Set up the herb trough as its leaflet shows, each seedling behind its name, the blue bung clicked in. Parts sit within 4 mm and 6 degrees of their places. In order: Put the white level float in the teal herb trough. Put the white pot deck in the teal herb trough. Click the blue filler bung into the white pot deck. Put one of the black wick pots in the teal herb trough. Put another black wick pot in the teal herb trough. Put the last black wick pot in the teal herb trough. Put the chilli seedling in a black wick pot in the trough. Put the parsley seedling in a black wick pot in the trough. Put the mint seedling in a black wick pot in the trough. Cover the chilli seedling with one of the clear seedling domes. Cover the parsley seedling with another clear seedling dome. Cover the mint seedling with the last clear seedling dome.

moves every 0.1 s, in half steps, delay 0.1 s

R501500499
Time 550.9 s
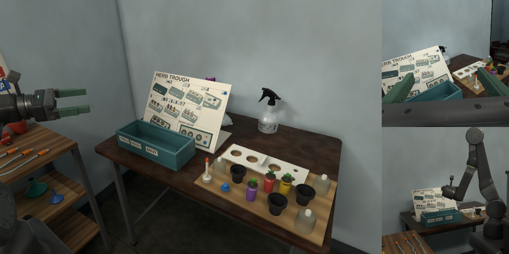C531 R424565405590507543542507410110e388480343

B498496503
B494487510
B489474519
B485462528
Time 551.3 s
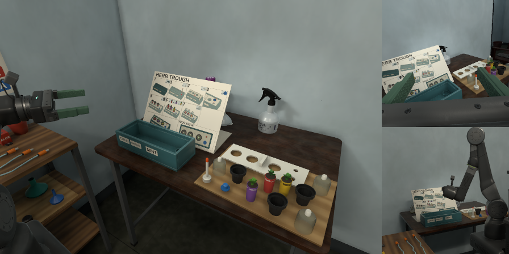C531 R424566403589507545544507411110e389480341

B482453536
B479447540
B478444542
B478445542
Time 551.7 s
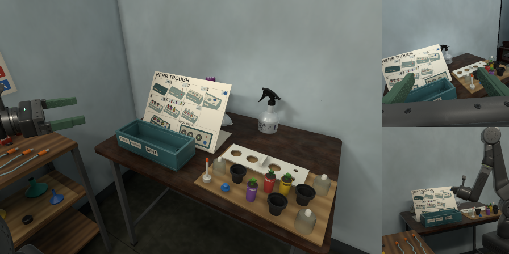C531 R426566386584507554554507416110e397480323

B480448539
B483455534
B486465527
B490477518
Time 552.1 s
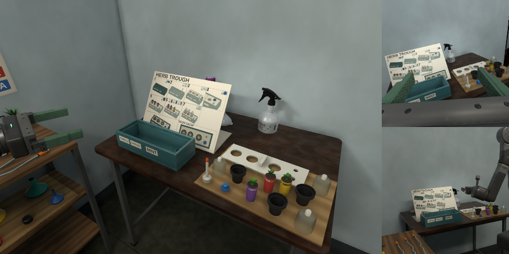C531 R430565370577507563563507423110e408480303

B495489509
hold
hold
hold
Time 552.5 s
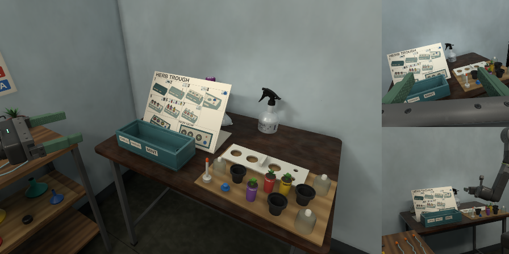C531 R430566367575507565565507424110e412480298

hold
hold
R504502500501502502500
R513506502500506504500
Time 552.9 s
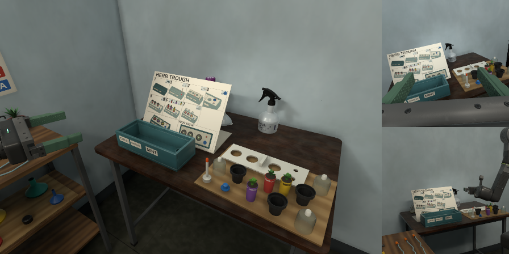C531 R430566367576507565565507424110e411480298

R525514503499512510500
R537522503500520519500
R549530503501528525500
R558540502503536531500
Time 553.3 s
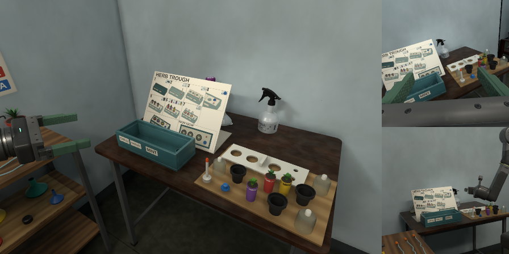C531 R436569368582515556554513417110e412481300

R564548501506542536500
R568554496509548541500
R569560493512552546500
R564564493517558551500
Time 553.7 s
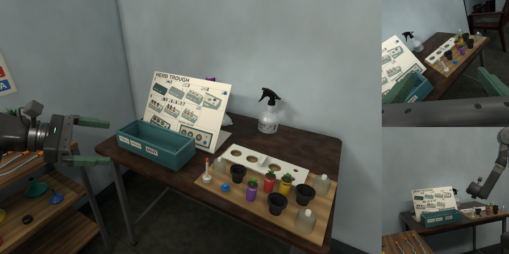C531 R451581368588538528518529406110e415482305

R561566495525562552500
R555566501530566552500
R549564507534568552500
R546558517540570550500
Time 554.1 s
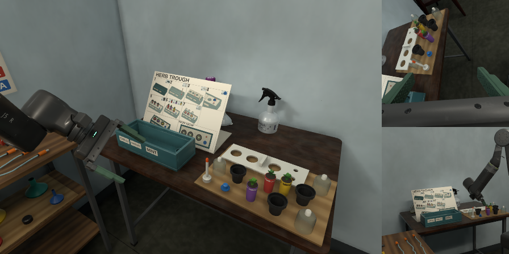C531 R464595368573568499459542419110e421483312

R547548527544570548500
R550536535546568544500
R554526542548568539500
R560518548547566534500
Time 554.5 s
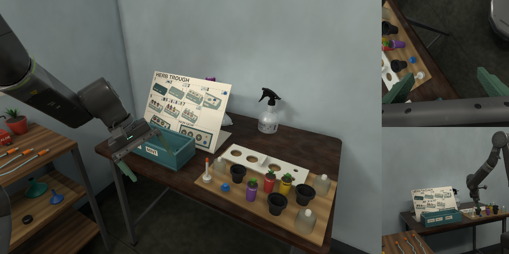C531 R474606375541591495413538469110e432485317

R563508548546560528500
R566498546543556523500
R569494540539552521500
R568490533536544516500
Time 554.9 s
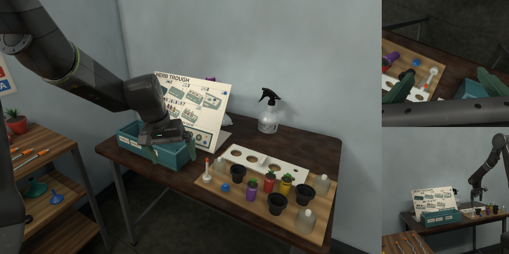C531 R489607386522597512405519523110e442487320

R559486527531536512500
R548486520524528509500
R536490513518522506500
R523494507511514503500
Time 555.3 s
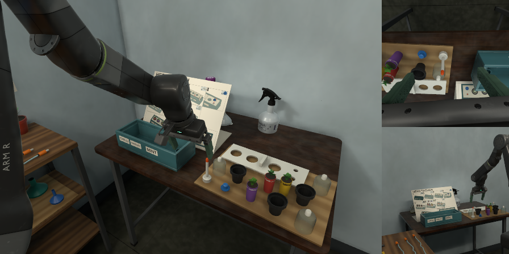C531 R501605391518594527413503550110e449488320

hold
R501498497
hold
hold
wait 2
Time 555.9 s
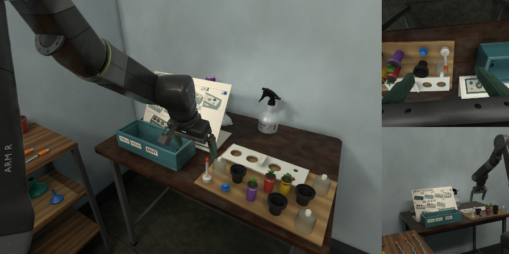C531 R503604392519594530415500553110e450488320

hold
R496496498
hold
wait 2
R508510509501500502460
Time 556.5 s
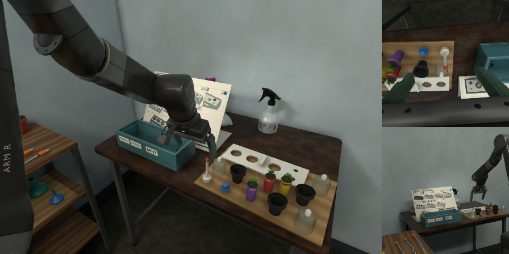C531 R503604392519594530415500553110e450488319

R517524524501500502460
R531542542500500500460
R537554552
R533554546502500499460
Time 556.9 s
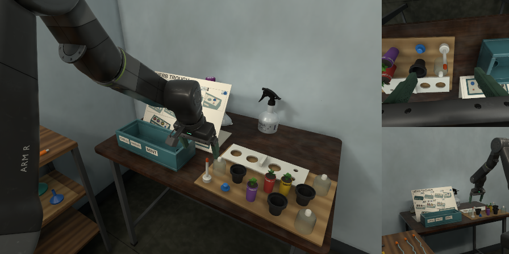C531 R508611399518594529415500553089e454492326

R522548531502500499462
R512542516
R505538509
R501534502
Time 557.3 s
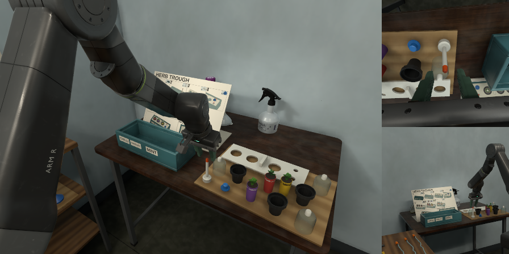C531 R513622405519594530415500553041e460501337

R499530498
R499516498
R499504498
hold
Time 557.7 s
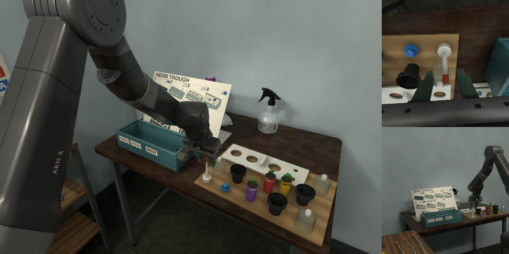C531 R513628406519594530415500553041e461504340

R499498498500500500466
hold
hold
hold
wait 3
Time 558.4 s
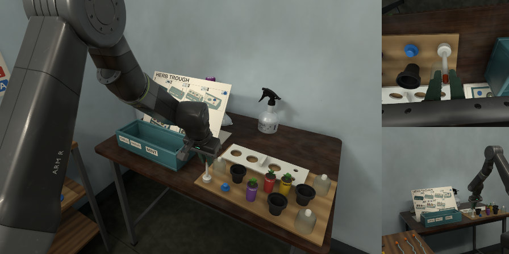C531 R513627406519594530415500553010e461504341

hold
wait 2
R499480498
R497462502
R488448512500498500500
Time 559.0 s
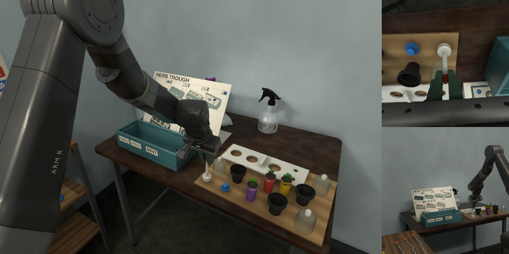C531 R513625406519594530415500553009e461503340

R479444527500496500500
R468444551500492500500
R455448568500488500500
R450448578500486500500
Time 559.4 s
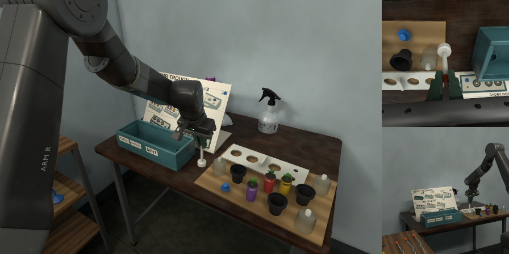C531 R507613414517594531413500549009e456500337

R446450580500486500500
R444458581500484500500
R444472584500484500500
R446504580502486499500
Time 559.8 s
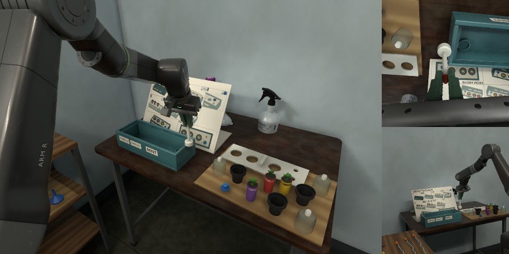C531 R495603432514594532408500539009e450501341

R453536572503488501500
R468562548501492502500
R484572524500494500500
R495562508
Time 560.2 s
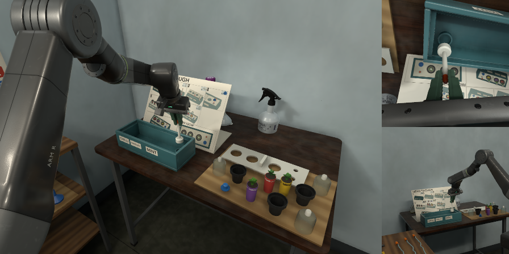C531 R486613446511594533405500532009e447510352

R498542501
R499520498
hold
R500500496
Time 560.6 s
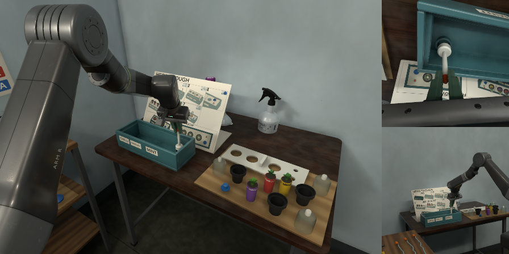C531 R486621447511594533405500531009e448515356

hold
hold
hold
R501502497
R502508496
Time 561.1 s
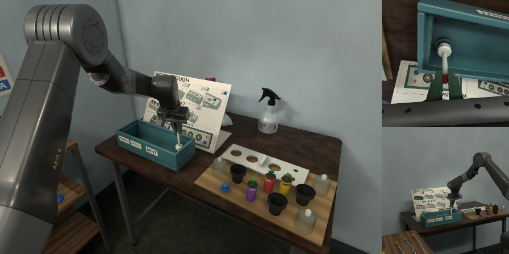C531 R486621447511594533405500531009e448515356

R501514497
R499514498
R500512500
R502510499
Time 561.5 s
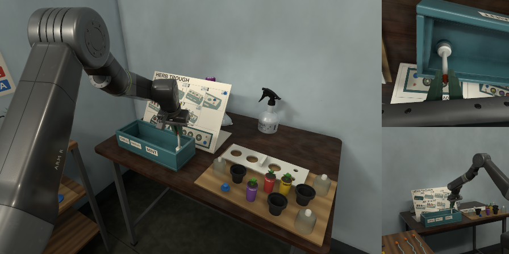C531 R486624446511594533405500531009e448516357

R501510497
hold
R499502498
hold
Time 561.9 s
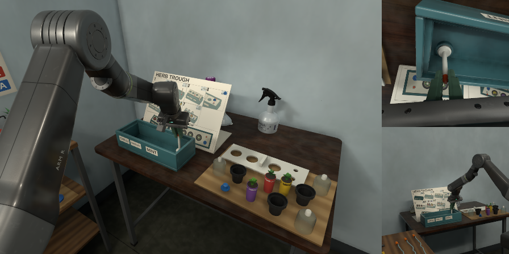C531 R486626446511594533405500531009e448517358

hold
R499498498500500500521
hold
hold
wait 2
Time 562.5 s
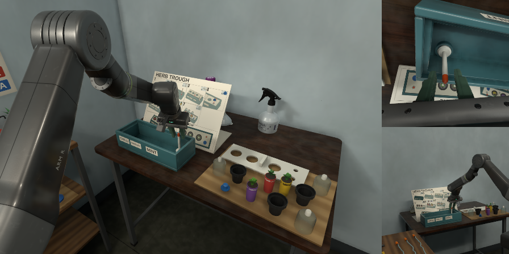C531 R486626446511594533405500531030e448517358

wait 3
R502480499
R503462498
R519452493503502501500
R541454486503506501512
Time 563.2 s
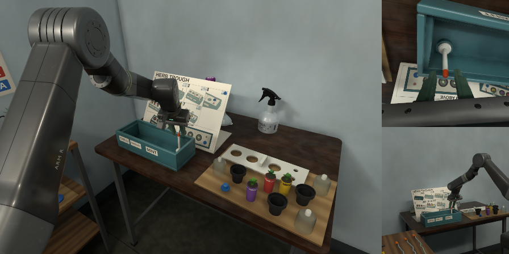C531 R487623446511594533405500531030e448516357

R569478478500508500500
R589506476500510500500
R596520473502510499500
R598520472502510499500
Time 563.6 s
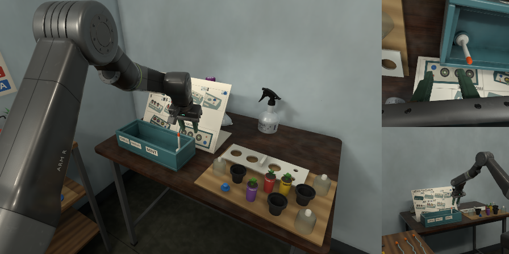C531 R500618443513593533407500536042e455514354

R597520471502512499500
R598520472502512499500
R596522473501510497500
R596522473501510497500
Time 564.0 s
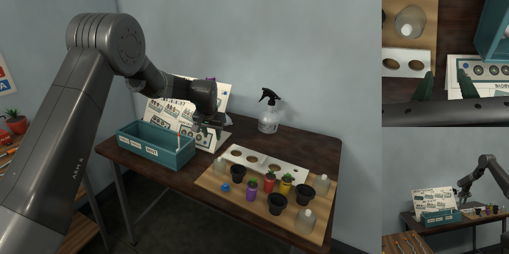C531 R522623437516593533410500544042e466519354

R595520472502512499500
R595518472502512499500
R595520472502510499500
R595522472502510499500
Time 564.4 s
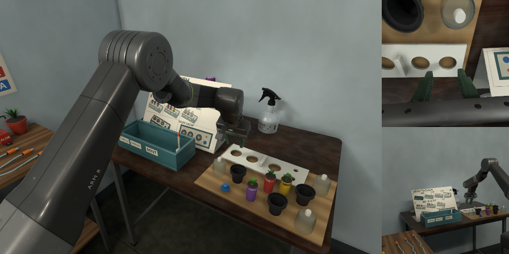C531 R544628431519593532414500551042e478527353

R590520475502510499500
R581516478502510499500
R556514484
R530514488501504497500
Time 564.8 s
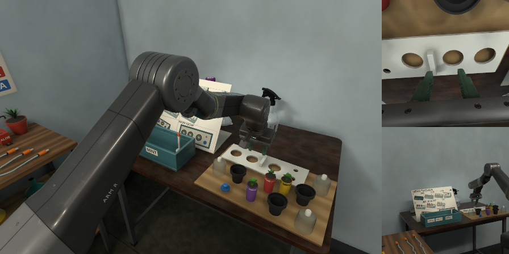C531 R564633426522592532418499557042e489536352

R513508494
hold
R497496499500500500500
hold
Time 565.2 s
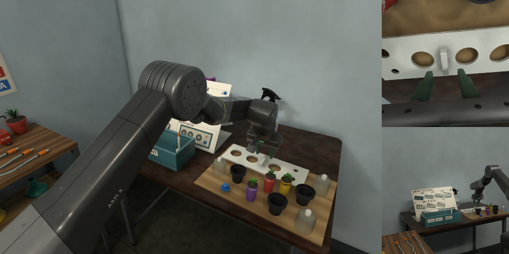C531 R569635425523592532419500559042e492539352

R497500499
R497514499
R498530501
R498534501
R499528498
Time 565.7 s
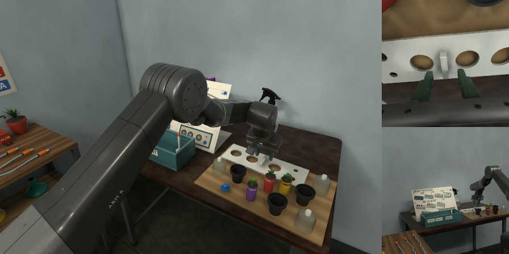C531 R569638425523592532419500559042e492541353

R499514498
hold
R497498499
R497498499500500500460
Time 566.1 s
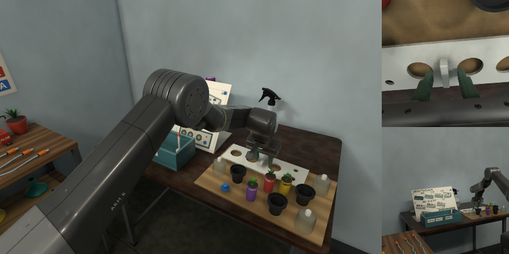C531 R569643425523592532419500559042e493544354

R497498499500500500460
R497498499500500500460
hold
R499496498500500500460
hold
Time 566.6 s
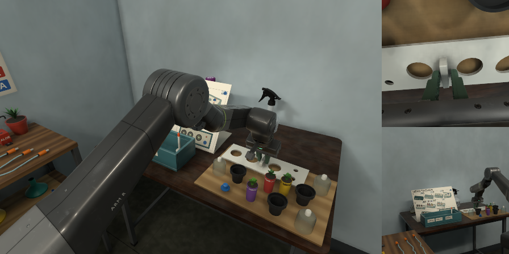C531 R569643425523592532419500559012e493544354

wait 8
R496496500
hold
hold
hold
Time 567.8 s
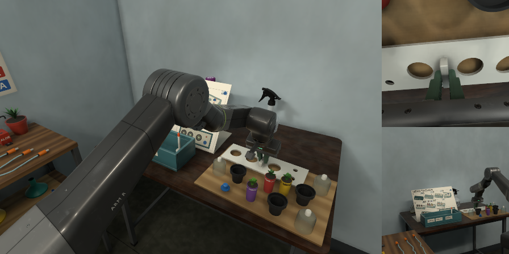C531 R568643425523592531419500559012e493544354

R499476498
R498454497
R496426498
R494406499
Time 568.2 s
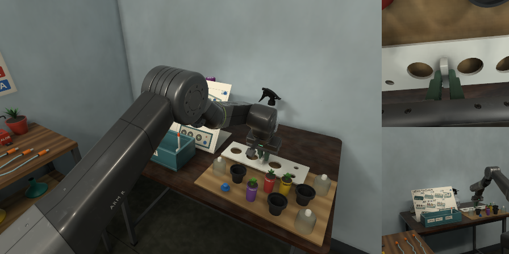C531 R569638425523592532419500559012e492541353

R481396493
R464400487
R440414479
R421434471
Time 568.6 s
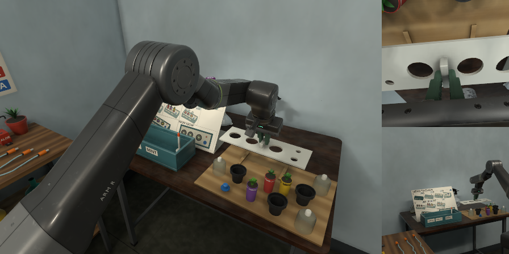C531 R565617424523592532419500559012e487528348

R406452469
R398468472
R392478482500498500500
R392484496
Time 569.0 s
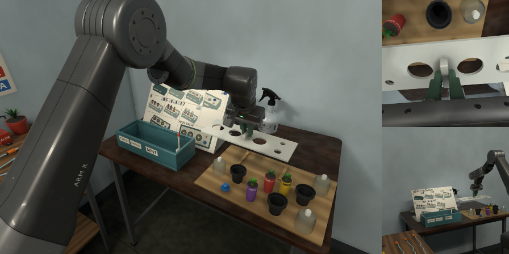C531 R545607417523592532419500559012e474510340

R392492512
R394496526500498500500
R396500536
R399502541
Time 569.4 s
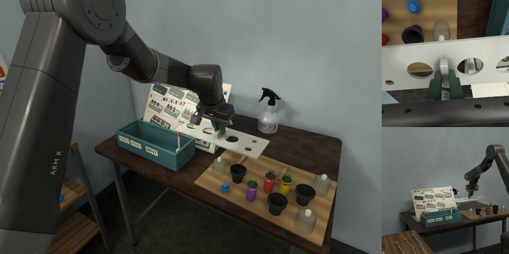C531 R522605420523592532418500558012e461502338

R402504547500498500500
R405506552
R407510555
R408510557
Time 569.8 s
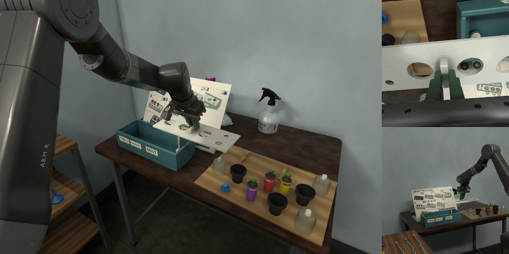C531 R500606430523592532418501557012e450502343

R409510559501498502500
R410510560
R410510560500498500500
R412510559
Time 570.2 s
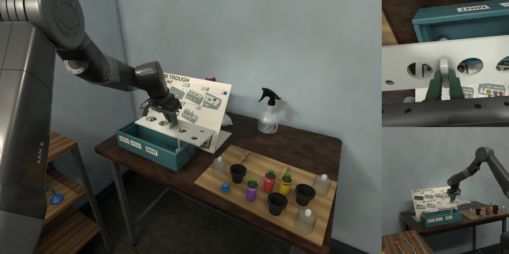C531 R480609443522592532417500556012e441507350

R418510553
R429512544503498501500
R454518528
R481522512
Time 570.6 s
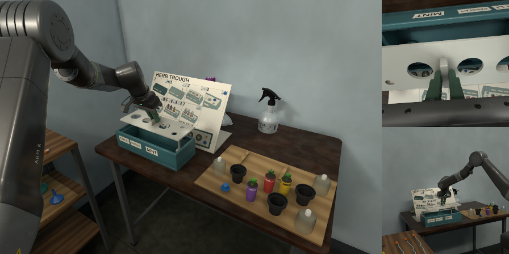C531 R462612455522592532417500556012e432514357

R497516502
hold
hold
hold
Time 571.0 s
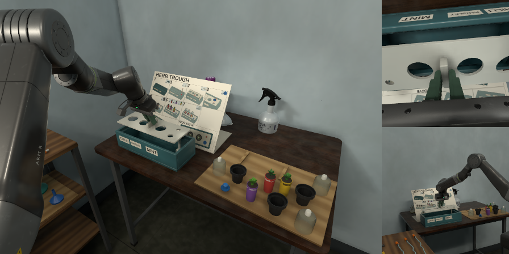C531 R459616457522592533417500555012e431516359

hold
hold
R502498496
R504498495
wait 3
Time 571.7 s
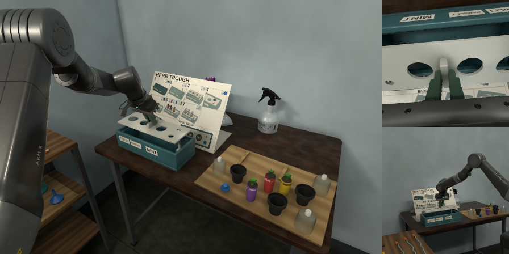C531 R460616457522592533417500555012e431516359

R500498500
R498502501
R500514500
R500526500
R501534497
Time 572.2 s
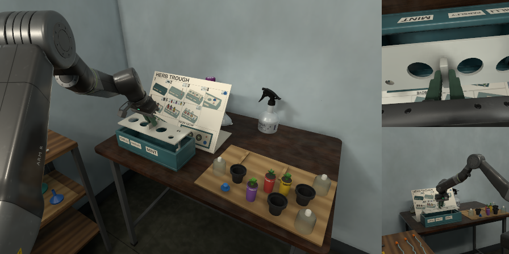C531 R460618458522592533417500555012e431517360

R501536497
R501528497500500500500
R501520497
R501516497
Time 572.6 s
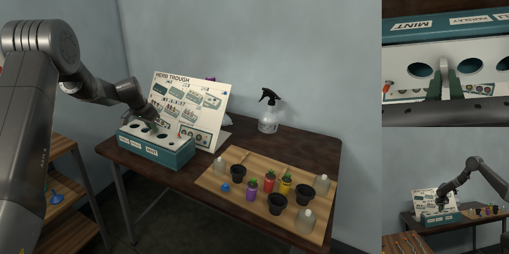C531 R460626458522592533417500555012e431521363

R500518496
R501516497
hold
hold
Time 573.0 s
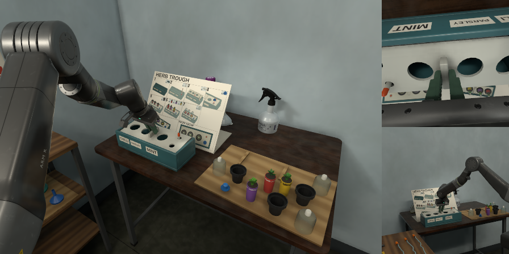C531 R459627458522591534417500555012e431522363

R501494497
R501478497
R502460499
R501452497
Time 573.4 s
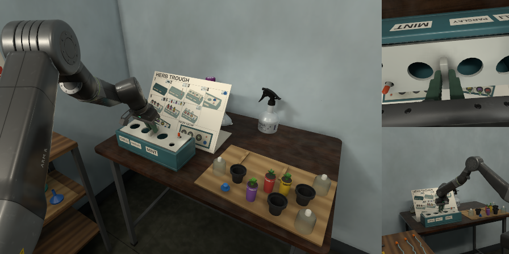C531 R460625458522592533417500555012e431521363

R500458496
R501464497
R500478500
hold
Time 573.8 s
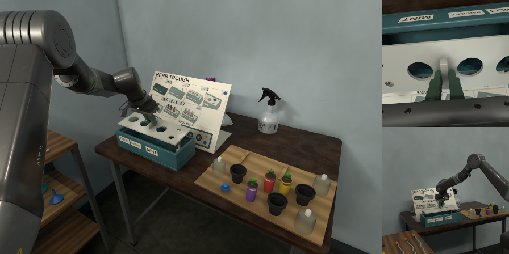C531 R460617458522592533417500555012e431517360

R501496497
hold
hold
hold
R501498497495500503500
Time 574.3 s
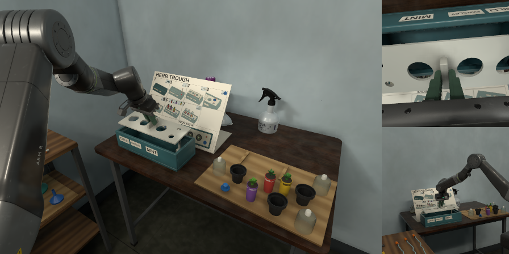C531 R459616458522592533417500555012e431517359

R499498498490500506500
R499500498490500506500
R499500498490498506500
hold
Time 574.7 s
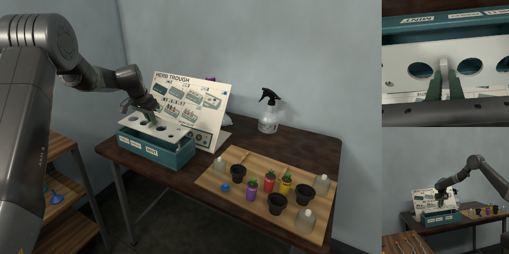C531 R459617458519594527417500555012e432519361

R501498497498500501500
R500512496
R501526497
R501534497
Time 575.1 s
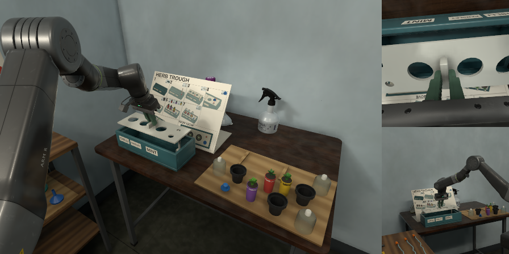C531 R459618458517595525416501555012e432520362

R501534497
R499528498
R499520498
R501516497
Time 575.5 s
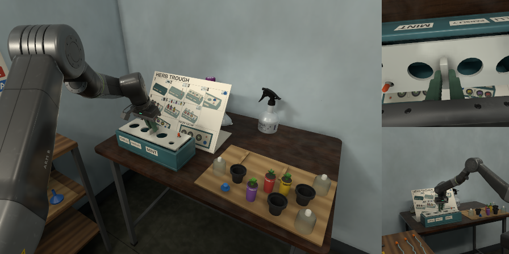C531 R459626458517595525416501555012e432524364

R501516497
R502506499
hold
hold
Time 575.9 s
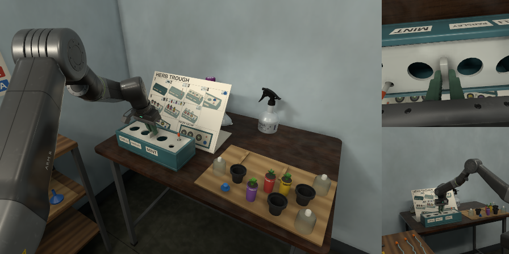C531 R459629458516596525416500555012e432525365

R501498497500500500519
hold
R502498499
hold
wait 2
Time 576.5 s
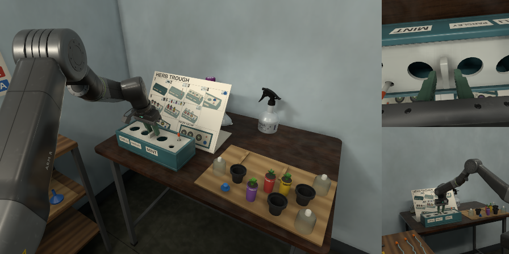C531 R459629458516596525417500555031e432525366

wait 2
R501480497
R505462492502500499510
R523452476
R544458457500502500500
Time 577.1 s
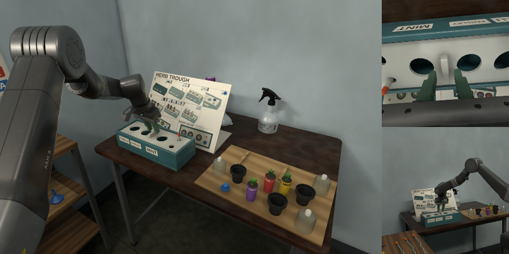C531 R459625457517595525416500555031e432523364

R563476442500504500500
R573496431502504499500
R577504427
R577504427502502499500
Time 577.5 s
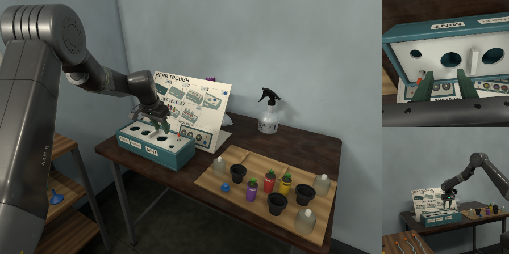C531 R472620446518595525418500557041e439514357

R577504427501504497500
R577504427501504497500
R575506428502504499500
R576506429502504499500
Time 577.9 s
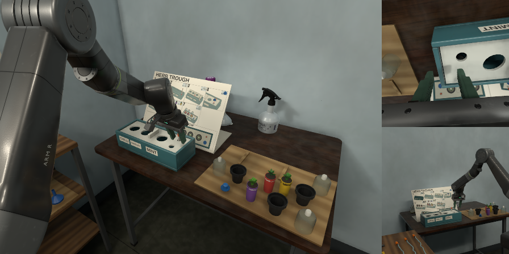C531 R489621430519595526419500558041e447508349

R578506428502504499500
R577504427502504499500
R575504428502504499500
R575506428501504497500
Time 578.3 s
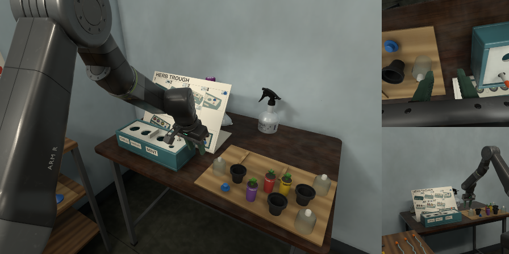C531 R506623414520594527421500561041e456504343

R573510429501504497500
R570518431
R556538446500502500500
R538556462500502500500
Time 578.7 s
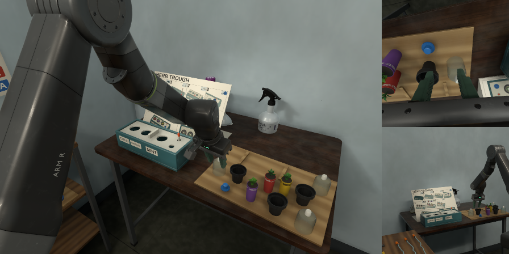C531 R523625399522594527422500562041e466503337

R519552481
R505538492
R498520497
hold
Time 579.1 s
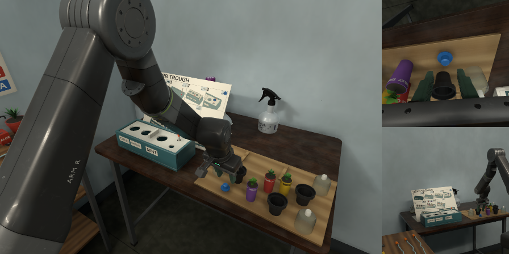C531 R528636394522594527422500563041e472509340

hold
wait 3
R498498501
hold
R497498499
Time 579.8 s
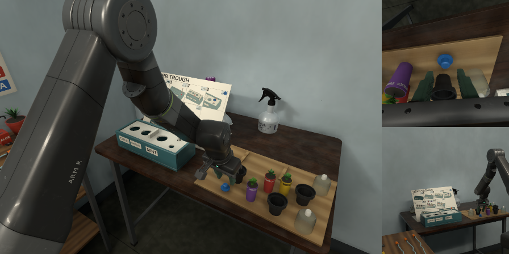C531 R528637394522594527422500563041e472509341

hold
hold
R499514498
R497528499
R497532499
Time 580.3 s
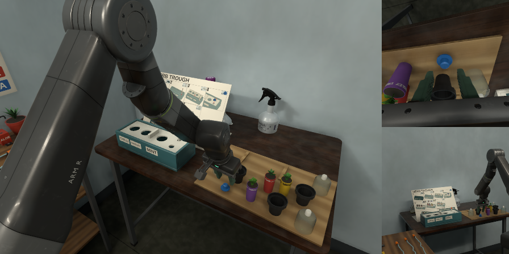C531 R528638394522594527422500563041e472510341

R499524498
R499512498
hold
hold
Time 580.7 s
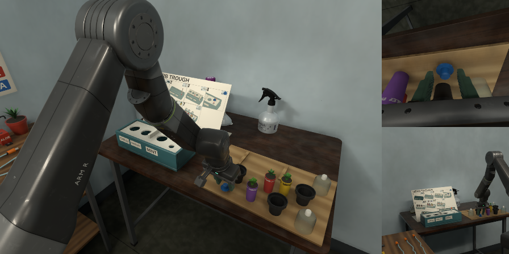C531 R528644394522594527422500563041e474513344

R499498498502500499468
hold
hold
hold
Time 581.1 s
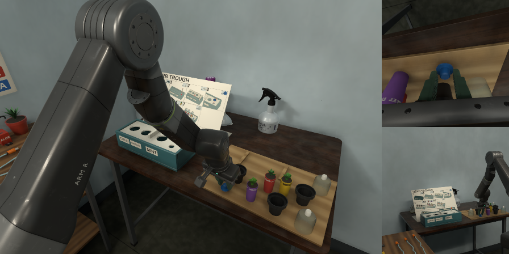C531 R528644394522593528422500563018e474513344

hold
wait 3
R497482499
R497464502
R486452511500498500500
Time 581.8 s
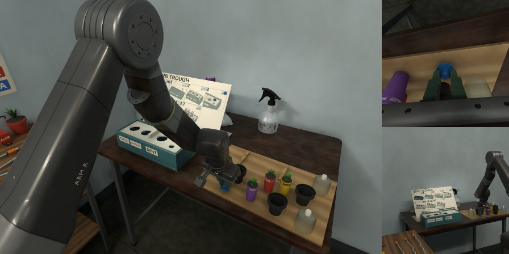C531 R528643394522593528422500563017e474512343

R471450522500494500500
R450456540500488500500
R434464557500484500500
R425468565500484500500
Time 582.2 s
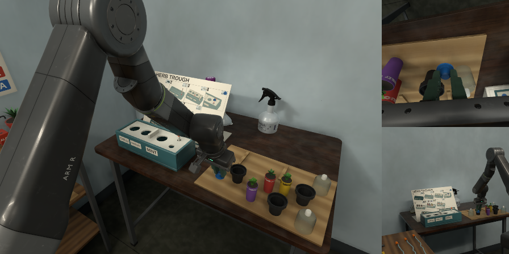C531 R522633400521593529420500559017e467507341

R423468566500482500500
R422468565500482500500
R422468565501482502500
R422468565501482502500
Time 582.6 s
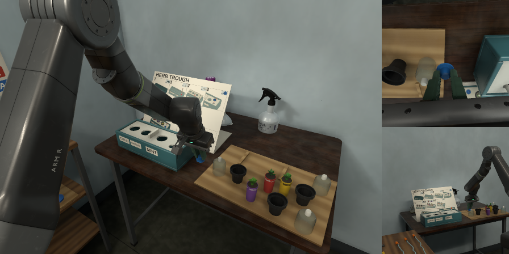C531 R505626414517594531412500548017e457505343

R424468563500482500500
R426470562500482500500
R431474559501484502500
R445490548501486502500
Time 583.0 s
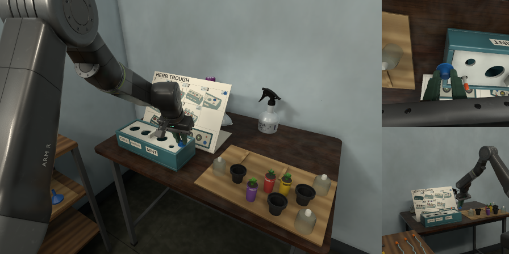C531 R488619429513594533407500536017e448505346

R462510533500490500500
R479524515
R491526505503498501500
R499518498
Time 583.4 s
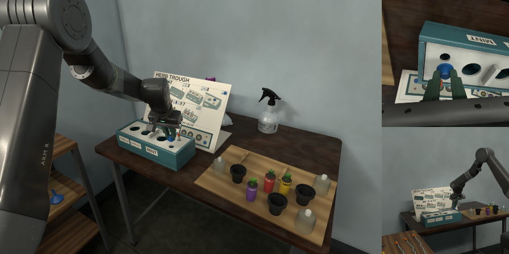C531 R479621437510594533404500529017e444508350

hold
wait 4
R501498497
hold
hold
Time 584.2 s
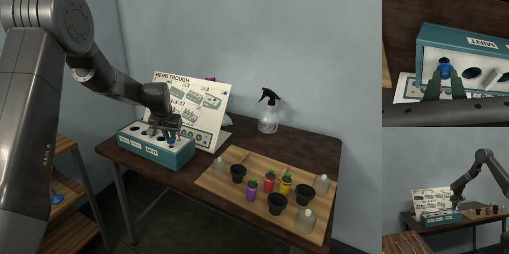C531 R479623437510593534404499528017e445509351

hold
R501508497
R501518497
R501518497
R501514497
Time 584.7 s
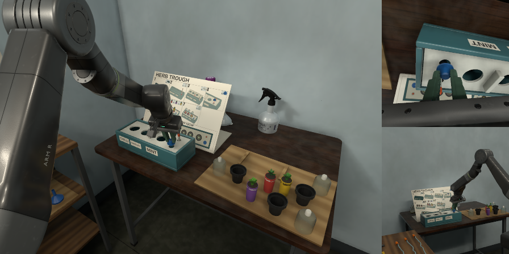C531 R479625436510593534404499528017e445510352

R501514497
R502518499
R502522499
R500524500
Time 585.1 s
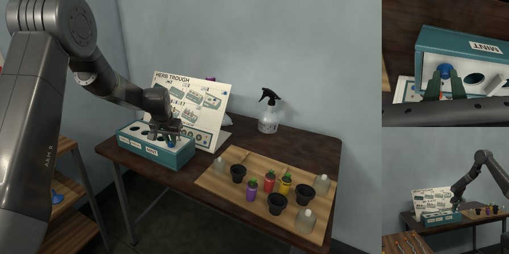C531 R479627436510593535404499528017e445511353

hold
hold
R501512497
R501506497
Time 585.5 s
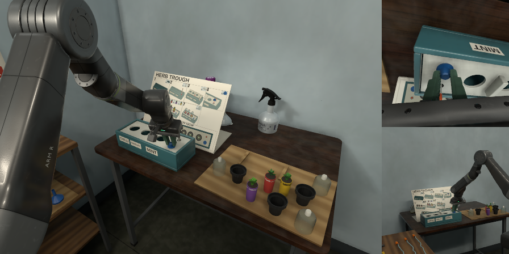C531 R479628436510593535404500528017e445512354

R501502497
R501498497
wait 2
R501498497500500500518
hold
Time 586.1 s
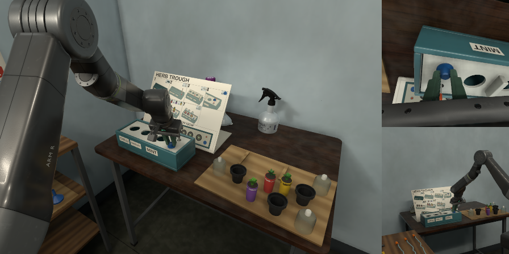C531 R479628436510593535404499528017e445511353

hold
hold
hold
R500498500
hold
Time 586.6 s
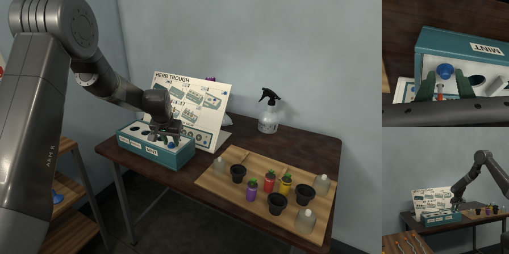C531 R479628436510593535404499528035e445511353

hold
hold
R501480497
R506462494500500500540
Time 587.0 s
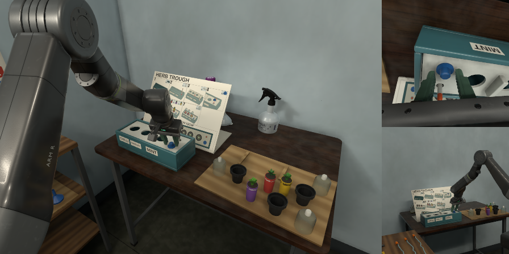C531 R479628436510593534404499528035e445511353

R531460481500496500500
R558472469500492500500
R578490459500490500500
R589506454500488500500
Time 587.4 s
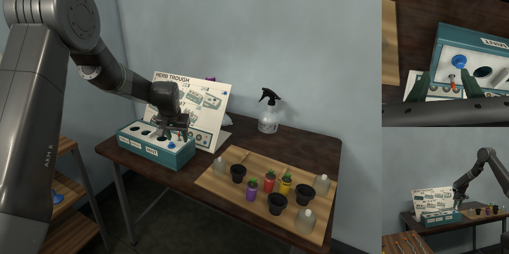C531 R488621432508593535403499525064e449507349

R593514452500488500500
R592514450502488499500
R592514450502486499500
R592514450500486500500
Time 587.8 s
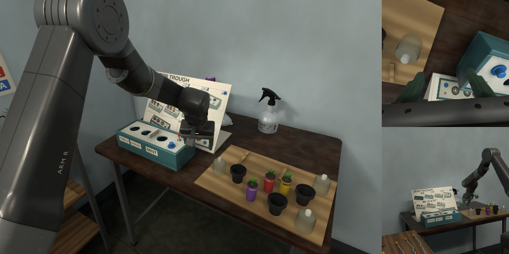C531 R509624422505593536401500515075e461508345

R590514451500488500500
R588512453499488498500
R585512455499488498500
R578512459502490499500
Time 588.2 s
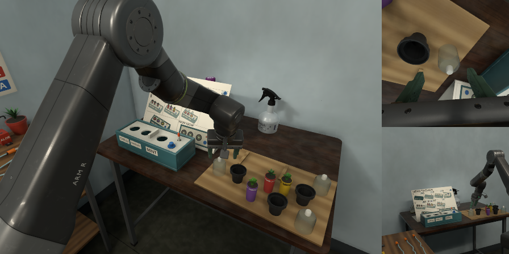C531 R529627411502593536400500505075e474511342

R557514470502494499500
R532512483500496500500
R511506491
hold
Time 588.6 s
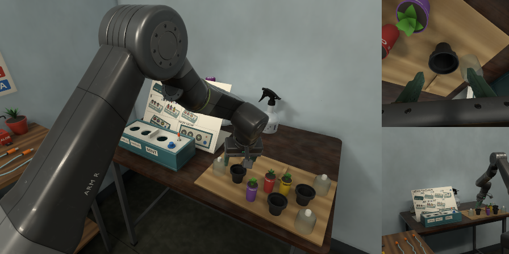C531 R540630406500593537400499500075e483515340

hold
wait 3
R497498499
R496498500
hold
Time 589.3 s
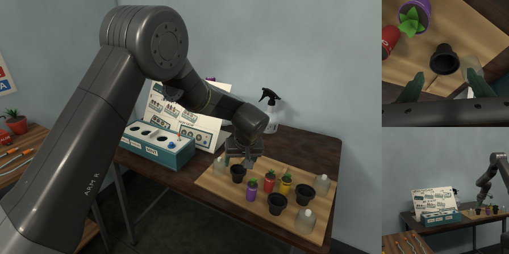C531 R540630406500593537400500500075e484516340

hold
hold
R499512498
R501524497
R501526497
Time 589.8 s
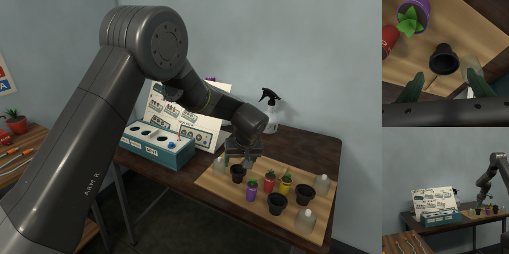C531 R540631406500593537400500500075e484516340

R499520498
R497512499
hold
hold
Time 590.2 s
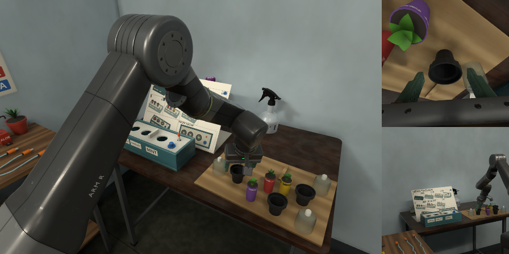C531 R540636406500593537400500500075e485519341

R499498498500500500477
hold
hold
hold
hold
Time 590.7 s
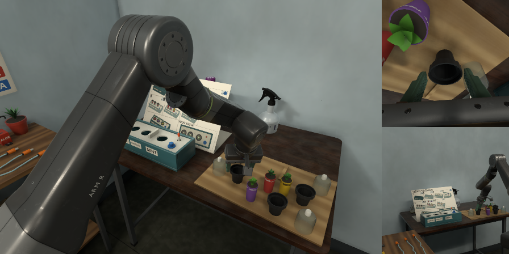C531 R540636406500593537400499500058e485519341

R497498499
hold
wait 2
R497480499
R496458500
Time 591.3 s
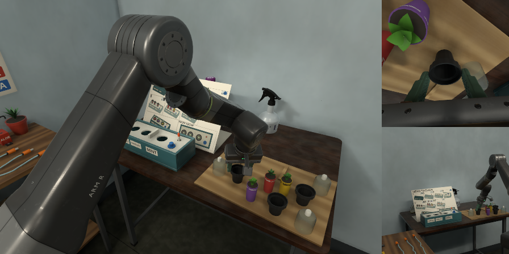C531 R540636406500593537400499500056e485519341

R483432503
R469420510500498500500
R446422519500494500500
R424436528500492500500
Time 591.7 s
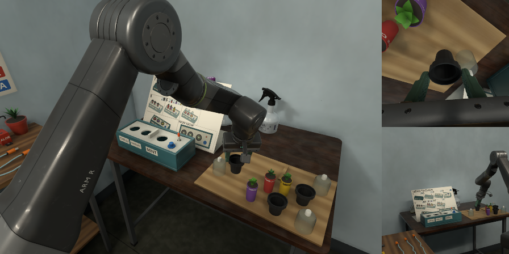C531 R537623407500593537400500500056e480511338

R411448534500492500500
R407456536500494500500
R404462536500494500500
R403462537500492500500
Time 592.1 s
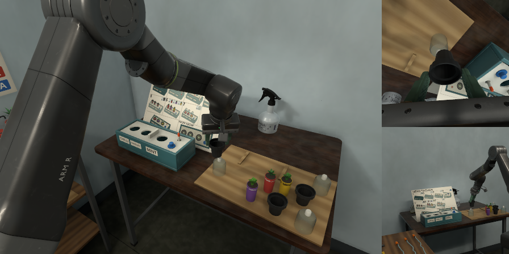C531 R519612414498593537400500495056e468503336

R405466540500492500500
R406470542501492502500
R406476546501492502500
R407478548500492500500
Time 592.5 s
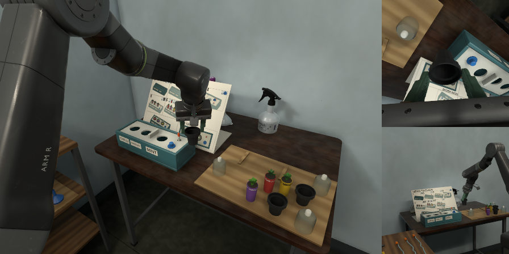C531 R498604423496593537401500489056e456499336

R408486552500492500500
R409492559501492502500
R413500561501490502500
R414504563501490502500
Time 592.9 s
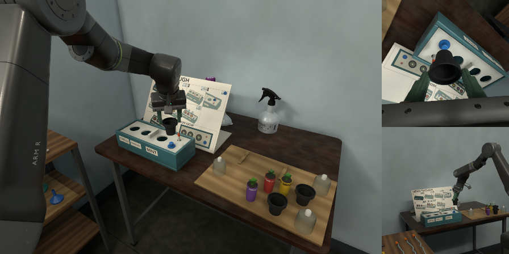C531 R477601435493593536401500483056e447500341

R418512565500492500500
R420516568502492499500
R423522569503492501500
R425524570501492502500
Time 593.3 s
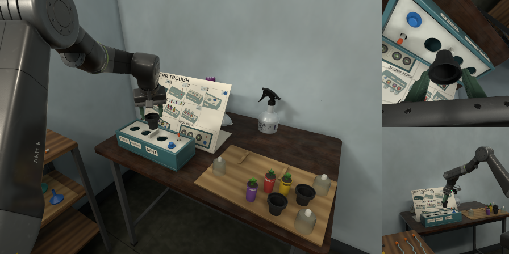C531 R459604450491593535403500476056e439507350

R425524570501492502500
R427524569501492502500
R433522563503494501500
R444522554502494499500
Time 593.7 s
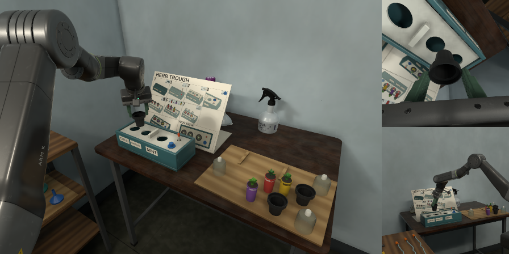C531 R442610466488593535405499470056e432519361

R466524533
R486528511
R498516501501500502500
hold
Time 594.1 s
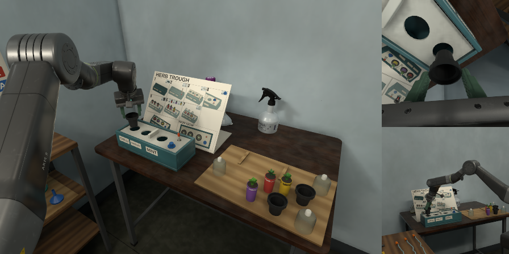C531 R434616474488593535405500468056e428528367

hold
hold
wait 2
R504498495
hold
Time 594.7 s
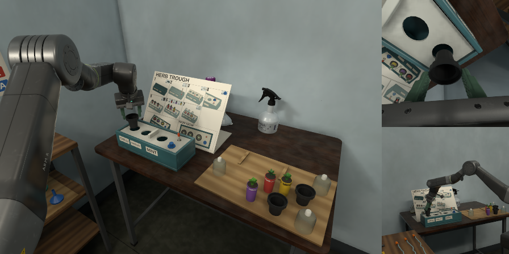C531 R434617474487593535405499468056e428528367

hold
hold
R502498499
R502502499
R503514498
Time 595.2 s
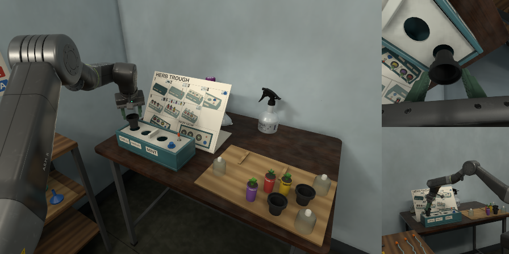C531 R434617474487593535405499468056e428528367

R502524499
R501532497
R501536497
R501528497
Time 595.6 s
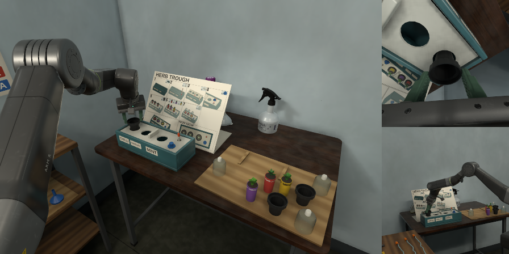C531 R434623474487593535405499468056e428530369

R501520497
R501516497
R501514497
hold
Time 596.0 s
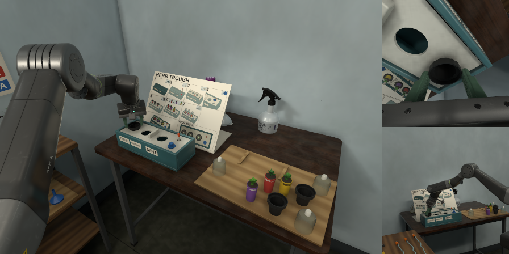C531 R434628474487593535405499468056e428533370

hold
hold
hold
R502498499500500500510
hold
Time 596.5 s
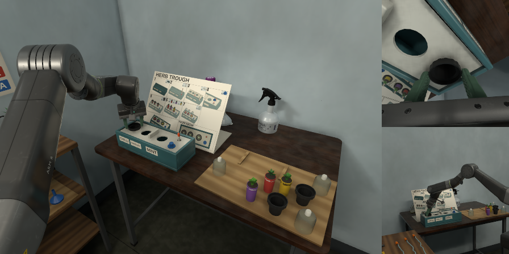C531 R434629474487593535405499468056e428533370

R501498497
hold
hold
hold
R501480497
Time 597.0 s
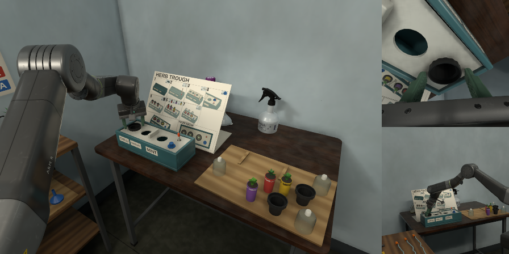C531 R434629474487593535405499468066e428533370

R504458495
R517438485500504500500
R536432471500510500508
R559446454500516500500
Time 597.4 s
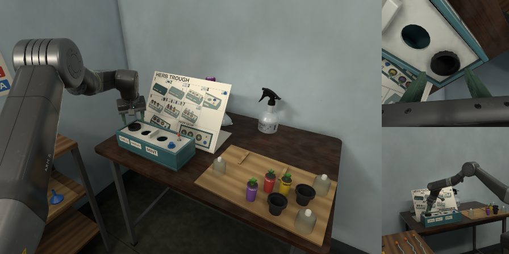C531 R436621472488593535405499469066e429529368

R575472439500520500500
R583490432500524500500
R583498432500524500500
R584502431500524500500
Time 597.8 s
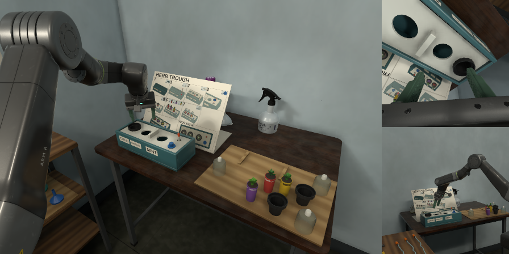C531 R451614461493593537401499483074e435516359

R584502431500524500500
R584502431499524498500
R584502431499524498500
R584502431500524500500
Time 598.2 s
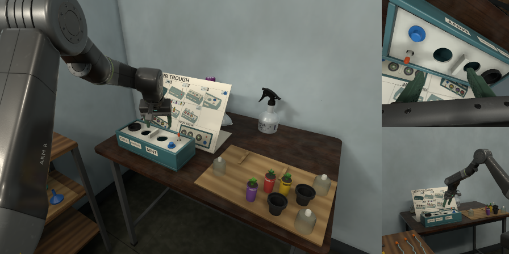C531 R470614446500593537400499502074e442509351

R584500431498524501500
R584500431497524499500
R584502431499524498500
R582502431500524500500
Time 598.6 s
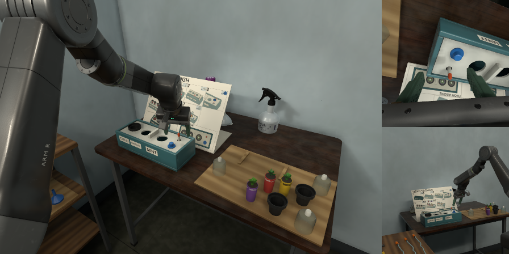C531 R488615431506593536402499520074e450504345

R582502431500524500500
R584502431499524498500
R584502431499524498500
R582502431500524500500
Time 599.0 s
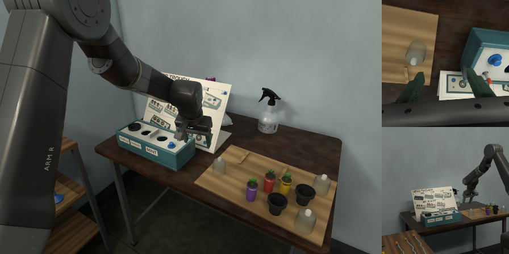C531 R507616416513593534407499537074e458501339

R582502431499524498500
R583502430499524498500
R583502432500524500500
R583502432500524500500
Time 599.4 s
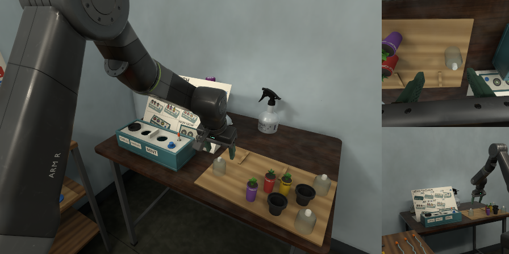C531 R526616401519593531416499554074e466500333

R582502431499524498500
R582502431499526498500
R582502431499524498500
R582506431499524498500
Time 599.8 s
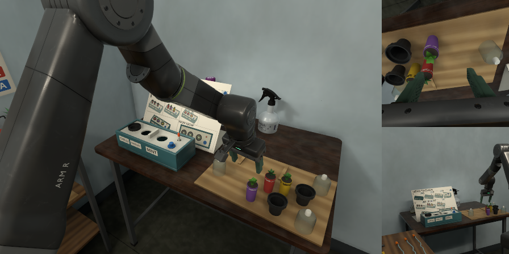C531 R545617386525593527427499569074e474501329

R578512433500524500500
R562534448500518500500
R541554463499512498500
R519552481
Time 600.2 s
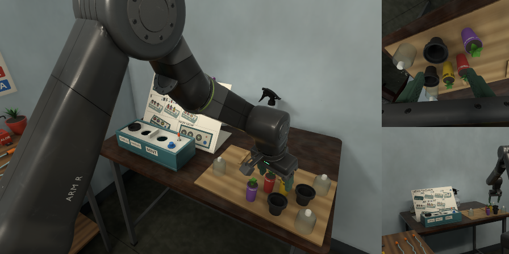C531 R561621373528593522439499580074e484505325

R505536492
R499518498500502500500
R497506499500502500500
hold
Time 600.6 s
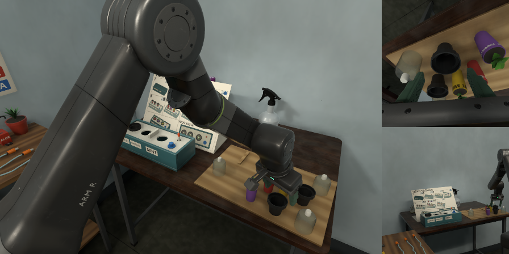C531 R564630370529593521442500581074e489510328

hold
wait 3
R496498500
hold
R496498500
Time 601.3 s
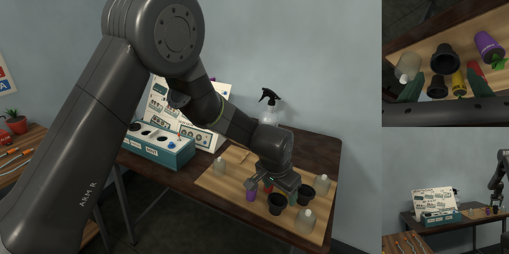C531 R564631371529593521442500582074e489510328

hold
hold
R497510499
R496522498
R497526499
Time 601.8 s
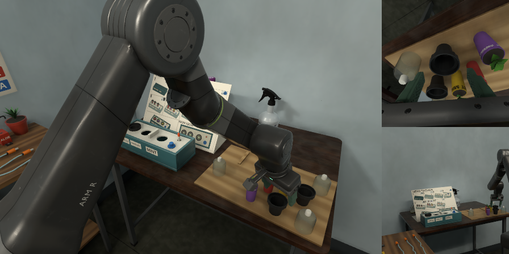C531 R564632371529593521442500582074e489511328

R497520499
R497510499
hold
hold
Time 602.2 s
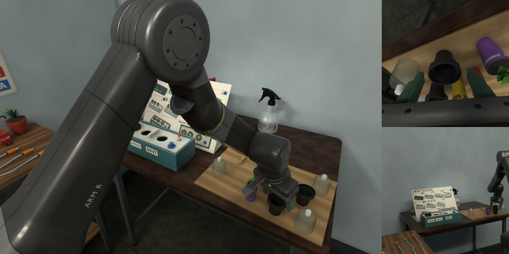C531 R564636371529593521442500582074e491513330

R499498498500500500478
hold
hold
hold
hold
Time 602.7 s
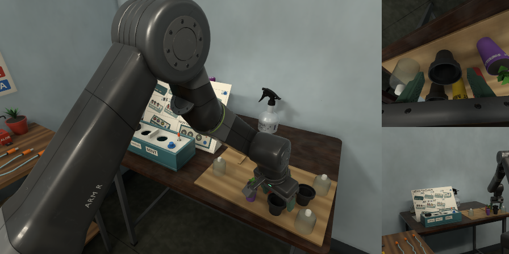C531 R564636371529593521442500582068e491513330

hold
hold
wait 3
R497478499
R497456499
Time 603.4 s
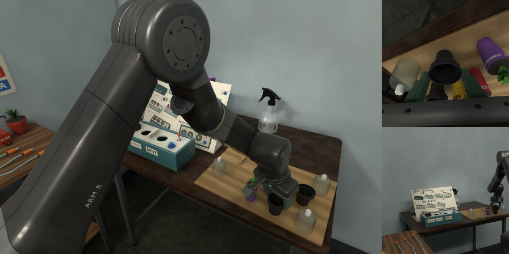C531 R564636371529593521442500582056e491513330

R494428501500498500500
R488410507500496500500
R470408523500492500500
R451418539500486500500
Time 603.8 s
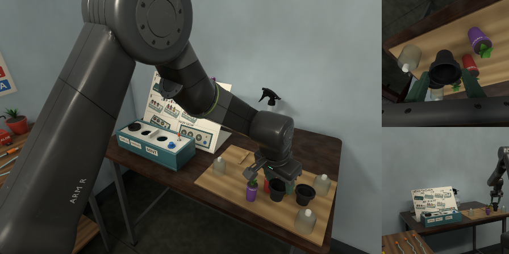C531 R562620372529593522440500580056e485506325

R434438553500478500500
R421460563500474500500
R416474569500474500500
R414480570500472500500
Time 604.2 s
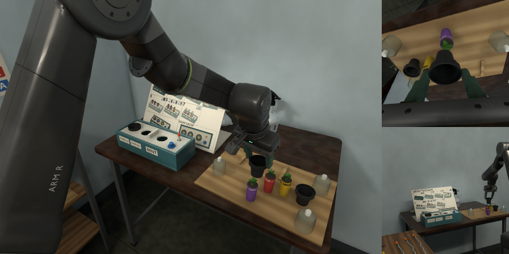C531 R547608385525593526428500569056e474498324

R414482570500472500500
R414482570501472502500
R414484570501472502500
R413488568500472500500
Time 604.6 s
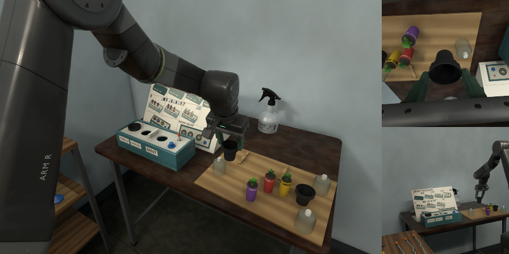C531 R528604400519593531415500552056e465496328

R411490569500472500500
R412492571503472501500
R414494570503472501500
R413498568500472500500
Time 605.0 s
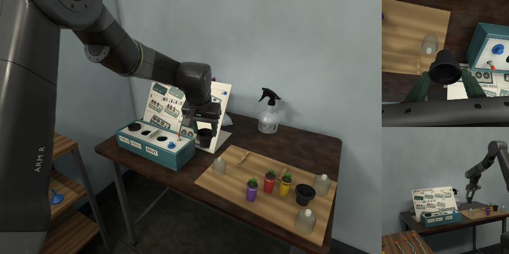C531 R509603416512593534406500533056e457496332

R413500568500472500500
R413502568501472502500
R413504568501472502500
R413506568500472500500
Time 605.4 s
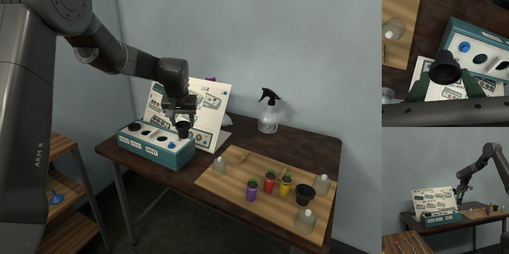C531 R490603431505593536401500512056e450499339

R414508567500472500500
R414510567501472502500
R414512567501472502500
R414512567503472501500
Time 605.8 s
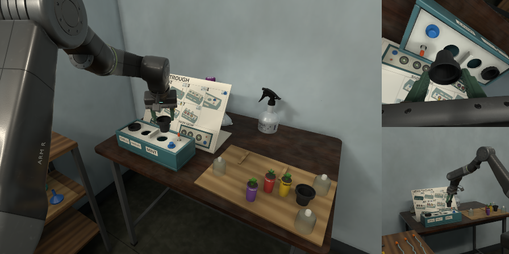C531 R470606447497593536400500491056e444506348

R416512566503472501500
R422512560500474500500
R440520547500480500500
R460530530501488502500
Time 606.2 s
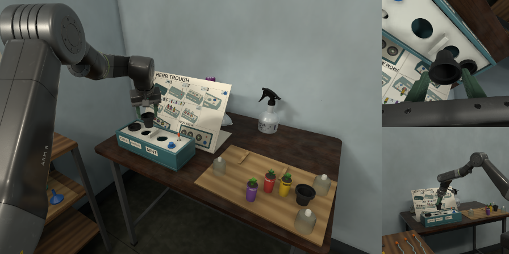C531 R453609461490593534404500471056e437515357

R481534514501494502500
R495530503
R501518497
hold
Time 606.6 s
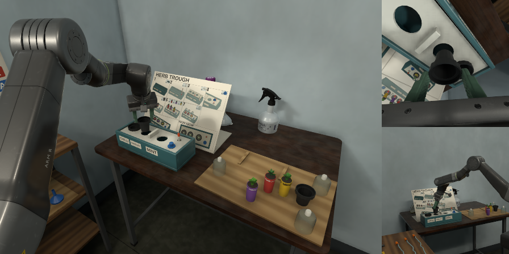C531 R448616464488593534406500467056e435520362

hold
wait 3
R503498498
hold
R502498496
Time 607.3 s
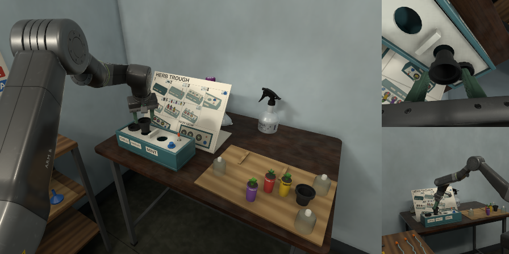C531 R449617464488593534406500467056e435521362

hold
hold
R501512497502500499500
R499526498
R500536500
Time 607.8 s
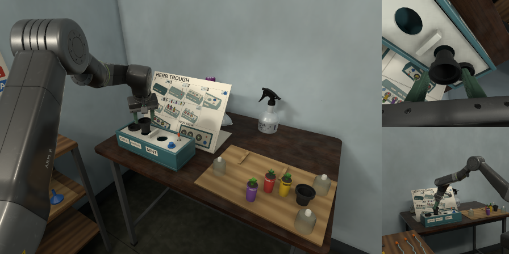C531 R449618464488593534406500467056e435521363

R502536499503500501500
R501530497
R501520497
R499514498
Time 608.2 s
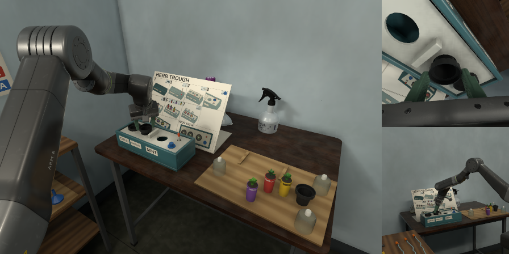C531 R449626464488593535406500467056e436524365

R501512497
R501508497
hold
hold
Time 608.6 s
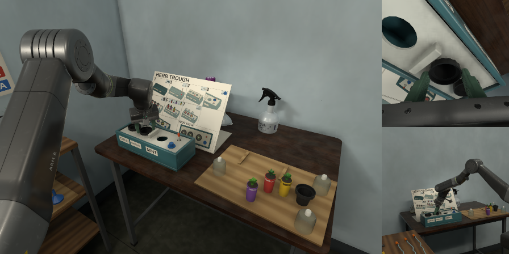C531 R449629464488593536406500467056e436525366

hold
R501498497500500500510
hold
hold
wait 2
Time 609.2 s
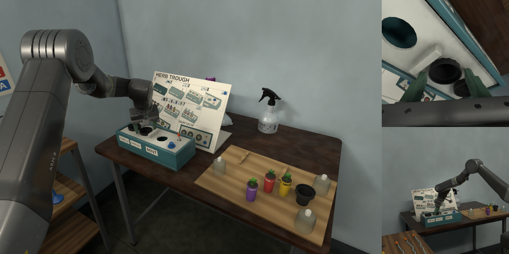C531 R449629464488593535406500467066e436526366

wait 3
R502478499
R505456497500502500500
R519436486500508500500
R540430473500514500509
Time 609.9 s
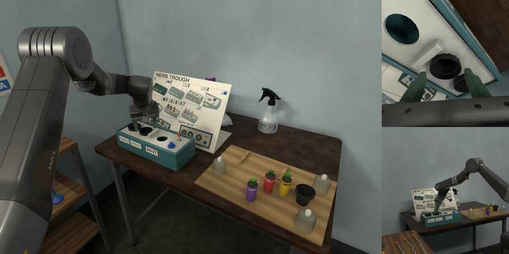C531 R449624464488593535405500467066e436523364

R566450459500524500500
R588478448500532500500
R596496443500536500500
R596502443500536500500
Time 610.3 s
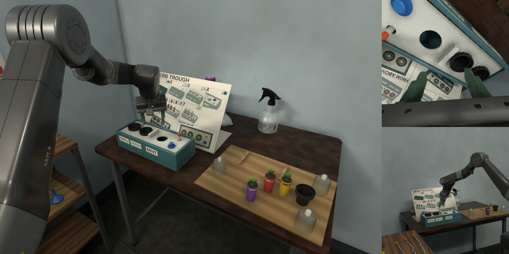C531 R463614456494593537401500484074e441514357

R595504441500536500500
R597504440502538499500
R595504441501536497500
R595504441499536498500
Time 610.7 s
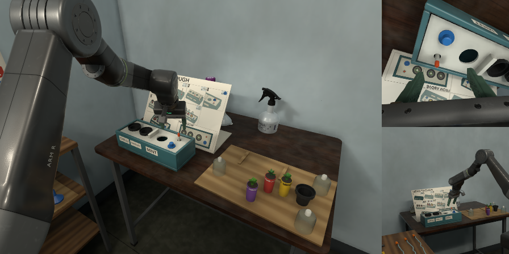C531 R485615443505592538401500513075e448509351

R595504441500536500500
R597504440500536500500
R596504438500536500500
R594504439500538500500
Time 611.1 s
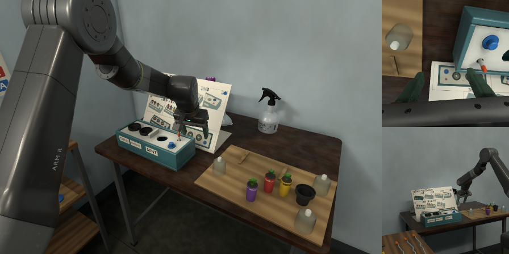C531 R506616430515593535408500539075e457508347

R594504439499538498500
R594506439499536498500
R594506439501536497500
R594504439501536497500
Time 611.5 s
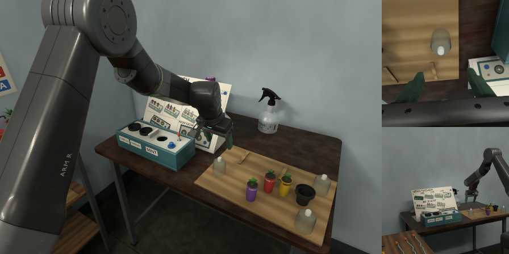C531 R527618417524593529423500563075e465508343

R592504440500536500500
R594502439500536500500
R594504439499536498500
R591504439501538497500
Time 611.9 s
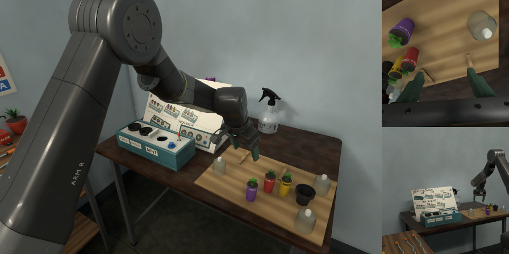C531 R548619404531592522443500582075e475511340

R591504439502538499500
R591504439500536500500
R593502438499536498500
R590506440499536498500
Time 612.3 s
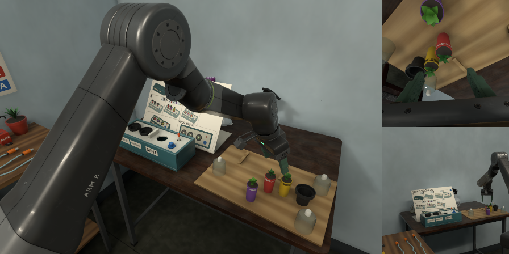C531 R569620391536592512468500595075e486516338

R580520446502532499500
R564534456502526499500
R535540473499514498500
R511536491499506498500
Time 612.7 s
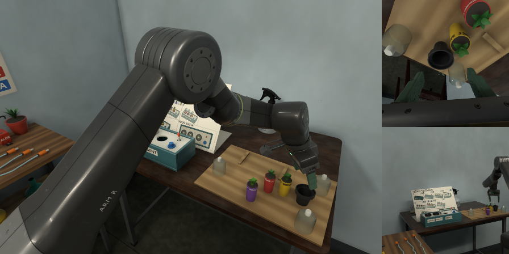C531 R587625380538592503492500600075e497524336

R499518498
R499504498
hold
R497498499
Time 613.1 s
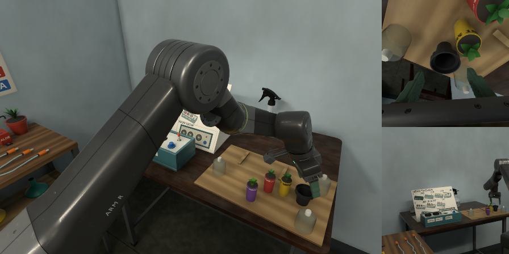C531 R589630378539592502495500600075e499528337

hold
hold
R496496500
R494496501
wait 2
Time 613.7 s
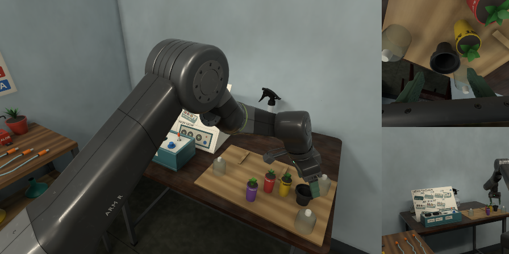C531 R589630379539592502495500600075e499528337

hold
R497512499
R497524499
R498526501
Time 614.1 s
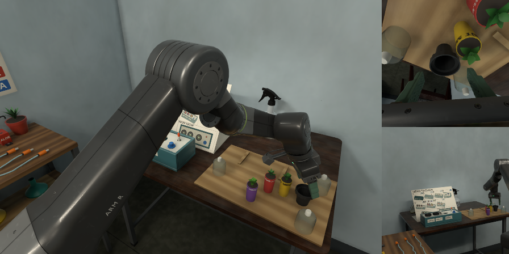C531 R588632379539592502495500600075e499528337

R499520498
R499510498
R497502499
hold
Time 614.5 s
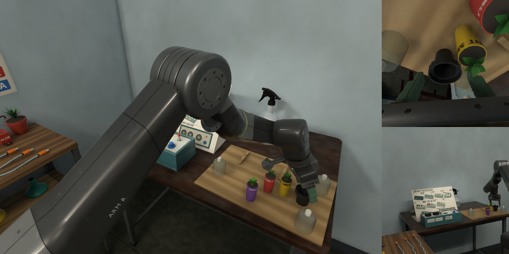C531 R589636379539592502495500600075e500531338

R497498499500500500477
hold
hold
hold
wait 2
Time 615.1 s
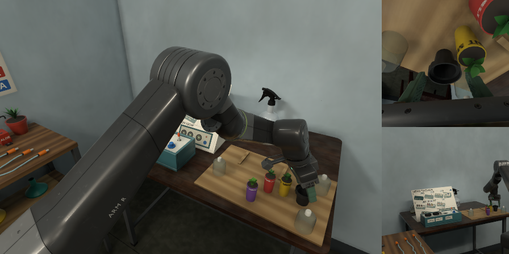C531 R589636379539592502495500600058e500531338

hold
hold
R499478498
R499456498
R497430499
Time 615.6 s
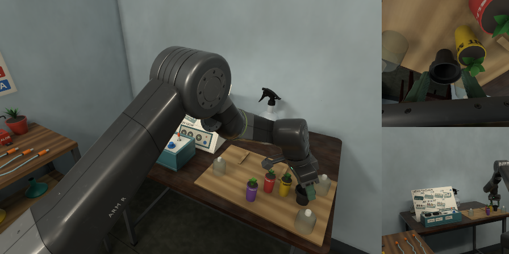C531 R589635379539592502495500600056e500530338

R494414501
R483404506
R465406512
R441424522
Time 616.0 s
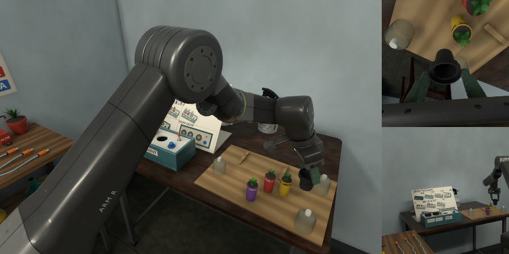C531 R587617379539592502495500600056e495521335

R421446532
R408470541
R403484541
R401492542
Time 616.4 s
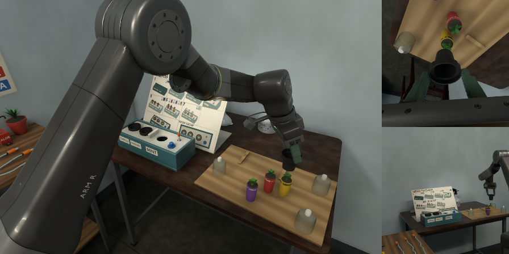C531 R571605386539592502495500600056e483511334

R401492542
R401492542
R401492542
R401494542
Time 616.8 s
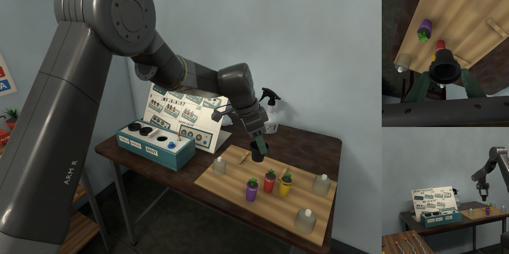C531 R550604396539592502495500600056e471505337

R401494542
R404494543
R405496545
R405498547
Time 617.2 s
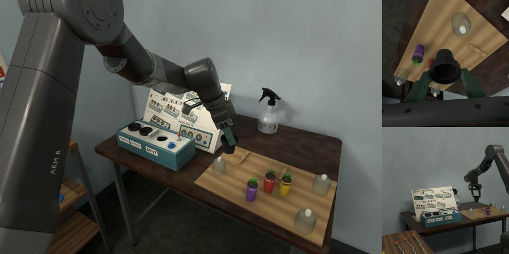C531 R529603405539592502495500600056e460502339

R406500549
R407502551
R408504552
R413506556
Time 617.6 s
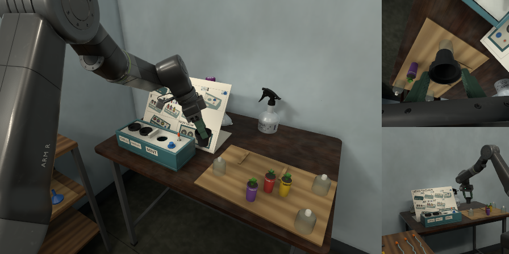C531 R508603416539592502495500600056e450503344

R415508560
R419514562
R423520566
R427524571
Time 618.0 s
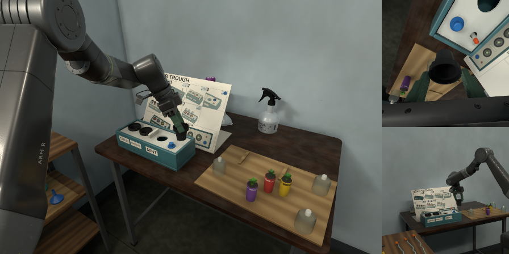C531 R489605430539592502495501600056e441508351

R432526573
R439526566
R449524555
R467526534
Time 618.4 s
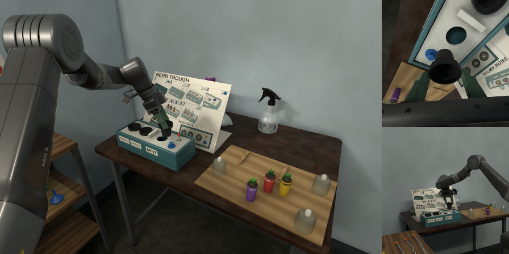C531 R474611446539592501495501600056e433520362

R487526513
R498516501
hold
hold
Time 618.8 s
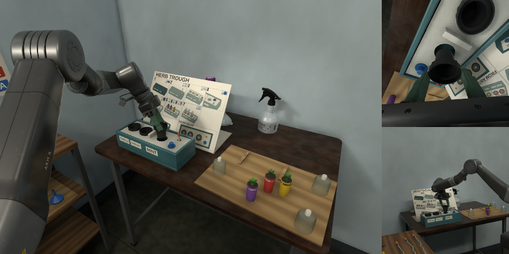C531 R469616451539592502495500600056e431526366

hold
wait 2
R505498497
hold
hold
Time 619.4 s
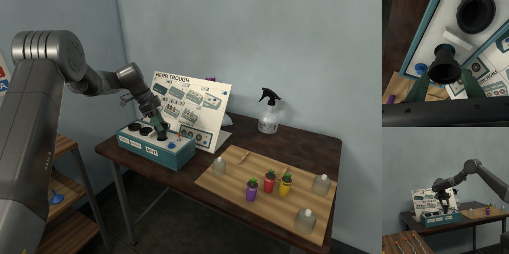C531 R470616450539592502495500600056e431526366

hold
R499500498
R499504498
R500514500
R502526499
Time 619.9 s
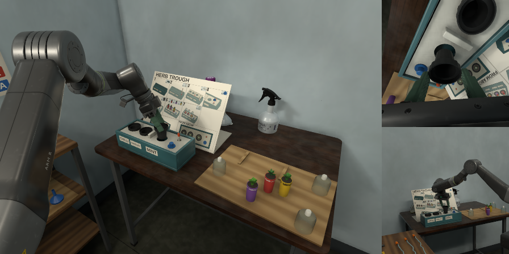C531 R469617450539592502495500600056e431526366

R501534497
R501534497
R499528498
R501520497
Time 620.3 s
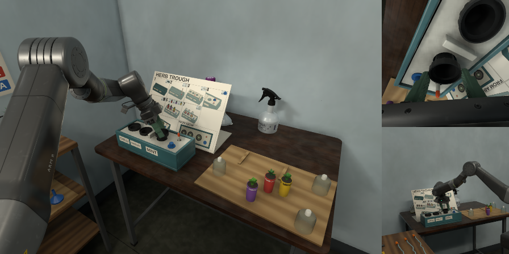C531 R469625451539592502495500600056e431529368

R501516497
R501514497
hold
hold
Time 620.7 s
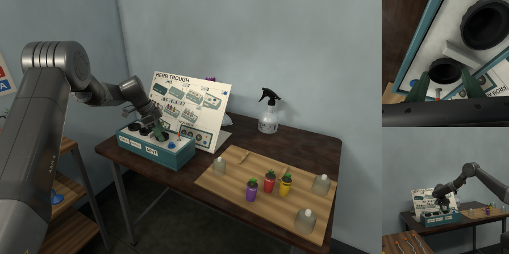C531 R469629451539592502495500600056e431531369

hold
R501498497500500500510
hold
hold
hold
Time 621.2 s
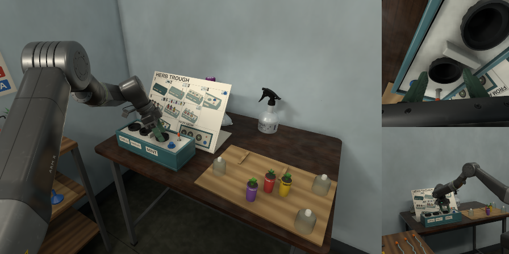C531 R469629450539592502495500600066e431531369

hold
hold
R502480499
R507460496
R524446483
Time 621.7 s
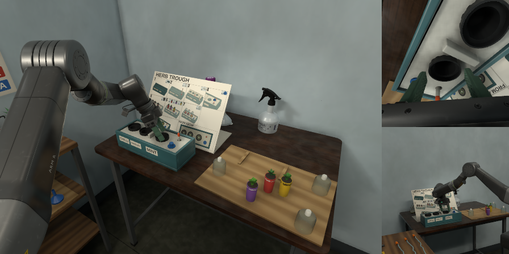C531 R470626451539592502495500600066e431531369

R548444468500496500489
R570462454500494500500
R584484446500494500500
R589496443500494500500
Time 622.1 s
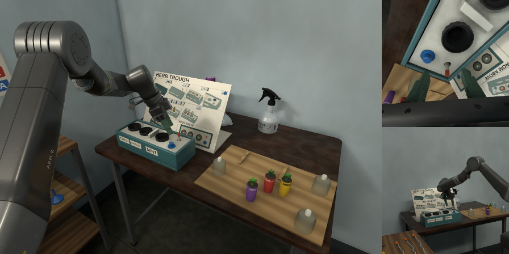C531 R481617443539592503492500600055e436522363

R591498441500494500500
R591498441500494500500
R591498441500494500500
R589498443500494500500
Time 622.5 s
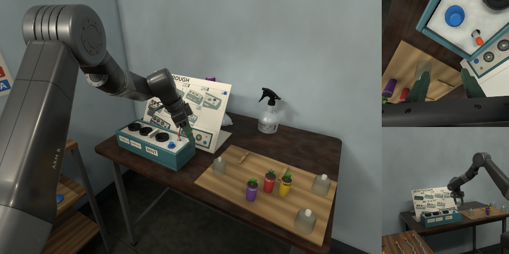C531 R502617431538592505487500599055e447515357

R589498443500494500500
R589498443500494500500
R588500441500494500500
R589498443500494500500
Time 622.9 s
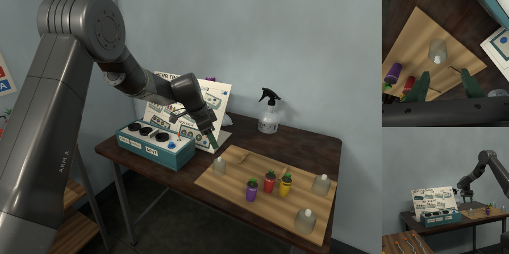C531 R522617418537592507482500598055e458512350

R589498443500494500500
R588498441500496500500
R586498442500496500500
R587498444500494500500
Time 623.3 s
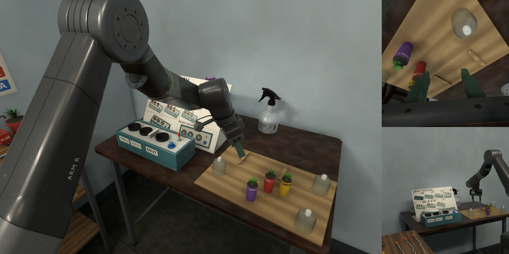C531 R541617406537593508478500598055e468511344

R587500444500494500500
R584502446500494500500
R574506452499494498500
R547518469
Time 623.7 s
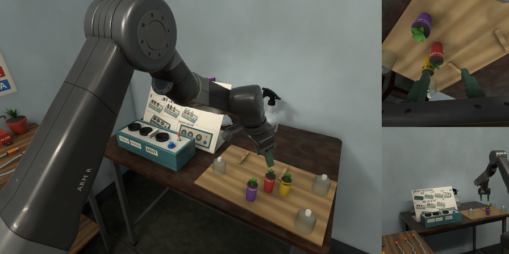C531 R561618394536593510473500596055e479512339

R518526487
R502518496
hold
hold
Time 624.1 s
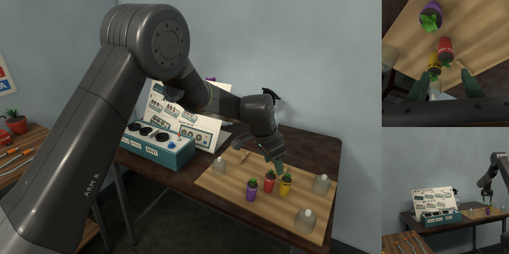C531 R565622391536593510472500596055e484515339

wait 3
R496498500
hold
R496498500
hold
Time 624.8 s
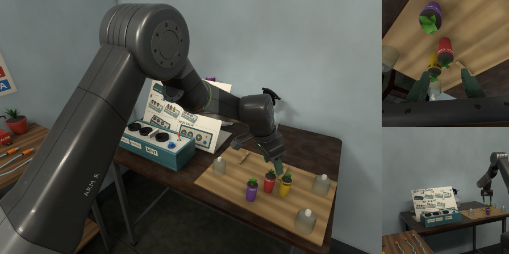C531 R565622391536593510473501596055e484515339

hold
hold
R497512499
R496528500
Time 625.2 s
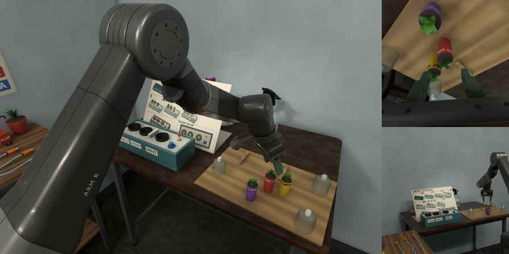C531 R565622392536593510473500596055e484515339

R497540502
R498542501
R499536498
R498524497
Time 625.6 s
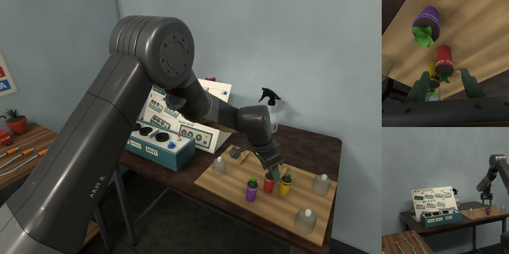C531 R564631392536593510473501596055e486519341

R496512498
hold
hold
R499498498500500500475
hold
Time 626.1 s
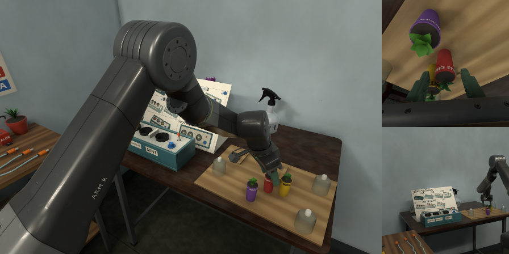C531 R564634392536593510473500596055e487521342

hold
hold
hold
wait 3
R496480500
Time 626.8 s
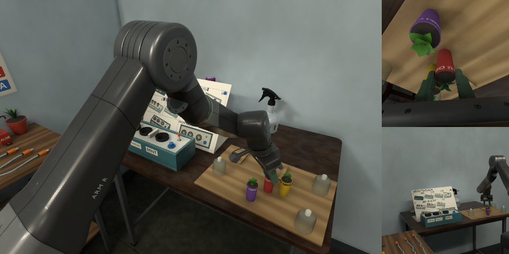C531 R564634392536593510473500596034e487521342

R489462502502498499500
R466452509502492499500
R442452517500486500500
R423450524500482500500
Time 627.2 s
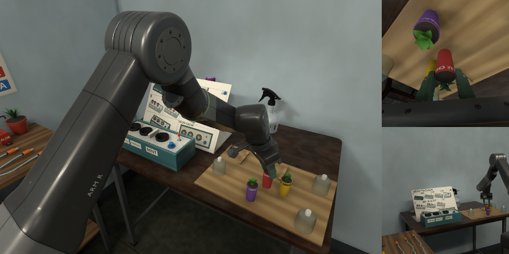C531 R561628393536592512470500595034e483516340

R414448528500480500500
R410448530500478500500
R410450530498478501500
R411456534498478501500
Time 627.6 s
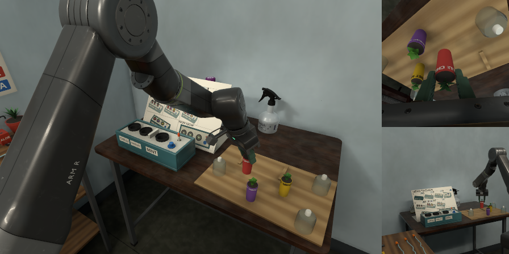C531 R543617399535592517456500590034e471506338

R409462540501478502500
R408470545501476502500
R408474550500474500500
R409480554500474500500
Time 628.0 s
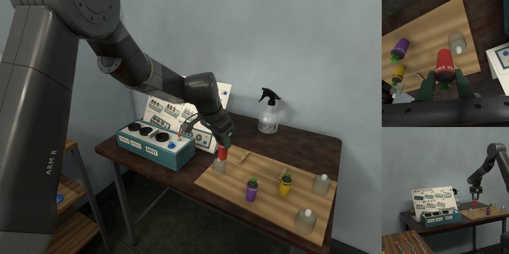C531 R524608407531593522441500581034e460500336

R411484557500476500500
R412488559501476502500
R412492559501474502500
R415494560500474500500
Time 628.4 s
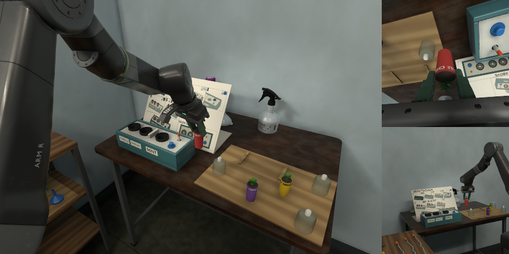C531 R504605420526593527427500568034e451499338

R414496563500474500500
R415498564500474500500
R417500563501476502500
R417502563501476502500
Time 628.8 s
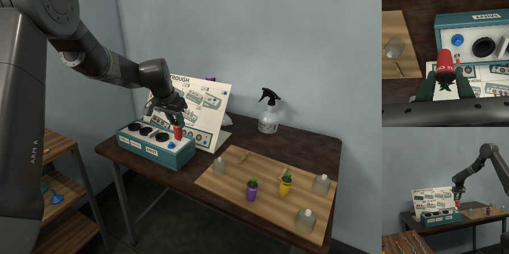C531 R485605434520593532415501552034e443501343

R418502565502474499500
R416504566500474500500
R418504565501474502500
R417502563501474502500
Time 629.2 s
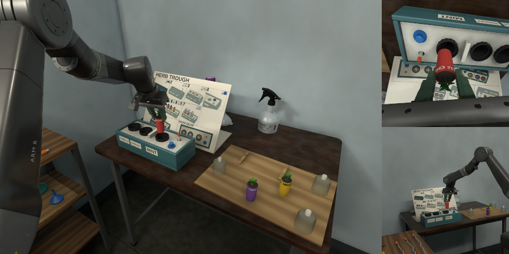C531 R466606449514593535406501535034e436507350

R417502563502476499500
R417502563500476500500
R420504564501476502500
R427504557501476502500
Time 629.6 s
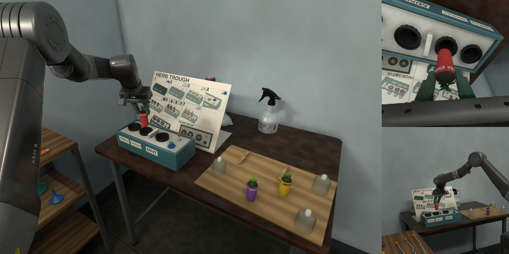C531 R448607463507593537401501517034e429515358

R438506548502480499500
R461514529503488501500
R486522511
R498514501
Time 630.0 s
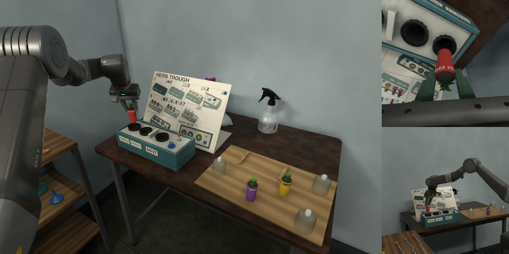C531 R434609474502593538400501502034e424524365

R501502497500500500500
hold
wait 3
R503498498
R505498497
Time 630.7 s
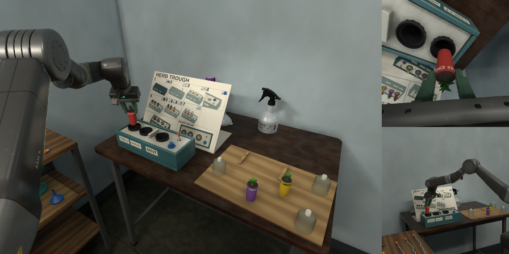C531 R434611474501593538400501502034e424525365

hold
hold
hold
R502498496
R504502495
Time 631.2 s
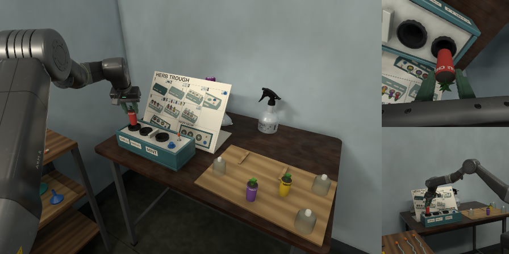C531 R434611474501593538400501502034e424525365

R502512496
R501522497
R501530497
R501534497
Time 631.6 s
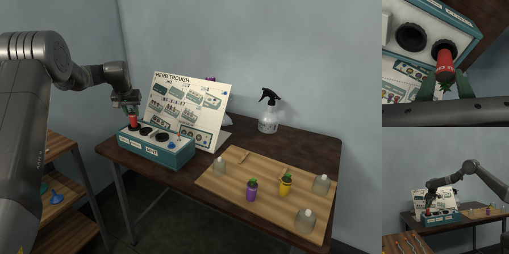C531 R435615474501593538400501502034e424526366

R501532497
R501528497
R501522497
R501516497
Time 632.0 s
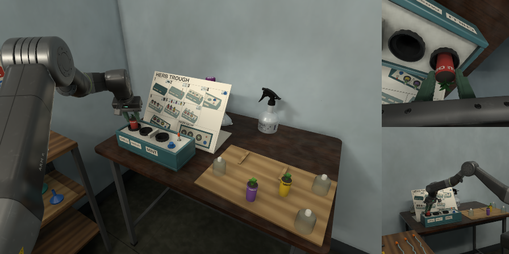C531 R435622474501593538400501502034e424529368

R501512497
R501510497
R502506499
hold
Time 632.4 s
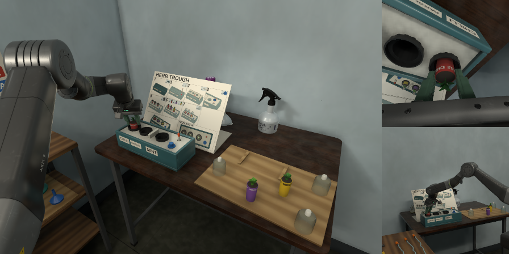C531 R435626474501593538400501502034e424531369

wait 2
R501496497500500500510
hold
R501498497
hold
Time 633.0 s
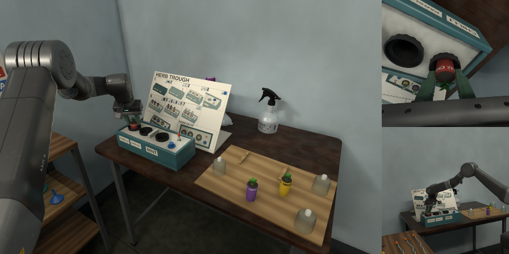C531 R435626474501593538400501502037e424531369

hold
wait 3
R501480497
R504460495
R515440486500502500500
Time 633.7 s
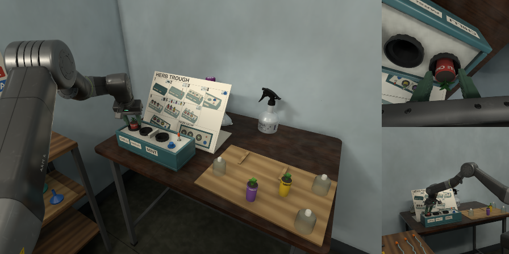C531 R435625474501593538400501502044e424530368

R531434474500506500511
R555452456500510500500
R574482440500514500500
R581498433500516500500
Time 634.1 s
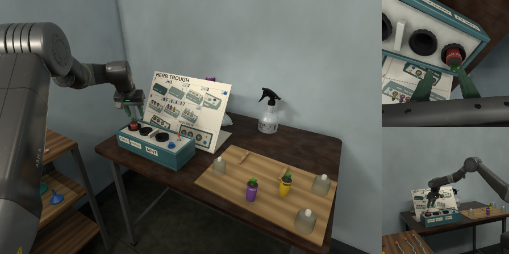C531 R441613469503593538400501506044e427521362

R582502431498518501500
R582504431498518501500
R583506432500518500500
R583506432500516500500
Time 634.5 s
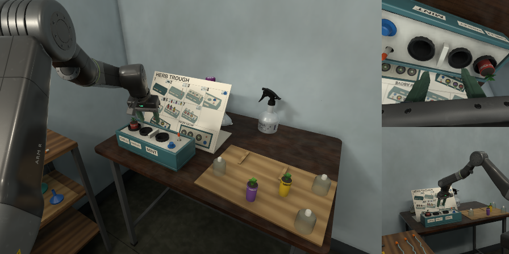C531 R459613454507593537402500519055e435512355

R580506432500516500500
R580506432500518500500
R581504433499518498500
R583504432497516499500
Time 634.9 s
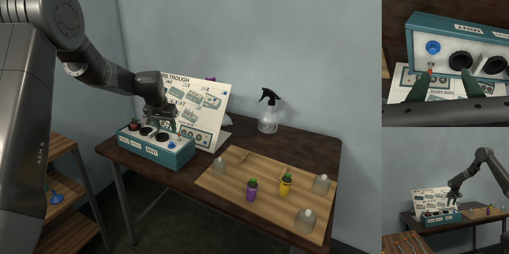C531 R477615440512593536405500532055e443506349

R582506431498516501500
R580506432500518500500
R579504434500518500500
R581504433500516500500
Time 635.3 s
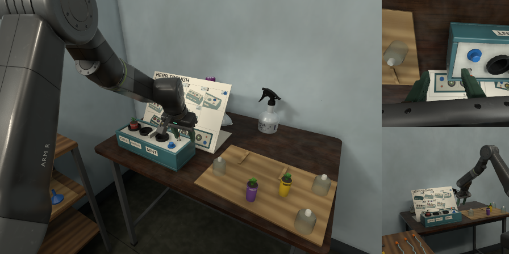C531 R496616425516593533410500544055e451503343

R582506431499516498500
R580506432497518499500
R578504433500518500500
R580504432500516500500
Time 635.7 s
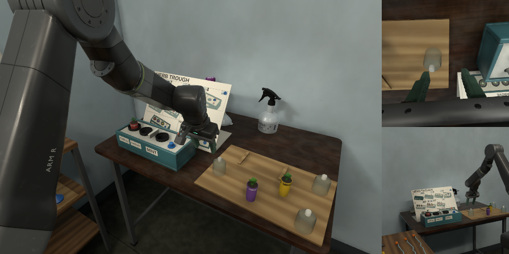C531 R514618411520593530417500555055e459502338

R580504432499516498500
R581506433499518498500
R578506433498518501500
R573504436498516501500
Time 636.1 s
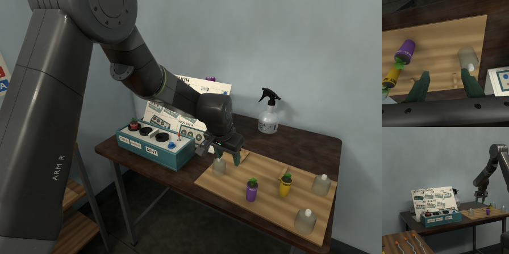C531 R532619396524593528424500565055e468501333

R566504443500514500500
R547508459499510498500
R527510476499506498500
R510506489
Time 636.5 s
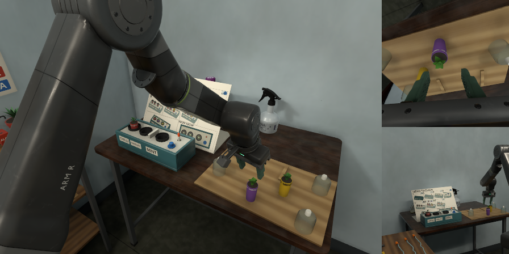C531 R546621384526593525431500573055e476503330

hold
hold
hold
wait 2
R496498500
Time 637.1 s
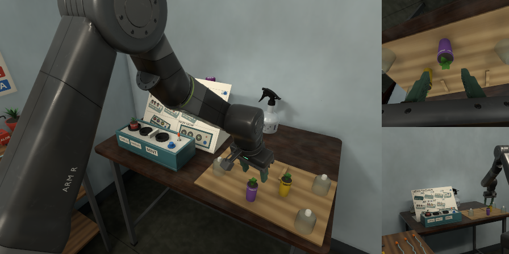C531 R548622383526593524432500573055e477504330

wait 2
R497498499
hold
R497500499
R497512499
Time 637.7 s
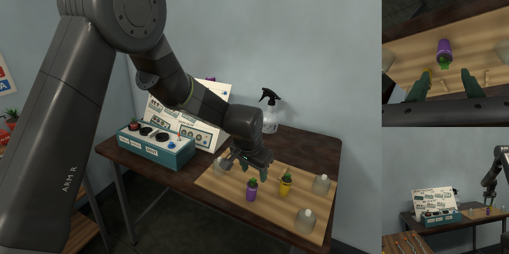C531 R547622383526593524432500573055e477503330

R497528499
R497540499
R499544498
R499536498
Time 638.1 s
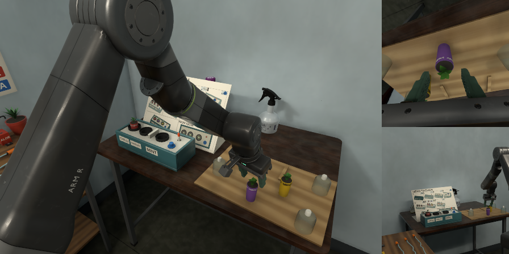C531 R547629383526593524432500573055e479506332

R498526497
R497512499
hold
hold
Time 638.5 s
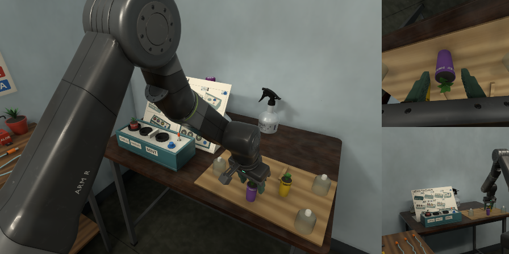C531 R547634383526593524432500573055e481510334

R499498498500500500475
hold
hold
hold
hold
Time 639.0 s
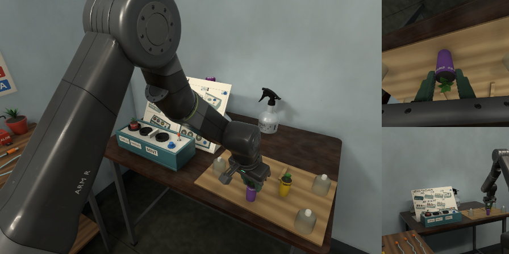C531 R547634383526593524432500573034e481510334

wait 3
R497480499
R494460501
R481438514500496500500
R462430530500492500500
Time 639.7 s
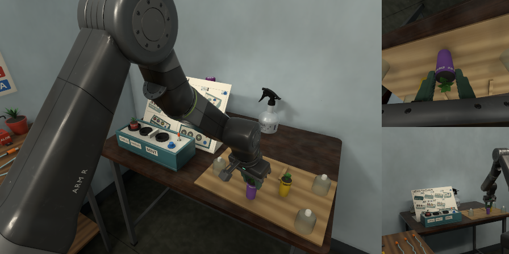C531 R547630383526593524432500573034e480507333

R441444548500488500500
R425464561500484500500
R419474567500482500500
R418476565502482499500
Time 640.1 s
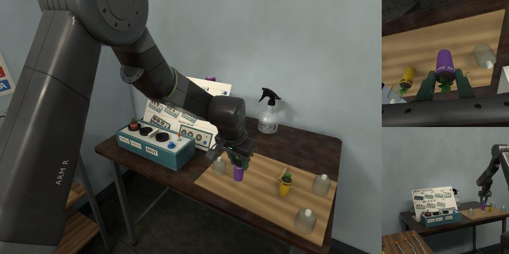C531 R535619393524593526426500567034e470501332

R418478565501484502500
R416478566501484502500
R417478568500482500500
R419476567500482500500
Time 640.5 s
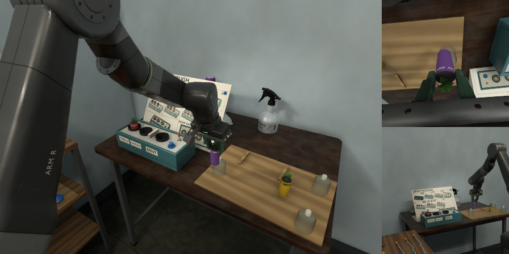C531 R517614408520593529418500557034e460500336

R419476567501482502500
R419478567503482501500
R418478565502482499500
R418478565500482500500
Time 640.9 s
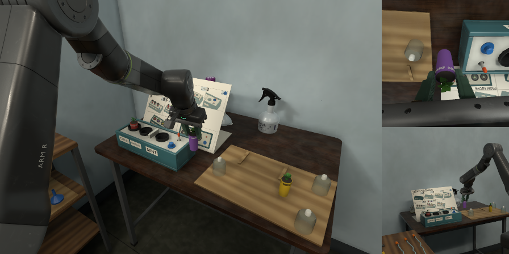C531 R499609423516593532411500545034e451500339

R419478567501482502500
R419478567501482502500
R419476567500482500500
R418476565500484500500
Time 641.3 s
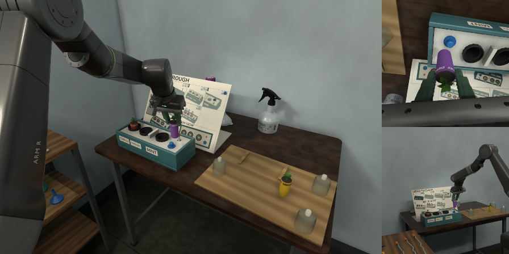C531 R481605438512593534406500533034e444502344

R420478564501484502500
R421478566503482501500
R421486566501482502500
R423498562500484500500
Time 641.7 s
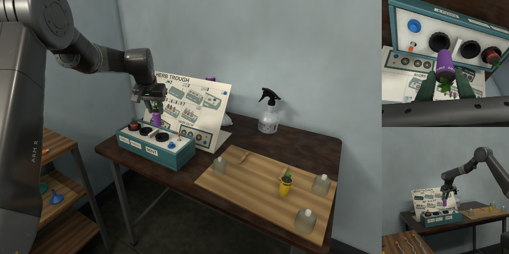C531 R463600453507593535402500520034e436507350

R440528547500486500500
R461552529503490501500
R482554513
R495538503
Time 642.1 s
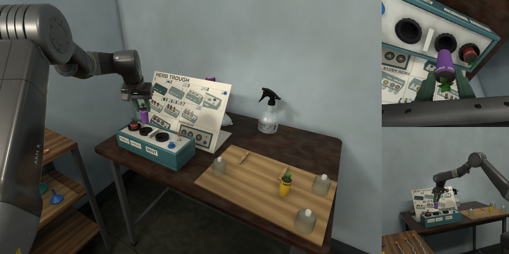C531 R450606464503593536401500510034e431515358

R501518497500500500500
R502506496
hold
hold
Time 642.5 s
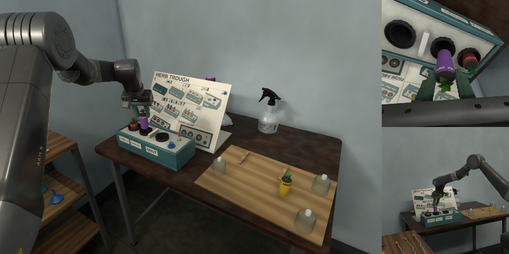C531 R449611464503593536400500510034e431518360

hold
hold
R502498496
R504498495
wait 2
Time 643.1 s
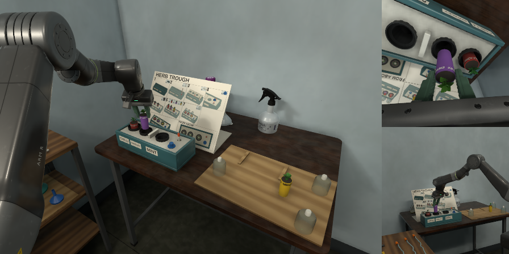C531 R449611464503593536400500510034e431518360

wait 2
R501502497
R501512497
R501524497
R501530497
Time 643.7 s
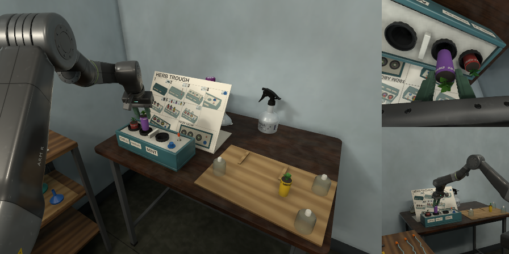C531 R449614464503593536400500510034e431518361

R501532497
R501530497
R501530497
R501524497
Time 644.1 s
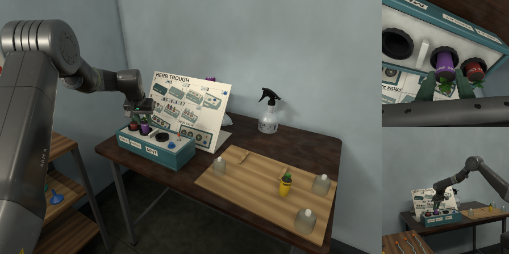C531 R449621464503593536400500510034e431521363

R501516497
R501512497
R501510497
R502506499
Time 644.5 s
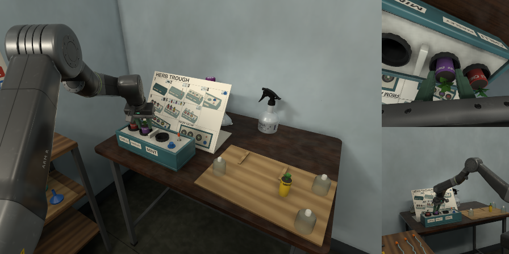C531 R449625464503593536400500510034e431523364

hold
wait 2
R501496497500500500510
hold
hold
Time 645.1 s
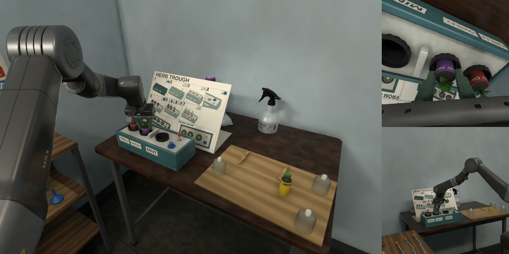C531 R449626464503593536400500510034e431524365

hold
hold
hold
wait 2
R499482498
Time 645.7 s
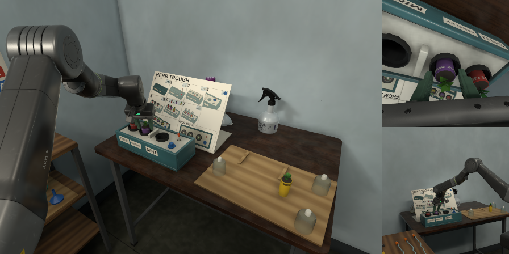C531 R449626464503593536400500510044e431524365

R502460496
R518440487500502500500
R536434475500506500510
R561454462500512500500
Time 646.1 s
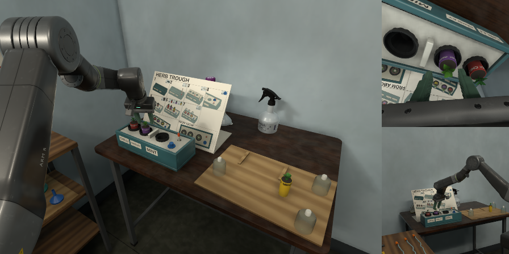C531 R452616462504593536401500511044e432520362

R582482449500516500500
R592500443500516500500
R592504443502516499500
R592504443502518499500
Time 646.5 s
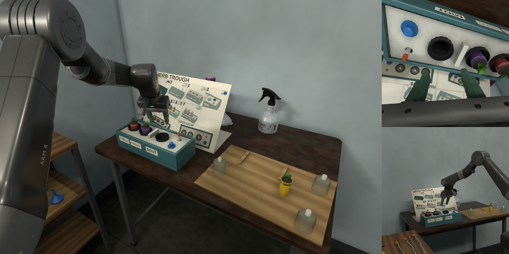C531 R470613452508593535402500522054e439512355

R592504443500518500500
R592506443500518500500
R590506444500516500500
R590504444499516498500
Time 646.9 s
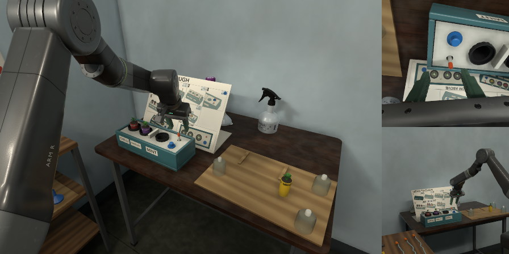C531 R490615440512593534406499535054e448509350

R592504443499518498500
R590506444502518499500
R589506443502516499500
R589504443500516500500
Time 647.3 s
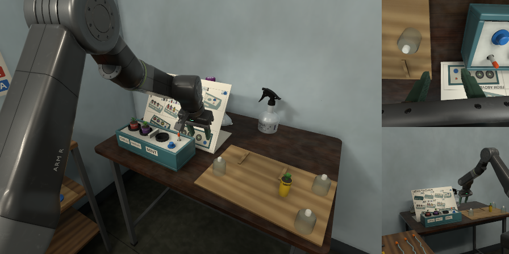C531 R510616428517593533412500547054e457507346

R590504444500518500500
R590506444499518498500
R589506443499518498500
R589504443502516499500
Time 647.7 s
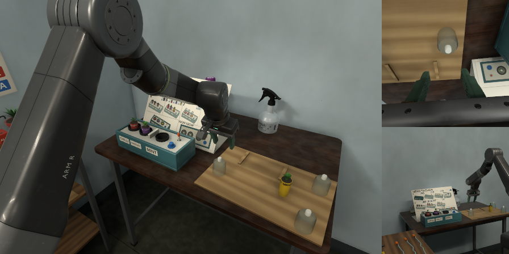C531 R530617416521593530418500558054e467508342

R590504444502516499500
R590504444499518498500
R589506443499518498500
R589506443502516499500
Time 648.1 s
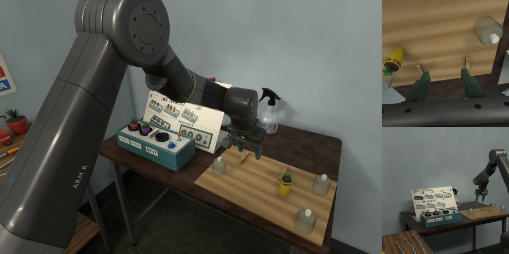C531 R551619403525593528427500568054e477510338

R587504444502516499500
R582502447499516498500
R574504452499516498500
R553506465499512498500
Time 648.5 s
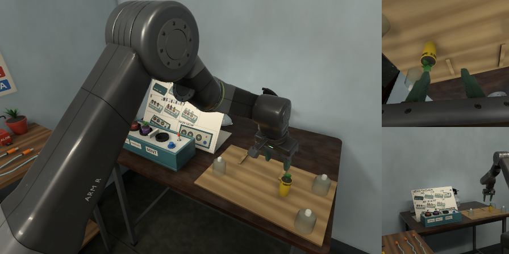C531 R570620392529593525436500576054e487514335

R531508478
R512504493502502499500
hold
R498498497
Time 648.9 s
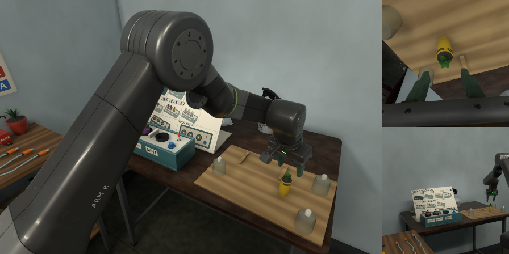C531 R576622388530592524439500579054e492517333

hold
hold
R497498499
R496498500
R494498501
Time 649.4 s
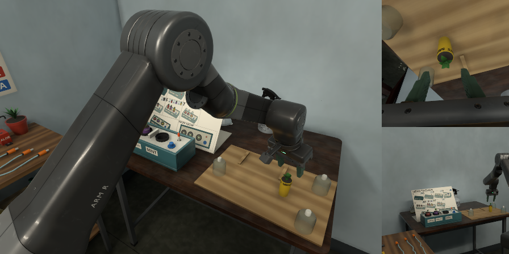C531 R576622388530592524439500579054e492517333

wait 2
R497498499
hold
R497504499
R497518499
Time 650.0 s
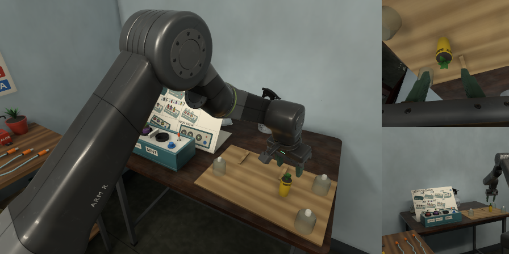C531 R576622388530592524439500579054e492517333

R496534498
R498542497
R499540498
R497532499
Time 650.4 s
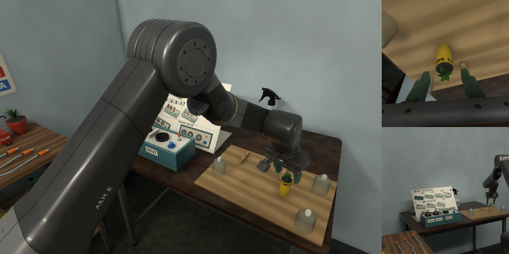C531 R576630388530592524439500579054e494520335

R497520499
hold
hold
R497498499500500500476
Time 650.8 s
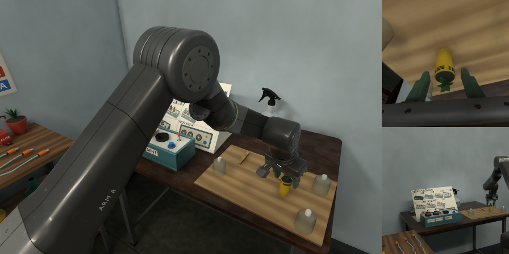C531 R576634388530592524439500579054e495523336

hold
hold
hold
hold
hold
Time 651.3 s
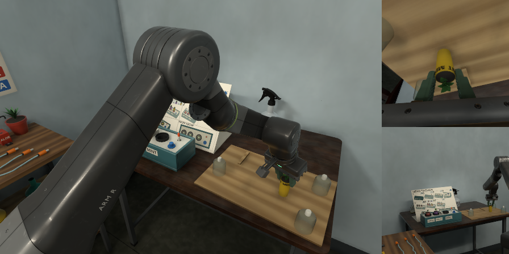C531 R576634388530592524439500579034e495523336

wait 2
R497480499
R496460500
R485436507500498500500
R470424516500494500500
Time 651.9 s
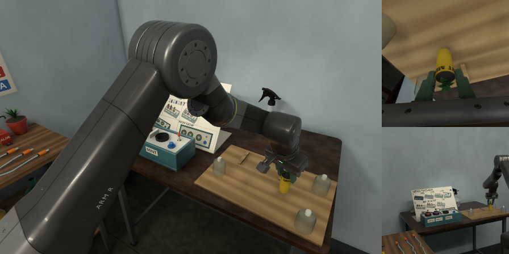C531 R575628388530592524439500579034e494521335

R445432532500490500500
R424450545500486500500
R414468551500484500500
R411480550500484500500
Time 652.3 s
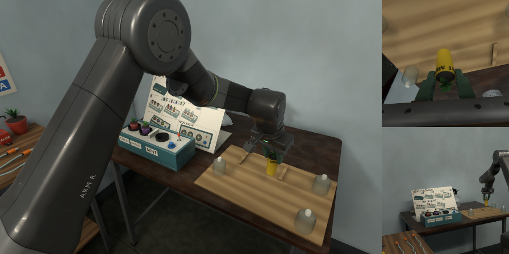C531 R562616396528592526432500573034e485512334

R409484551500484500500
R408482552500482500500
R409482554501482502500
R409484554501484502500
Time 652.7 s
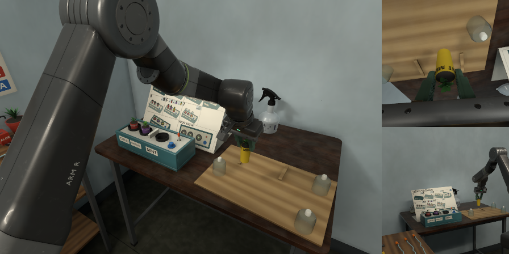C531 R543612408525592529423500564034e474507337

R409484551500484500500
R409484551500482500500
R409484554501482502500
R409482554501482502500
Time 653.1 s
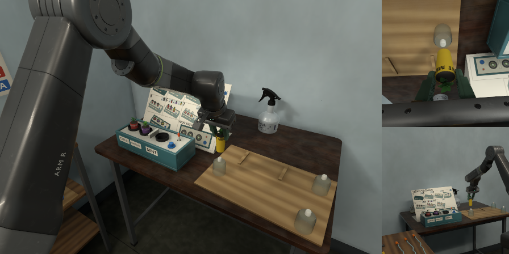C531 R523609420520592532416500554034e464504339

R409482551501482502500
R409484551500484500500
R411484553500484500500
R409484551501482502500
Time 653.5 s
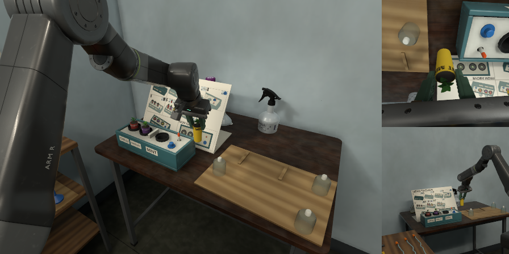C531 R503606432516592535409500542034e454503342

R409484551501482502500
R409484551500484500500
R411484553500484500500
R413490549501484502500
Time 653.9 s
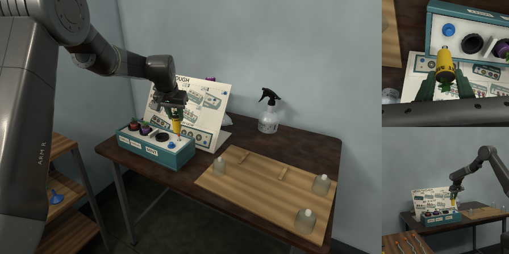C531 R483602443511593536405499530034e446504346

R426514541503486501500
R446540531503488501500
R472544515
R492536503500498500500
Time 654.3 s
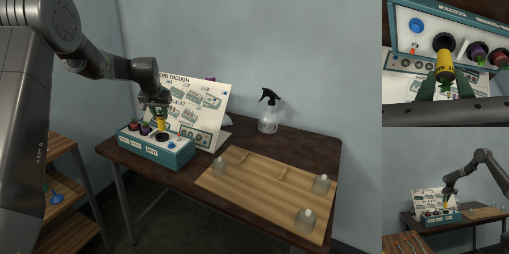C531 R468608452507592538402499521034e439508351

R499518498
hold
hold
hold
hold
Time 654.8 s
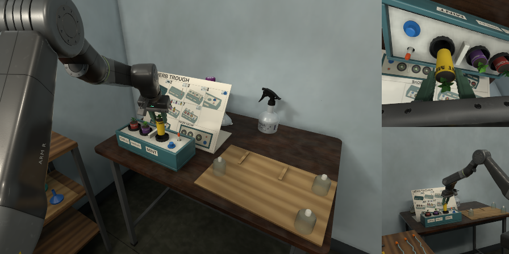C531 R468611452507592538402499521034e439510353

hold
R502498496
hold
R502498496
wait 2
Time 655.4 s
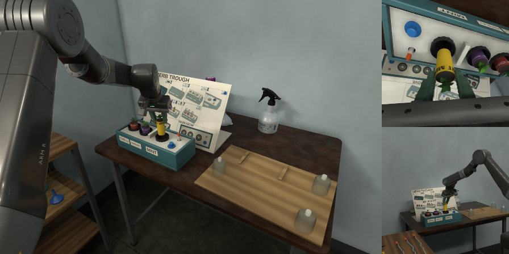C531 R468611452507592538402499521034e439510353

R501500497
R502502496
R502512496
R501522497
R499530498
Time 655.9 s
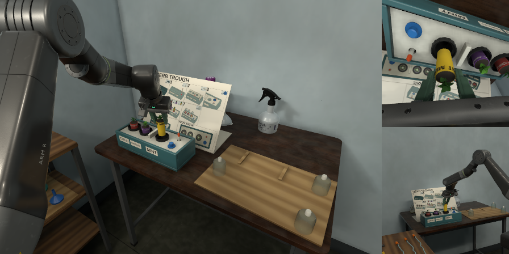C531 R469613451507592538402499521034e440511354

R499532498
R501532497
R501530497
R501524497
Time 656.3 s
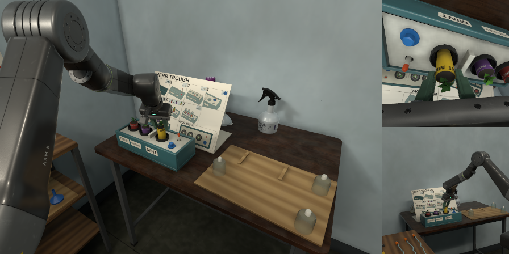C531 R469620451507592538402499521034e440514356

R501516497
R499512498
R499512498
hold
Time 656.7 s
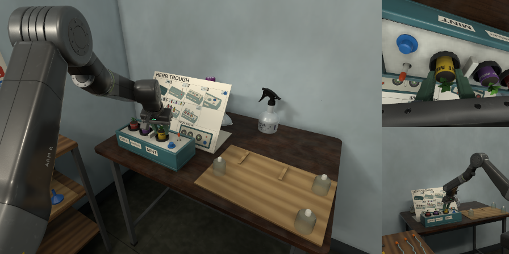C531 R469625451507592538402499521034e440516358

hold
hold
R502498499500500500510
hold
hold
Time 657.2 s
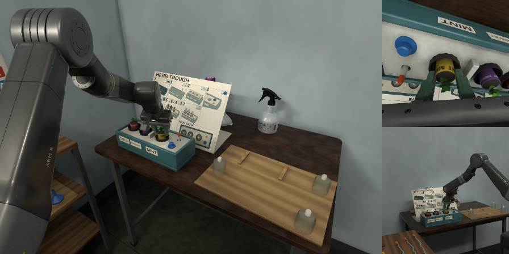C531 R469626451507592538402499521034e440516359

hold
hold
hold
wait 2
R499478498
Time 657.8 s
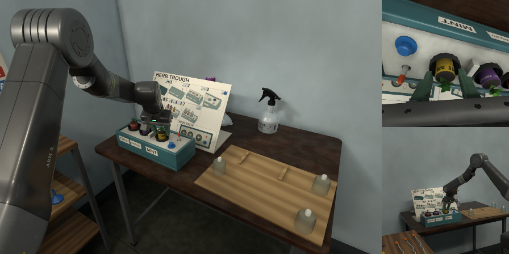C531 R469626452507592538402499521044e440516359

R502458496
R519440486500504500500
R543438471500508500494
R570462457500514500500
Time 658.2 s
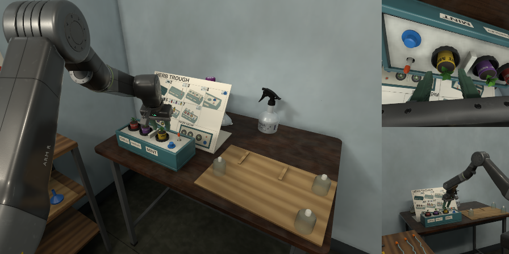C531 R470618450507592538402499522044e440512355

R587496446498516501500
R594514442498518501500
R594514442499518498500
R594514442499518498500
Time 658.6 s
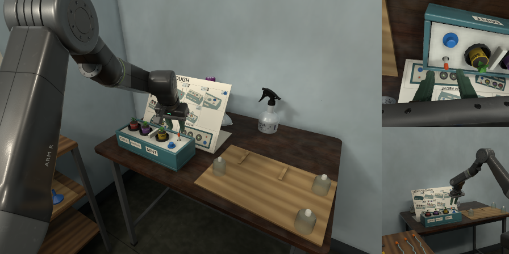C531 R488615440511593536406498533038e448508350

R594514442499518498500
R593514440499518498500
R591516441499518498500
R587518444500518500500
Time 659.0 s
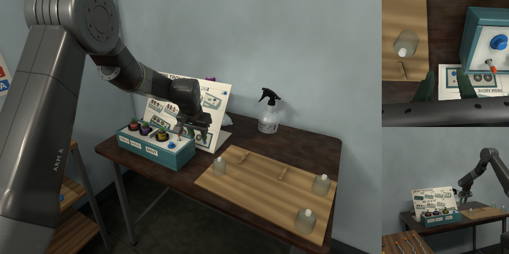C531 R509618428517593534411500545038e458508346

R578522452500516500500
R549526469499510498500
R519530486499504498500
R504520495
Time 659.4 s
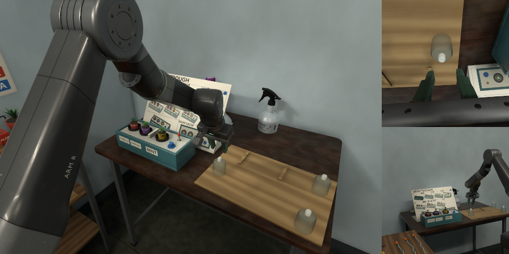C531 R525623418520593531416500555038e467510345

hold
hold
hold
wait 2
R497498499
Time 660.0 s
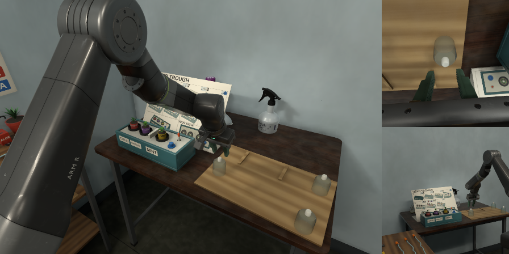C531 R526626417521593531417500555038e467511346

R496498500
hold
hold
hold
R500514496
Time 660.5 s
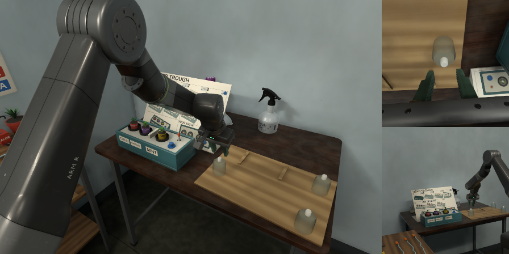C531 R525626418521593531417500555038e467511346

R500528496
R498530497
R499524498
R499512498
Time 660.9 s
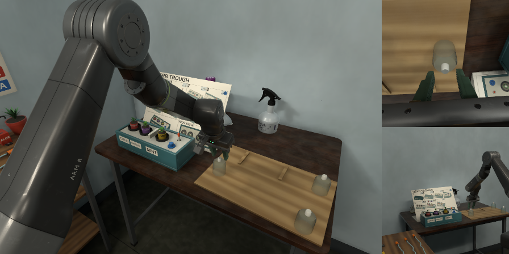C531 R525631417521593531417500555038e468514348

hold
hold
R499498498500500500471
hold
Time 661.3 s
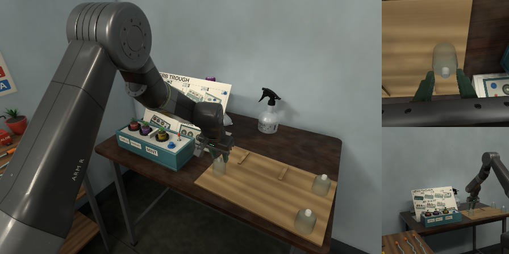C531 R525633417521593531417500555038e469515348

hold
hold
hold
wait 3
R496482500
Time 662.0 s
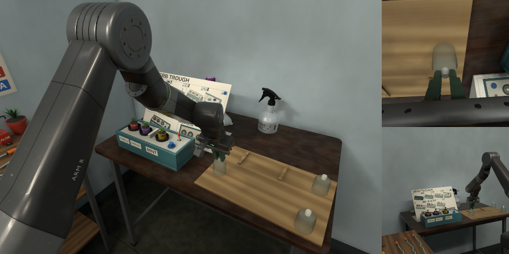C531 R525633417521593531417500555014e469515348

R489464502
R469452507500496500500
R447450517500492500500
R429446525500488500500
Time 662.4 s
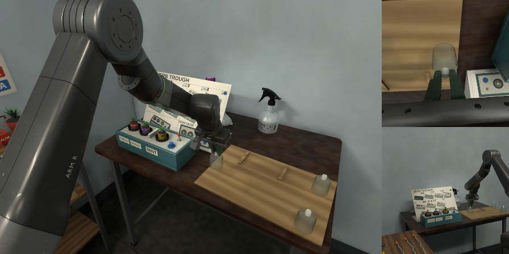C531 R521625419520593531416500554014e466511346

R418444527500486500500
R415442527500488500500
R415442529500488500500
R416444531501486502500
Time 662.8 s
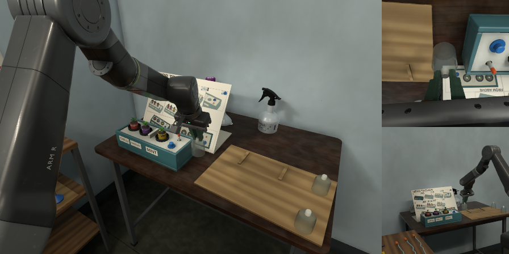C531 R503613425517593533411501545014e455504343

R414448532499486503500
R414452536498486501500
R415456541500484500500
R413460546501484502500
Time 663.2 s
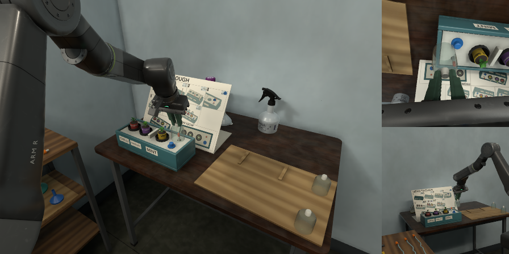C531 R484602433513593534407500535014e446499340

R414468551501484502500
R416478554500484500500
R417484560500484500500
R421492566501484502500
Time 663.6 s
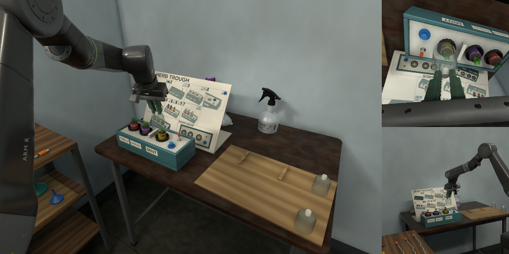C531 R465596445509593535403500524014e438500343

R423500569501484502500
R425504570500484500500
R427506571502484499500
R430508569503486501500
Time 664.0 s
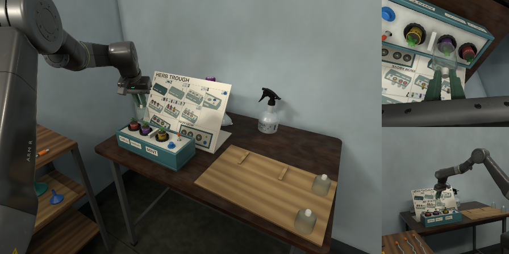C531 R448596460504593536401500512014e431508352

R436512563501486502500
R451520547501490502500
R470528531503494501500
R487530513
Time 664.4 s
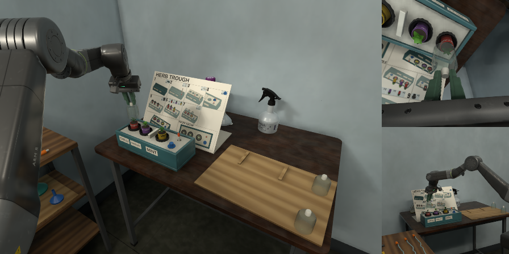C531 R435601473501593536400500503014e425520362

R497530502500498500500
R499516498
R501504497
hold
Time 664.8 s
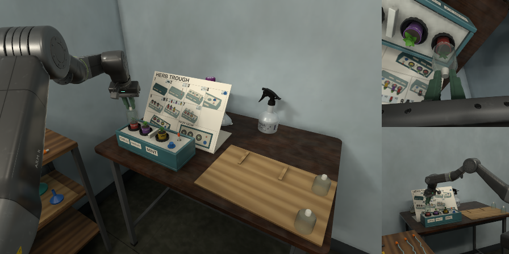C531 R434606474500593537400500502014e424524364

hold
R502498499
hold
R501504497
R501514497
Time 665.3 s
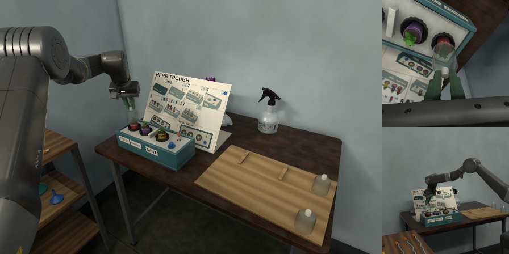C531 R434606474500593537400500502014e424524364

R502520499
R502520499
R501518497
R501516497
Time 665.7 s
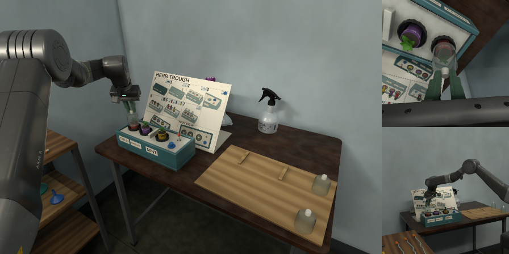C531 R434611474500593537400500502014e424525365

R501514497
R501512497
R501512497
hold
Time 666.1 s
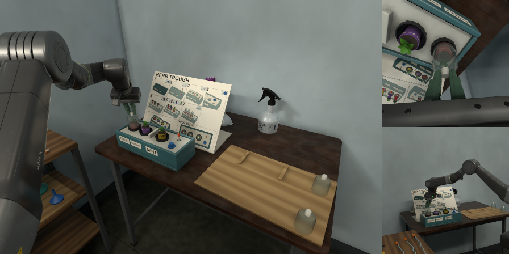C531 R434612474500593537400500502014e424526366

R501512497
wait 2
R501504497
R501496497
R501488497
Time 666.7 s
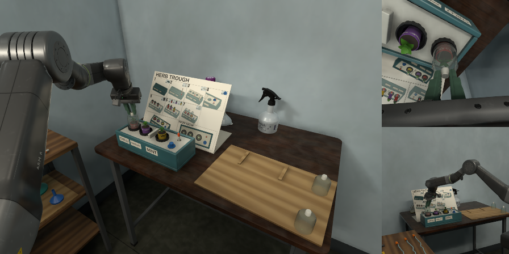C531 R434613474500593537400500502014e424526366

R501482497
R501484497
hold
hold
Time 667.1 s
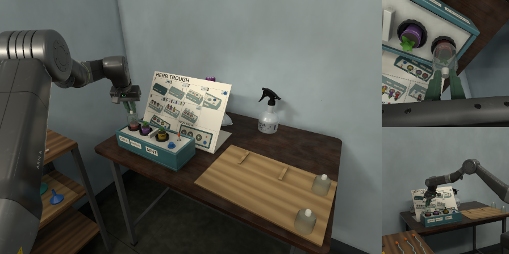C531 R434610474500593537400500502014e424526366

R501498497
hold
hold
R502498496
hold
R502498496
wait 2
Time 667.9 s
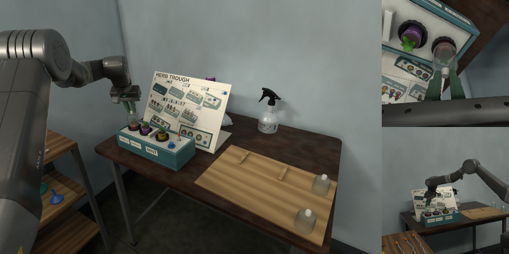C531 R435610474500593537400500502014e424525365

hold
R502498496501500497500
R502502496
R501508497
R502510499
R502510499
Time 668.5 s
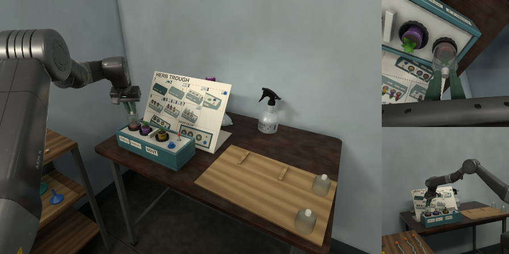C531 R435611474502593537400501502014e424525365

R501510497
R501510497
hold
hold
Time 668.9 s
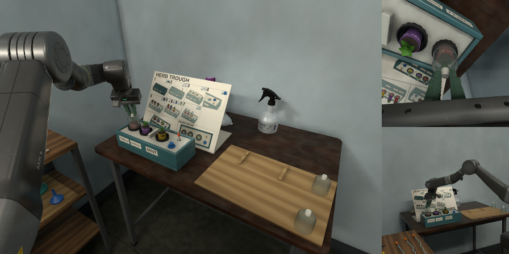C531 R435614474502593537400501502014e424526366

hold
R501498497500500500517
hold
hold
hold
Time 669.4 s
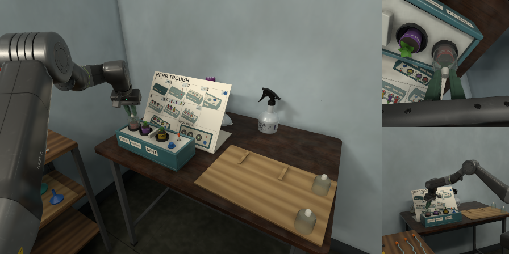C531 R435614474502593536400501502022e424527366

hold
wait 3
R502478496
R507462493500502500508
R529460475500506500500
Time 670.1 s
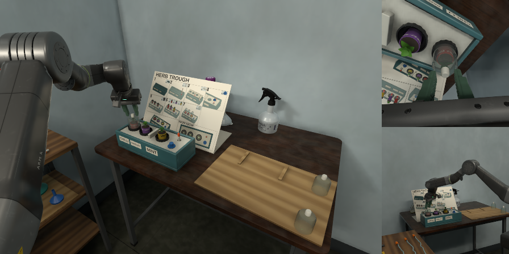C531 R435613474502593536400501502031e424526366

R553470456500510500500
R572484441500514500500
R578500433500516500500
R582510431500518500500
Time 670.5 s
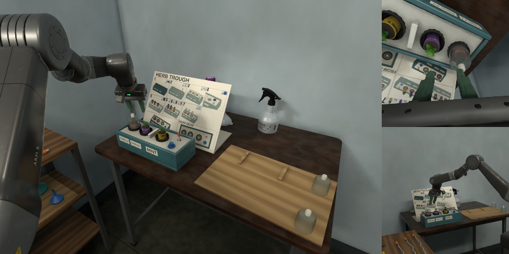C531 R445607466504593536400501509039e428517360

R584510431500518500500
R584510431500518500500
R582508431500518500500
R582510431500518500500
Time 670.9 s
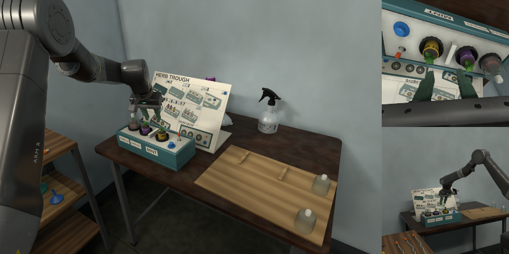C531 R463609451509593536403501522039e436509352

R583510432500516500500
R582510431500516500500
R582508431500518500500
R582508431499518498500
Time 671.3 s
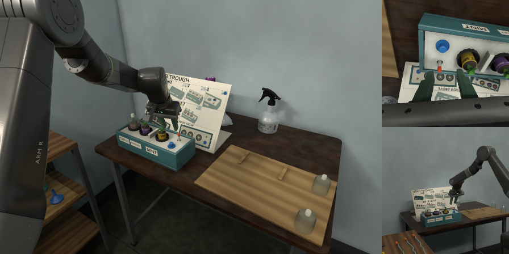C531 R482612436513593535406500535039e444504346

R583510432499518498500
R583510432500518500500
R582510431500518500500
R582510431500516500500
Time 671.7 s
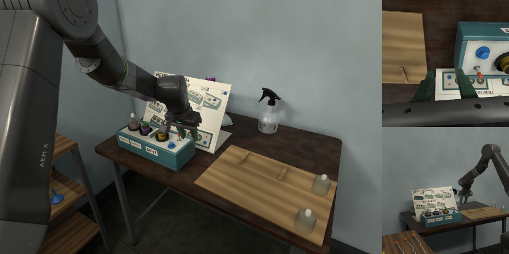C531 R500614422518593533412500547039e452501341

R582510431500516500500
R582508431499518498500
R580508432499518498500
R580510432500518500500
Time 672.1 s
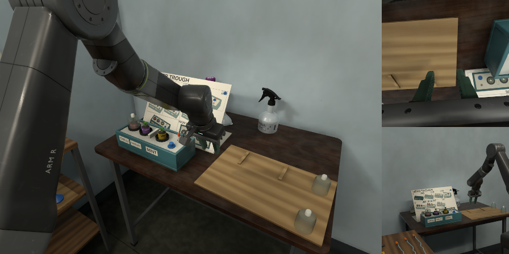C531 R518616407522593530419500558039e461500336

R582510431500518500500
R582510431500518500500
R580510432500516500500
R580510432499516498500
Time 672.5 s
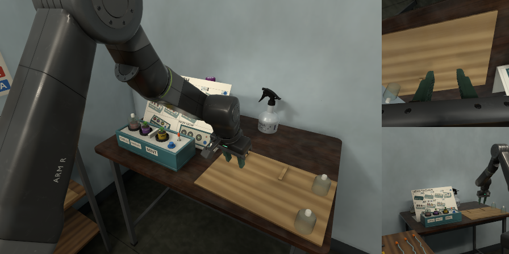C531 R537619392525593527427500569039e471501332

R580508432499518498500
R580508432500518500500
R580510432500518500500
R580510432499518498500
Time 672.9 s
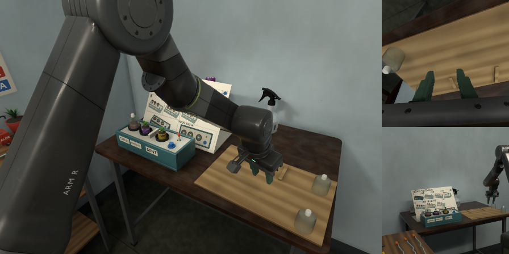C531 R555622377528593523437500578039e481504327

R577508431499518498500
R575508435500516500500
R567506442502514499500
R546510457499510498500
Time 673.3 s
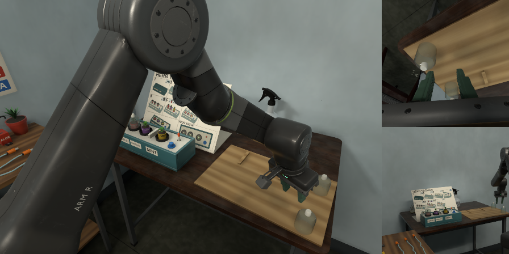C531 R573624362531593519448500585039e491508322

R525510475499506498500
R510506489
R502500496500502500500
hold
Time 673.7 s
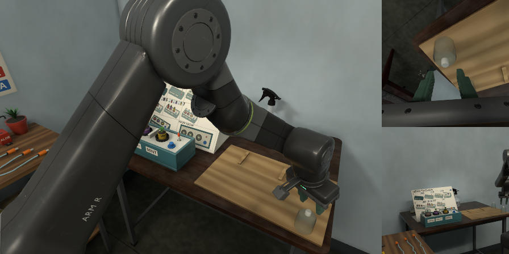C531 R580626356532593518452500588039e496511320

hold
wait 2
R496498500
R494498501
hold
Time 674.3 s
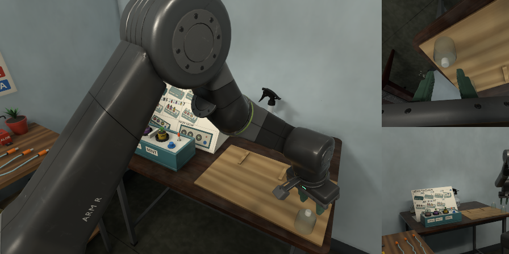C531 R580626356532593517453500588039e496511320

hold
hold
R497512499
R497526499
R499530498
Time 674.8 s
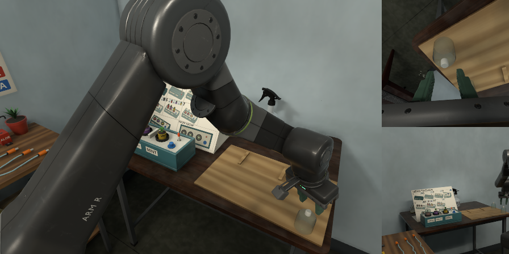C531 R580627356532593517453500588039e496511321

R499522498
R496512498
R497502499
hold
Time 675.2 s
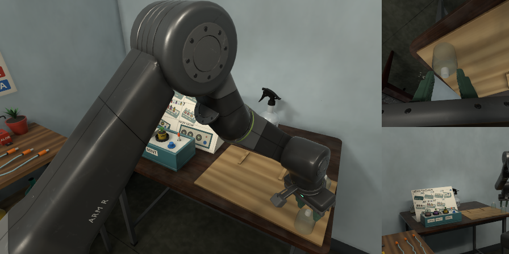C531 R580633356532593517453500588039e498514322

R497498499502500499471
R497498499
hold
hold
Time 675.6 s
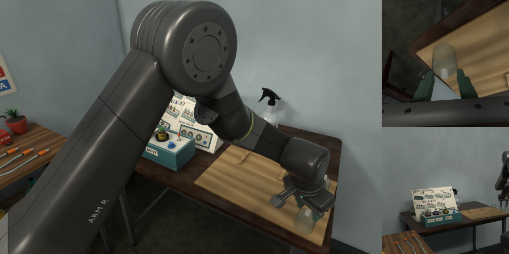C531 R580633356532593518453500588039e498514322

hold
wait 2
R499498498500500500495
hold
hold
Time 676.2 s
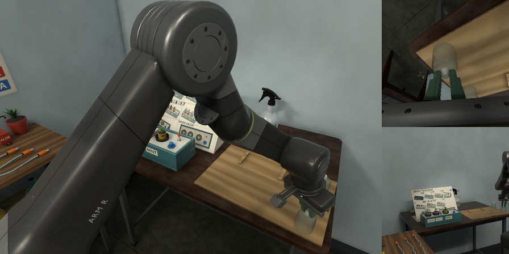C531 R580633356532593518453500588014e498514322

hold
R494480501
R488464507500498500500
R466462525500492500500
R441470546500488500500
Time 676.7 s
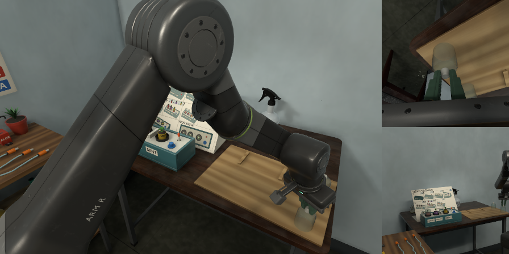C531 R579629357532593518452500588014e496512321

R425472561499484498500
R419474567500482500500
R417476568501482502500
R416476566501482502500
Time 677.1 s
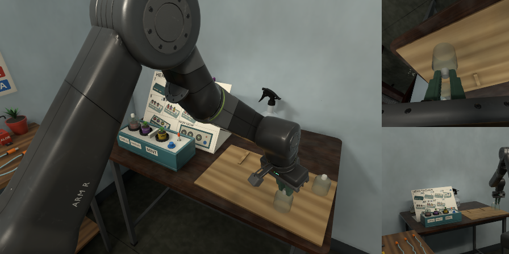C531 R564623370531593521442500582014e486506325

R417474568500482500500
R416474569500482500500
R416476569500482500500
R416476566500482500500
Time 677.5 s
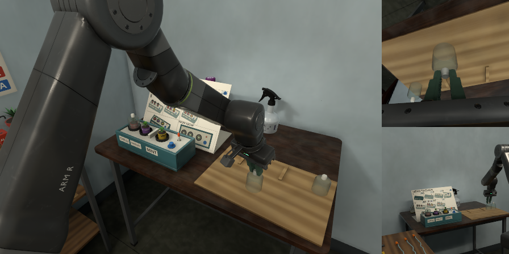C531 R546618385527593525432500573014e475502329

R416476566501482502500
R417474568501482502500
R417474568500482500500
R417476568500482500500
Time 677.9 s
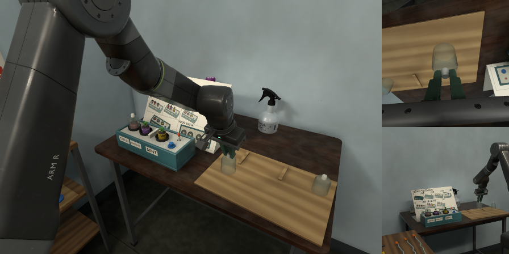C531 R528613400523593529422500563014e465499332

R416476566501482502500
R417474568501482502500
R416476566500482500500
R417476568500482500500
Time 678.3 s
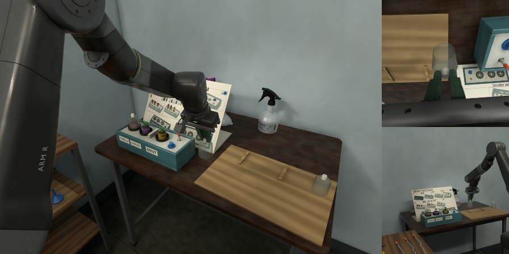C531 R509608415519593531415500552014e455498335

R418476565501482502500
R418476565501482502500
R417474568501482502500
R417474568500482500500
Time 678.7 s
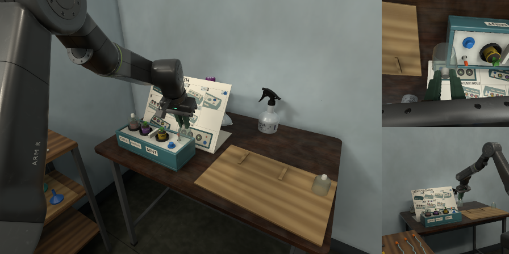C531 R491603430514593533408500540014e447499340

R418476565502482499500
R418476565503482501500
R418474565501482502500
R418476565500482500500
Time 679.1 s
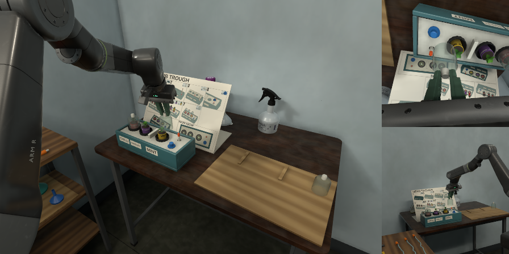C531 R473598445510593535404500527014e440502345

R419484567500482500500
R422494565501484502500
R439524550501488502500
R458550531503490501500
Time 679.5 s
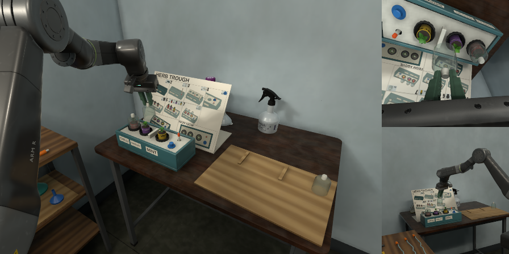C531 R455595460505593536401500514014e433509353

R481554514
R494540501
R501520497500500500500
hold
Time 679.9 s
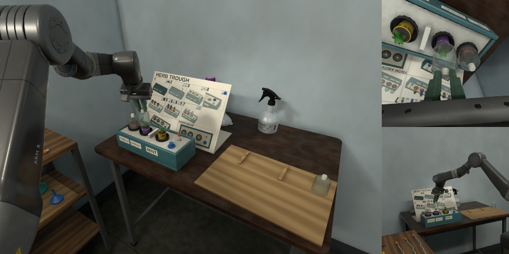C531 R449605464503593537400499510014e431515358

hold
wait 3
R503498498
R505498497
hold
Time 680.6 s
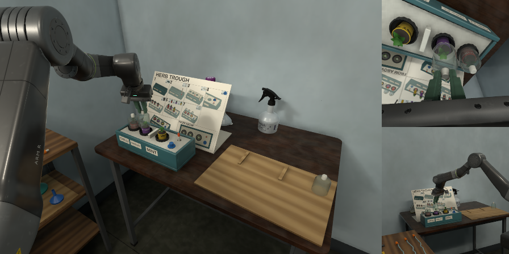C531 R449606464503593537400500510014e431516358

hold
hold
R499508498
R499518498
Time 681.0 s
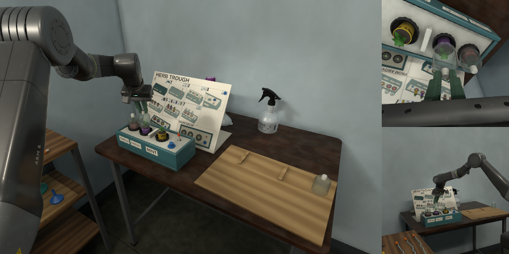C531 R450606464503593537400499510014e431515358

R499522498
R501520497
R501518497
R502514499
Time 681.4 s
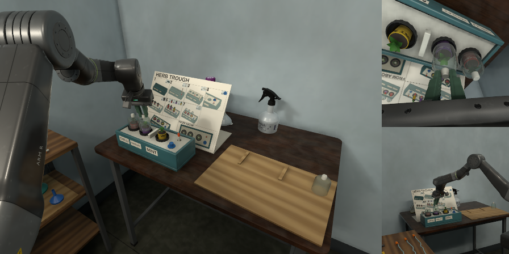C531 R449611464503593536400499510014e431517360

R502512499
R501512497
hold
hold
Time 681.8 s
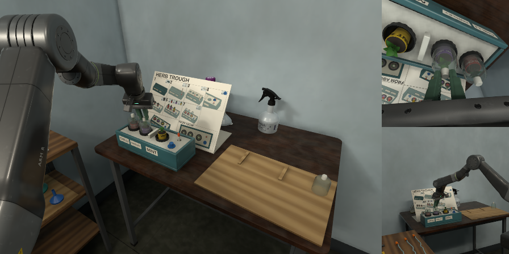C531 R449615464503593536400499510014e431519361

hold
R501498497500500500516
hold
hold
hold
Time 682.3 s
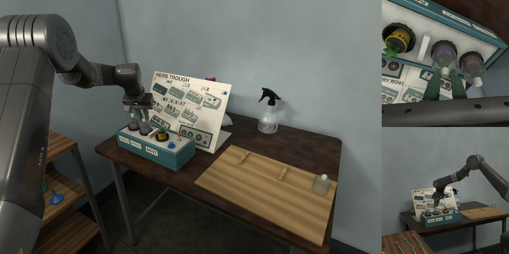C531 R449615464503593536400500510028e431519361

hold
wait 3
R502480499
R509462495500502500508
R533460482500506500500
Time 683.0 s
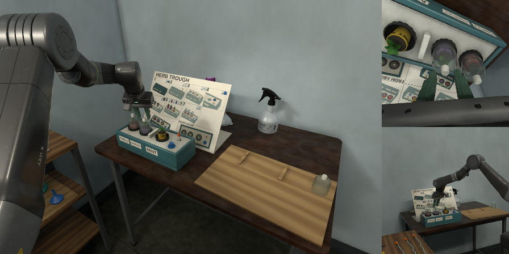C531 R450612464503593536400500510030e431518361

R561470469500510500500
R584486460500512500500
R595502455500514500500
R596510454502516499500
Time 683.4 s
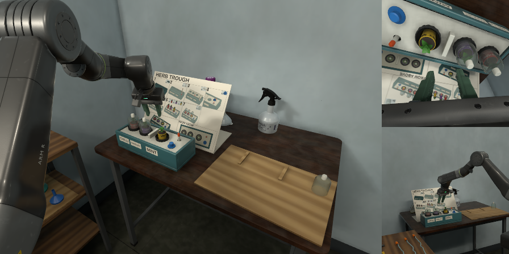C531 R464607457506593536402500518038e436513356

R595510453502516499500
R595510453500516500500
R596510454500516500500
R596510454500516500500
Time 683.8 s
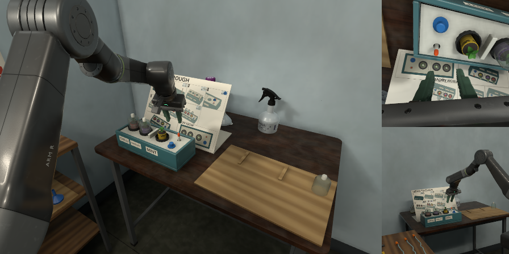C531 R485610448510593536404499530038e446510353

R596510454502516499500
R595510453501516497500
R595510453499516498500
R596510454500516500500
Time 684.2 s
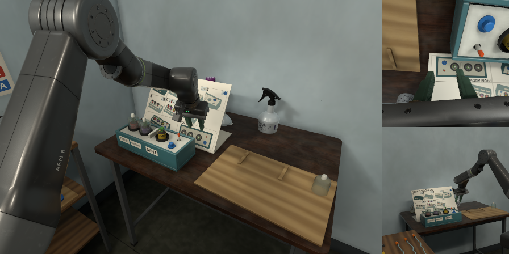C531 R507612438515593534409500541038e455510350

R596510454500516500500
R594510454499516498500
R594510454501516497500
R594510454502514499500
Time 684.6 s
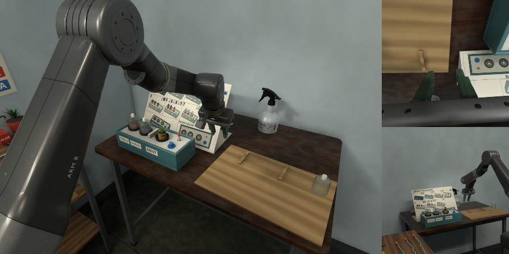C531 R528615428519593532414500552038e466512348

R595510453500514500500
R595508453500516500500
R594510454501516497500
R594510454501516497500
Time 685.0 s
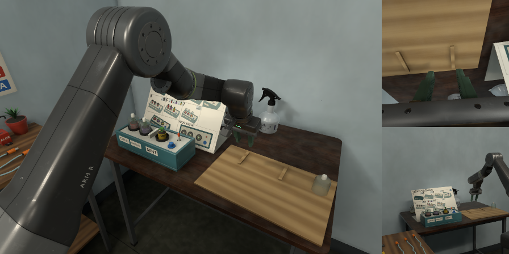C531 R550618418523593530421500561038e477516345

R594510454500516500500
R594510454500516500500
R594508454499516498500
R594508454501516497500
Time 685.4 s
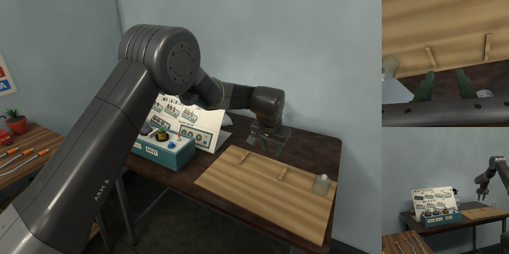C531 R571620408526593527429500570038e488522343

R592510455502516499500
R592510455502516499500
R592508455499516498500
R589508457499514498500
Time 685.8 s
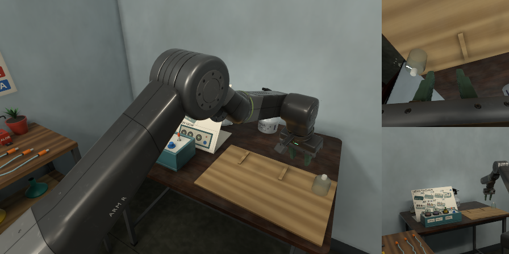C531 R592623399530592524438500578038e500532340

R579508461502514499500
R557510470502510499500
R532510483501506497500
R512504493
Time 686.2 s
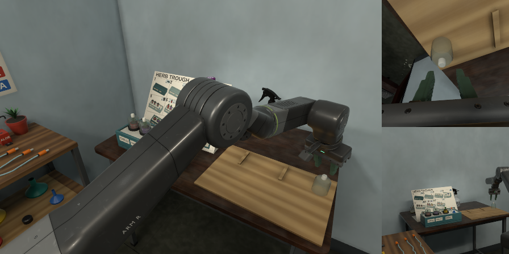C531 R607626391532592522445500583038e509544337

hold
R499496498500500500500
R497498499
hold
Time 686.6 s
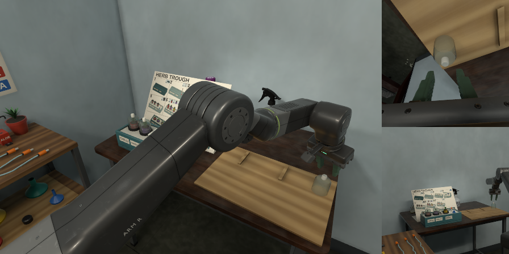C531 R609626391533592521445500584038e510546337

hold
hold
R496496500
R494496501
hold
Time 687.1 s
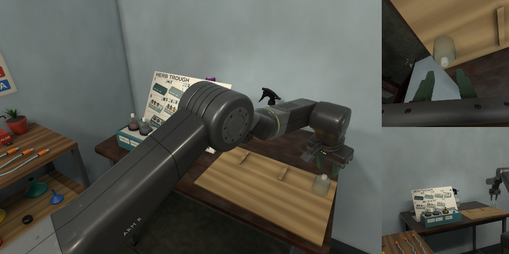C531 R608626391533592521445500584038e510546337

hold
hold
R498512497
R498526497
R499530498
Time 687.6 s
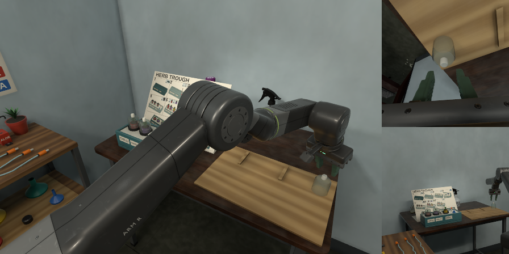C531 R608627391533592521445500584038e510546337

R497524499
R497512499
hold
hold
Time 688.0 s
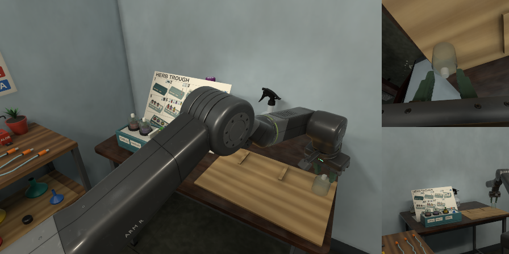C531 R608633391533592521445500584038e511548338

R496498498500500500471
hold
hold
hold
hold
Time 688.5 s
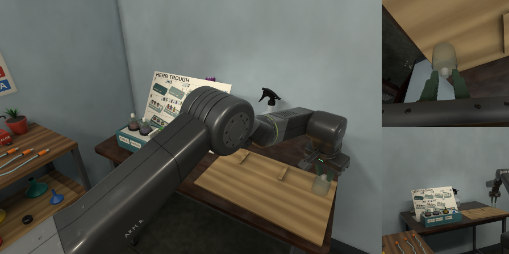C531 R608633391533592521445500584015e511548338

hold
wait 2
R496478500
R486462504500498500500
R458460516500494500500
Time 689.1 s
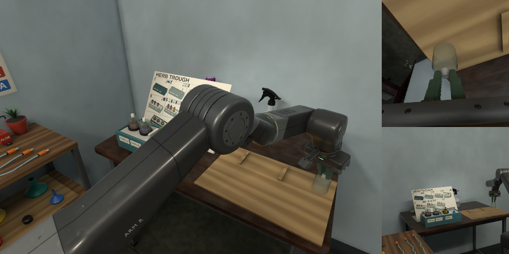C531 R608630391533592521445500584014e510547338

R427470531500488500500
R408472541500484500500
R400474540500484500500
R399474541500484500500
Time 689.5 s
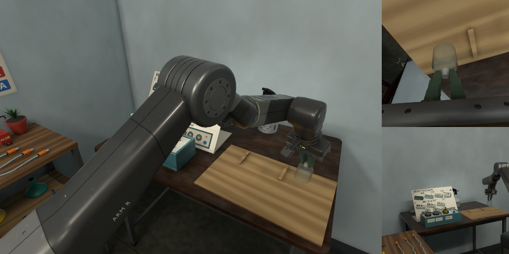C531 R592624398531592525438500578014e502535339

R398474544498484501500
R398474544498484501500
R397476543500484500500
R397474543501484502500
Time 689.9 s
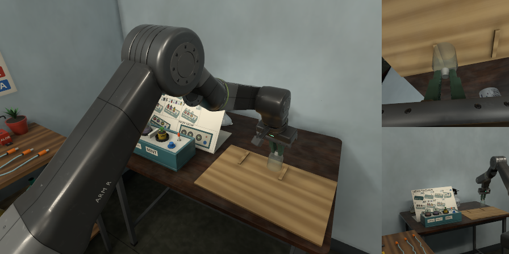C531 R569618408528592527429501570014e490523341

R400474543501484502500
R400474543500484500500
R397474543500484500500
R397474543500484500500
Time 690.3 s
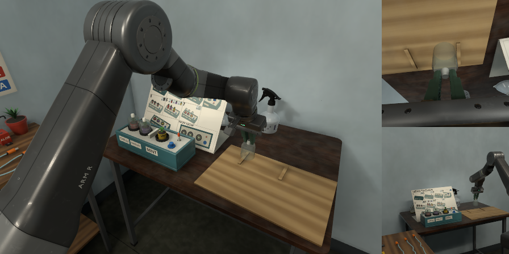C531 R547613418524592531421500561014e477514343

R399474541500484500500
R400474543500482500500
R400476543499482503500
R400474543499484503500
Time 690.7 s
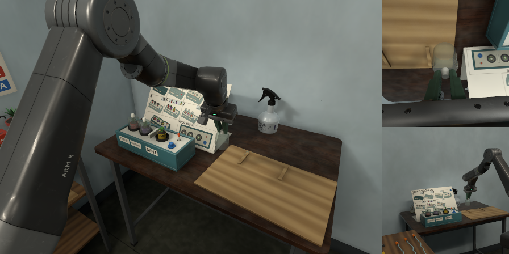C531 R525608427520592534413500550014e465508344

R399474542500484500500
R399474542500484500500
R399476542500484500500
R399476542501484502500
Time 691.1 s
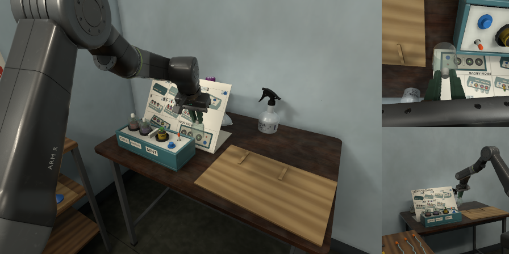C531 R503603437515592535408500539014e455505345

R399474542501484502500
R401474542500484500500
R403480541500484500500
R413504535501486502500
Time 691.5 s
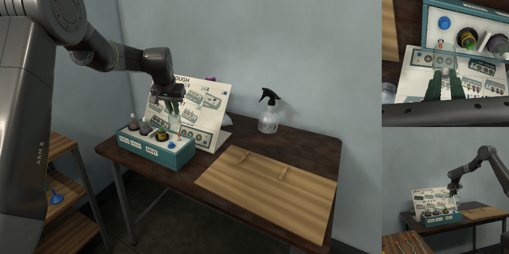C531 R481598446511592537404500528014e445504346

R432530528501488502500
R463542516
R486538504
R498520497
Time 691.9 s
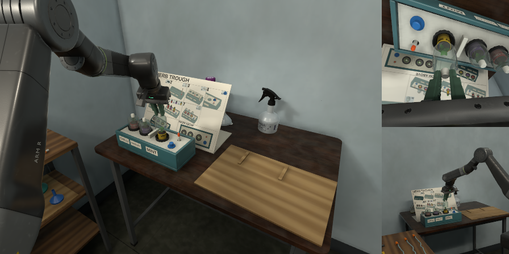C531 R468604452508592537402500521014e439507350

hold
R501498497
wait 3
R502498496
R502500496
hold
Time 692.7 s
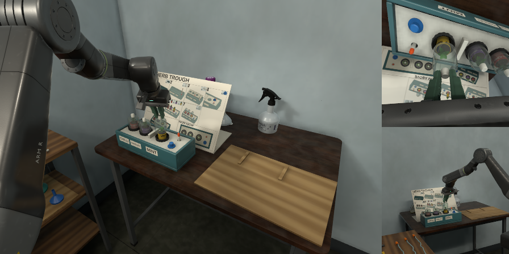C531 R468606451508592538402500521014e439508351

hold
hold
R502508499
R502518499
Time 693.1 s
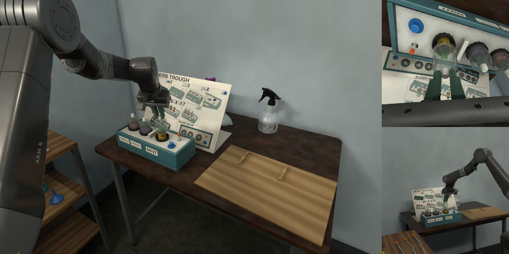C531 R469606451508592538402500521014e439508351

R502522499
R501520497
R501518497
R499514498
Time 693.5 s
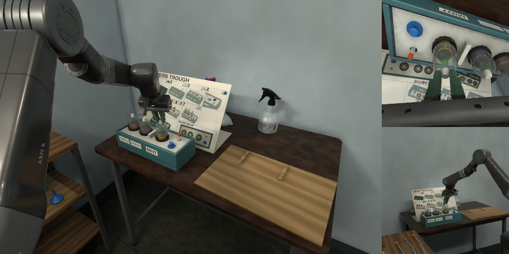C531 R469611451508592538402500521014e439510353

R499512498
R499512498
hold
hold
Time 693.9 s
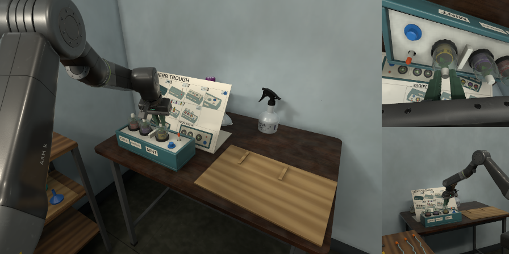C531 R469614451508592538402500521014e439511354

hold
R501498497500498500516
hold
hold
hold
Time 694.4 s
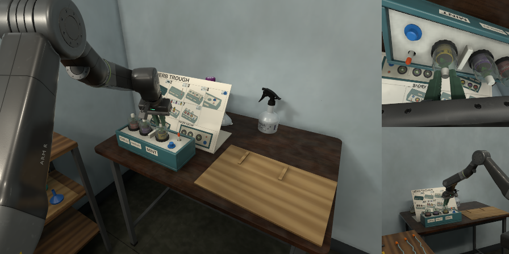C531 R469614451508592538402500520014e439511354

hold
hold
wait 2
R502482499
R500466496
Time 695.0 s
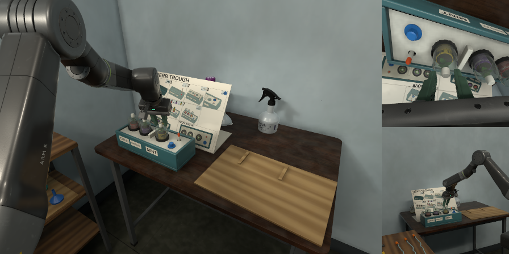C531 R469614451508592537402500521030e439511354

R491456485
R480456472500498500540
R467466454497496499540
R459480441497496499540
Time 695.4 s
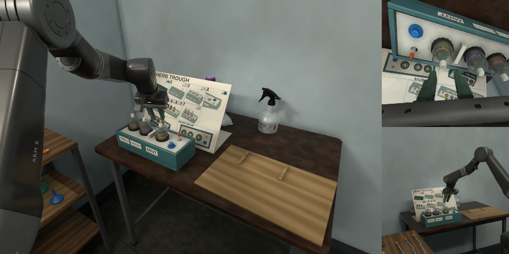C531 R466605447507592538402500520030e438506349

R458486436498496501540
R460488440497496502540
R469492453496496500540
R478494469497496499540
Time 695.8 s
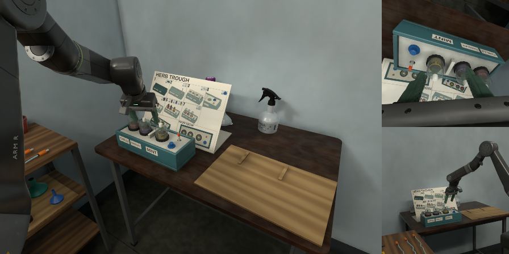C531 R457602434506593536401500516070e434498339

R489496483
hold
hold
hold
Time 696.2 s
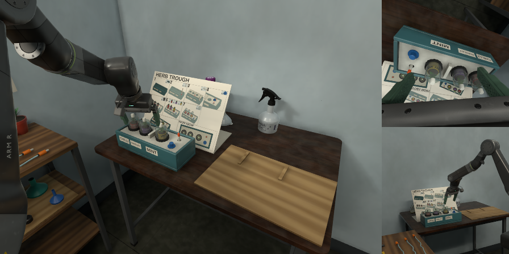C531 R455602432506593535401500515110e433495336

hold
hold
R499498498
hold
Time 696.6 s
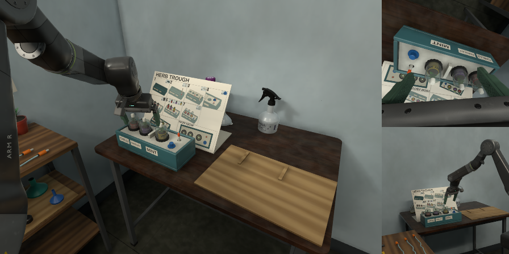C531 R455602432506593535401500515110e433495336

hold
hold
hold
hold
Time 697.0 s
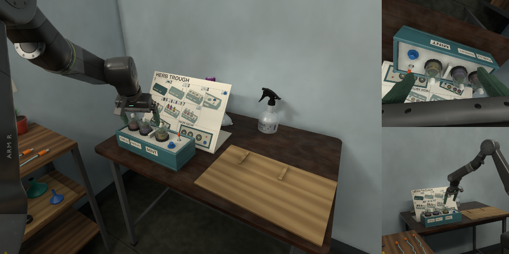C531 R455602432506593535401500515110e433495336

done
